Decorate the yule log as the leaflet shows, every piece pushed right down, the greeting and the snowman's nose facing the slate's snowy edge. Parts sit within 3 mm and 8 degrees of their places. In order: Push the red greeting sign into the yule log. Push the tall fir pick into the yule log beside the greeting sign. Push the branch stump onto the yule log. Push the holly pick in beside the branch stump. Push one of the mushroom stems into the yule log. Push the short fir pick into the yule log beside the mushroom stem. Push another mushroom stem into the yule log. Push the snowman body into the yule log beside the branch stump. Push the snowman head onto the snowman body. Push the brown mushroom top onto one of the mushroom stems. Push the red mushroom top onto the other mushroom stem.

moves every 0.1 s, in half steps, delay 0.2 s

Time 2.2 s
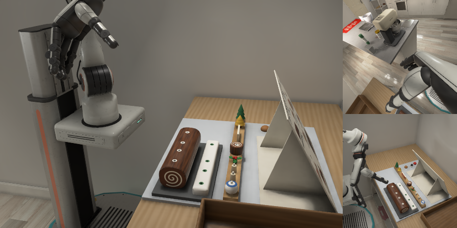C523 R442541450533568434408538492136t521485675i530648677m506649678r482650673l460647646e406508589

hold
Ri499500500m500498500
Ri497500500m500473498r500485502l500497502
Ri494500500m501437479r501441491l502469509
Ri493500499m502423446r502416458l509424494
Rm503445439r503430424l510414454
Rm502477457r501468434l506446436
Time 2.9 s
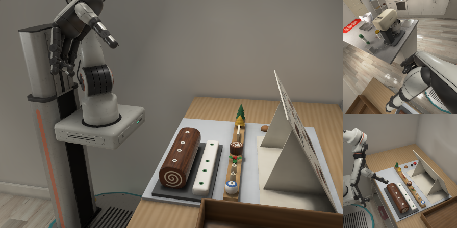C523 R442541450533568434408538492118t521484675i525648677m506600666r483607670l462626654e406508589

Rm501495484r501495466l501486452
Rm500499491l500501478
Rm500500493r501500498l501500494
R500504500m500500495r501500498l501500497
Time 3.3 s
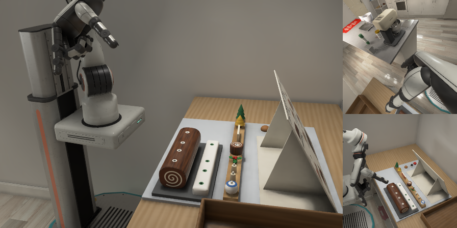C523 R442541450533568434408538492097t521484675i522643678m509562612r485557596l469555591e406508589

R500514500l501501498e500516500
R500528500e500532500
R500542500l501501498e500540500
R500552500e499540502
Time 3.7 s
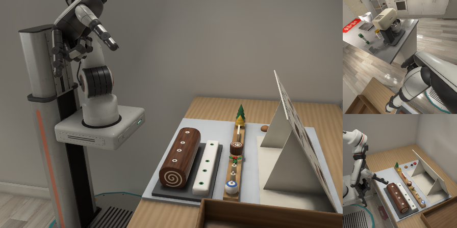C523 R442544450533568434408538492097t521484675i522643678m509562606r486557594l470555586e406509589

R500546500e499540502
R502538501e500540500
R502540501e500540500
R500540500e500540500
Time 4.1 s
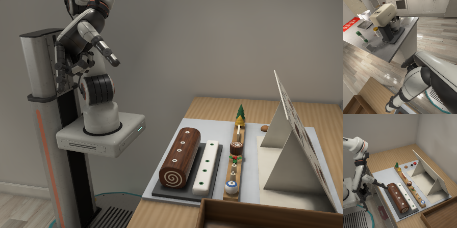C523 R442554450533567434408538492097t521484675i522643678m509562606r486557594l470556585e406518589

R500538500e500540500
R500540500e500540500
R500538500e501540498
R500536500e501540498
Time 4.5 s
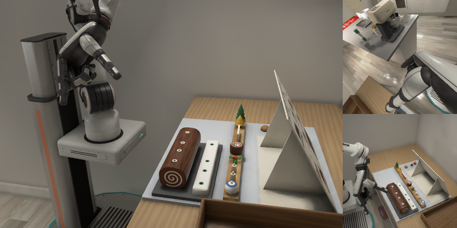C523 R442563450533568434408538492097t521484675i522643678m509562606r486557594l470556585e406527589

R500530500e501540498
R500522500e501532498
hold
hold
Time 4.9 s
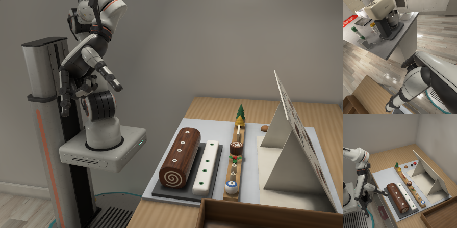C523 R442571450533568434408538492097t521484675i522643678m509562606r486557594l470556585e406536589

hold
hold
hold
R512498498500494500500t500504501i500497500
R525496498501488503500t500510501i500492500
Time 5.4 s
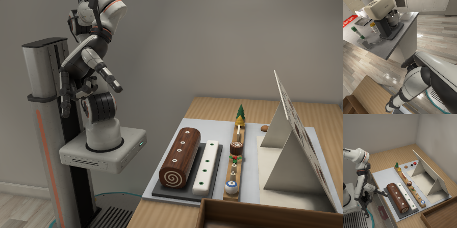C523 R442571450533568434408538492097t521484675i522643678m509562606r486557594l470556585e406537589

R540492498500480504500t500514501i500492499
R551490498500472504500t500513500i500493498
R560486502500466504500t500512500i500492499
R566486505500464504500t499513500i499488500
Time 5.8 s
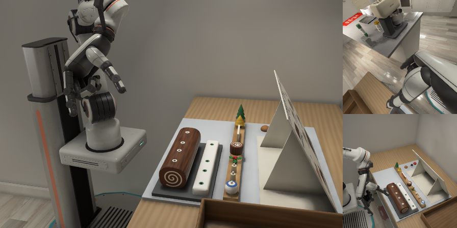C523 R447570450537569437408536484082t522494677i522634679m509562606r486557594l470556585e406537588

R565486506500464504500t500513500i500486500
R566486509498462504500t500512500i500487500
R567486512498462504500t500511500i500487500
R564484513498462504500t500510500i500488500
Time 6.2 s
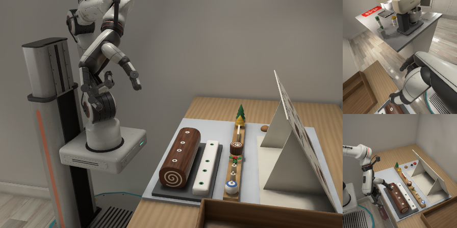C523 R462567451549571449413532462059t521511677i521621678m509562606r486557594l470556585e405537586

R563486515498462504500t500510500i500488500
R562488518498462504500t500509500i500490500
R561488520496462505500t500509500i500496500
R558488521496464505500t500508500i499496500
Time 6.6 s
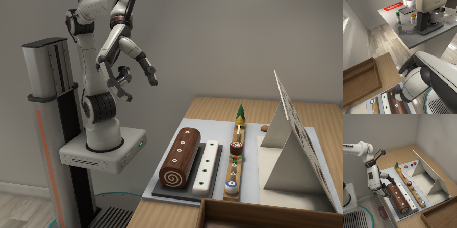C523 R477565455558573464426528438038t521524677i522605678m509562605r486557594l470556585e405536585

R558490523497464503500t501507499i501491499m500500499r500500499l500500499
R558492523497462503500t500501500i500499500m500501500r500500501l500499500
R557494525498462504500t500504499i500496499r499500500
R556494527496462505500t501516497i501486497m500500497r500501497l500500497
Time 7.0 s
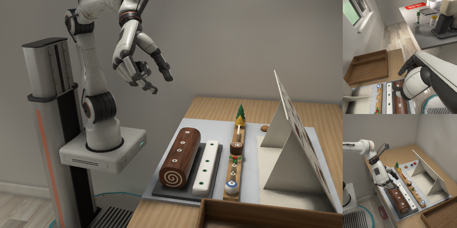C523 R490563461562575479445523420024t521534676i522598678m509561605r486557593l470556584e405536583

R553496528497464503500t500502500i500498500m500499500r500501500l500501500
R551498529497464503500t500495501i499505501m500500501r500500501l500500501
R551502529497462503500
R551504529497464503500
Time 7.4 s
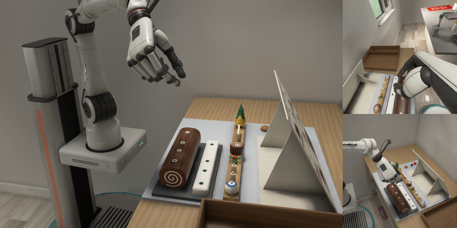C523 R503562467563578495468520407009t522544675i523588676m509561603r486557592l470556583e406535580

R551506529497464501500
R546508529497464501500
R546512529497462501500
R546514529497462501500
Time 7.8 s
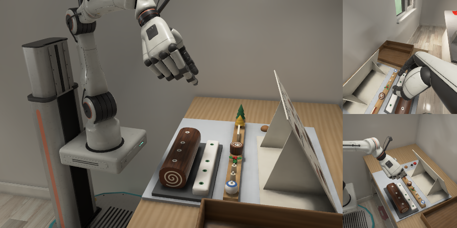C523 R514563475559580510495516401024t522535676i522597678m509562605r486557594l469555585e408535577

R544518528497464501500
R544522528497464501500
R544524528496464498500
R543526527496464498500
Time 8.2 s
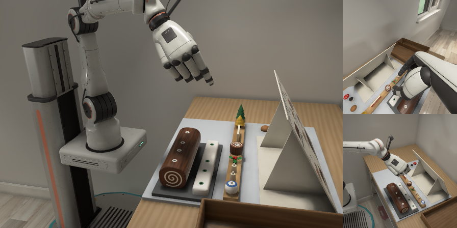C523 R524567482552582524522514404024t522534676i522597678m509562605r486557594l469555585e411534573

R541530526496464498500
R542534525497464497500
R540536524497464497500
R539540526495464496500
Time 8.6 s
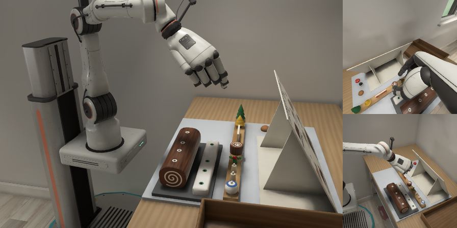C523 R533573489542584535548512413024t522534676i522597678m509562605r486557594l469555585e416533568

R539544526495464496500
R538548523495466496500
R536552522494466493500
R535556524492466492500
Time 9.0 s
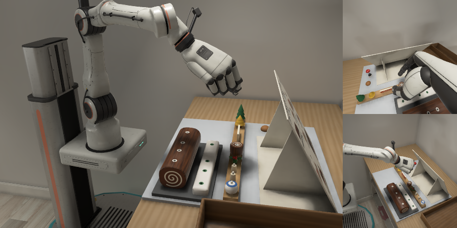C523 R542582495532585542571508430024t522534676i522597678m509562605r486557594l469555585e422533562

R533562523492466492500
R532564523492466492500
R528566521492470492500
R522564520492474492500
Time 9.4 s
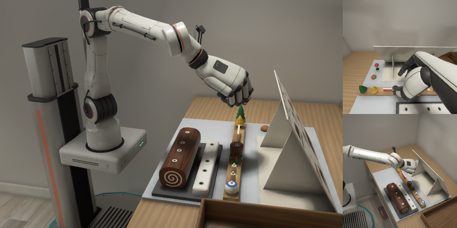C523 R549594500524586545587502451024t522534676i522597678m509562605r486557594l469555585e429534555

R514554517494480493500
R508540512495488496500
R502522505
hold
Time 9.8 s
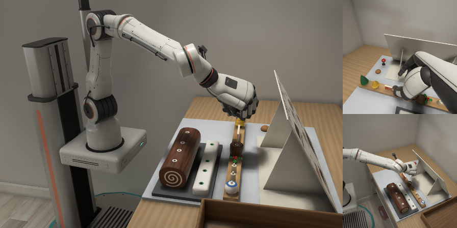C523 R554608504518588544595495471024t522534676i522597678m509562605r486557594l469555585e435536550

R497498501
hold
hold
hold
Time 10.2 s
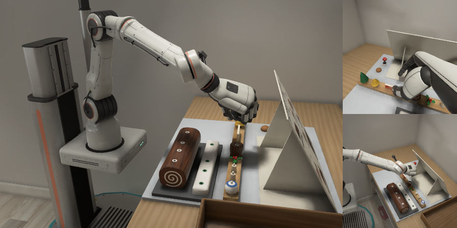C523 R555611505518588544596494473024t522534676i522597678m509562605r486557594l469555585e436536549

R497498501
R496496500
hold
R497498501
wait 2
R498510506500498500500
R496522509
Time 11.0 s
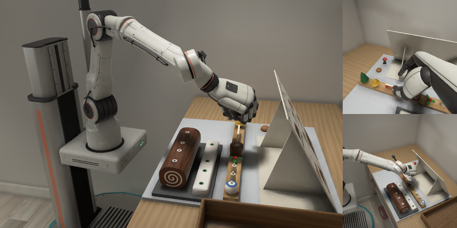C523 R555611505518588544596494472024t522534676i522597678m509562605r486557594l469555585e435536550

R494536513500498500500
R496542514
R499544513
R500538511
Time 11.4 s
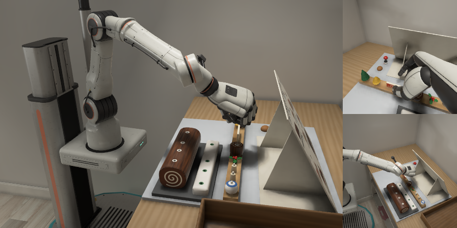C523 R554616507517588544596494474024t522534676i522597678m509562605r486557594l469555585e436536549

R499530508
R499520506
R498510504
hold
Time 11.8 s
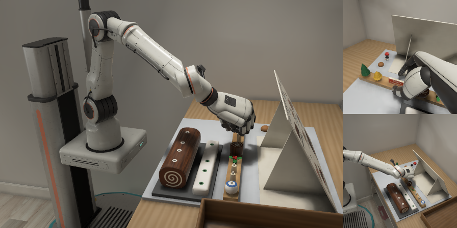C523 R554624509517588544596494474024t522534676i522597678m509562605r486557594l469555585e437537549

hold
hold
Rt500505500i500496500
hold
hold
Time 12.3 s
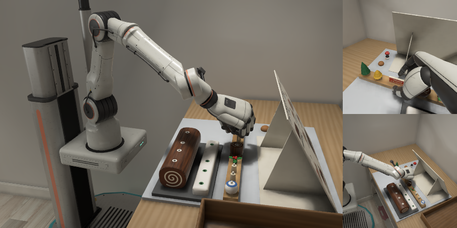C523 R554626509517588544596494474024t522534676i522597678m509562605r486557594l469555585e437537549

Rt500504500i500496500
hold
Rt500503500i500496500
Rt500503500i500496500
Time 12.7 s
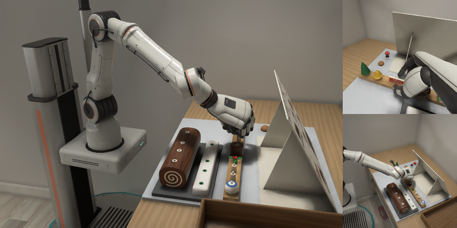C523 R554626509517588544596494474017t522540676i522593678m509562605r486557594l469555585e437537549

Rt500503500i500496500
Rt500503500i500495500
Rt499503500i500495500
Rt499503500i500495500
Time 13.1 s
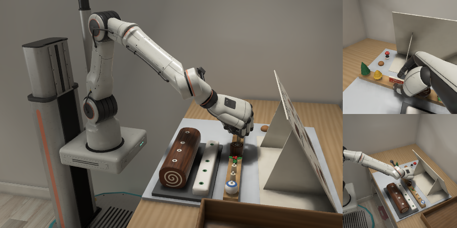C523 R554626509517588544596494474010t522544676i522589678m509562605r486557594l469555585e437537549

Rt499504500i500495500
Rt500504500i500495500
Rt500504500i500495500
Rt500504500i501495500
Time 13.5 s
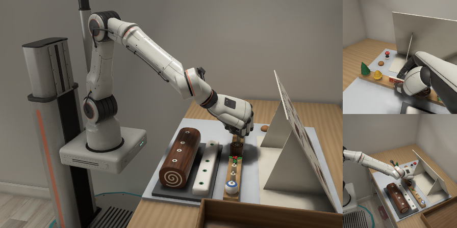C523 R554626509517588544596494474004t521547676i522583678m509562605r486557594l469555585e437537549

Rt500504500i501495500
Rt500504500i500499500
Rt500501500i500497499
Rt501504498i501493497m500500498r500501498l501501498
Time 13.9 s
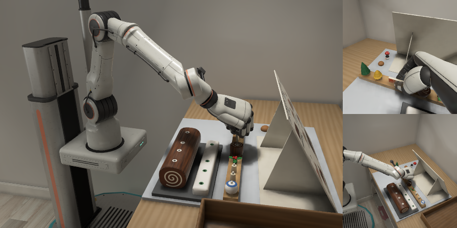C523 R554626509517588544596494474000t521552677i523578679m509562605r486557594l469555585e437537549

Rt501506498i502490497m500499495r500500496l501501496
Ri502492497r500500496l502501496
Rt500507498i501492497m500500495r500500496l501501496
Rm500500495r500500496l501501496
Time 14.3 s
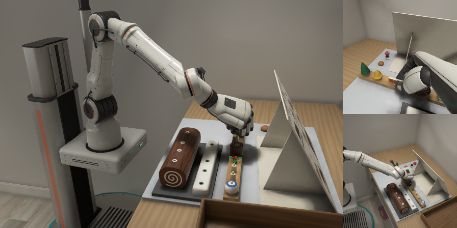C523 R554626509517588544596494474000t522553676i523577678m509562603r486557592l470556583e437537549

Ri501492498r500501496
Rm500500496r500501496l500501497
R499492502m500500496r500501496l500501497
R499484502
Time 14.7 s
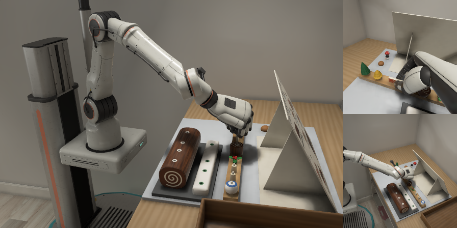C523 R554626509517588544596494474000t521553676i523577678m509562597r486557586l470557578e437537549

R497474501t501507498m500500496r499501496l500501497
R498466499
R498468499500504500500m500501497r499502498l500501498
R496474498500514500500
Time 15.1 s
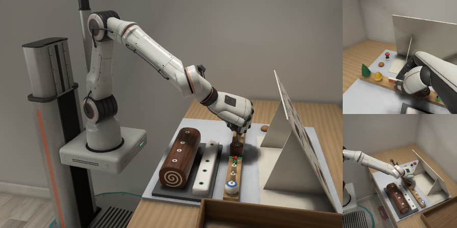C523 R554623509517588544596494474000t521553676i523576679m509562592r486558582l470558574e436536549

R491480496499524502500m500502498r500502499
R487476490497530501500
R481472483497532501500
R475470476497534501500
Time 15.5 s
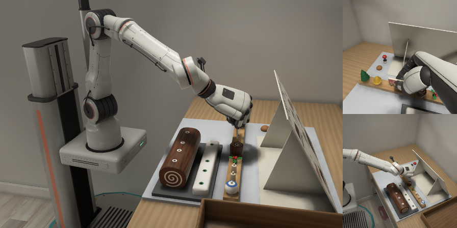C523 R554617509521588542593495464000t521553676i523576679m509563590r486560580l469559573e432535553

R472470470497534501500
R471472468497532503500
R468472464496530505500
R463472460496530505500
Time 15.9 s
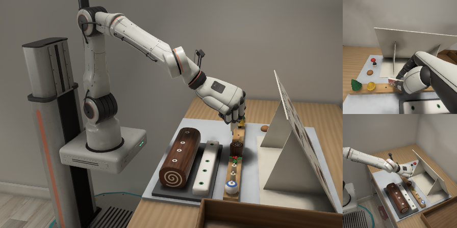C523 R550611503531589534581494441000t521553676i523576679m509564589r486561580l469559572e423533561

R459472458497530503500
R457472457496528505500
R457474459496528505500
R454474456496530505500
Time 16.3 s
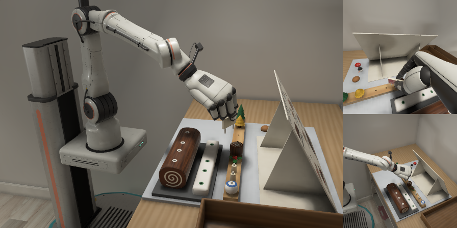C523 R542605494537590525565494424000t521553676i523576679m509564589r486561580l469559572e417533566

R453476458498530506500
R452476460498530506500
R452478464498532506500
R453480467498532506500
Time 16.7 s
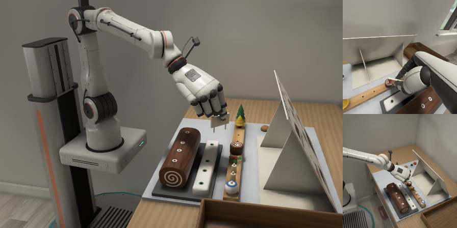C523 R533600484539591515546494412000t521553676i523576679m509564589r486561580l469559572e412534571

R454482469498532506500
R457486475498532504500
R459488480498534504500
R460490481500536504500
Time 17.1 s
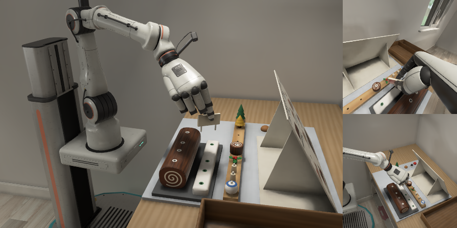C523 R523595476540592504524494403000t521553676i523576679m509564589r486561580l469559572e409534574

R463492484498538504500
R468494488498536504500
R471496492498536504500
R475498493499536502500
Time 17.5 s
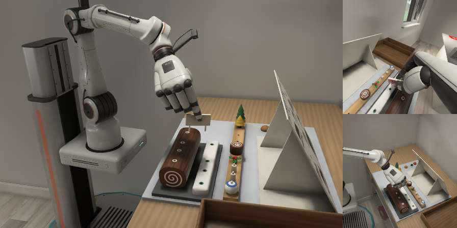C523 R514593471539592493497494400000t521553676i523576679m509564589r486561580l469559572e406535575

R476500494499536502500
R479502498499536502500
R483504499500536500500
R487504501500536500500
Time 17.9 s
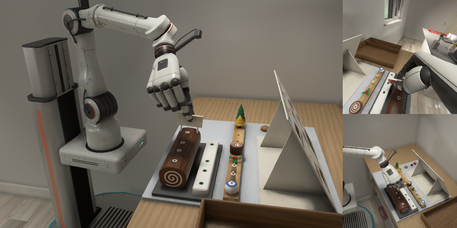C523 R508592469536591482470493405000t521553676i523576679m509564589r486561580l469559572e406534574

R488504502499536502500
R490506502499538502500
R490508502500536500500
R492510503500536500500
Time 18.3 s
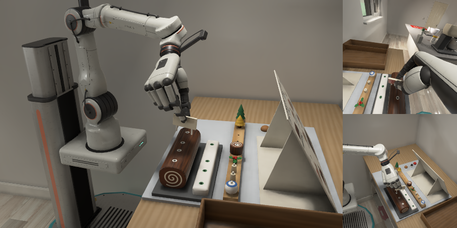C523 R505592468531591472445493417000t521553676i523576679m509564589r486561580l469559572e410534570

R494510504499536502500
R498512506499536502500
R498512506500538500500
R498512506500538500500
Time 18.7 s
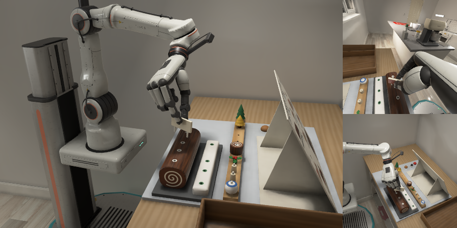C523 R503594469523590463425493435000t521553676i523576679m509564589r486561580l469559572e418533565

R500512504499536502500
R500512504499536502500
R501512503500536500500
R501512503498536499500
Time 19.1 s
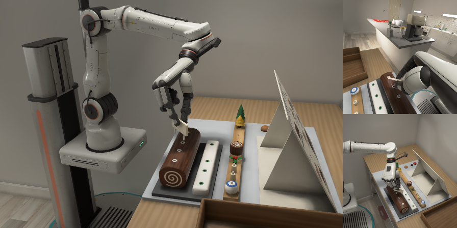C523 R502596469513589457409493458000t521553676i523576679m509564589r486561580l469559572e429534560

R503514503499536502500
R503514503499536502500
R504514502499536502500
R502514501500536500500
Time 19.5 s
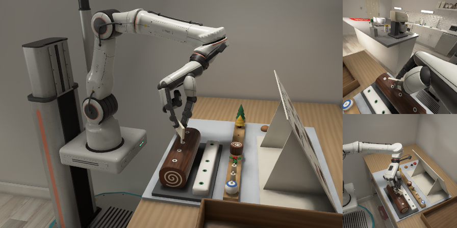C523 R502598470501589454401493484000t521553676i523576679m509564589r486561580l469559572e440537554

R502514501500534500500
R502512501499530502500
R503508499500526500500
R503506499500520500500
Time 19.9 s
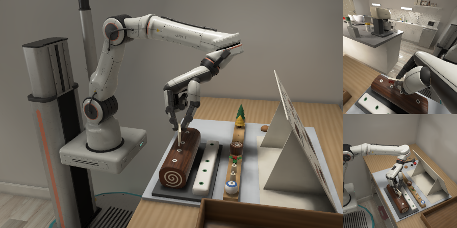C523 R502601470488588454401493512000t521553676i523576679m509564589r486561580l469559572e451541548

R500504500500512500500t502507498
hold
hold
hold
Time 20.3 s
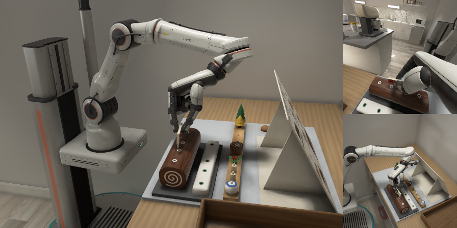C523 R502603470481588456404493527000t521553676i523576679m509564589r486561580l469559572e457545544

R496500500500502496500
R494502499497508486500
R494504499496510485500
R495506502
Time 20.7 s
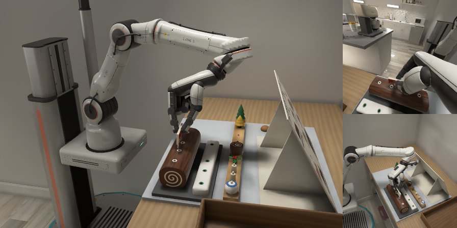C523 R502603470482588456404494528000t522553676i523576679m509564589r486561580l469559572e456544544

R497508501
R497510501
R497510501
R497498501
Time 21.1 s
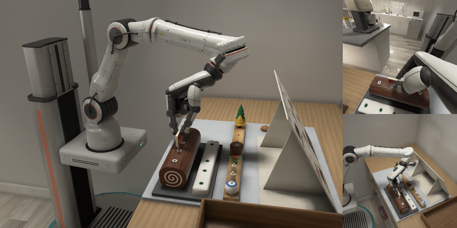C523 R502605470485588455405501532000t522553676i523576679m509564589r486561580l469559572e454543544

hold
R498494499
hold
hold
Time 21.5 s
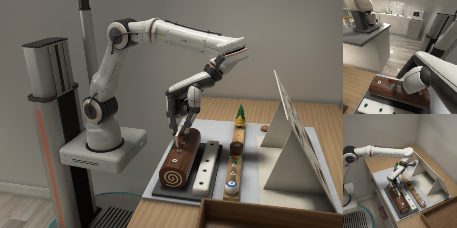C523 R502605470486588455405501532000t523553676i523576679m509564589r486561580l469559572e454543544

hold
R497494501
R497490501
R493490497500500504500
R490492493499502508500
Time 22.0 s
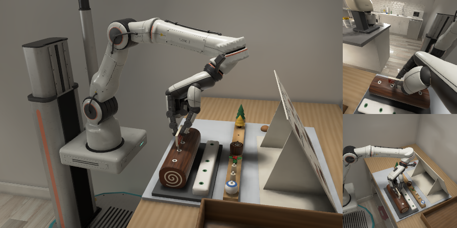C523 R502605470486588456405500532000t523553676i523576679m509564589r486561580l469559572e454543544

R493496495
R496498498
hold
hold
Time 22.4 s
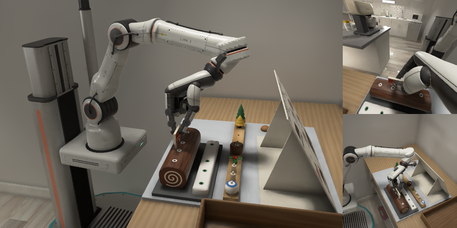C523 R500603469482588455405497532000t523553676i523576679m509564589r486561580l469559572e455544543

hold
R497500501
R497504501
R498506499
R498508499
R497510501
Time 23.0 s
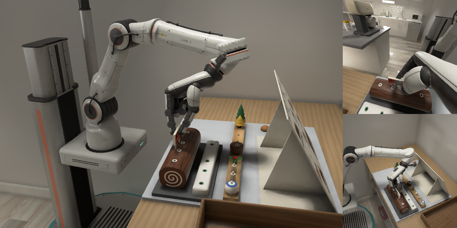C523 R500604469482588455405497533000t523553676i523576679m509564589r486561580l469559572e455544543

R499510502
R499510502
R497498501
Rt499507498
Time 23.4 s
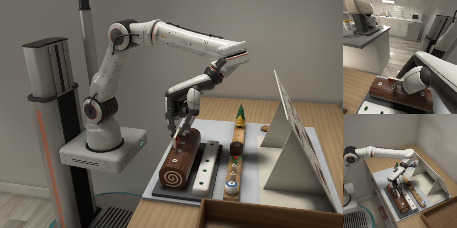C523 R500606469482587455405497533000t523553676i523576679m509564589r486561580l469559572e455544543

hold
hold
hold
hold
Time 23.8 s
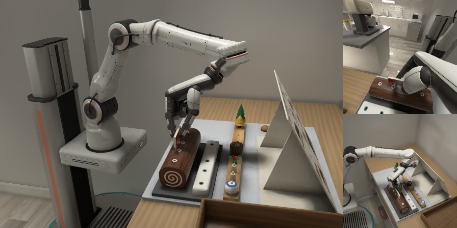C523 R500606469482588455405497532000t522553676i523576679m509564589r486561580l469559572e455544543

R497494501
R497490501
R499488502500502500500
R500488500498506499500
hold
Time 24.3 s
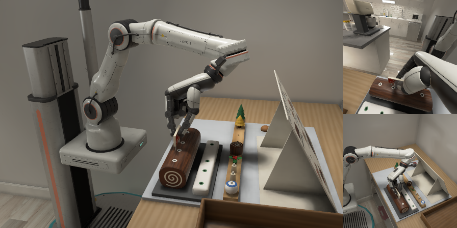C523 R500605469482588455405497533000t522553676i523576679m509564589r486561580l469559572e455544543

hold
hold
hold
R497500503
R497502503499500497500
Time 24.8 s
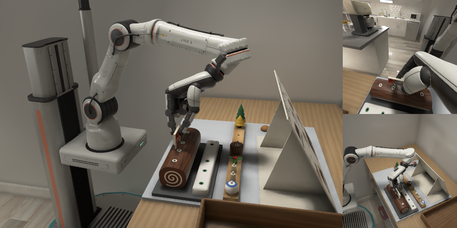C523 R500604469481587455406498535000t522553676i523576679m509564589r486561580l469559572e456545543

R497504503
R497506501
R497510501
R497510501501500498500
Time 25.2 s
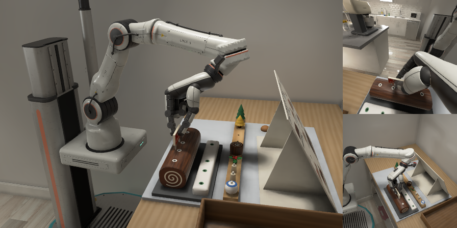C523 R500605469482587455406499535000t522553676i523576679m509564589r486561580l469559572e455544543

R497510501
R497508501
R498498499
hold
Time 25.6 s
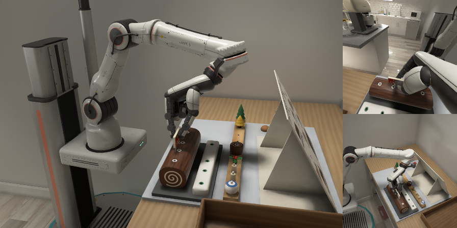C523 R500607469483587455406499535000t522553676i523576679m509564589r486561580l469559572e455544543

hold
R497498501
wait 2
R499494502
R501490503
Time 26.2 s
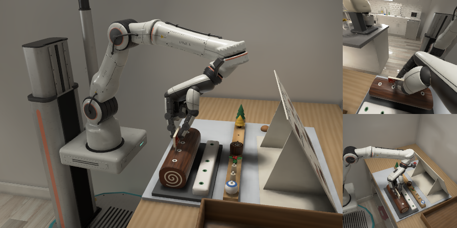C523 R500607469483588455406499535000t521553676i523576679m509564589r486561580l469559572e455544543

R509492508499500502500
R516496513499500506500
R513498510
hold
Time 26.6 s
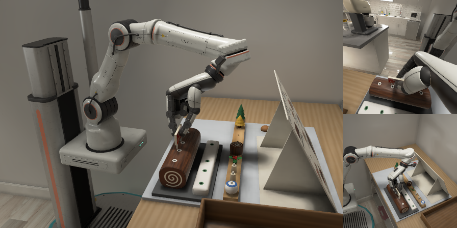C523 R502605470482587455406498535000t521553676i523576679m509564589r486561580l469559572e456544543

hold
R497498501
hold
R497500501501500498500
R498504499
R496506498
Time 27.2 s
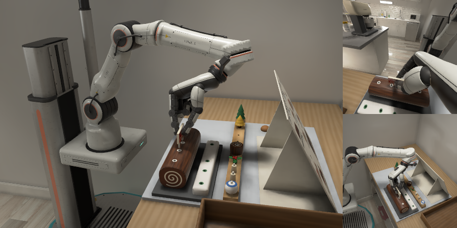C523 R503605471480587455406497535000t521553676i523576679m509564589r486561580l469559572e458545543

R497508501
R497510501
R497510501
R497510501
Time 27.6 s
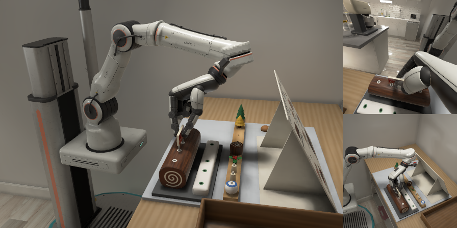C523 R503607471481587455406497535000t521553676i523576679m509564589r486561580l469559572e458545543

R497508501
R497508501
R499510502
R499510502
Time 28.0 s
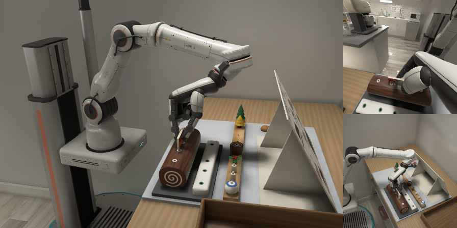C523 R503610471481587455406497535000t521553676i523576679m509564589r486561580l469559572e458545543

R497510501
R498506499
R498502499
hold
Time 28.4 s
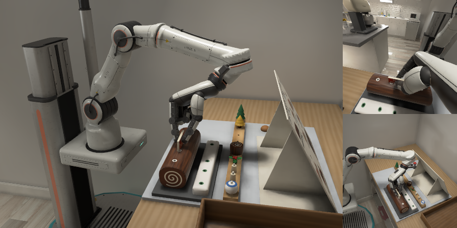C523 R503612471481587455406497535000t521553676i523576679m509564589r486561580l469559572e458546543

hold
R497498501
hold
hold
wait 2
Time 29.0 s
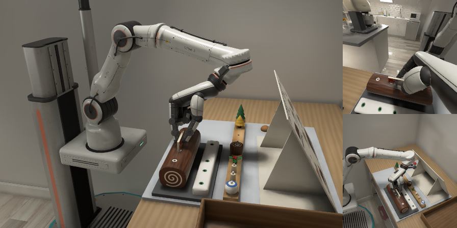C523 R503612471481587455406497535000t522552676i524577679m509564589r486561580l469559572e458546543

hold
Rt501503499i501496499
Rt501500500i500499500
Rt500499500i500501500
Rt500499500i500502500
Rt500498500i500502500
Rt500497500i500503500
Rt500492500i498510499m500498506r500499502l501498503
R497496501t500487500i498516499m500499506r500497509l501496505
R498488504t500485500i498517500m500498511r500499507l501497508
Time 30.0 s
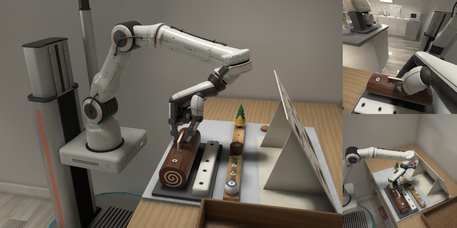C523 R503612471481587455406497535001t522550677i524579679m509564589r486561580l469559572e458546543

R499478506t500491500m500500506r500499504l500499504
R501470507t500497500m500501506r500500503l500500502
R500466509m500500503l500500502
R502472520500492500500m500500503r500500503
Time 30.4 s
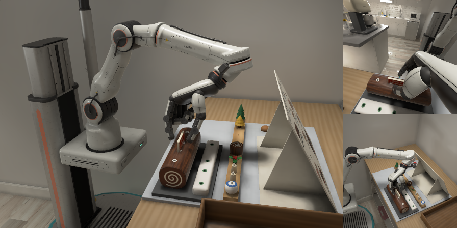C523 R503610472481587455406497535023t521535677i522597678m509562599r486559587l469556580e458545543

R505482533497484501500m500500503r500500503l501500502
R513486556497478501500m500500503r500500503l501500503
R521486577497472501500
R528484591496470500500r500499502
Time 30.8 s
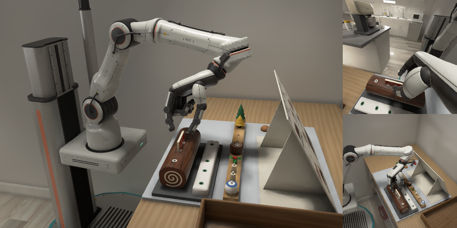C523 R504604476484587453404498529024t521535677i522598678m509562603r486558591l469556582e455543547

R534484591496470498500
R540486589498470499500
R543488586498470499500
R548488584500468500500
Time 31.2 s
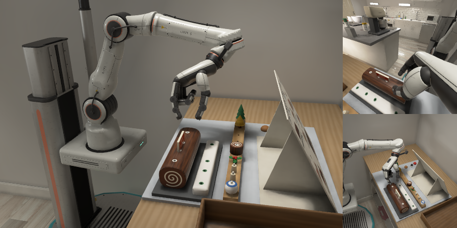C523 R511601494495585448400498506024t521535677i522598678m509562605r486557594l470556584e448539557

R553488580501468498500
R558488578501468498500
R559492574501470498500
R563496571503470499500
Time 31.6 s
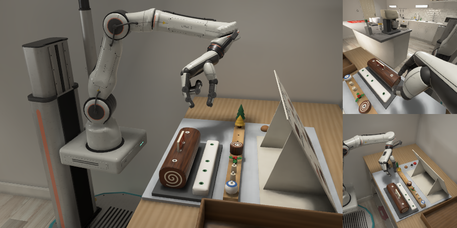C523 R523599513508584447402498482024t521535677i522598678m509562605r486557594l470556584e447538563

R568498569503468497500
R571506563505468498500
R572514560504470500500
R572526555504472500500
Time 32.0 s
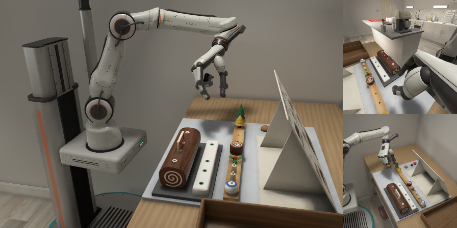C523 R538598530520585451408498460024t521535677i522598678m509562605r486557594l470556584e451539568

R569534552506474501500
R559542541506478501500
R548548530506484501500
R532544516505490498500
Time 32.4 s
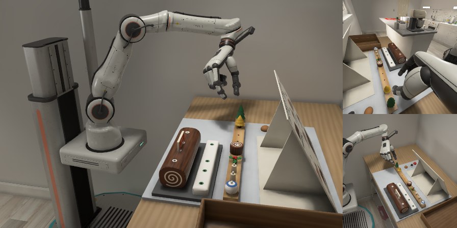C523 R554603544527587458418498442024t521535677i522598678m509562605r486557594l470556584e459543573

R517532505503494497500
R506516501503496499500
R501504498
hold
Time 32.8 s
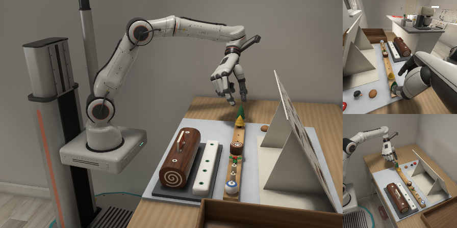C523 R562613549530588463423499436024t521535677i522598678m509562605r486557594l470556584e465547575

hold
hold
hold
R497498497
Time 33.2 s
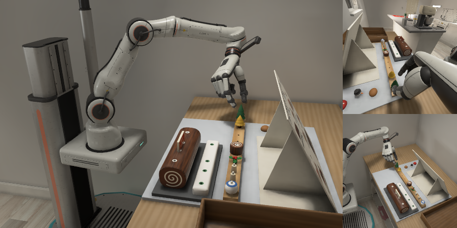C523 R562614549530588464424500435024t521535677i522598678m509562605r486557594l470556584e465547575

hold
R497498497
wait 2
R497516497
R499536497
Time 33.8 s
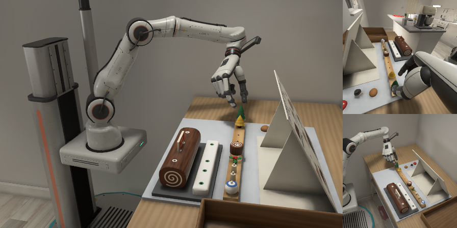C523 R562614549530588464424500435024t521535677i522598678m509562605r486557594l470556584e465547575

R500546496
R503544493
R501536492
R501524494
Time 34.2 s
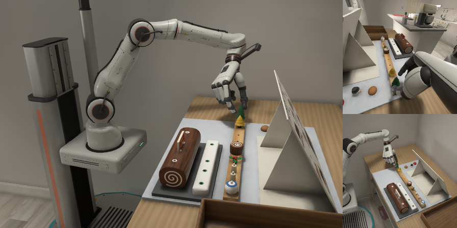C523 R563622548530588464424499435024t521535677i522598678m509562605r486557594l470556584e466548575

R499510497
hold
R496498498
hold
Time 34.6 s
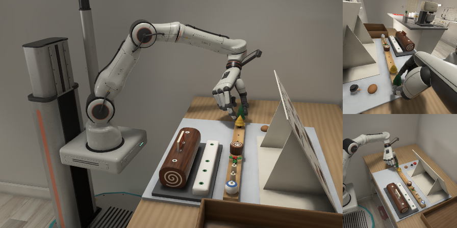C523 R564627548530588464424499435024t521535677i522598678m509562605r486557594l470556584e468549575

Rt500503500i500496500
Rt500505500i500493500
hold
Rt500504500i500493499
Rt500504500i501493500
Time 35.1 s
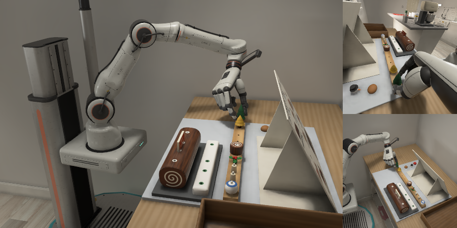C523 R564627547530588464424500435018t522538677i522593679m509562605r486557594l470556584e468549575

Ri500494500
Rt499500500i500498500
Rt500503499i500497498r500500499
Rt500507498i501494498m500500496r500500496l501501497
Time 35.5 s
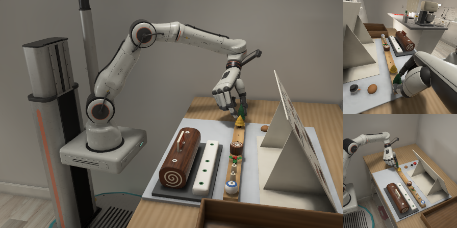C523 R564627547530588464424500435012t522541677i522587679m509562605r486557594l470556584e468549575

Rl501501496
Rt501507499i501494499m500500495r500500496
Rm500500495r500500496l501501497
Rr500500496l500501497
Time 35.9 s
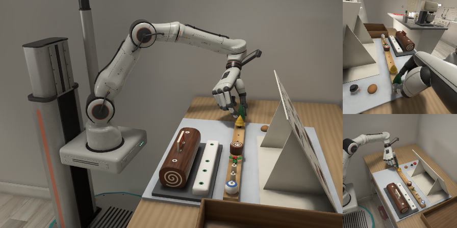C523 R564627547530588464424500435011t521542676i522587678m509562601r486557590l470556581e468549575

Rt501507498i501493498m500500496r500501496l500501497
Rm500500496r500501496l500501497
R498496499m500500496r500501496l500501497
R498488499m500500496r499501496l500501497
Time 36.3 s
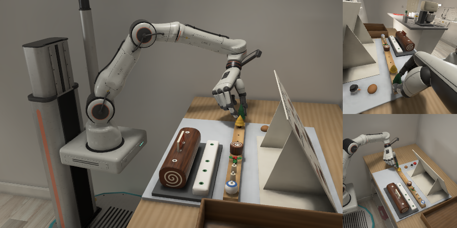C523 R564627547530588464424500435011t522542676i522586678m510562596r486558585l470558577e468549575

R498478499m500500496r499501497l500501497
R498468499
R497464497m499501497r500502498
R488470493500502500500
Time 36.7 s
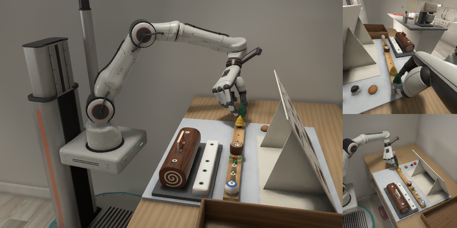C523 R564624547530588464424499435011t522542676i522586678m510563591r486559581l469559573e467548575

R479476484
R463474471498504499500
R449468458496504498500
R438462447497506497500
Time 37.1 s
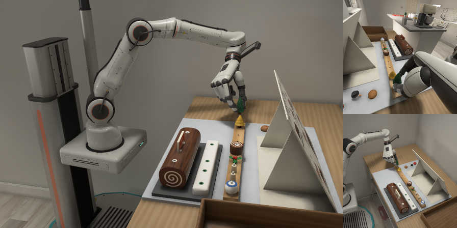C523 R561618545530588463423499436011t522542676i522586678m509564589r486560580l469559573e464547574

R434458436497508497500
R435460428496508498500
R438462423496508500500
R442466418496508500500
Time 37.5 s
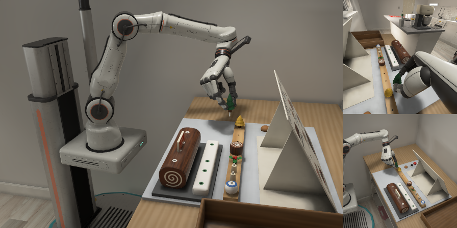C523 R548609532531586460421501439011t522542676i522586678m509564589r486560580l469559573e452540569

R445468415496510498500
R453472412496510498500
R455474408496510500500
R458478405496510500500
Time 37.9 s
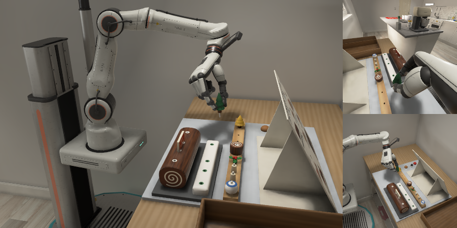C523 R536602514530585457418501443011t522542676i522586678m509564589r486560580l469559573e440536565

R462484403497510501500
R464490402497510501500
R462494401497512501500
R460500402499512502500
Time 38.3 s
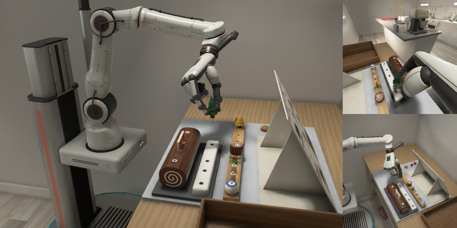C523 R527598493527585455414500449011t522542676i522586678m509564589r486560580l469559573e435535562

R457504403501510503500
R450508409501510503500
R444512414501512503500
R436516422504512502500
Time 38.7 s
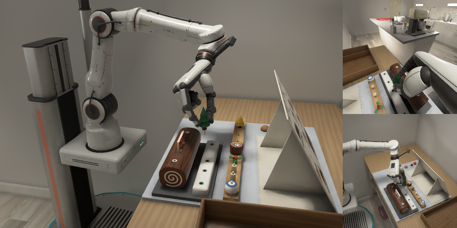C523 R518599471523586454410500455011t522542676i522586678m509564589r486560580l469559573e436535558

R433516429504510502500
R436514446501508503500
R445512461501506503500
R458508475
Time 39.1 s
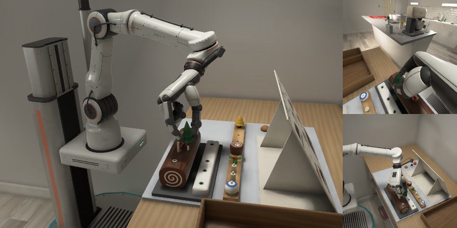C523 R505602455518588455407500462011t522542676i522586678m509564589r486560580l469559573e435535555

R471506485502504501500
R487502494
hold
R500498500497500501500
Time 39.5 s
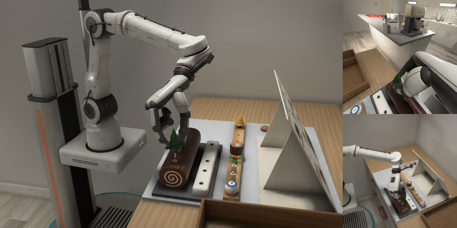C523 R497604450517588456406500465011t522542676i522586678m509564589r486560580l469559573e433535555

hold
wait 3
R499500502
R498500504
hold
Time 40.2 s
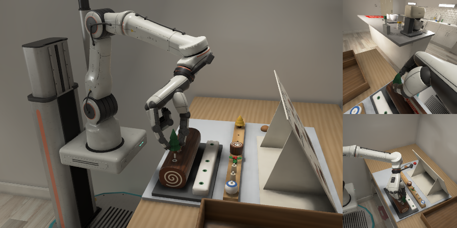C523 R497604450516588455406499465011t522542676i522586678m509564589r486560580l469559573e433535554

hold
R500500500
hold
R499500502
R499502502500500504500
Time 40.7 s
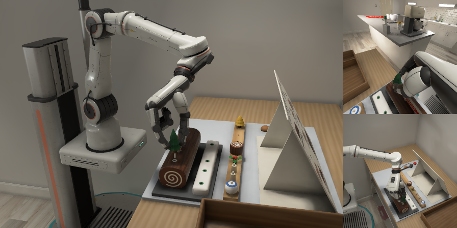C523 R497605450516588455406499465011t522542676i522586678m509564589r486560580l469559573e433535555

R499506502
R500510500
R498510499
R497510501
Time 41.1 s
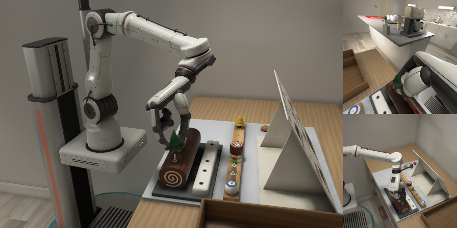C523 R497605450514588456406498465011t522542676i522586678m509564589r486560580l469559573e434535554

R497510501
R497510501
R498510499
R500510500
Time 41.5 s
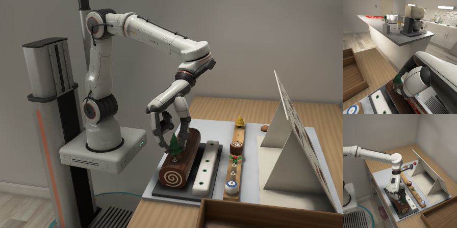C523 R497608450514588455406497465011t522542676i522586678m509564589r486560580l469559573e434535554

R499510502
R499508502
R497508501
R497508501
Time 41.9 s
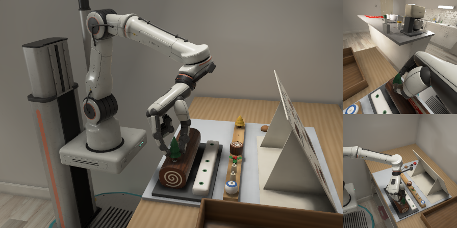C523 R497610450514588455406497465011t522542676i522586678m509564589r486560580l469559573e435535553

Rt502507499r499501499
R500498500
hold
hold
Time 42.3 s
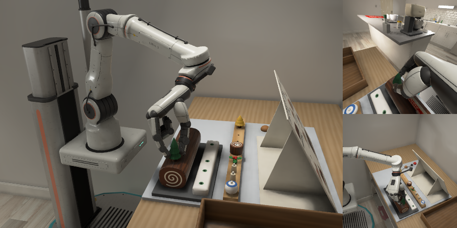C523 R497612450514588455406497465011t522542676i523586678m509564589r486560580l469559573e435535553

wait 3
Rt500505499i500496499
Rt500501500i500499500
Rt500499500i500501500
Rt500498500i500501500
Rt500498500i500502500
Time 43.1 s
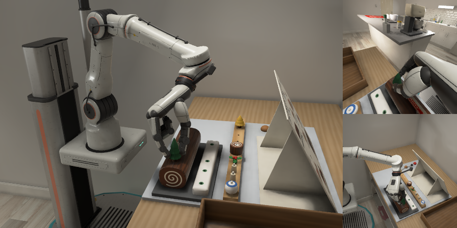C523 R497611450514588455406497465012t523542677i522587678m509564589r485561579l469559572e435535553

Rt500497500i499503500
Rt500494500i499509500m500500503r500499502l500499502
R497496501t499489500i499513500m500496506r501496505l500500504
R498488504t499492500i499512500m500498510r500497508l500498506
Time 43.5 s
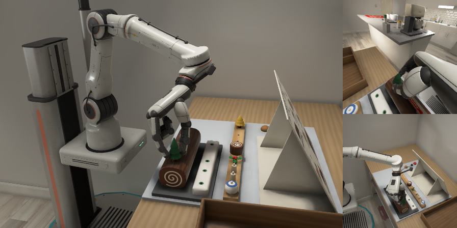C523 R497612450514588455406497465017t522539677i522590678m509564589r485561579l469559573e435535553

R498478506i500507500m500499506r500499505l502496506
R497470507m500501509r500500503l501497506
R496464509r500500503l501499505
R503458519m500501506l501500503
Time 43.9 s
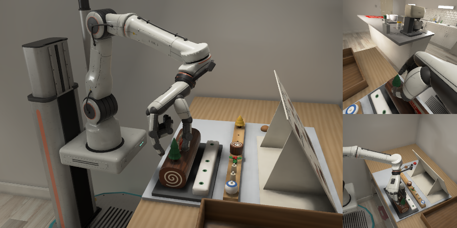C523 R497608451514588455406498465031t521530677i521603678m509561598r486557587l469556580e434535554

R513454530498496499500r500500503l501500503
R535456546498492499500r500500503
R553462558496490498500r500500503
R567476562496486498500r500500503
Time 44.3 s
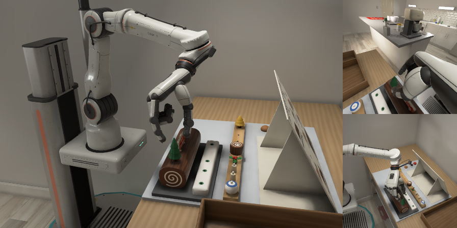C523 R499599456516588455407498463032t521530677i522604678m509562605r486557591l470555584e431534556

R574496556496484498500
R580518548499482497500r500500501
R582536542501480498500
R581548540501482498500
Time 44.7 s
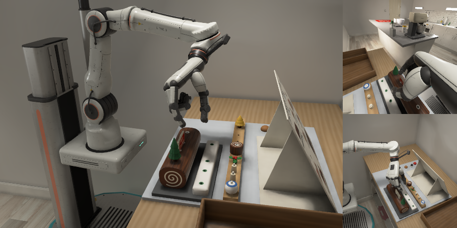C523 R514596469521586454411497454032t521530677i522604678m509562605r486557594l470555585e433535559

R580552537503482499500
R575554537504484500500
R568552538504486500500
R558544536503488499500
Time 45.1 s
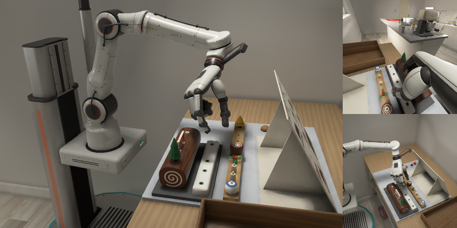C523 R533606478526587458418497443032t521530677i522604678m509562605r486557594l470555585e441536558

R547536532503490499500
R532524523503492499500
R518516514
R508508508
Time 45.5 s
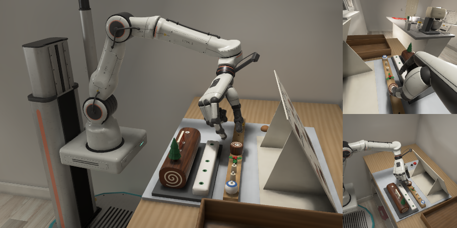C523 R545615486528588462423497437032t521530677i522604678m509562605r486557594l470555585e450539557

hold
hold
hold
hold
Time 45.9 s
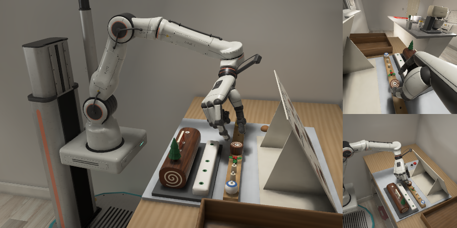C523 R547617488529588462423498436032t521530677i522604678m509562605r486557594l470555585e452540558

hold
R496498498
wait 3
R501512498
R504528495
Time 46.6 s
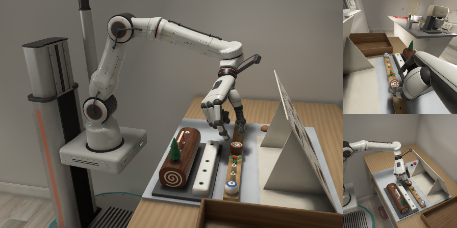C523 R547617487529588463423498436032t521530677i522604678m509562605r486557594l470555585e452540558

R505538493
R503538493
R502530494
R502520496502498501500
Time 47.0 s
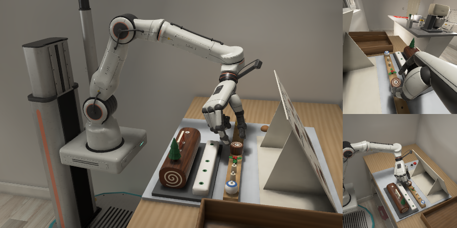C523 R548622486529588463423498436032t521530677i522604678m509562605r486557594l470555585e454541557

R499510497
hold
hold
hold
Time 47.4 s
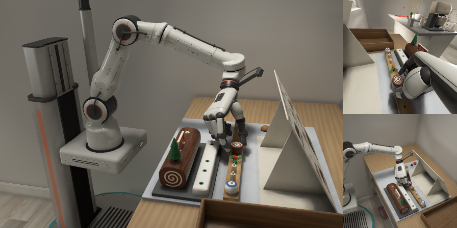C523 R549628485529589463424498435032t521530677i522604678m509562605r486557594l470555585e456542556

hold
Rt500506500i500494500
hold
Ri500494500
Rt500505500i500494500
Ri500494500
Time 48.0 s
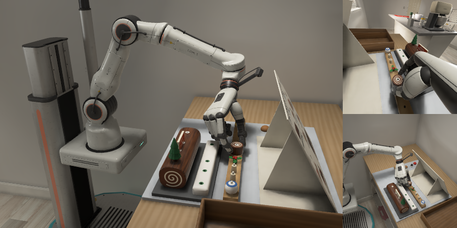C523 R549628485529588464424498435025t522535677i522599678m509562605r486557594l470555585e456542556

Rt500501499i500497499
Rt500505498i500494498m500500498r500500498l500500498
Rt500508498i500492498m500500495r500500496l501500496
Rr500500496
Rt501508499m500500495r500500496l501501496
Rm500500496r500500496l501501496
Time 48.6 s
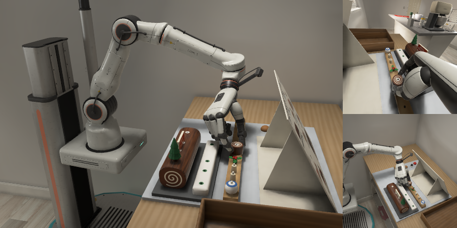C523 R549628485529589464424498435022t521536676i521596678m509562603r486557592l470555583e456542556

Ri501493498m500500496r500500496
Rm500500496r500501496l500501497
R497494501m500500496r500501496l500501497
R497484501m500500496r500501496l500501497
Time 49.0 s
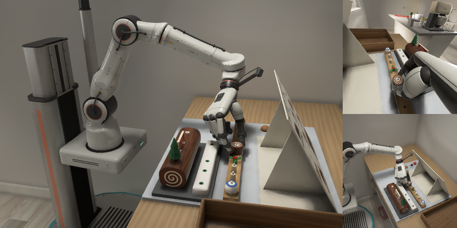C523 R549628485529589464424498435022t521536676i521596678m509562597r486557587l470556578e456542556

R498472499m500500496r499501496l500501497
R498466499
R493468501m500501497r499502498l500501498
R482476505
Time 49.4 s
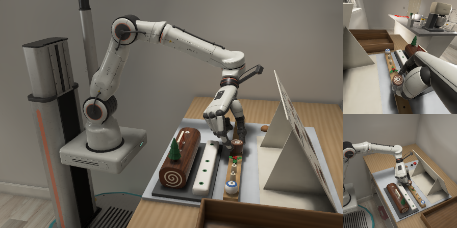C523 R549625486529588464424498435022t521536677i521596678m509562592r486558582l470558574e455542556

R467476512
R450466520m500501500r500502499l500501499
R432456525
R418450528500502500500
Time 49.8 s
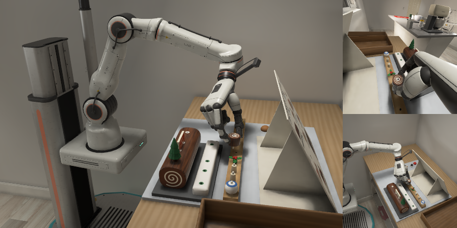C523 R545619487529588464424498435022t521536677i521596678m509563589r486560580l469559573e450539558

R408454525
R402464519
R405476513
R419486511
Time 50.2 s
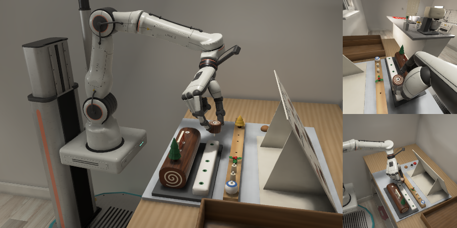C523 R528609492530588463424499435023t521536677i521596678m509564589r486561579l468560572e432534562

R440492509
R461498505
R478500501
hold
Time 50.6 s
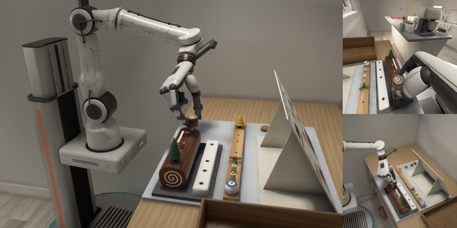C523 R511605495530588463424499435023t521536677i521596678m509564589r486561579l468560572e414533566

R498500499
R500500500
hold
hold
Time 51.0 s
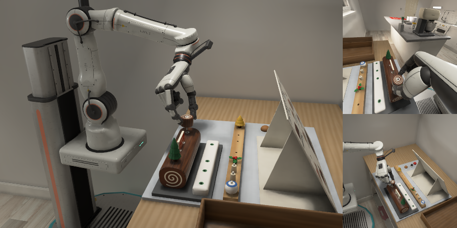C523 R508605495529588463423499436023t521536677i521596678m509564589r486561579l468560572e412533566

hold
R500502500
R501504498
R501508498
R500510500
R498510499
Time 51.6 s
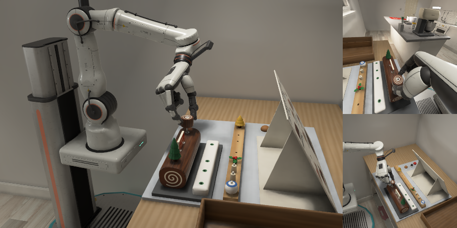C523 R508606495529588463423498436023t521536677i521596678m509564589r486561579l468560572e413533566

R498510499
R498510499
R499512502
R499512502
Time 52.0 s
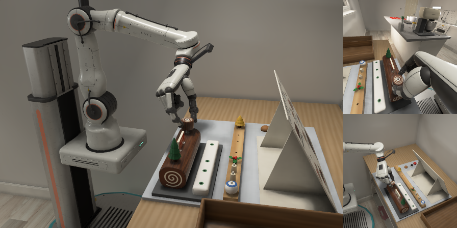C523 R508608495529588463423498436023t521536677i521596678m509564589r486561579l468560572e413533566

R498510499
R498508499
R498510499
R500508500
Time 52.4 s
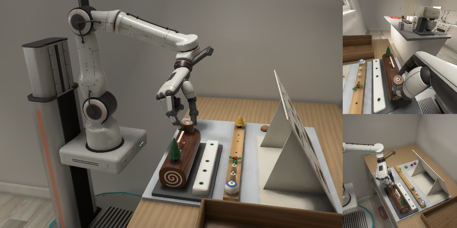C523 R508611495529588463423498436023t521536677i521596678m509564589r486561579l468560572e414533566

hold
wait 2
Rt500505499i501497500
Rt500492502i500511503m500499503r500500501l500499501
Rt500476503i499528503m500499508r500499502l501499502
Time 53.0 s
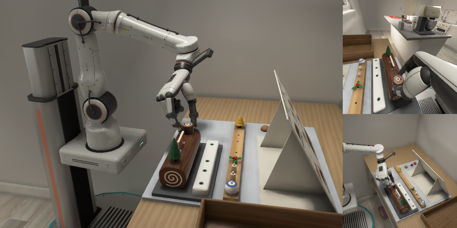C523 R508612495529588463423498436022t521537676i521596678m509564589r486561579l468560572e414533566

Rt499459501i500544499m500497511r500497509l502496504
Rt500458497i500535496m499499512r500497511l502497509
Ri501520496r500498507l500498505
Rt501486497i501510498m500501505r500500503l500499503
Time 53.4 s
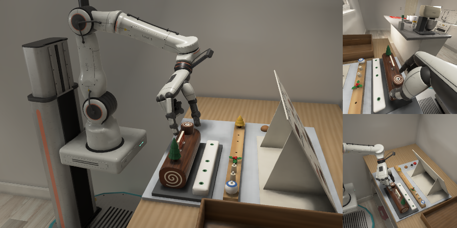C523 R508613495529588463423498436059t521513680i521625681m509562597r486559582l469558574e414533566

Ri500505499r500500503l500500502
hold
Rr500499503l501500504
R498494499502498501500t500506502i500495502
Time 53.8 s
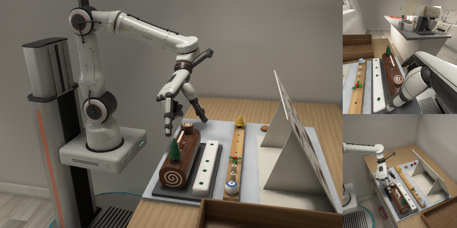C523 R508612495529588463423498436100t522484675i522648676m509562605r486558591l469555580e414533566

R496484500503494503500t500511502i500489502
R494470499507486505500t499515501i500489501
R494460499508480508500t499511500i500490500
R495458496509474510500t500509499i500489499
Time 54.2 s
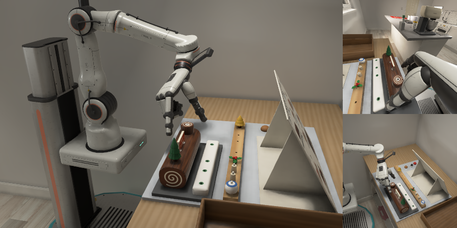C523 R508611495529589465425498434091t522490677i521642678m509562606r486557594l470555584e413533566

R497464492509470510500t500510500i500488500
R501472487508468512500t500512500i500488500
R507480488509468515500t500512500i500487500
R512488488509470515500t500510500i500487496
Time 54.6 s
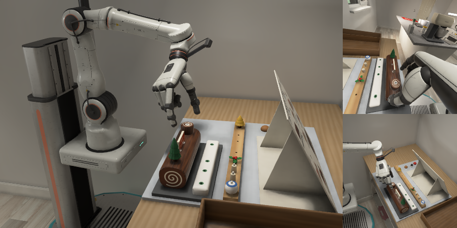C523 R507603495528593476439498421069t521505677i521627678m509562606r486557594l470555584e407534568

R515494487506470516500t500508498i500488488
R517500486506470516500t500509493i502488480
R522504484505470518500t500510485i502490484
R527508483505472519500t501508484i502490491
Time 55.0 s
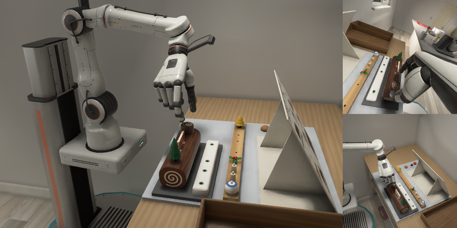C523 R509600493520597489460497408046t521518676i522609673m509562606r486557594l470555584e408534569

R531512483505472519500t500503492i500497498
R535514480502472520500t501505492i500496500
R538518477501472522500t502510495i500497500
R545522478499474522500t500501500i500498499m500500499
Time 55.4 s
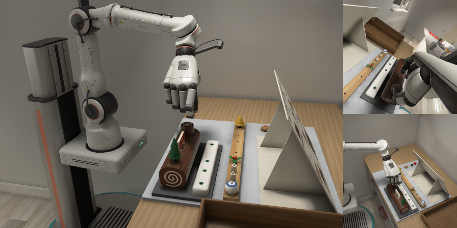C523 R514602490506600496482497402029t522529660i524597657m509562606r486557594l470555584e416533566

R548526475499474522500t500501500i501496498m500500496r500501497l500501497
R554530471497474523500t500500498i500499500m499500500r500501500l500500501
R560534467497476523500m500500501r500500501l500500501
R568540464495476522500t501502498
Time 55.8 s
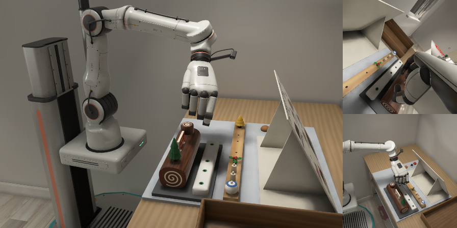C523 R523607484488599497504497400023t523534658i524594656m509562604r486557593l470555584e430534560

R573546458492478523500t501502499m500500501
R570544459493482521500t501504499i501497499m500500499r500500498l501500499
R560538463494486515500t500503500i500499500m500500501r499500500l501500500
R542528473495492507500t500502500i500498499m499500500r500500499
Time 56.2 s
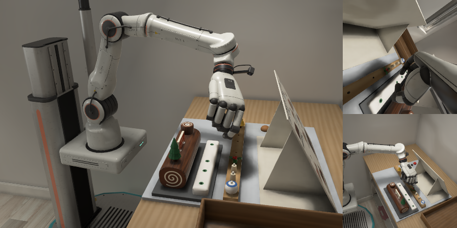C523 R537616476470595490522496403020t524536654i524594657m509562605r486557594l469555584e449539552

R527518483497496503500i499501500m500500501r500500501l500500501
R515508491i500501500
hold
R498498499
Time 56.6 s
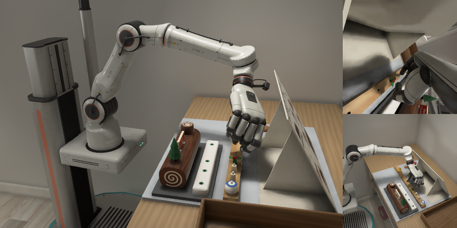C523 R547623469461591485529497404016t524540654i524592656m508562605r486557593l470555584e462547547

hold
hold
R496508500
R494522499498498499500
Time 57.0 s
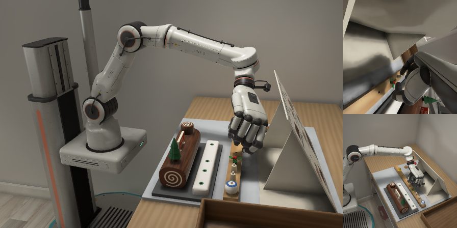C523 R548623469462591484530496405017t524540654i525593656m509562605r486557594l470555585e462547547

R492532499
R490536498
R490534498500500500500
R492526499
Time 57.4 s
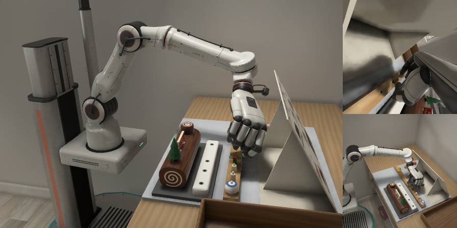C523 R547628469463591483530495405017t524540654i525593656m509562605r486557594l470555585e462547547

R496514500
hold
R497500501
hold
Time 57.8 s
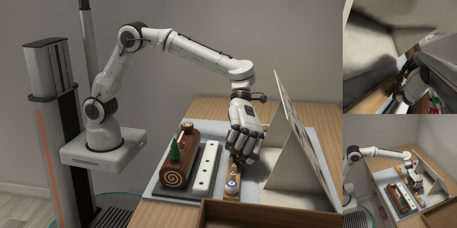C523 R546634468462591483530495405017t524540654i525593656m509562605r486557594l470555585e462547547

hold
Rt500505500i500495500
hold
hold
Ri500495500
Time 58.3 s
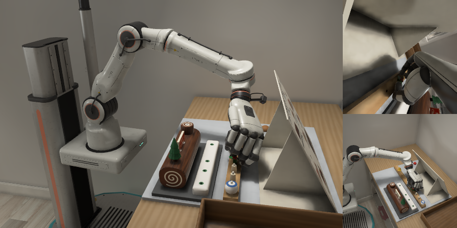C523 R546634468462591483530495405013t524542654i524591656m509562605r486557594l470555585e462547547

Rt500501500
Rt500502500i500495500
Rt500503500i500495500
Rt500504500i500495500
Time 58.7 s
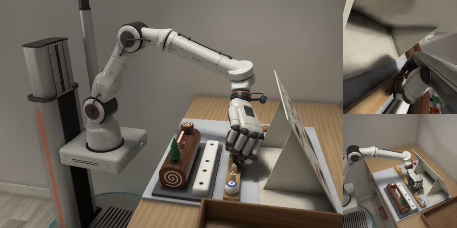C523 R546634468462591483530495405007t524545654i525586657m509562605r486557594l470555585e462547547

Ri500495500
Rt500504501i500495500
Ri501495500
Rt500499500i500499499
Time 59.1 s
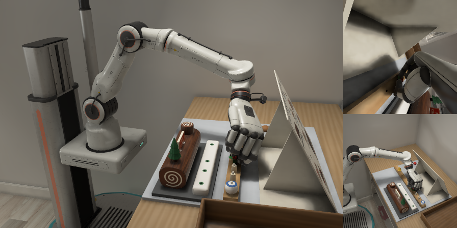C523 R546634468462591483530495405001t524549654i526581657m509562605r486557594l470555585e462547547

Rt501500499i501498498m500500498r500500498l501500498
Ri500499498m500500497r500501496l501501497
Rt500503499i500497499m500500496
Rt500503499m500500497r500501497l500501498
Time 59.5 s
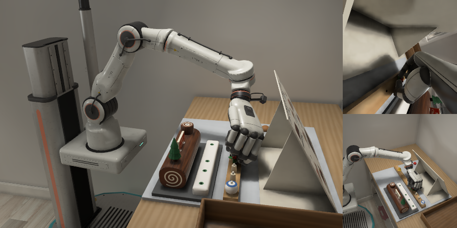C523 R546634468462591483530495405001t524549655i526579657m509562604r486557593l470555584e462547547

Rl500500498
Rm500500499
hold
R498492499
R498482499
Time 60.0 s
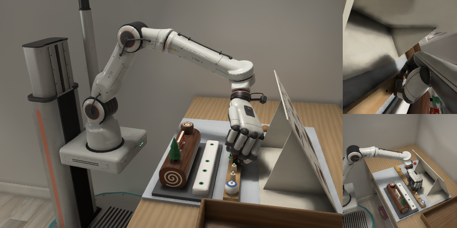C523 R546634468462591483530495405000t524549655i526579657m509562601r486558589l470556580e462547547

R497472501
R497466501
R496464500500494500500
R492466503501484498500
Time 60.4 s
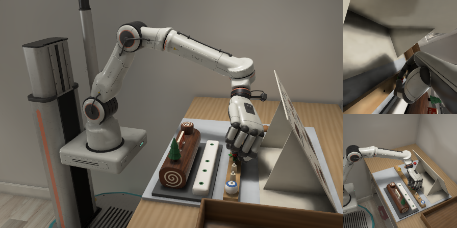C523 R546631468462591483530495405000t524549655i526579657m509562600r486558589l470556580e462546547

R481462509502476496500
R468452514502470496500
R454444519502466494500
R446444524505464493500
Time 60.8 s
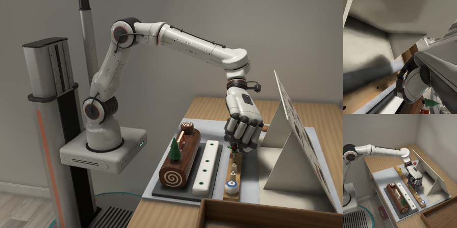C523 R544623469465592480541496409000t524549655i526579657m509562600r486558589l470556580e455542550

R442446529505464493500
R440448533504464495500
R438454536503464497500
R439462541503464499500
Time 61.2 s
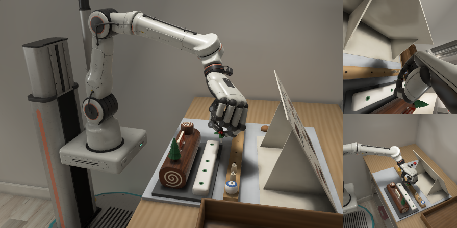C523 R534611474475593473564495423000t524549655i526579657m509562600r486558589l470556580e432535558

R441470544500466500500
R444478548499466502500
R447488547498466504500
R454496545496466505500
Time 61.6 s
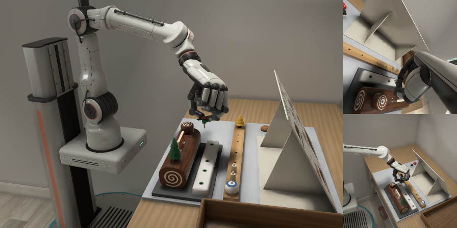C523 R521603482484593467583495444000t524549655i526579657m509562600r486558589l470556580e411534569

R464504539497470503500
R475510528498476504500
R484512517501480503500
R492510508502486501500
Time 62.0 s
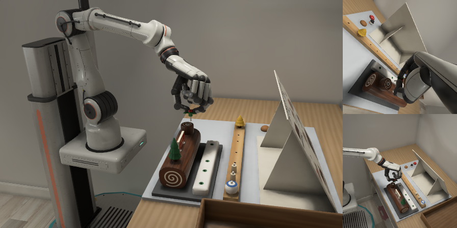C523 R511602491492591460594494468000t524549655i526579657m509562600r486558589l470556580e397537579

R497506501502494501500
hold
R500500500502500501500
hold
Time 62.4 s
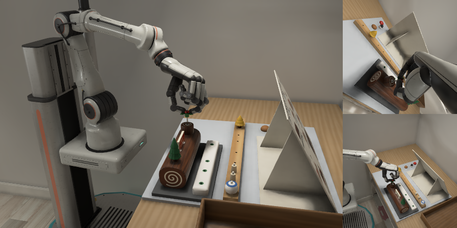C523 R509604494495591458598495478000t524549655i526579657m509562600r486558589l470556580e394538582

hold
R500502500501502503500
R502506501502506505500
R502508501502508505500
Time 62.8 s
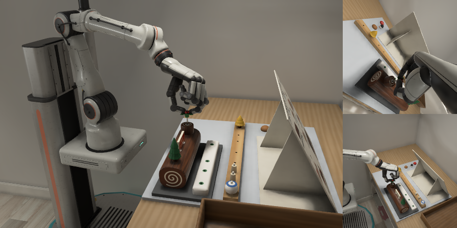C523 R509604494495591459598496478000t524549655i526579657m509562600r486558589l470556580e394538582

R501508503
R500510500
R498510499
R498512499
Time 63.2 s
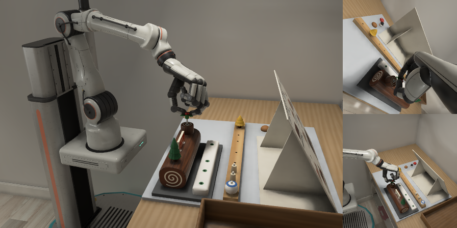C523 R509605494490591461597499474000t524549655i526579657m509562600r486558589l470556580e396537580

R500512500
R500512500
R500510500
R500510500
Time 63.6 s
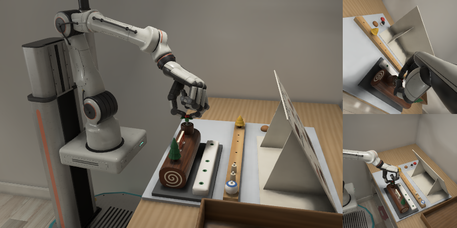C523 R509608494490591460597499474000t524549655i526579657m509562600r486558589l470556580e396537580

R498510499
R498508499
R500504500
hold
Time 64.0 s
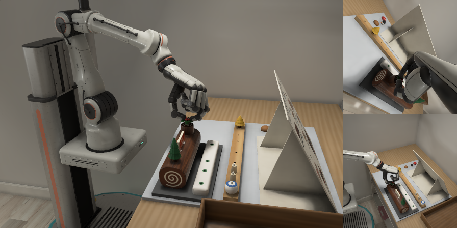C523 R509610494490591460597499474000t524549655i526579657m509562600r486558589l470556580e396537580

hold
hold
hold
hold
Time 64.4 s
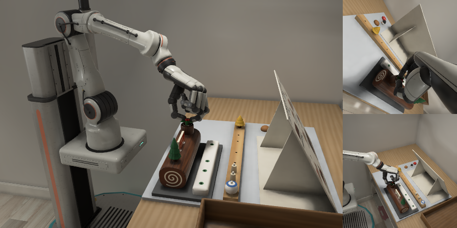C523 R509611494490591460597499474000t524549655i526579657m509562600r486558589l470556580e396537580

R501502498
hold
hold
Ri500499499m500500499r500500499
Rt500501500i500499500
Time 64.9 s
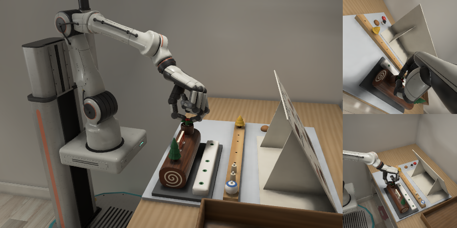C523 R510611494490591460597499474000t524549654i526579657m509562600r486558589l470556580e396537579

Rt500499500i500501500m500500501r500500501
Rm500500501r500500501
Rt500498500i500502500
R500500500t500497500i499502500
Rt500496500i499504500
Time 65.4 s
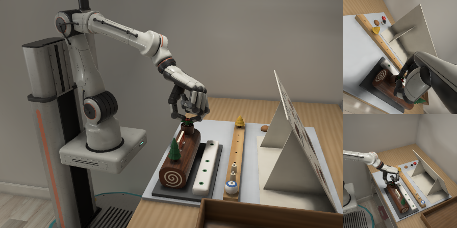C523 R509611494490591460597499474001t524548655i526580657m509562601r486558589l470556580e396537579

Rt500491500i499511499m500500502r500500502l500500502
Ri499512499m499500503r500500503
Rt500496500l500500502
Ri499503500m500500503r499499502l500500502
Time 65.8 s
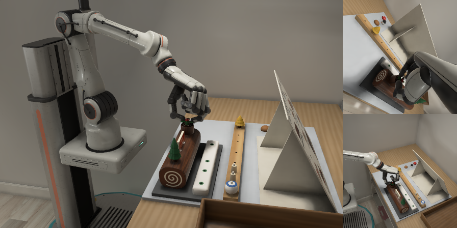C523 R510611494490591460597499474009t524543655i525585657m509562601r486558590l470556581e396537579

Rt500501500m500500502r499499502
Rl501499502
Rr500500501
hold
hold
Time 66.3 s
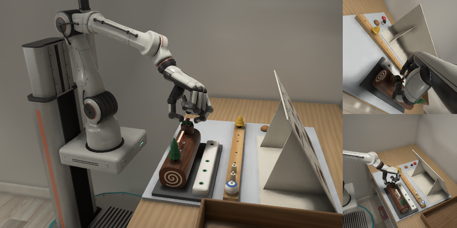C523 R510611494490591460597499474017t524540655i524594656m509562605r486557594l470555585e396537579

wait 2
R500498500
R499490502
R500482504
R500472504
R501464507
R502470505
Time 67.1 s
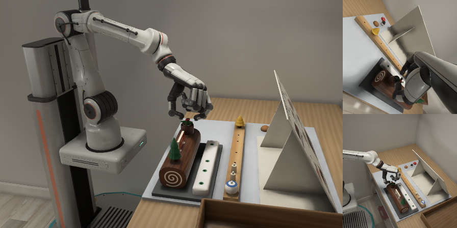C523 R510609495491591460597499474017t524540655i524594656m509562605r486557594l470555585e396537580

hold
hold
hold
Rt500498503i499503505
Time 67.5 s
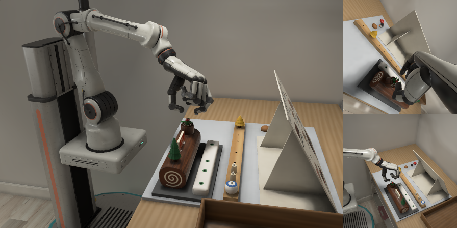C523 R510604496491591460597499474017t524540655i524594656m509562605r486557594l470555585e395538580

Rt500487514i497516516
Rt500469522i496537521
Rt499454517i499542514
Rt500461506i501532503
Rt498478499i502515498
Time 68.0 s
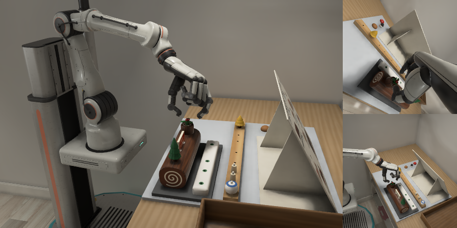C523 R510604496490591460597499474041t524525669i521613674m509562605r486557594l470555585e395538580

Rt498490498i500508498
Ri500504499
hold
hold
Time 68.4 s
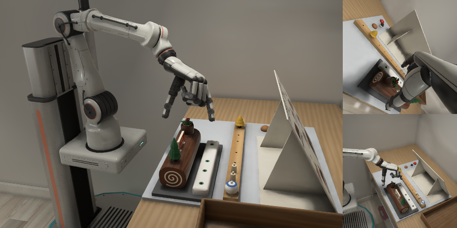C523 R510604496490591460597499474097t522486676i522646677m509562605r486557594l470555585e395538580

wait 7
R508492492t500505501i500488502
R518486484497502501500t500510501i500483502
R532484471496502500500t500513501i500484501
R547482457493502501500t500513500i500488500
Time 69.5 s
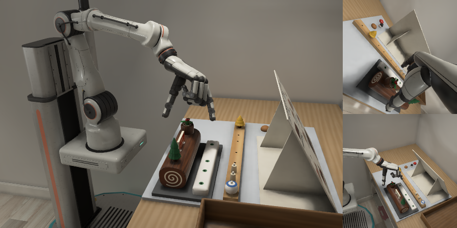C523 R511603494490591460597499474093t521487676i522641678m509562605r486557594l470555585e396537579

R558490442493502501500t500512500i500488500
R566504435491502500500t500513500i500488500
R565524430492504499500t500513500i500488500
R561542430t500512500i500488500
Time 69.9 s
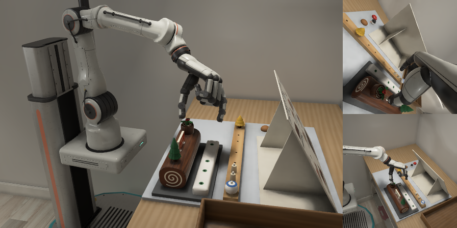C523 R522600484488589457596499472067t522504676i522622678m509562605r486557594l470555585e407534572

R554554432496502498500t500511500i500488500
R549556436497502497500t500511500i500488500
R544546443t500510500i500489500
R536534452497502497500t500510500i500495500
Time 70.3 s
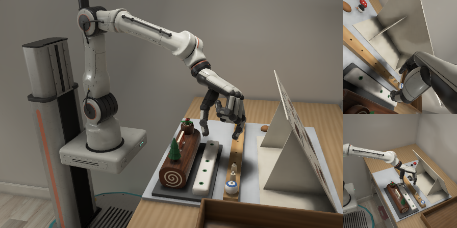C523 R536610469486588455595500470044t521519677i522607678m509562605r486557594l470555585e424533561

R523522467t500510500i500496500
R513514480t500501500i500496499r500500499l500500499
R504504491497500497500t500499500m500500497r500501497l500501498
R501500498t500503500i499499500m500500501r500501500l500500501
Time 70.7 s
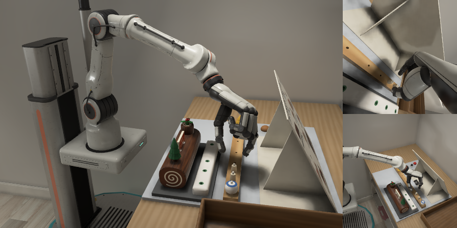C523 R543618460486588455595499468028t522532677i522599678m509562605r486557594l470555585e436536553

Rt500503500i500499500m500500499r500501500l501500500
Rm500500499r500500499l501500499
R497498501i500501500m500500501r500500501l501500500
Rt500502500i500499500m500500501r500500499l500500499
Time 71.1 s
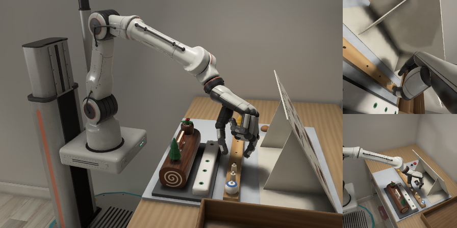C523 R544618459487588455595497468025t522533677i522597678m509562604r486558593l470556584e437536552

R497496501i499501500m500500502r500500501l500500501
Rt500503500i500499500m500500499r500500499
R497496501t499501500i499501500m500500501r500500501l500500501
R497498501
hold
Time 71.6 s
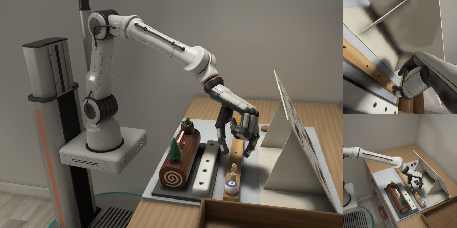C523 R544618459487588454595497468023t522535677i522597678m509561604r486557593l470556584e436536552

hold
R495514496
R494530493
R493540491
R495538491
R496530494
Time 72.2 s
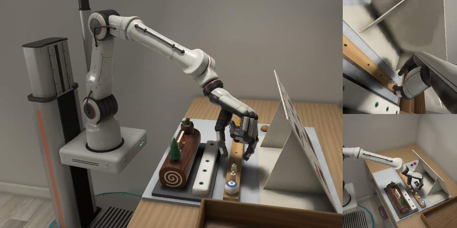C523 R543621458487588455595498468023t521535677i521598678m509561605r486557594l469556584e437536552

R497522497
R496510498
hold
hold
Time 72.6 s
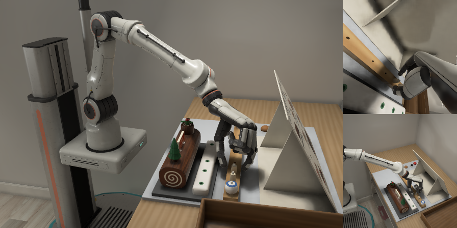C523 R543628457487588455595498468023t521535677i521598678m509561605r486557594l469556584e439537550

Rt500503500i500498500
Rt500505500i500496500
Ri500496500
Rt500504500i500496500
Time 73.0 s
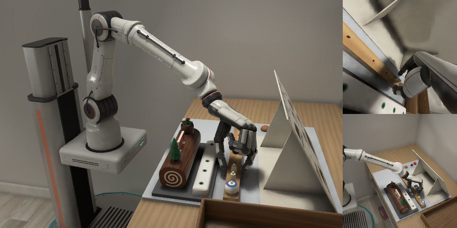C523 R543629457487588454595497468022t521537677i521598678m509561605r486557594l469556584e439537550

Rt500504500i500496500
Rt500504500i500495500
Rt500504500i500495500
Rt500504500i500495500
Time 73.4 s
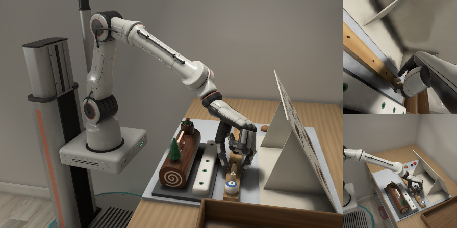C523 R543629457487588454595497468014t521542677i522593678m509561605r486557594l469556584e439537550

Rt500504500i500495500
Rt500504500i500495500
Rt500504500i501495500
Rt500504500i501495500
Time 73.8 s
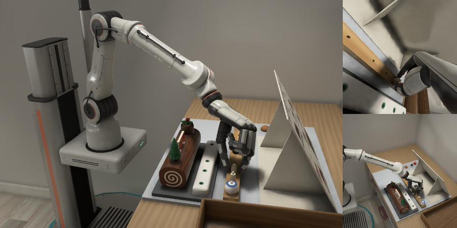C523 R543629457487588454595497468006t521547677i522587678m509561605r486557594l469556584e439537550

Rt500504500i501495500
Rt500501499i500498499
Rt500505498i500495498m500500497r500500498l501500498
Rt501507497i501493497m500499495r500500496l501501496
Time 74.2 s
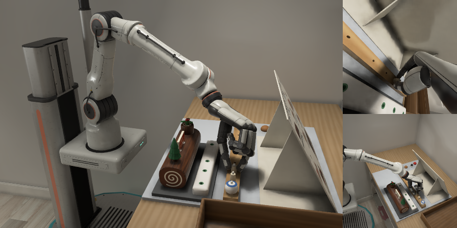C523 R543629457487588454595497468001t521550677i523583679m509561605r486557594l469556584e439537550

Rr500500496
Rm500500495r500500496l501501496
Rm500500495r500500496l501501497
Rr500500496l501501497
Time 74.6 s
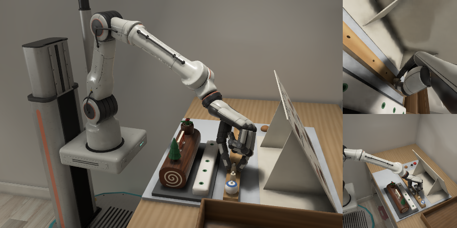C523 R543629457487588454595497468000t522550676i523582678m509561601r486557590l470557581e439537550

Rm500500496r500501496l500501497
R498496499m500500496r500501496l500501497
R500488500
R500480500m500500496r499501496l500501497
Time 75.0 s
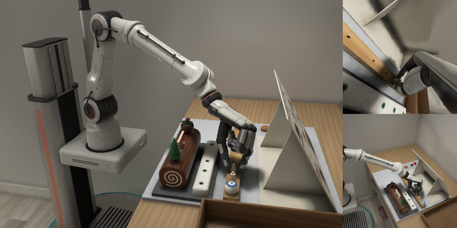C523 R543629457487588454595497468000t522550676i523582678m509561595r486558585l470558576e439537550

R499470502
R497464501500502500500m500501497r499502498l500501498
R498470499502506501500
R496480498502514501500m500502498r500502499l500500499
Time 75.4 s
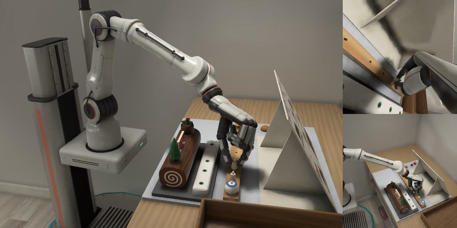C523 R543624456487588454595497468000t522550676i523582678m509562591r486559581l469559573e438536551

R491482496500522500500
R483480495500528500500
R472482494500532500500
R464486493500532500500
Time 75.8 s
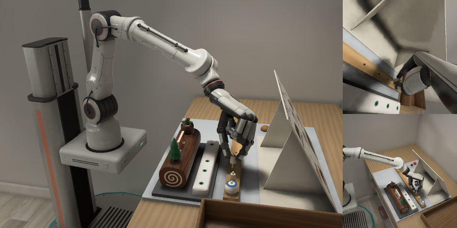C523 R541620456482589457590498456001t522550676i523582678m509564589r486561580l469559572e438536551

R457490494500534500500
R451494498500534500500
R448500499499532502500
R449502497498532504500
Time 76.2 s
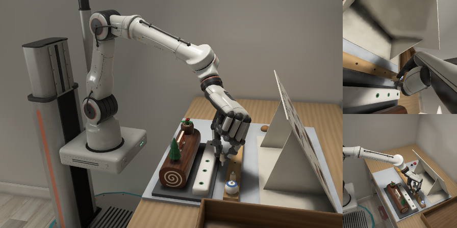C523 R532617455473589464576497435001t522550676i523582678m509564589r486561580l469559572e438536552

R460506498498530506500
R474506500498524506500
R485508500498520504500
R494504499499514502500
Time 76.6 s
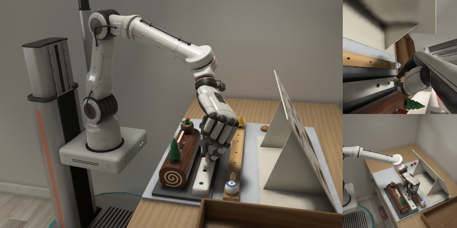C523 R522618454465589471559497420001t522550676i523582678m509564589r486561580l469559572e437536553

R498502499499508502500
hold
hold
hold
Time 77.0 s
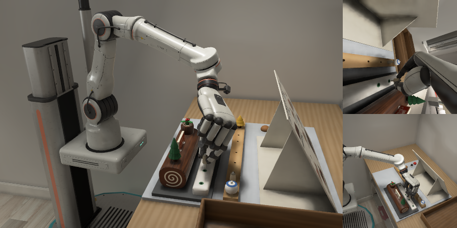C523 R521619454461588473552497414001t522550676i523582678m509564589r486561580l469559572e439537552

hold
R497502503498500499500
R496504505496498498500
R497508503
R497508501
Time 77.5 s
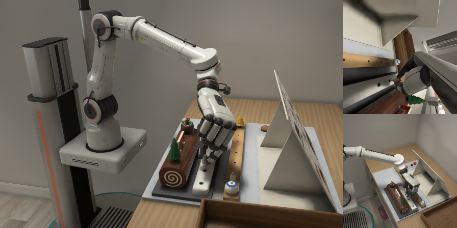C523 R521619454461588472552496415001t522550676i523582678m509564589r486561580l469559572e439537552

R498510499
R498510499
R497510501
R497510501
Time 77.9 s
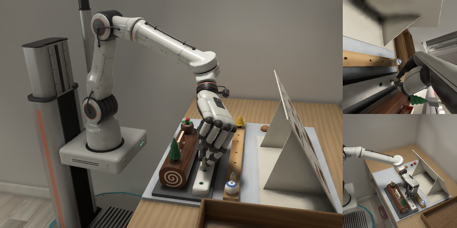C523 R521622454462588471553495415001t522550676i523582678m509564589r486561580l469559572e439537552

R499510502
R499510502
R499510502
R498510499
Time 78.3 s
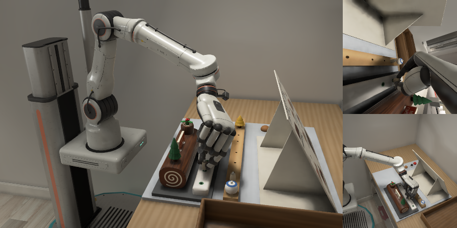C523 R521624455462588471553495415001t522550676i523582678m509564589r486561580l469559572e440537552

R498506499
R497502501
hold
R497498501
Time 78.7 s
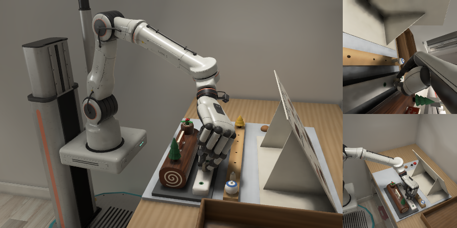C523 R521626454462588471553495415001t521550676i523582678m509564589r486561580l469559572e440537551

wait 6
Rt501503499i500497499
Rt500499500i500501500
hold
Rt500498500i500502500
Rt500498500i500502500
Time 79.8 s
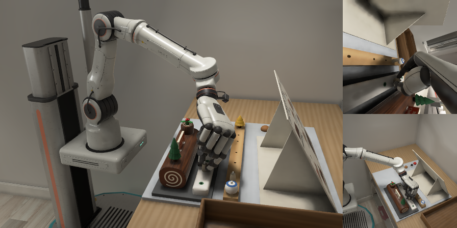C523 R521626455462588471553495415002t522550676i523583678m509564589r486561580l469559572e440537551

Rt500497500i499503500
Rt500491500i499510500m500500503r500498506l500499502
R500496500t500488500i499512500m500498510r500498505l501497508
R501488503i499510500m500499507r500496506l501498505
R503478503m499499510r500499507l501498508
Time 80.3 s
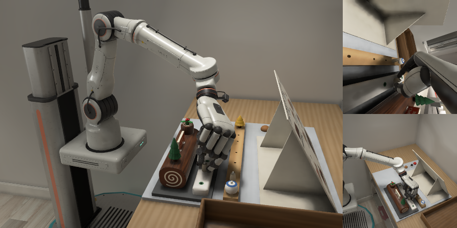C523 R521626455462588471553495415013t521543676i522590678m510564591r486559583l468559573e440537551

R505468504m499500508r500499506l501499506
R507464505t500499501r500501505
R506462507502492501500r500500503
R507462509502480501500m500500502r500500502
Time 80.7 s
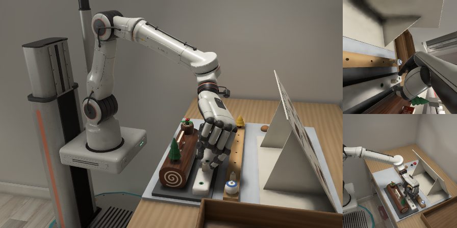C523 R522621455462588471553495415023t521535676i521598678m509562603r486557591l470556583e440537552

R508456517501472498500l500500501
R511454524501468498500r500500501
R515456531501466498500
R517460536503464497500
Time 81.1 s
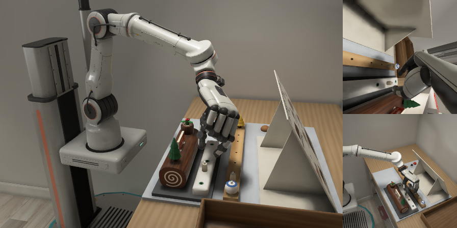C523 R524612458467588466566496425024t521535677i521598678m509561605r486557593l470556584e435535555

R520466539505464498500
R523472543503464499500
R528478547503464499500
R531482553505464498500
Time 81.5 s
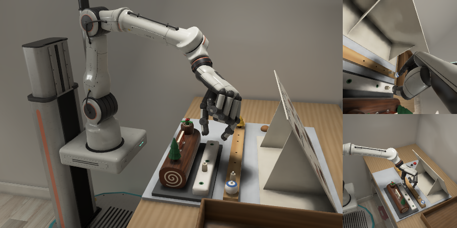C523 R529604465477588460584497445024t521535677i521598678m509561605r486557594l469556585e427534560

R534488556505464498500
R537494560504464500500
R538500562504466500500
R539504565505466498500
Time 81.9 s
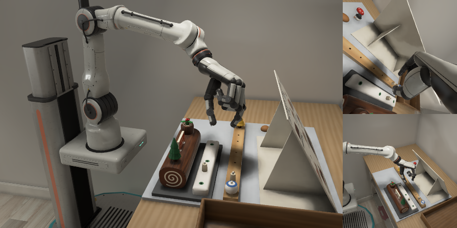C523 R537601477488589456596498471024t521535677i521598678m509561605r486557594l469556585e423533563

R540508570505464498500
R537514571504464500500
R535518574504462500500
R533520575504464500500
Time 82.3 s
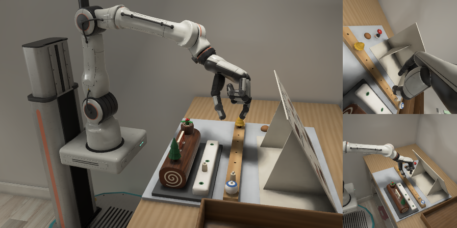C523 R547602492500590456600499497024t521535677i521598678m509561605r486557594l469556585e422533563

R528524576504464500500
R526526575504462500500
R522526575504462500500
R518526573504464500500
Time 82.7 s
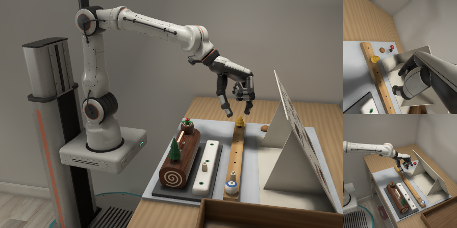C523 R554607509511590458597500525024t521535677i521598678m509561605r486557594l469556585e422533563

R512528573504464502500
R509526569504466502500
R503522558504470500500
R500520546504476500500
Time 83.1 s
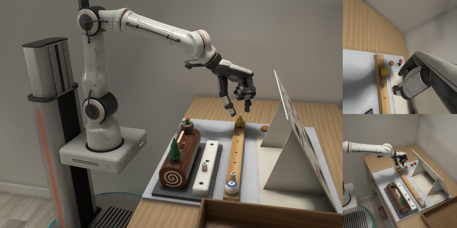C523 R559613525521590463586501551024t521535677i521598678m509561605r486557594l469556585e423533563

R499514532504484502500
R498512521504490502500
R498506510502494501500
hold
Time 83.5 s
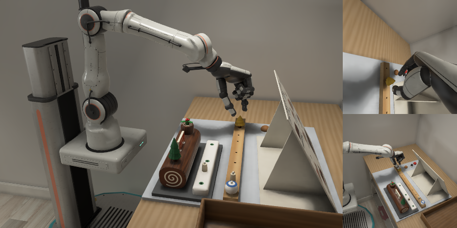C523 R559616534526591467577501564024t521535677i521598678m509561605r486557594l469556585e424533563

hold
hold
hold
R500514496
R501530494
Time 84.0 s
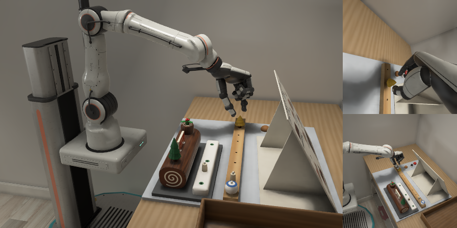C523 R559617535526591468576501565024t521535677i521598678m509561605r486557594l469556585e425533563

R501538492503500499500
R503536493
R502532494
R502524496
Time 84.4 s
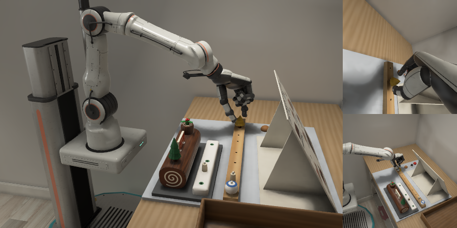C523 R560623534526592469576500565024t521535677i521598678m509561605r486557594l469556585e427534562

R499510497
hold
R498498499
hold
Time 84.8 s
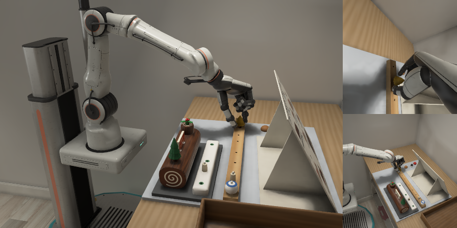C523 R560628533526592470576500565024t521535677i521598678m509561605r486557594l469556585e429534561

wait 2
Rt500506500i500496500
hold
Rt500506500i500496500
Rt500505500i500496500
Rt500505500i500496500
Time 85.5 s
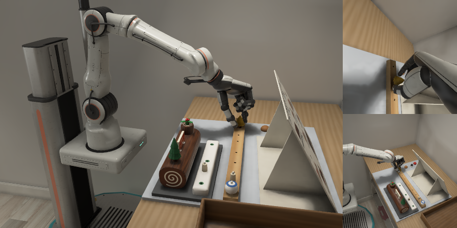C523 R561628533526592470576500565018t521539677i522596678m509561605r486557594l469556585e429534561

Rt500505500i500495500
Rt500499500i500495500
Rt500502499i499499500
Rt501506498i500496499m500500499r500500499l501500499
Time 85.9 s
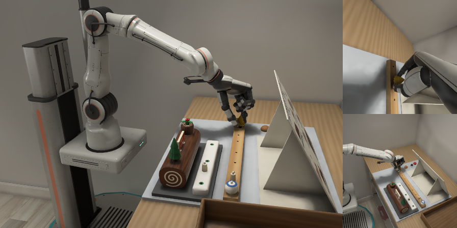C523 R560628533526592469576500565012t521543677i522592678m509562605r486557594l469556585e429534561

Rt501510498i500495498m500500495r500500496l501501496
Ri501494498
Rt501509498i501493498m500500495r500500496l501501496
Rm500500495r500500496l501501497
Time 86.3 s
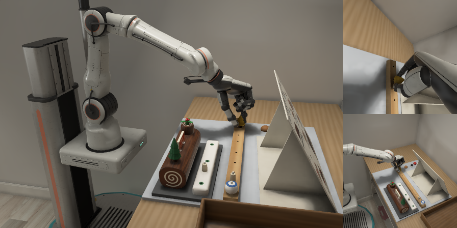C523 R560628533526592469576500565011t521544677i522591678m509562604r486557592l470556583e429534561

Rt500508498i500495499r500500496l501501497
Rt500505499i500497499m500500496r500501496l500500497
Rm500501497l500501497
R500496500r499502499l500500499
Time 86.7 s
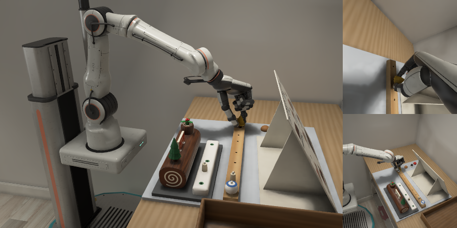C523 R560628533526592469576500565010t521545677i522590678m509562597r486557587l470557579e429534561

R500488500m500500501r499501500
R500480500
R498470499
R498466499
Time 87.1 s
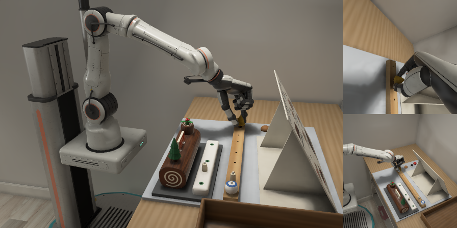C523 R561627533526592470576500565011t521544677i522591678m509563595r486559585l470558577e429534561

R495472491t501506498i501495499m500500499
R490482478t500504499i500496499
R485484459m499500500l500500501
R482482442i500496499m500500501r500500501
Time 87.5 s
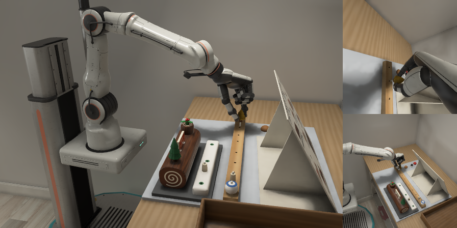C523 R560621532526591469576500565011t521545677i522591678m509562596r486559585l470557577e427534562

R477478422501500503500
R474474410
R472474403
R471478402501502503500t500506499i501494499m500500499r500501499l501500499
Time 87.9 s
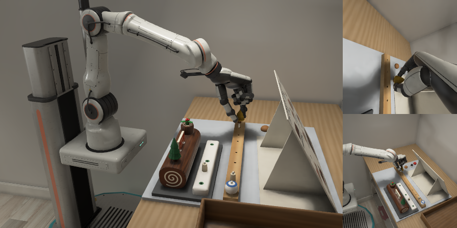C523 R557617520526592470576500565011t521544677i521591678m509562596r486559586l469558577e428534560

R472480403t500507499m500501498r500501498l501500498
R472482403t500507498i501493498m500501497r500501497
R472486405499500502500t500508498i501492498m500501496r500501497l500501497
R470488404m500501496r500501497
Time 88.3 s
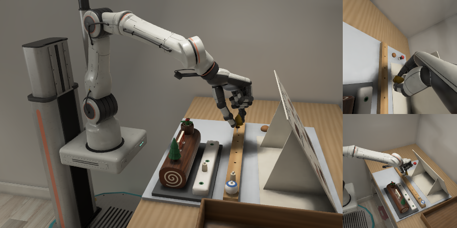C523 R551612499526592471576499565011t521545677i522591678m510562595r486559585l469558577e431535555

R466492402r499501497l500501498
R463496405t501508498l500501498
R457502407
R452506409
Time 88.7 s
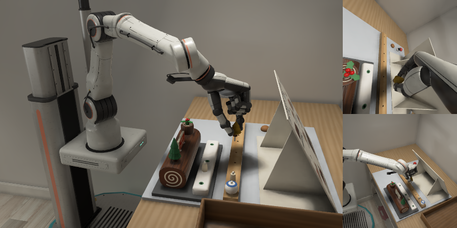C523 R544609477525592471576499565011t521545677i522591678m510564590r486560581l469559574e436537546

R445512415
R440516422
R436520431498502499500m500500499r500501499
R435522439
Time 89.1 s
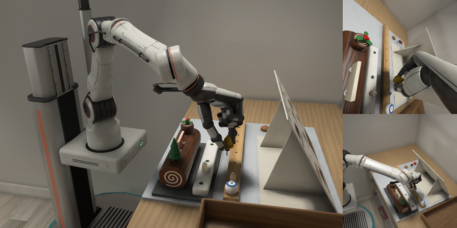C523 R534611457525592471576499565011t521545677i522591678m510564590r485560580l468559572e438541535

R442522453497500501500
R451518463497500501500
R464514478
R477510488t501507499i501494499
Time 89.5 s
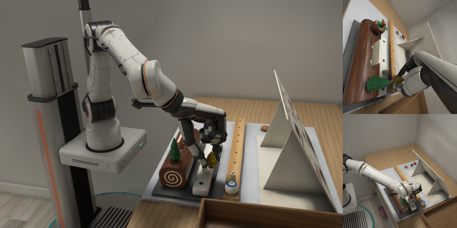C523 R521616443526592471576499565011t521545677i522591678m510564589r485561579l468559572e436543529

R489504495t501507498i501493498
Rt500505499i500495499m499500501r500500501l501499501
Rt500504499i500496499m499499504r500499503l501499503
Rm500499505r500498504l501498504
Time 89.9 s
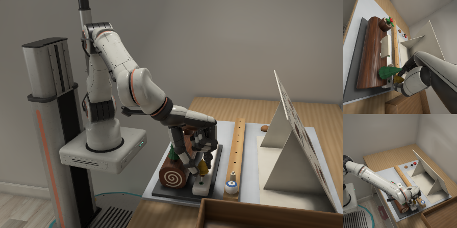C523 R515619439526592470576499565011t521545677i522591678m510564589r485561579l468559572e435544527

Rm500499505r500499504
Rl501499502
hold
R501498503498500499500
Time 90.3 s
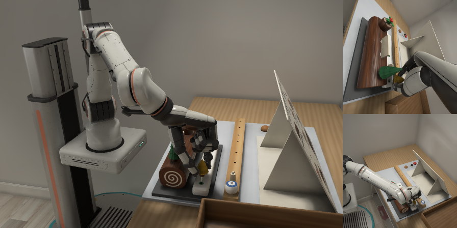C523 R515618439526592470576500565011t521545677i521591678m509563594r486559584l469557576e435544527

hold
hold
hold
R497500503
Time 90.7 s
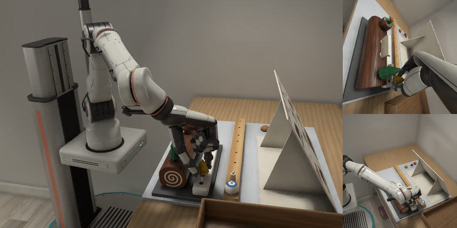C523 R516618439526592469576500565011t521545677i521591678m509562595r486559585l469557577e435543527

R495502502501500498500
R495504502m500500502r500499501l501500501
R497508501
R499510502
R499510502
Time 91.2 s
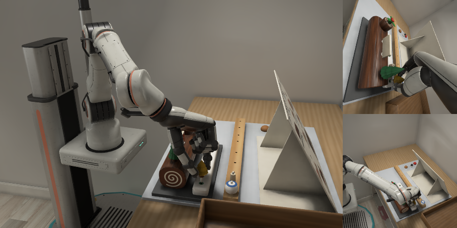C523 R515619439527592470576499565011t521545677i521591678m509562596r486559585l470557577e435543527

R499510502
R499510502
R499510502
R499508502
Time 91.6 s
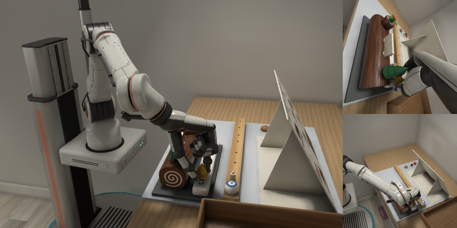C523 R515622439527592470576499565011t521545677i521591678m509562596r486559586l470557578e435544527

R499508502
R499508502
R498508504
hold
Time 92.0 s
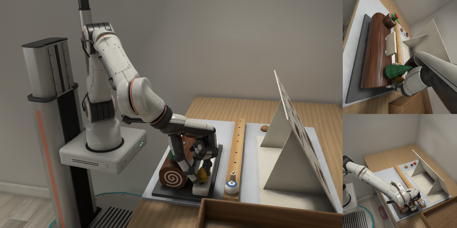C523 R515625439527592470576499565011t521545677i521591678m509562596r486559586l470557578e435544526

R499502502
hold
R499498502t501506499i501494499m500500499r500500499
Rm500501498r500501498l500501499
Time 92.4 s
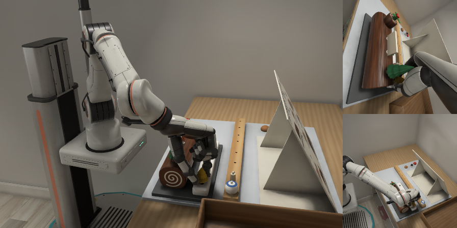C523 R515625439527592470576499565011t520545677i521591678m509562596r486559586l470557578e435544526

Rl500501498
Rt501506498m500501498r500501498
hold
hold
Rt501505499i501495499r500500499
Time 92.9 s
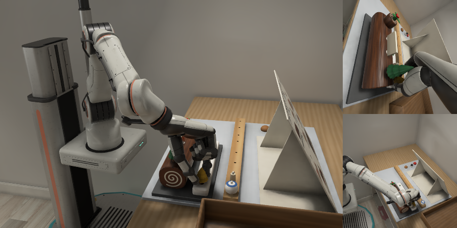C523 R515625439527592470576499565011t520545677i522591678m509563594r486559584l469558576e435544526

Rt500502500i500498500
Rt500499500i500501500r500500501
Rt500499500r500500501
Rt500498500i500502500
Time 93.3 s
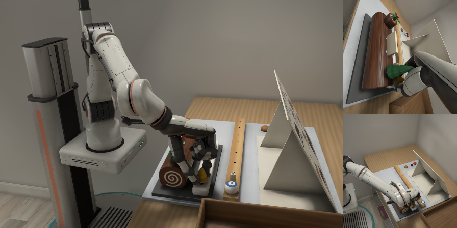C523 R515625439527592470576499565011t520544677i522591678m509563593r486560583l469558576e435544526

Rt500498500i500503500
R499498502t500495500i500505500m500500501l500500501
R499494502t501492500i500506500m500500503r500498504l501498503
R498486504i500503500m499502505r500498507l501498504
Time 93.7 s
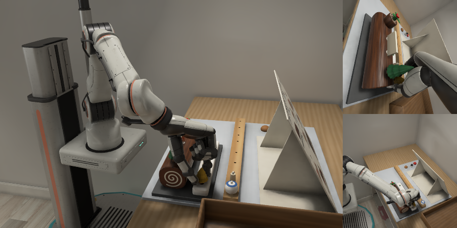C523 R515625439527592470576499565015t520542677i522593678m509563593r486559584l469558576e435544526

R496478505m499499509r500499507l501498504
R495470507r500499504l501498504
R496462509m500498505r500500503l500500502
R504456511m500500503l500500503
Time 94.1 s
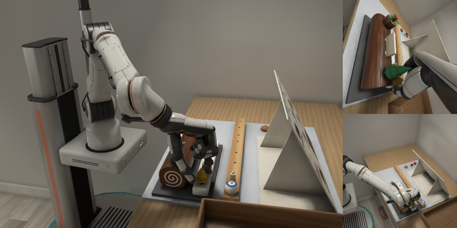C523 R515623439527592470576499565025t521535677i522599678m509564599r486557590l470556580e435543527

R514456513502500501500
R531462518
R547474518502498501500r500500501
R560494517503498499500
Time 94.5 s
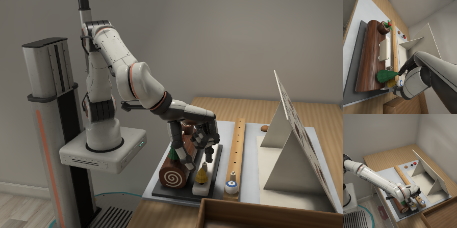C523 R516614441527592470576499565024t521535677i522599678m509562605r486557593l470555584e434542529

R565512515
R559524515499500497500l500500501
R551528513497500497500
R536524512
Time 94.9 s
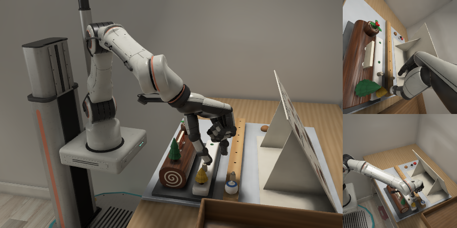C523 R528613445526592472576498565024t521534677i522599678m509562605r486557594l470555584e439544528

R521516507498498495500
R507506503
hold
R499498502500500500500
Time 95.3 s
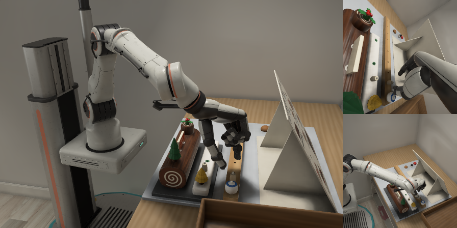C523 R537618447528592471575498566024t521534677i522599678m509562605r486557594l469555585e442545527

hold
hold
R498514499
R502530496
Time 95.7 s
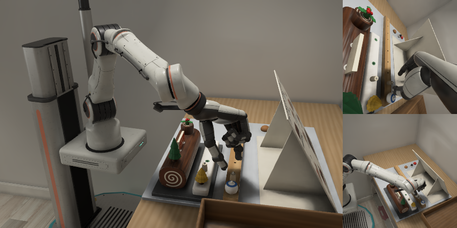C523 R537618447528592471575497566025t521534677i522599678m509562605r486557594l469555585e442545527

R504538495
R504536495499500497500
R502530496
R501520498
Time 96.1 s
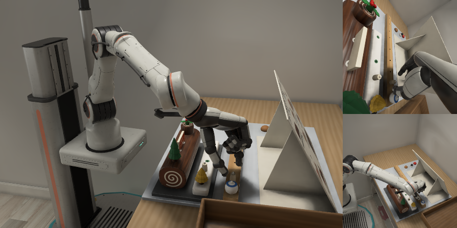C523 R538624446528592471575497566025t521534677i522599678m509562605r486557594l469555585e443547525

R500510500
hold
hold
hold
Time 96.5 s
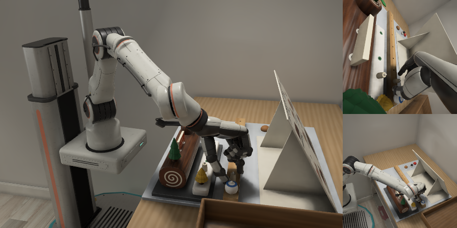C523 R539629445529591471575497566025t521534677i522599678m509562605r486557594l469555585e444548524

hold
Rt500504500i499497500
Rt500506500i499494500
hold
Rt500505500i500493500
Rt500505500i500493500
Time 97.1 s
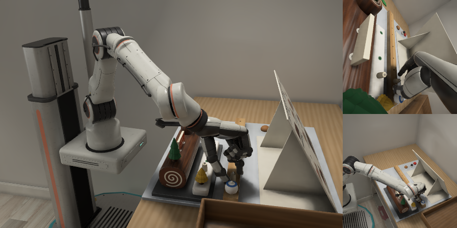C523 R539629445529591471575497566018t521539677i521595678m509562605r486557594l469555585e444547524

Ri500493500
Rt500505500i501493500
Rt500505500i501493500
Rt500505500i501493500
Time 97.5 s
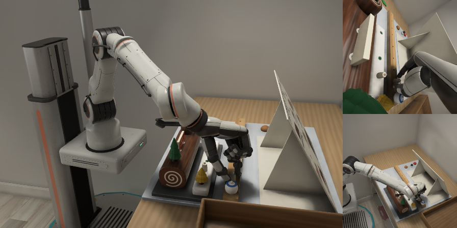C523 R539629445529591471575497566009t521544677i522587679m509562605r486557594l469555585e444547524

Rt500505500i501493500
Rt500502499i500497499
Rt501505498i501494497m500500499r500500498l501501498
Rt501508497i501492496m500500495r500500496l501501496
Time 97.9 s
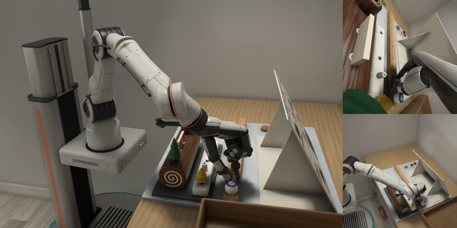C523 R539629445529591471575497566002t521548677i523581680m509562605r486557594l469555585e444547524

hold
Ri501493498m500500495r500500496l501501496
Rm500500496r499500496l501501496
Rm500500496r499500496
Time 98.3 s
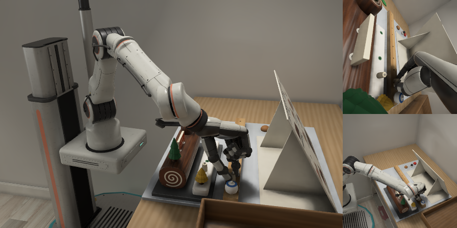C523 R539629445529591471575497566001t522548676i523580678m509562601r486557590l470556581e444547524

R497496501m500500496r500501496l500501497
R497488501m500500496r500501496l500501497
R499478502m500500496r500501496l500501497
R499468502m500500496r500501496l500501497
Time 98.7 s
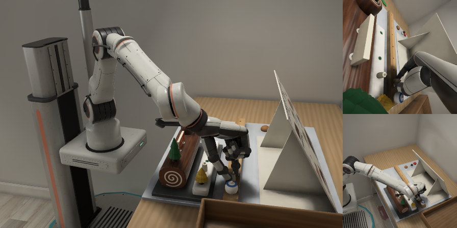C523 R539629445529591471575497566002t522549676i523580678m509563596r486558585l470558577e444547524

R498466504m500500496l500501497
R493472512497492497500m500501496r499502498
R488480523493484495500
R478478536491478492500
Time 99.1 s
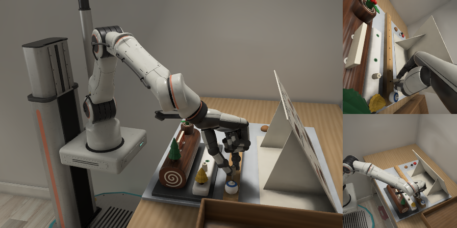C523 R539623446530591471574497567002t522549676i523580678m509563591r486559581l469559573e443547525

R468472549491472490500r500502499
R456478557497472497500
R450488559505472504500
R454500556509478510500
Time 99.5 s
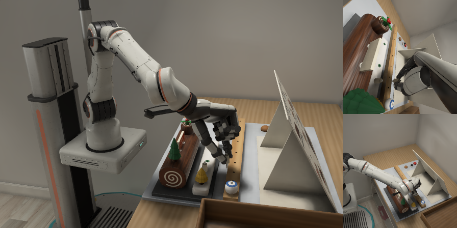C523 R534618455541586471561497579002t522549676i523580678m509564589r486561580l469559572e439543530

R460508548510486513500
R471510536508492512500
R483508523505494509500
R493504512505498504500
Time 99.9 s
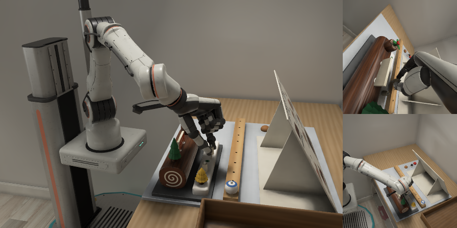C523 R524618466540590480549497587002t522549676i523580678m509564589r486561580l469559572e435540535

hold
R497500501
hold
hold
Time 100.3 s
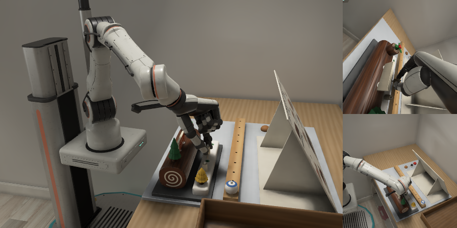C523 R522619468538591483548497588002t522549676i523580678m509564589r486561580l469559572e435540536

hold
R500500500499500502500
R500502500
R499506502
R499508502
R499510502
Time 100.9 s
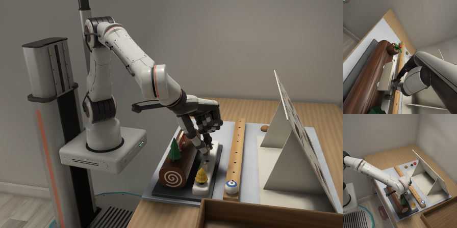C523 R522620468537591483548497588002t522549676i523580678m509564589r486561580l469559572e436540535

R499510502
R499510502
R499508502
R497508501
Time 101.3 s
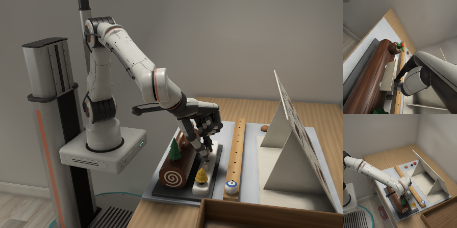C523 R522622468537591483548497588002t522549676i523580678m509564589r486561580l469559572e436540535

R497510501
R500510500
R500510500
R499510502
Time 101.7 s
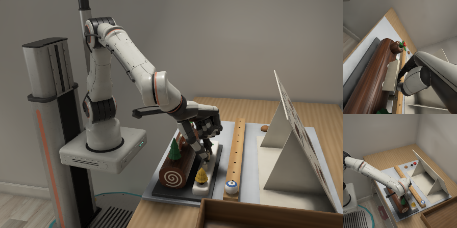C523 R522624468537591483548497588002t522549676i523580678m509564589r486561580l469559572e436540535

R497506501
hold
R499498502
hold
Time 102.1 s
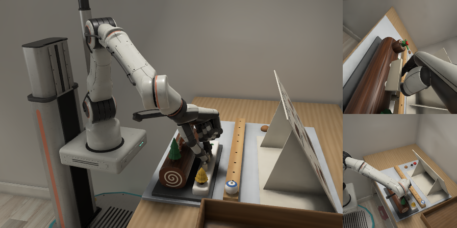C523 R522626468537591483548497588002t521549676i523580678m509564589r486561580l469559572e436541534

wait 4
Rt501505499i501495499
Rt500501500i500499500
Rt500499500i500501500
Rt500499500i500502500
Rt500498500i500502500
Rt500497500i499503500
Rt500493500i498509500m500498504r500498503l501498503
R497496501t500488500i498514500m500499506r500497505l500498505
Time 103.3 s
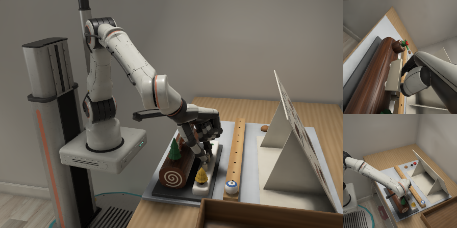C523 R523626468537591483548497588005t521547677i523582679m509564589r486561580l469559572e436541534

R497488503i499514500m500499511r500497509l501496506
R494478504t500494500m500499509r500498507l501498507
R494470504m500501506r500500505l501500505
R495466502m500500503r500500503l500501504
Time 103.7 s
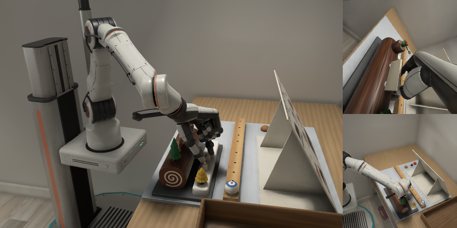C523 R522626468537591483548497588022t521536677i521595678m509562596r486558585l469556577e436540535

R501470498501504503500m500500503r500500503l500500503
R513476490500508504500r500500503
R528476475502514505500m499500503r500499502l501500502
R539472460503520508500
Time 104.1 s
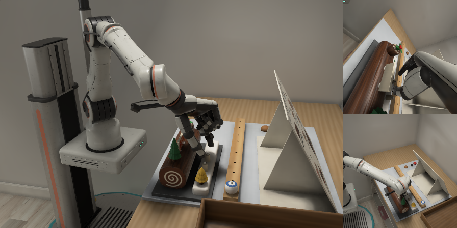C523 R522619468536592482549498587026t521534677i521599679m509562603r486558591l469556583e435540536

R542476444505522509500
R537486431503524508500
R528502416500524504500
R519512410499522502500
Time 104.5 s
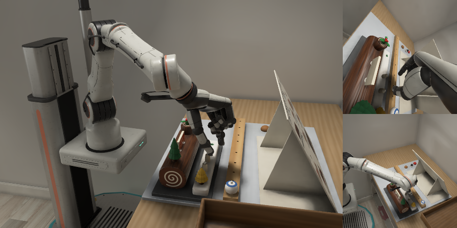C523 R529614460527594481561499579025t521534677i521600679m509562605r486557593l470556585e440543530

R511518415498520499500
R505518428496514498500
R502512451496508498500
R502508470496506498500
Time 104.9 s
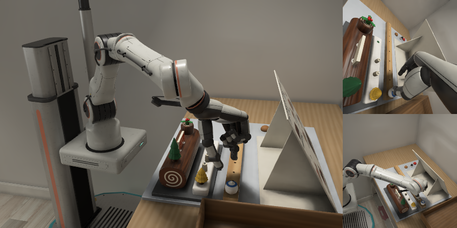C523 R534616441520596479573500568025t521534677i521600679m509562605r486557593l470556585e447553517

R499502487
hold
hold
hold
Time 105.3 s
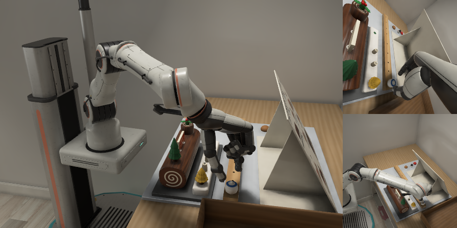C523 R535618433519595477576500565025t521534677i521600679m509562605r486557593l470556585e448557512

R500514500
R503528499498500499500
R503536497
R503536497
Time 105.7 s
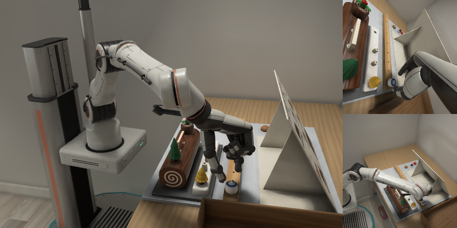C523 R535620433519595476576500565025t521534677i521600679m509562605r486557593l470556585e448557512

R501532498
R500522500
R499508502
hold
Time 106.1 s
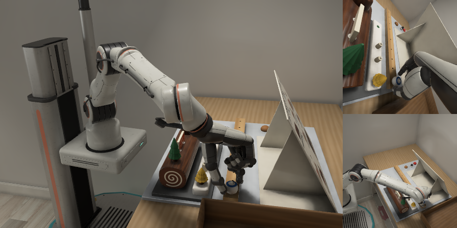C523 R536628432519595476576501565025t521534677i521600679m509562605r486557593l470556585e449558511

hold
Rt501503500i500495500
Rt501505500i500493500
Rt500505500i500493499
Rt500504500i500493499
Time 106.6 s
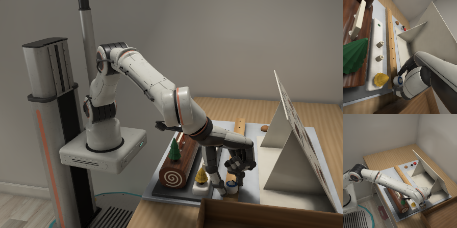C523 R536630432520595476576501565025t521534677i521599679m509562605r486557593l470556585e449558511

Rt500504500i500494500
Rt500501500i500499500
Rt500503499i500498499m500500499l500500499
Rt500507498i500494498m500500496r500500496l500500496
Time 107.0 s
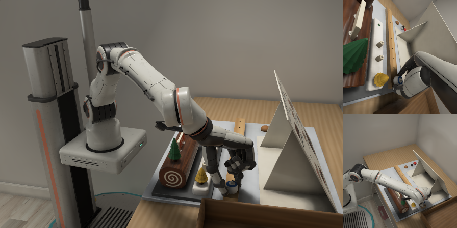C523 R536630432520595476576501565016t521539677i522592678m509562605r486557593l470556585e449558511

Rl501500496
Rt501508498i501493498m500500495r500500496l501501496
Rm500500495r500500496l501501496
Ri501493498r500500496
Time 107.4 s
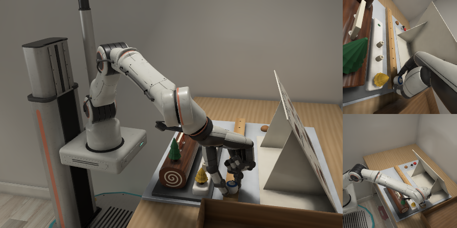C523 R536630432520595476576501565015t521540676i521591678m509562602r486557590l470556582e449558511

Rt500507499m500500496r500501496l500501497
R499496502m500500496r500501496l500501497
R499488502
R499478502m500500496r499501496l500501497
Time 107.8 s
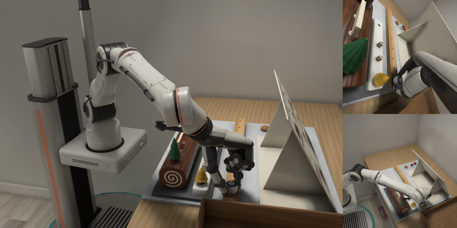C523 R536630432520595476576501565015t522540676i522591678m509562597r486557586l470557577e449558511

R499468502m500500496l500501497
R498464504
R499470513m500501497r500502499l500501499
R498476525500498500500
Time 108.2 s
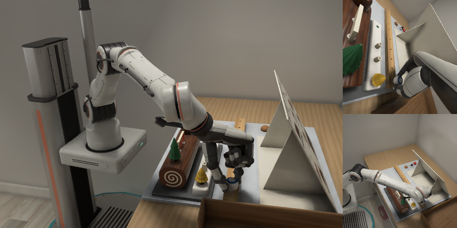C523 R536626432520595476576501565015t521540677i522591678m509562592r486558581l469559574e449558512

R499474543498494499500
R500466561498490499500m500501500r499502499
R499460582498484499500
R498462595499478497500
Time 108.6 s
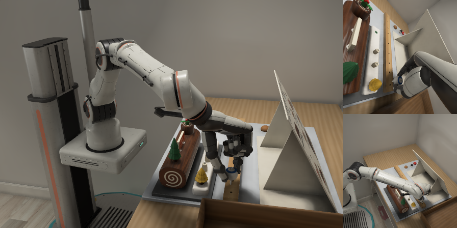C523 R536620437521595476575501566016t521540677i522591678m509563589r486560580l469560573e448554516

R494470598499472497500
R494484600500468500500
R490498603502466501500
R487510601505466504500
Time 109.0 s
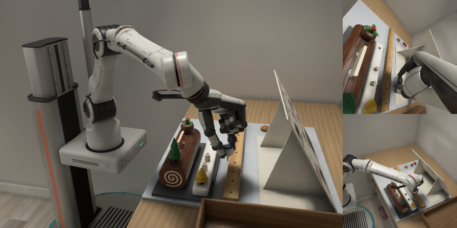C523 R535612456527594477563501577016t521540677i522591678m509564589r485561579l469560572e443545528

R483518599505470504500
R482524592505476504500
R482524582507482505500
R484520563506488507500
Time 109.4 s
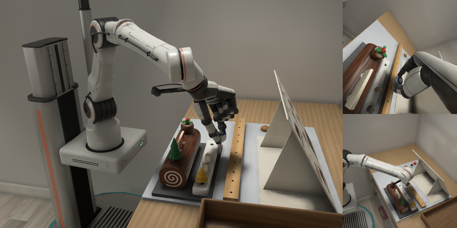C523 R533614478531594483543502590016t521540677i522591678m509564589r485561579l469560572e440540538

R488516543
R492510527504496502500
R496504514
R498502506
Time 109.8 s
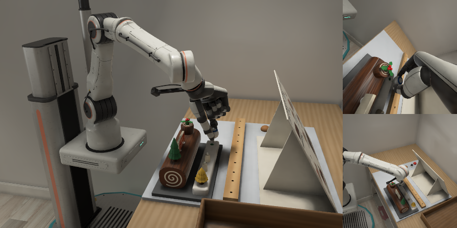C523 R529619493529595488534501594016t521540677i522591678m509564589r485561579l469560572e437538544

hold
hold
hold
hold
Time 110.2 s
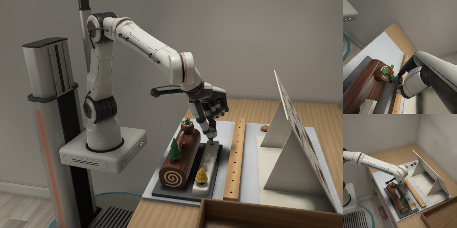C523 R529620495529595489533500594016t521540677i522591678m509564589r485561579l469560572e436537545

R498498499
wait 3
R499500502
R499504502498500499500
R497506501
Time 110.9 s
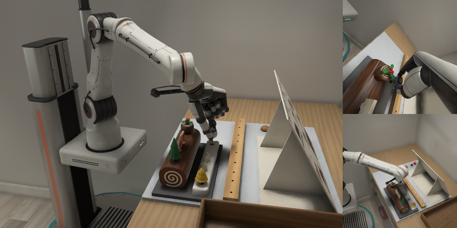C523 R529620494529595490533500594016t521540677i522591678m509564589r485561579l469560572e437537544

R498508499
R498508499
R499510502
R499510502
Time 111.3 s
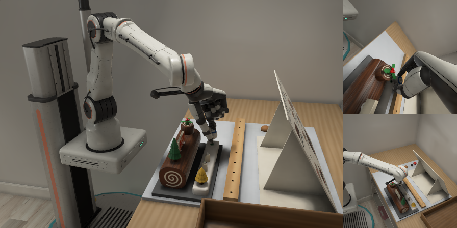C523 R529621494529595489533501594016t521540677i522591678m509564589r485561579l469560572e436537544

R497510501
R497510501
R497510501
R500510500
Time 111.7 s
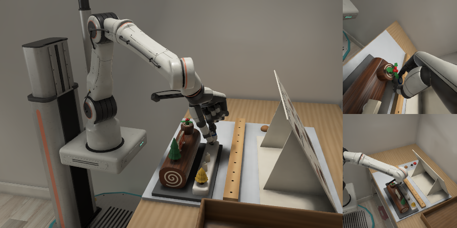C523 R529624495529595489533501594016t521540677i522591678m509564589r485561579l469560572e437538544

R500508500t502508498
R499508502
R497504501
R497502501
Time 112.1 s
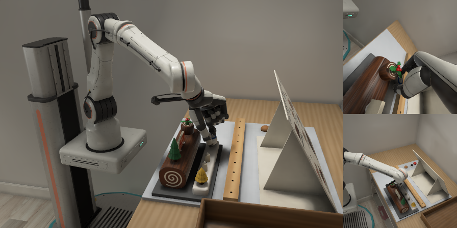C523 R529626494529595489533501594016t521540677i522591678m509564589r485561579l469560572e437538543

R499498502
hold
hold
hold
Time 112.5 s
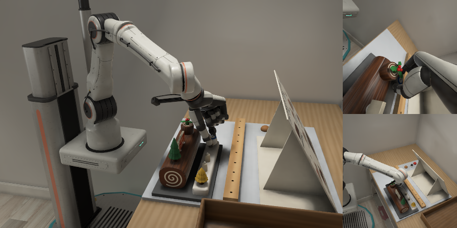C523 R529626495529595489533501594016t522541676i522591678m509564589r485561579l469560572e437538544

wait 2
R497500501t500504499i500496499
Rt499500500i500499500
Rt500499500i500501500
Rt500498500i500502500
R498498499t501498500i500502500
Rt501497500i500503500
Rt500496500i500504500m500497504r500498505l501497503
R499496502i500504500m500499505l500498504
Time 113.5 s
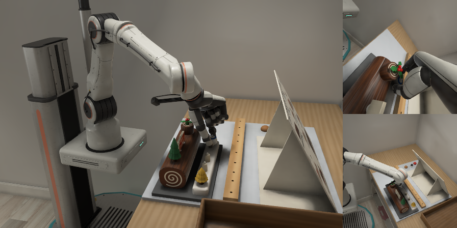C523 R529626494529595489533501594020t522538677i521594678m509564589r485561579l469560572e437538544

R497488501m500499512r501496506l501497508
R495478502m500500509r500498507l501499505
R494470504m500500504r500499506
R496464505m500500503r500501505l501500502
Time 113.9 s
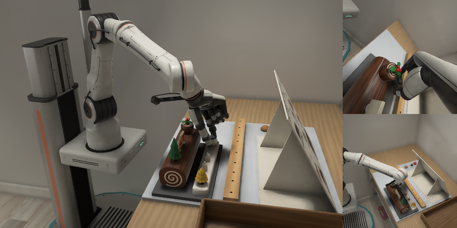C523 R529625494529595489533501594024t522535676i522598678m509562598r486557586l469556579e437538544

R504468506m500500503r500500503l500500502
R515472511r500500503l500500502
R533466523499498497500m500500503l500500502
R550456535498496495500l501500502
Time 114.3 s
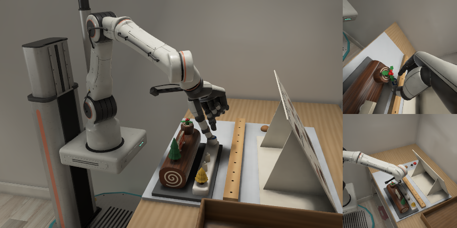C523 R529618496529595489533501594024t522534676i522599678m509562603r486557592l469556582e436537546

R565458546499496493500
R578466551498498490500l501499501
R585482555496498489500
R588496558497496488500
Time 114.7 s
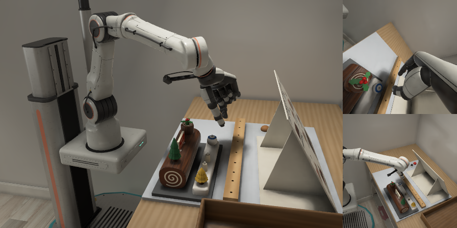C523 R542610504533594488531501595024t522534676i522599678m509561605r486557594l470556584e438537547

R589516556497496486500
R587528551496496483500
R587538546497496481500
R586540544497498481500
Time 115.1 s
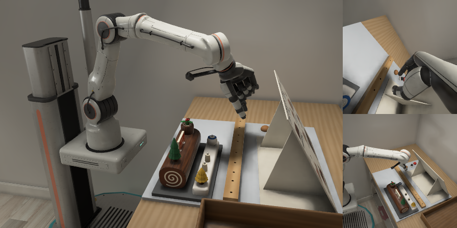C523 R562611516540591487529501596024t522534676i522599678m509561605r486557594l470555584e444539548

R587542540496498483500
R586540538496498483500
R576534531496498483500
R564526523497498486500
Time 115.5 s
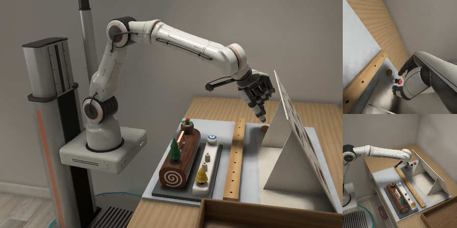C523 R582619526549586486527501596024t522534676i522599678m509561605r486557594l470555584e453542547

R546518515498498488500
R528514510
R512506503498500495500
hold
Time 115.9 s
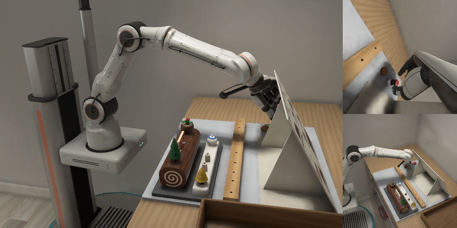C523 R596625531555582485526500597024t522534676i522599678m509561605r486557594l470555584e462547546

hold
hold
hold
hold
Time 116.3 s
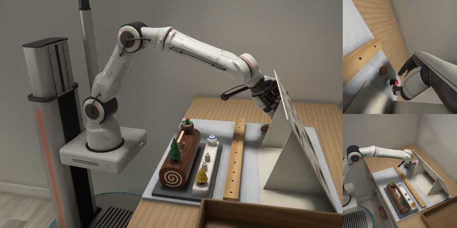C523 R597625531556581484526501597024t522534676i522599678m509561605r486557594l470555584e462547547

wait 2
R502512496501496498500
R507526494501494498500
R511536494
R511536496500498500500
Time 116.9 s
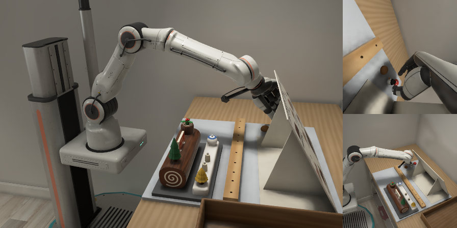C523 R597627531557581486524500597024t522534676i522599678m509561605r486557594l470555584e463548546

R508530497
R505520498
R500508500
hold
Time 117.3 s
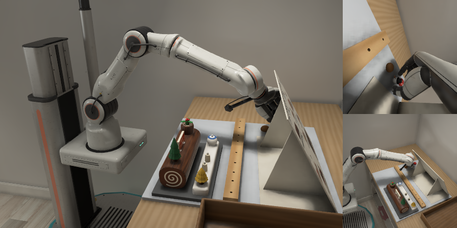C523 R600635530557581487523500597024t522534676i522599678m509561605r486557594l470555584e468551544

R498498499
hold
Rt500502500i500498500
Rt500505500i500495500
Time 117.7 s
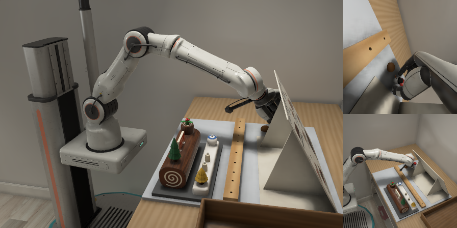C523 R600636530557581486523500597024t522534676i522599678m509561605r486557594l470555584e468551544

hold
Rt500504500i500495500
Rt500503500i500495500
Rt500503500i500495500
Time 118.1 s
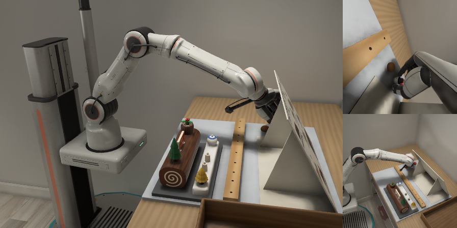C523 R600636530557581486523500597018t522539676i522594678m509561605r486557594l470555584e468551544

Rt499504500i500495500
Rt499504500i500495500
Rt499504500i500495500
Rt500504500i500494500
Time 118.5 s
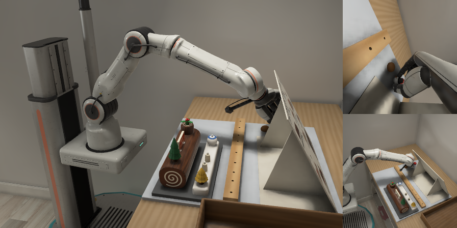C523 R600636530557581486523500597011t522543677i522589678m509561605r486557594l470555584e468551544

Rt500502499i500497499
Rt501506498i501494497m500500496r500501497l500501497
Rt501507498i501493497m500499495r500500496l501501496
Rt501508498i501493498m500500495r500500496
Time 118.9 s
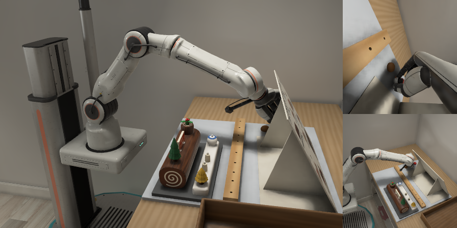C523 R600636530557581486523500597009t521544677i522586679m509562605r486557594l470555584e468551544

Rm500500495r500500496l501501496
Rm500500495r500500496
Rm500500496r500501496l500501497
Rm500500496r500501496l500501497
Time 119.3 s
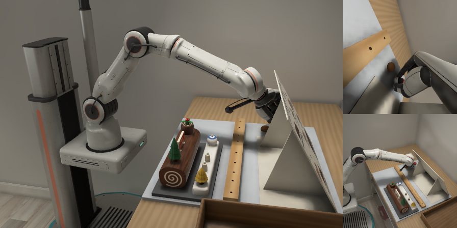C523 R600636530557581486523500597008t521544676i522585678m509562598r486557588l470557579e468551544

Rm500500496r500501496l500501497
R497496501m500500496r500501496l500501497
Rm500501496r499501496l500501497
hold
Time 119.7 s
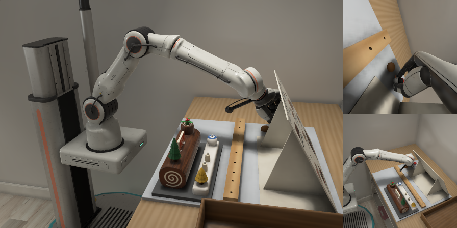C523 R600636530557581486523500597008t521545676i522585678m510562593r486558583l470558575e468551544

Rm499502498r499502498
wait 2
R499486502
R497476501500502500500
R493476501500510500500
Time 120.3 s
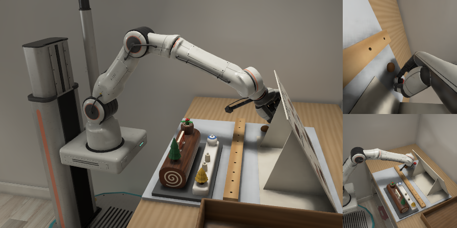C523 R600636530557581486523500597009t521545676i522585678m509564589r485560580l469559573e468551544

R487482501499518502500
R470480500501528503500
R454470495503532503500
R442462492502534505500
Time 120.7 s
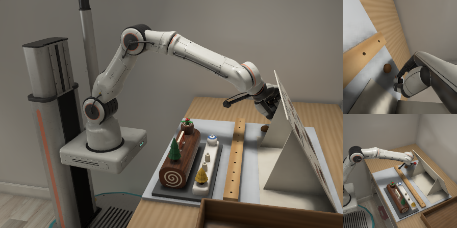C523 R599632530555581482530501595009t521545676i522585678m509564589r485560580l469559573e465548546

R438460488503536508500
R433460484503536508500
R433462479504534506500
R434462476504534506500
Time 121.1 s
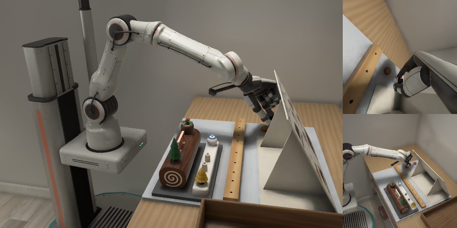C523 R587624528546584471554500584009t521545676i522585678m509564589r485560580l469559573e450540552

R437466475504534506500
R444470473502534505500
R447472472502534505500
R451474472502532505500
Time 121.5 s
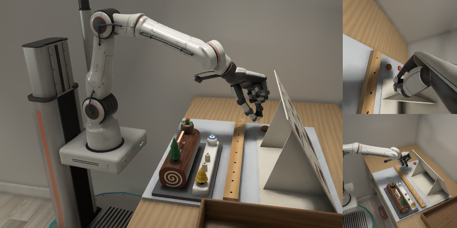C523 R572617522534587464574499568009t521545676i522585678m509564589r485560580l469559573e435535558

R456476472502530505500
R459480474501530503500
R463482475501530503500
R465484476499528502500
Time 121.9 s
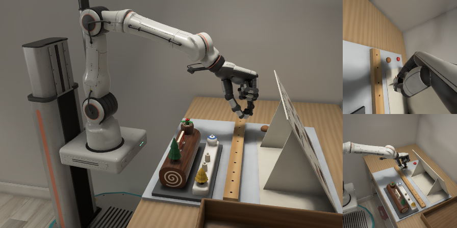C523 R561611516523588459588499547009t521545676i522585678m509564589r485560580l469559573e426533562

R467486475499528502500
R471488476499528502500
R473488477499528502500
R475490478499528502500
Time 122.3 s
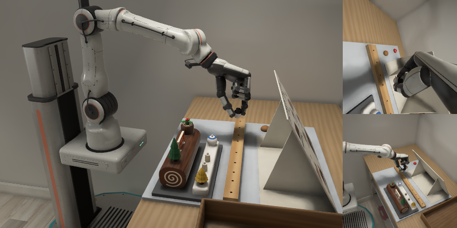C523 R553608510513589456596499527009t521545676i522585678m509564589r485560580l469559573e420533564

R477492477497526503500
R479494478497526503500
R478494480499528502500
R478494480497530501500
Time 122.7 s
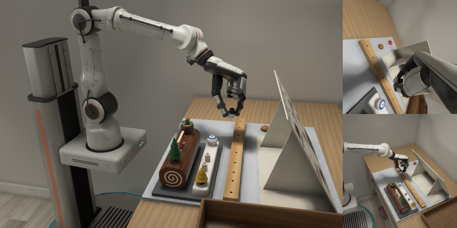C523 R547606505503589455600499506009t521545676i522585678m509564589r485560580l469559573e417533566

R481494479497532503500
R483496479497534503500
R483498479495536502500t502508498r500501499
R483498479494538504500
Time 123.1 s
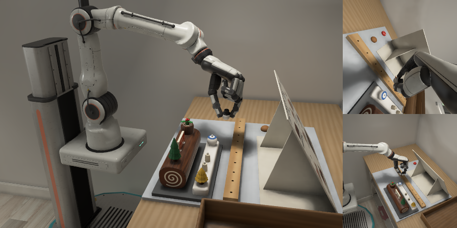C523 R542605501493589455599500484009t521545676i522585678m509564589r485560580l469559573e417533566

R485498480494538504500
R487502484494536504500
R489502484494536504500
R490504487495536507500
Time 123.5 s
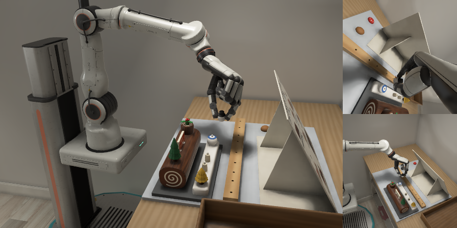C523 R538605497480588457590500457009t522545676i522586678m509564589r486561579l469559573e420533564

R490504487495536507500
R491506490495536507500
R492508492495538507500
R493510495495538507500
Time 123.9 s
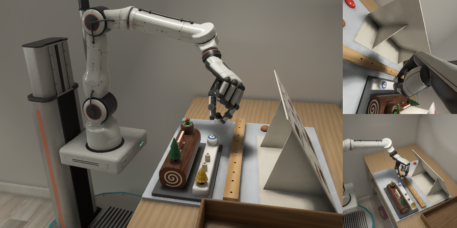C523 R535605494467586462575500434009t522545676i522586678m509564589r486561579l469559573e429534562

R493510495495536507500
R495512496497536507500
R495514496497536507500
R494516498497536507500
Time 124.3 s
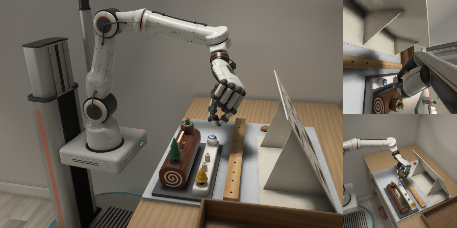C523 R533607493455584470554499416009t522545676i522586678m509564589r486561579l469559573e440536560

R496518500499536508500
R497518501499534506500
R497520501500530504500
R497518501500522504500
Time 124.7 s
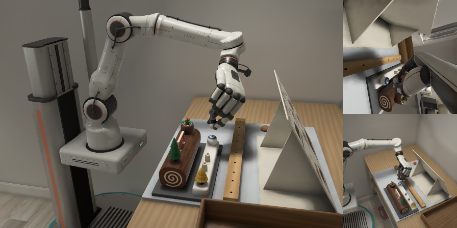C523 R532611493446582483529499404009t522545676i522586678m509564589r486561579l469559573e452540557

R498514499500516504500
R498508499
hold
R496498498500500500500
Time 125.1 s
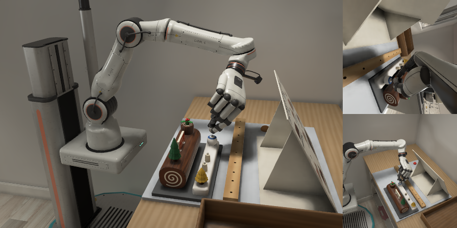C523 R532615494442581493512499401009t522545676i522586678m509564589r486561579l469559573e461544555

hold
R498498499499502502500
R498500499493506506500
R498504499489510510500
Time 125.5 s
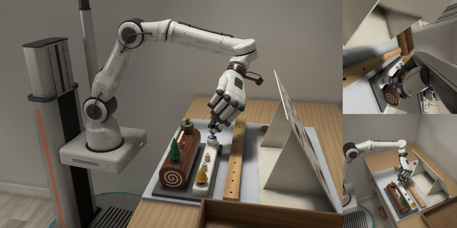C523 R531615494441581493511500401009t522545676i522586678m509564589r486561579l469559573e461545555

R497508501492508509500
R497510501
R496510500
R498510499
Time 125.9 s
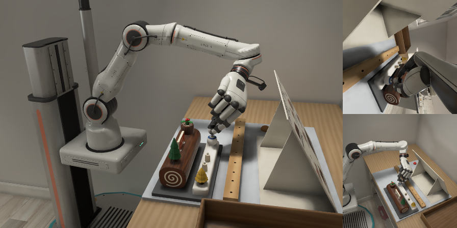C523 R531616494437577492505494400009t522545676i522586678m509564589r486561579l469559573e466548554

R498510499
R497498501
hold
hold
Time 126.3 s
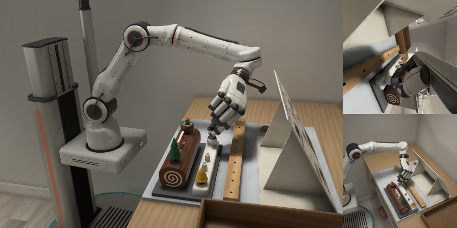C523 R531618494436577492505494400009t521545676i522586678m509564589r486561579l469559573e466548554

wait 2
R498498499
hold
R498494499
R498490499
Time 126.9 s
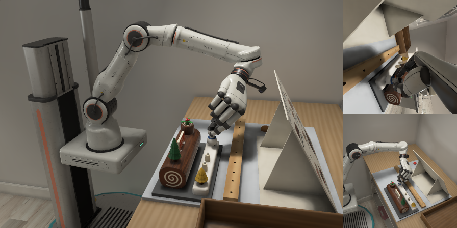C523 R531617494436577492505494400009t522545676i522586678m509564589r486561579l469559573e466548554

R498490499
R500494500501498503500
hold
hold
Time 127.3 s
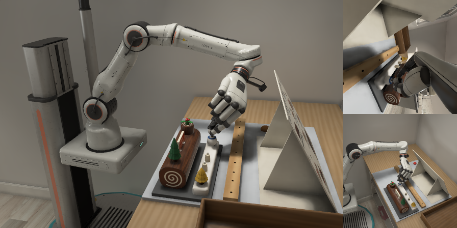C523 R531616494436577492506494400009t522545676i522586678m509564589r486561579l469559573e466548554

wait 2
Rt500507498
R497500501498500499500
R497502503
R497504501499500497500
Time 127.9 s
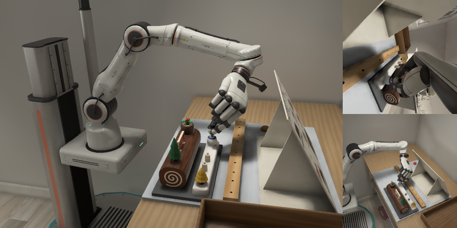C523 R531616494436576492506494400009t521545676i522586678m509564589r486561579l469559573e467548554

R498508499
R496510498
R497510501
R497506501
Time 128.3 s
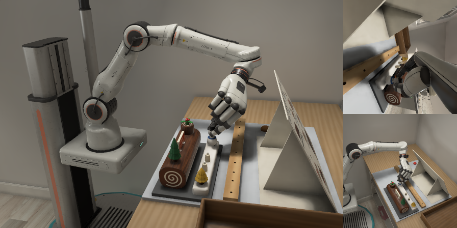C523 R531618494436577491506494400009t521545676i522586678m509564589r486561579l469559573e466548554

hold
R498500499
hold
hold
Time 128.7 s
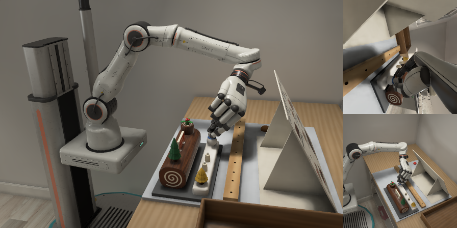C523 R531619494436577491506494400009t521545676i522586678m509564589r486561579l469559573e466548554

hold
hold
R496500498
hold
hold
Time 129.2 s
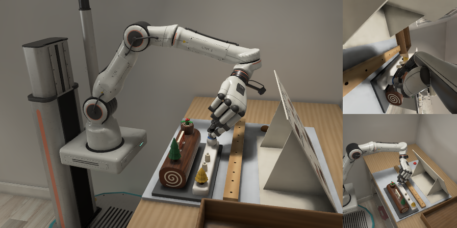C523 R531619494436577491506494400009t521545676i522586678m509564589r486561579l469559573e466548554

Rt503507499
hold
hold
hold
hold
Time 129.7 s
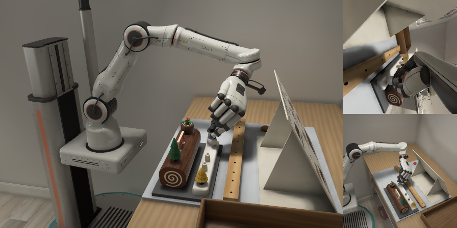C523 R531619494437577491506494400009t521545676i522585678m509564589r486561579l469559573e466548554

Rt502505499i500498500
Rt501491502i499516503m500499502r500500501
Rt500467504i498536504m500498507r500499502l501499502
Rt500446500i498547500m500498511r500497509l500500504
Rt500454498i500534498m500499507r500495509l502496506
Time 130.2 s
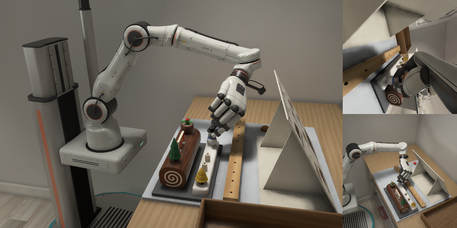C523 R531619494437577491506494400011t522544677i522589679m509564590r486561580l469559573e466548554

Ri502528494m500500509r500498510l500499506
Rt500488497r500500506l500499504
Ri501509497r500501504l500500502
Rl500500502
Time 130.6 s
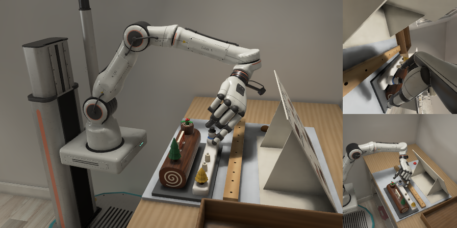C523 R531619494436577491506494400089t522490677i521639679m509562601r486556590l470556579e466548554

Rl500500502
Rt500499500l500500502
Rl501500502
hold
Rl501499501
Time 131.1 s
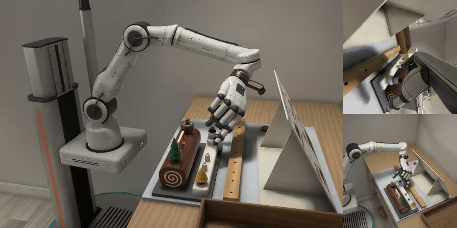C523 R531619494436577491506494400097t521484675i522643678m509562605r486557594l469556583e466548554

Rt500501500i499501499
R499496502500496500500t500506501i499496500
R499492502501492498500t500511501i500491500
R501488503501484498500t500515501i500493499
R502484501502476496500t500514500
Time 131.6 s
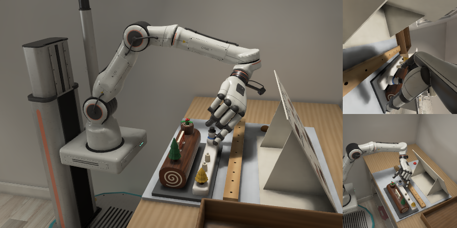C523 R531619494436577490507494400093t522486676i521638679m509562605r486557594l470555584e466548555

R502482501502470494500t500513500i500494499
R501482498502466494500t500513500i500490500
R501484498501464494500t500513500i500489500
R501484498501464492500t500512500i500489500
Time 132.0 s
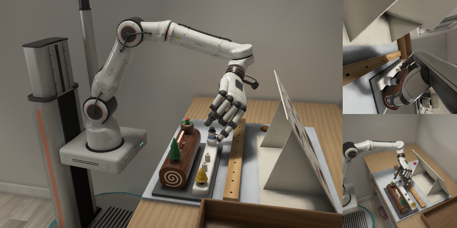C523 R532616494440578481524495403070t522504676i521630678m509562605r486557594l470555584e459543557

R501484498503464493500t500509497i500489496
R501486498505464493500t500509491i500489490
R500486500505464493500t500510483i501488481
R502486501506464492500t500506487i502490483
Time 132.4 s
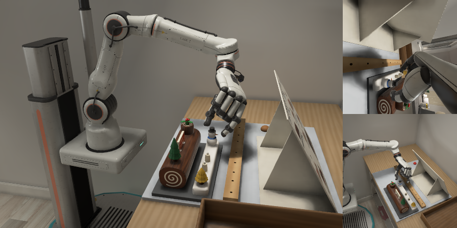C523 R534613492450580467549495413047t522520676i522614677m509562605r486557594l470555584e446538560

R504488502505464493500t501503491i501497491
R505488504505464493500t502505493i500502501
R506488507507464494500t501504495i500499499
R507488509507464494500t501503497
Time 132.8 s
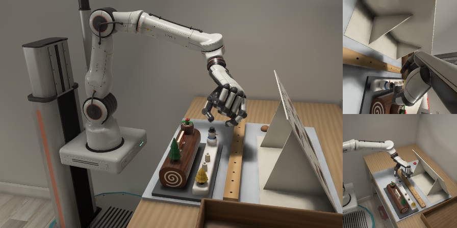C523 R535611492463583458571496430031t522529660i523601658m509562605r486557594l470555584e433534562

R509490510506464496500t500501499
R511490514506464496500
R516490518506464496500
R518490523508464497500
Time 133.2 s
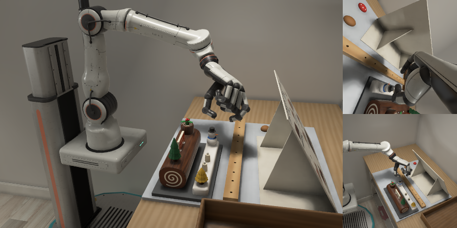C523 R538609494477585453588497452026t524533655i523600657m509562605r486557594l470555584e424533564

R521494527508466497500
R525494528506466496500
R528496532505468498500
R532496536506468501500
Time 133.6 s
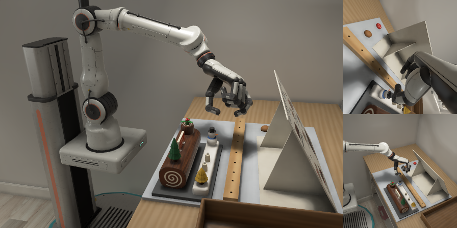C523 R543608499491587452597498477026t523534655i523600657m509562605r486557594l470555584e419533565

R537500540506468501500
R541502546505468498500
R546506550505468498500
R553510554504466500500
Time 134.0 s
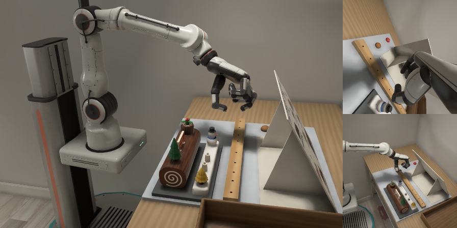C523 R551607508501589454600499502026t523534655i523600657m509562605r486557594l470555584e420533565

R559516556504464502500
R560518557504464500500
R561524555504466500500
R558528552503468499500
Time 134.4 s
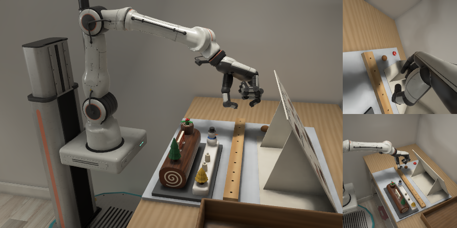C523 R563610520512590457596500527026t523534655i523600657m509562605r486557594l470555584e426534563

R554532545503468499500
R551534538503468499500
R544536530503468499500
R538536523504468500500
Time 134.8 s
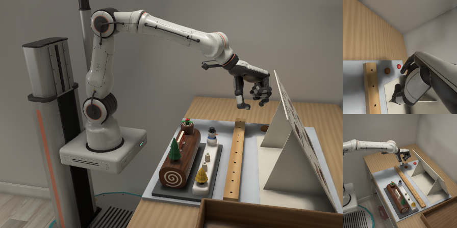C523 R576616531521590462587501550026t523534655i523600657m509562605r486557594l470555584e438535560

R529534515504472500500
R521532507503474499500
R512526503503478499500
R507520499504484500500
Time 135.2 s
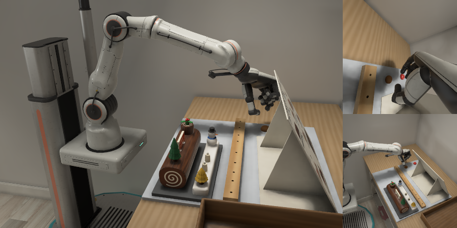C523 R585624537527591469573502568026t523534655i523600657m509562605r486557594l470555584e449539557

R503510499503490499500
R498506499
hold
R498498499
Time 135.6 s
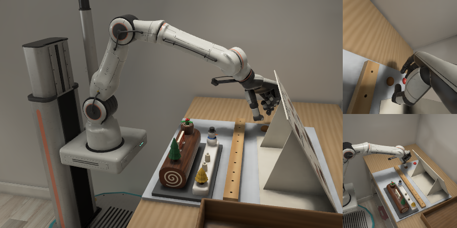C523 R588629538531591474564500577026t523534655i523600657m509562605r486557594l470555584e454541554

hold
R499508497
R501524494
R503534493
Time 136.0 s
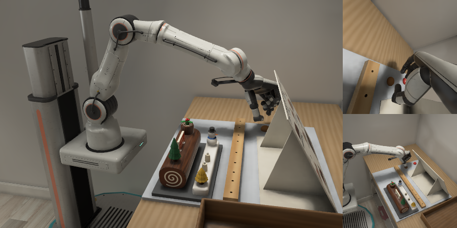C523 R588629538532591474564500577026t523534655i523600657m509562605r486557594l470555584e454541554

R503538493502500501500
R502532494
R502524494
R501514498
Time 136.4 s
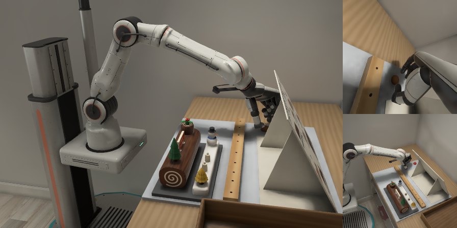C523 R589637536531592475564500577026t523534655i523600657m509562605r486557594l470555584e457543553

hold
hold
hold
hold
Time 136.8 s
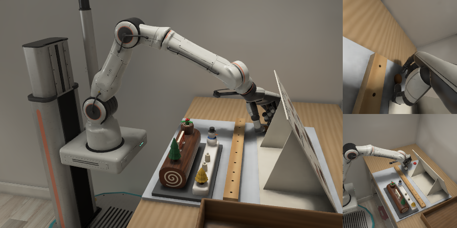C523 R589640536531592475564500577026t523534655i523600657m509562605r486557594l470555584e459544552

Rt501504500i501496500
Rt501506500i501495500
Ri501495500
R498498499t500503500i500495500
Ri500495500
Rt500501500i500495500
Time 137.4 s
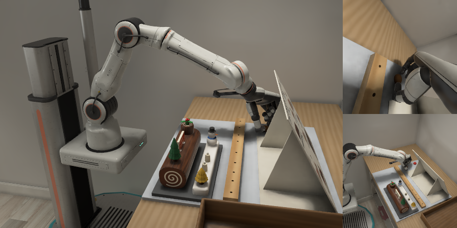C523 R589640536531592475564500577018t524539655i524595657m509562605r486557594l470555584e459544552

Rt500502500i500495500
Rt500503500i500495500
Rt500499500i500499499
Rt500501499i500497498m500500499r500500498l500500499
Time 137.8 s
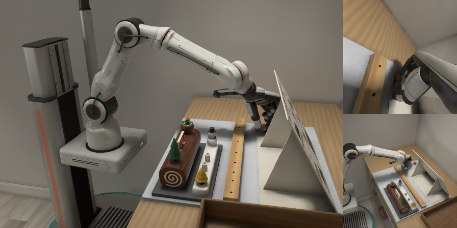C523 R589640536531592475564500577014t524541655i525590657m509562605r486557594l470555584e459544552

Rt501503498i501496497m500499495r500500496l501500496
Ri501497499r500500496
Rt501505499i501495499m500500495r500500496l501501496
Rm500500495r500500496l501501496
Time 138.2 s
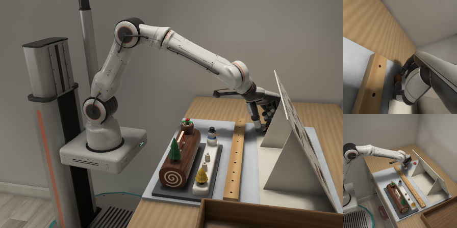C523 R590640536531592475564500577013t524540654i525589656m509561602r486557591l470556582e459544552

Rr500500496
R498496499m500500496r500501496l500501497
R498486499m500500496r500501496l500501497
R497476497
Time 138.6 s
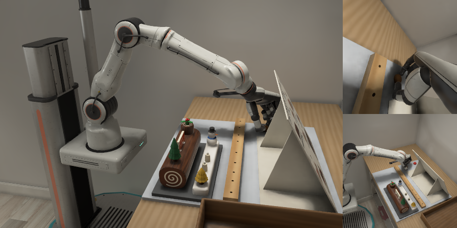C523 R589640536531592475564500577013t525541655i525588657m509561596r486556586l470557577e459544552

R491478492m500501496r499501497l500501497
R482484481
R469482467m500501497r499502498l500501498
R458476451m500502498r500502498l500501499
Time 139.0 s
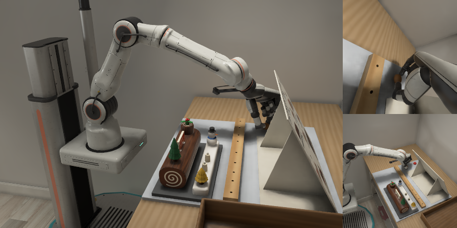C523 R588636534531592474564500577013t525541655i525588657m509562591r486558582l470558574e458543552

R448472438
R442470429r500502499
R440468423
R437468420
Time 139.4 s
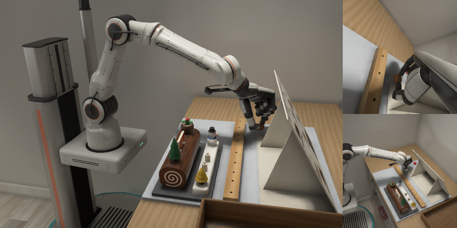C523 R579631523532591475563499577014t525541655i525588657m509564589r486560580l469559572e451541551

R440468423
R438468421
R438468421
R438472421
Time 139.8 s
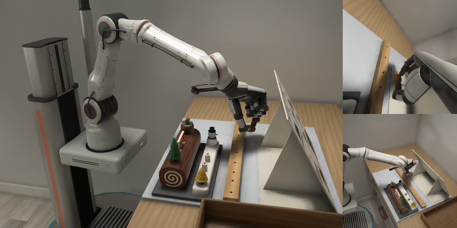C523 R566624506532591475563499577014t525541655i525588657m509564589r486561580l469559572e445539548

R436476422
R432482425
R429488428
R426494430
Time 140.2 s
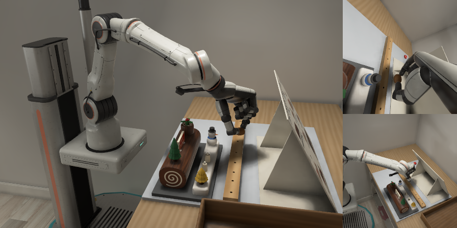C523 R552619488532591475563499577014t525541655i525588657m509564589r486561580l469559572e440538545

R423502436
R423510442
R434514456
R446514468
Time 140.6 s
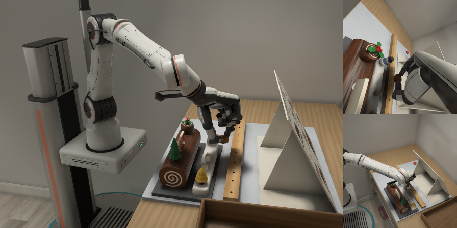C523 R536618473532591475563499577014t525541655i525588657m509564589r486561580l469559572e437538542

R462512481
R474510489
R489504495
hold
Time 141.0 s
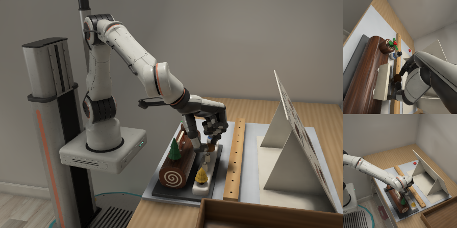C523 R526621467532591475564499577014t525541655i525588657m509564589r486561580l469559572e434538540

hold
hold
hold
hold
R499498502
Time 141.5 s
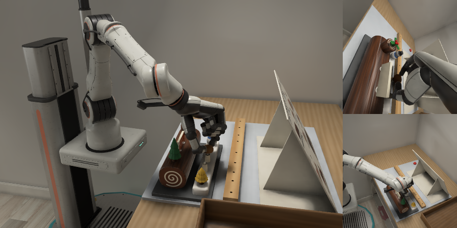C523 R525621466531592475564500577014t525541655i525588657m509564589r486561580l469559572e434538540

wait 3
R499500502
R499502502
R499506502499500497500
R497510501
R497510501
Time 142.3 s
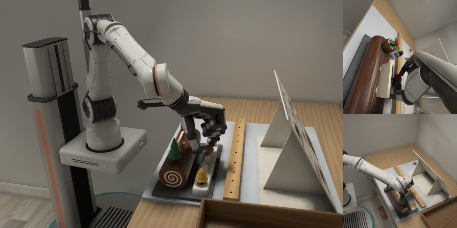C523 R525622467531592475564500577014t525541655i525588657m509564589r486561580l469559572e434538540

R499510502
R499510502
hold
R497500501
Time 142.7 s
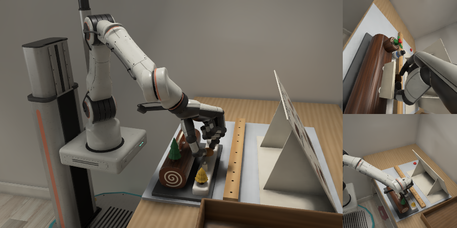C523 R525625467532591474564499577014t525541655i525588657m509564589r486561580l469559572e434538539

hold
hold
Ri500496498
Rt500502499i500498499
Rt500499500i501500500
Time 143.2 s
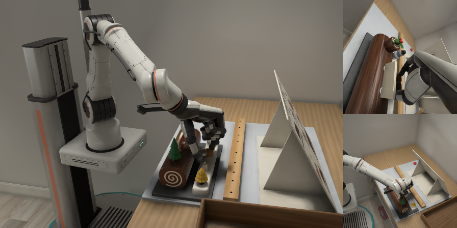C523 R525625467532591474564499577014t524541655i525588657m509564589r486561580l469559572e434538539

Ri500501500
Rt500498500i500502500
Rt500497500i499503500
Rt500495500i500505500
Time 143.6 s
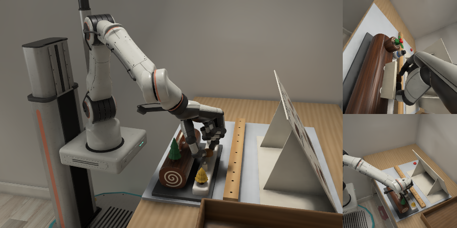C523 R525625467532591474564499577016t524540655i525589657m509564589r486561580l469559572e434538539

R499496502t499493501i499509500m500498507r500499502l501498505
R497488503t499496500m500497510r500497509l500498504
R496478505m500497511r500498506l501497508
R496468505t500501499m500500509l500499505
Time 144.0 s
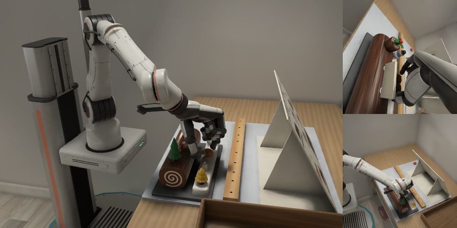C523 R525625467532591474564499577025t524534655i524597657m509563593r486560581l469558575e434538539

R495462507m500501506r500500503l500500504
R498454514500502500500i500500499l501500502
R504448526500506500500m500500502r500500503l501500502
R521446546498510499500r500500503l501500502
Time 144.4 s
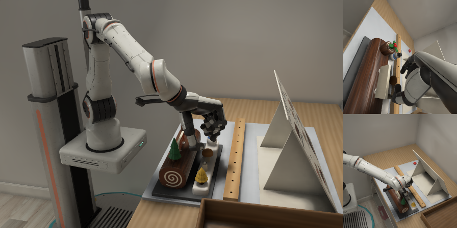C523 R524618468532591474564500577026t524534654i524599657m509562604r486558588l469556581e433537542

R539452565497512497500r500500503l500500502
R553464580495514496500r500500503
R556476586495514496500r500499502l501499501
R561488590495512496500l501499501
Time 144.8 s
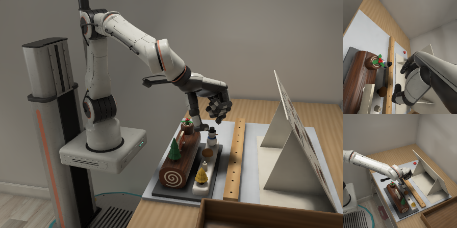C523 R530607479531590470570500571025t524534654i524599656m509562605r486558592l469556584e429535551

R565496592496512494500
R566504588498512495500
R568510584498510495500
R572514579497510497500
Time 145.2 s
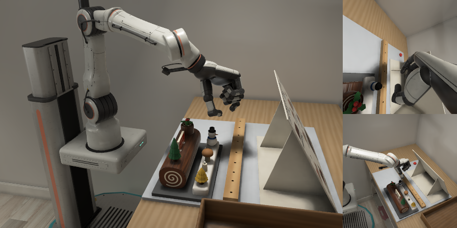C523 R544605498529589464577501563025t524534654i524599656m509562605r486557594l470555585e424533560

R573518573497510497500
R573522569498508495500
R571524562500508496500
R574526556500508496500
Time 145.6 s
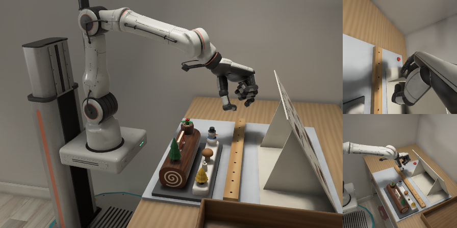C523 R560608515526588460583502556025t524534654i524599656m509562605r486557594l470555585e425533561

R577526549500508496500
R581528544501508498500
R585530539501510498500
R589534532500510496500
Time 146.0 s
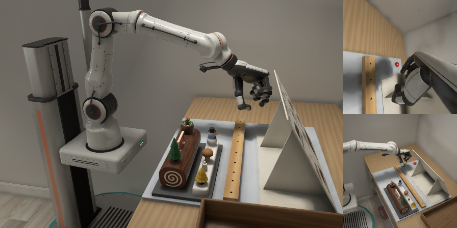C523 R577614526523588458587501550025t524534654i524599656m509562605r486557594l470555585e435535560

R595536528500510496500
R600536520501510498500
R597534512501508498500
R583530504502508496500
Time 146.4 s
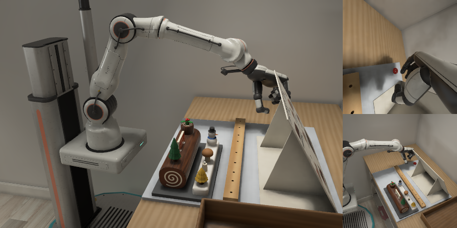C523 R597622533519588456591501542025t524534654i524599656m509562605r486557594l470555585e453540559

R567524496500508496500
R548516495500506496500
R530512496
R515506496499500497500
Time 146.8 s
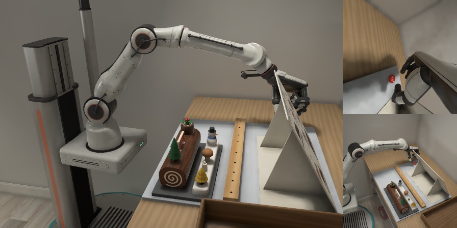C523 R614628534515589456593501536025t524534654i524599656m509562605r486557594l470555585e472551558

hold
R499498497499500497500
hold
R496498498
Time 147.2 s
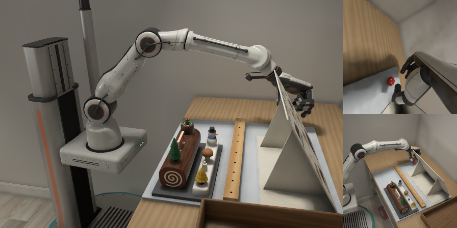C523 R617630534516588456594501535025t524534654i524599656m509562605r486557594l470555585e476554558

hold
R498502499
R498512495
R498526490
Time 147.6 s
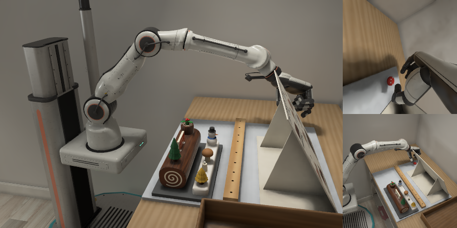C523 R617629534516588456594500535025t524534654i524599656m509562605r486557594l470555585e475554558

R499536487
R500536489
R501530492
R501522494
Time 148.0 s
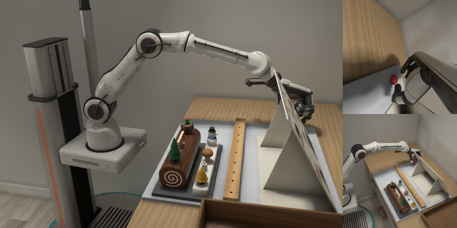C523 R618636532516588456594500535025t524534654i524599656m509562605r486557594l470555585e476555557

R499510497
R496502498
hold
hold
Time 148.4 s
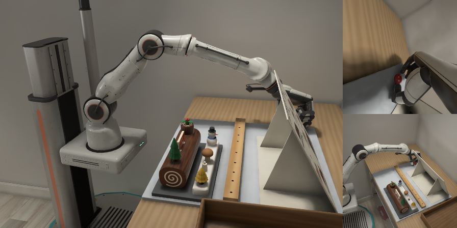C523 R618640531516588456594500535025t524534654i524599656m509562605r486557594l470555585e478557557

hold
hold
R498496499
R497496497
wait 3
R499496502t500506500i500495500
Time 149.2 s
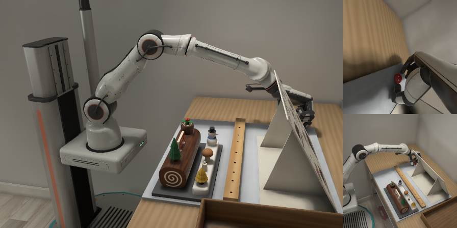C523 R618640531516588456594500535025t524534654i524599656m509562605r486557594l470555585e478556557

hold
R499496502
Rt501502500i501496500
Ri501496500
Rt500501500i500496500
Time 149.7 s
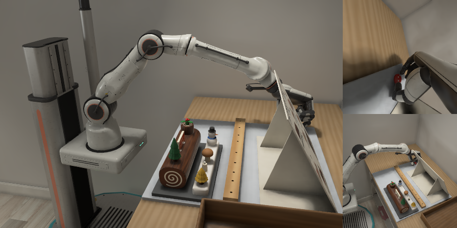C523 R618640531516588456594500535017t524539654i524595656m509562605r486557594l470555585e478556557

Rt500503500i500496500
Rt500503500i500496500
Rt500504500i500495500
Rt500500499i500499499
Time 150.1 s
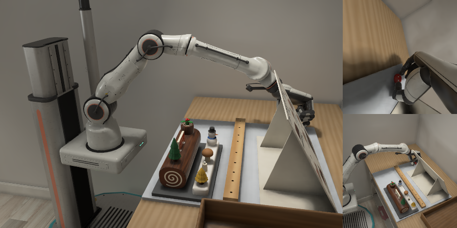C523 R618640531516588456594500535013t524541655i525590656m509562605r486557594l470555585e478556557

Rt500502498i500497498m500500497r500501497l500501497
Rt501503498i501496498m500499495r500500496l501500496
Rt501505499i501495499r500500496l501501496
Rm500500495r500500496l501501496
Rm500500495r500500496l501501496
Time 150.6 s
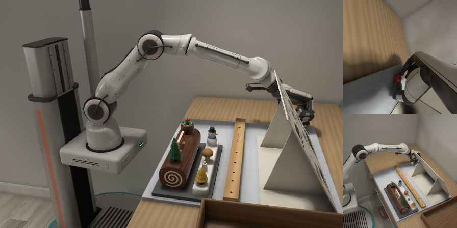C523 R618640531516588456594500535013t524541654i525589656m509561603r486557591l470556582e478556557

Rr500501496
Rm500500496r499501496l500501497
Rm500500496r499501496l500501497
R498500499
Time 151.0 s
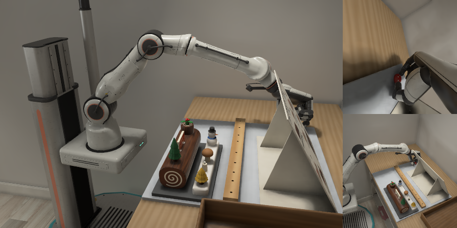C523 R618640531516588456594500535013t525541655i525589657m509561596r487557586l471557578e478556557

Rm500501496r500501497l500501497
hold
hold
R496490498t500505498m500502498r499502498l500501499
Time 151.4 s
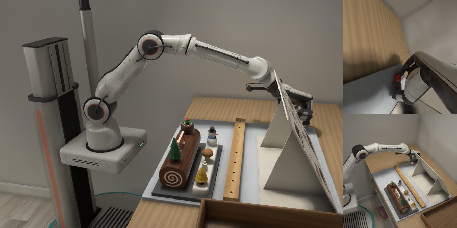C523 R618640531516588456594500535013t525541655i525589657m509561592r486558582l470558574e478556557

R496476500500502500500
R492460503500506500500
R482452507498512499500
R459448515498516499500
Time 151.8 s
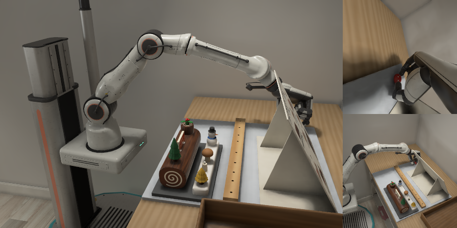C523 R618638531516588456594500534014t524541655i525589657m509564589r486560580l469559572e477556557

R437442520496520500500
R418442519494522499500
R407450514494522499500
R399456502495522502500
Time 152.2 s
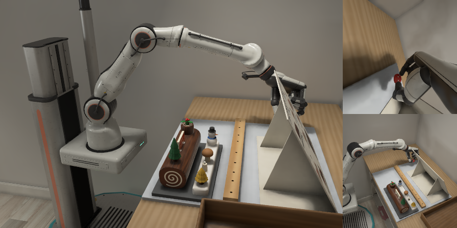C523 R609627534512587453597500523014t524541655i525589657m509564589r485560579l469560572e469549560

R397460492495522502500
R400468478497524503500
R399472467496526505500
R403476453496528505500
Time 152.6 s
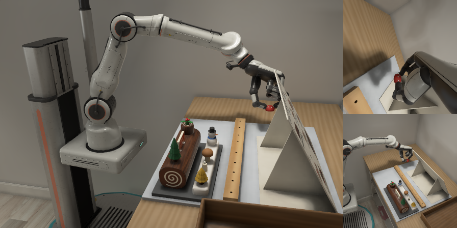C523 R588617534505585448600498507014t524541655i525589657m509564589r485560579l469560572e450539564

R407478444498530504500
R413482434498530504500
R417486425498532504500
R423492421500532504500
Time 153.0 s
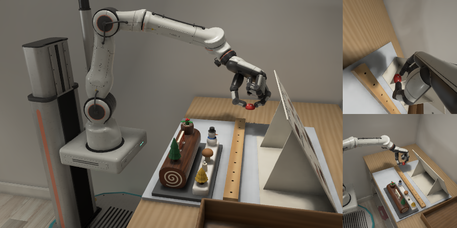C523 R567611525495585447599498487014t524541655i525589657m509564589r485560579l469560572e435535564

R427494416500532504500
R432498411499532502500
R435500408499532502500
R439504406501534503500
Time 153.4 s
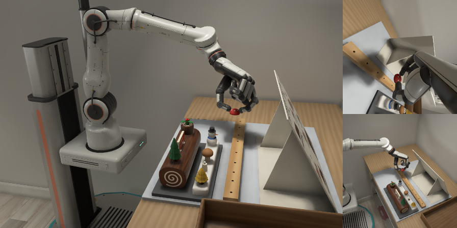C523 R550609507482585451594499465014t524541655i525589657m509564589r485560579l469560572e428534563

R444506404502534501500
R445510402500534500500
R446512403500534500500
R448518399501534498500
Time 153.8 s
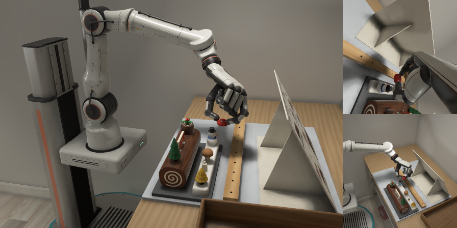C523 R536610487471586458582500443014t524541655i525589657m509564589r485560579l469560572e428534562

R450522400501534498500
R457524409499532497500
R464526421499528497500
R472528444498520499500
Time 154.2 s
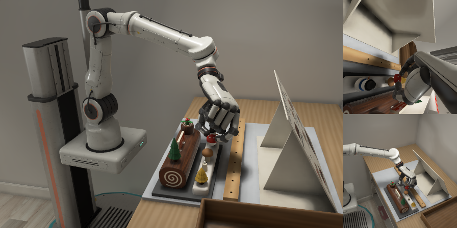C523 R524614466463588470564501423014t524541655i525589657m509564589r485560579l469560572e434535556

R480526465498512499500
R490516483
R496504494497502501500
hold
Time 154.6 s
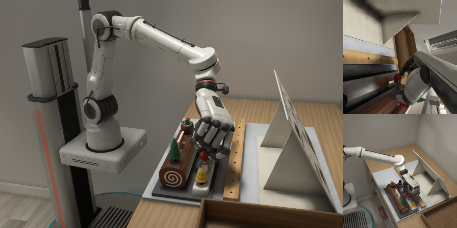C523 R519620453460589477551500414014t524541655i525589657m509564589r485560579l469560572e439537551

R499498502
hold
hold
R499498502
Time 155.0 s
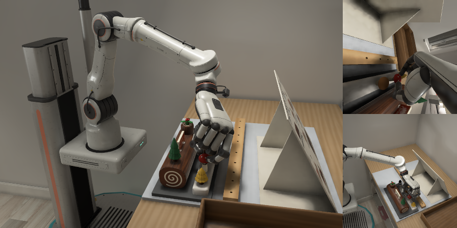C523 R518621452459588476550500413014t524541655i525589657m509564589r485560579l469560572e440537550

R498498504
hold
hold
hold
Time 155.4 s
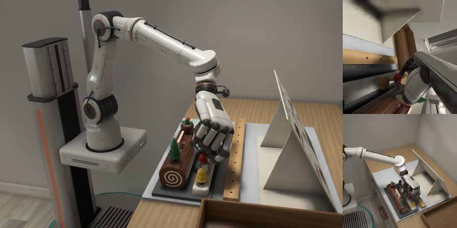C523 R518621453459588476550500413014t524541655i525589657m509564589r485560579l469560572e440537550

hold
R498500499499498497500
R498504499
R497508501
R499510502
R499510502
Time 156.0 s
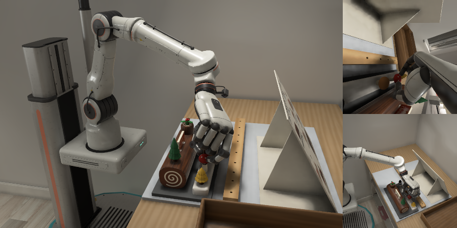C523 R518622452460588475551499414014t524541655i525589657m509564589r485560579l469560572e439537551

R498508499
R498506499
hold
hold
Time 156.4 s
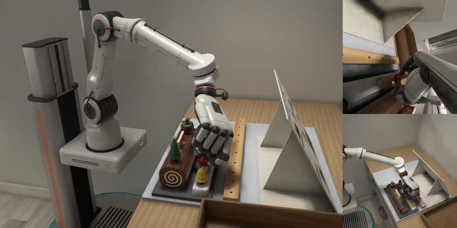C523 R518624452460588475551499414014t524541655i525589657m509564589r485560579l469560572e440537550

Rt501504499i500496498r500501500
Rt500501500i500499500
Rt500499500i500501500r500500499
Rt500498500i500502500r500499500
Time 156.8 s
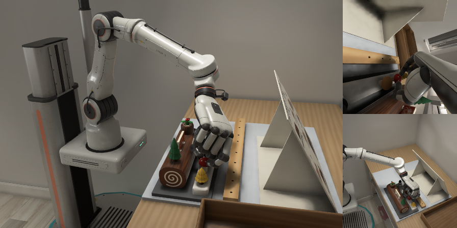C523 R518624452460588475551499414014t524541655i525589657m509564589r486560580l469560572e440537550

Rt500497500i500503500
Rt500497500i500503500
Rt499495500i499507500m500499503r500500502l500499502
R499496502t499494500i499508500m500499508r500497504
R501488503t500496500m500499508r500498508l501497507
R503478503m500500509r500499506l501499504
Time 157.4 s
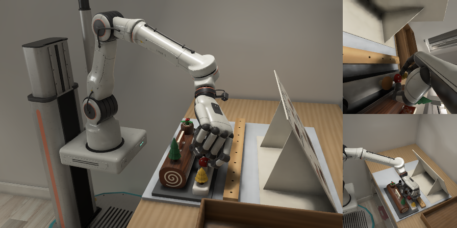C523 R518625452460588475551499414020t524537655i524594657m509564589r486559580l469559573e440537550

R505468504i500500499m500500508r500500504l501498507
R505464504m500499507r500500503l501499506
R499466508r500500503l501498504
R493468512t500501500r500500503l501500502
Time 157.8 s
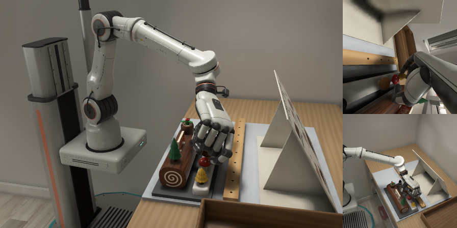C523 R519621453461588475551498414027t524533655i524599657m509563601r486557588l469557579e440537551

R485456520m499500501r500500503l500500501
R476440529503500499500r500500503
R467426536m500500501
R458420541
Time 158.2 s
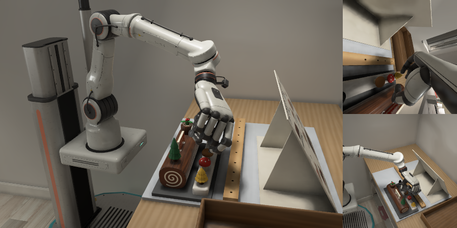C523 R518612456461588475551498414025t524534655i524599656m509562605r486557591l470556584e436536553

R448422545
R441430546
R444436543501502503500
R453446538
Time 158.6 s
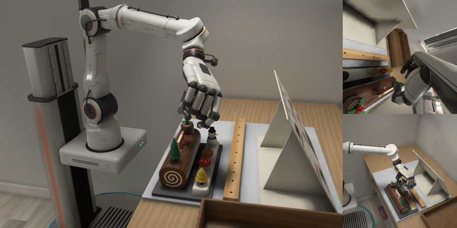C523 R509596464462589475551498414025t524534655i524599656m509562606r486557593l469556584e425533561

R465458531
R475468522
R488484512
R497496503
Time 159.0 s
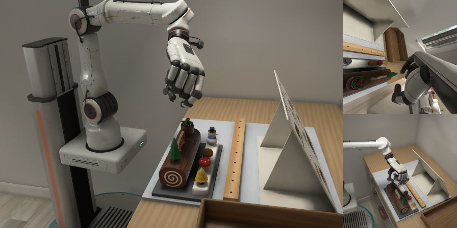C523 R499584473461589475551498414025t524534655i524599656m509562606r486557593l469556584e414533568

R500500500501500503500
hold
hold
hold
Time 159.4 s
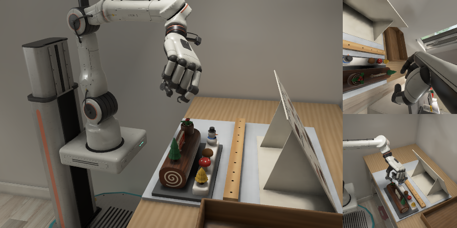C523 R497582474460589476551499414025t524534655i524599656m509562606r486557593l469556584e413533568

hold
hold
hold
hold
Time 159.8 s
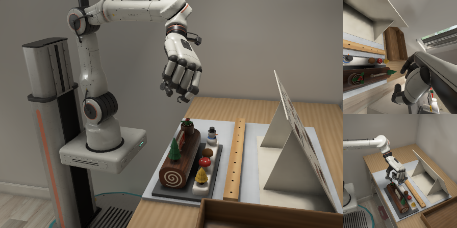C523 R497582474460588476551499414025t524534655i524599656m509562606r486557593l469556584e413533568

hold
hold
hold
hold
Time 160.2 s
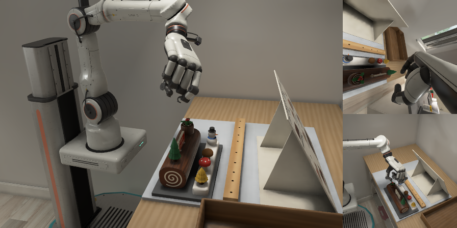C523 R497582474460588476551499414025t524534655i524599656m509562606r486557593l469556584e413533568

done
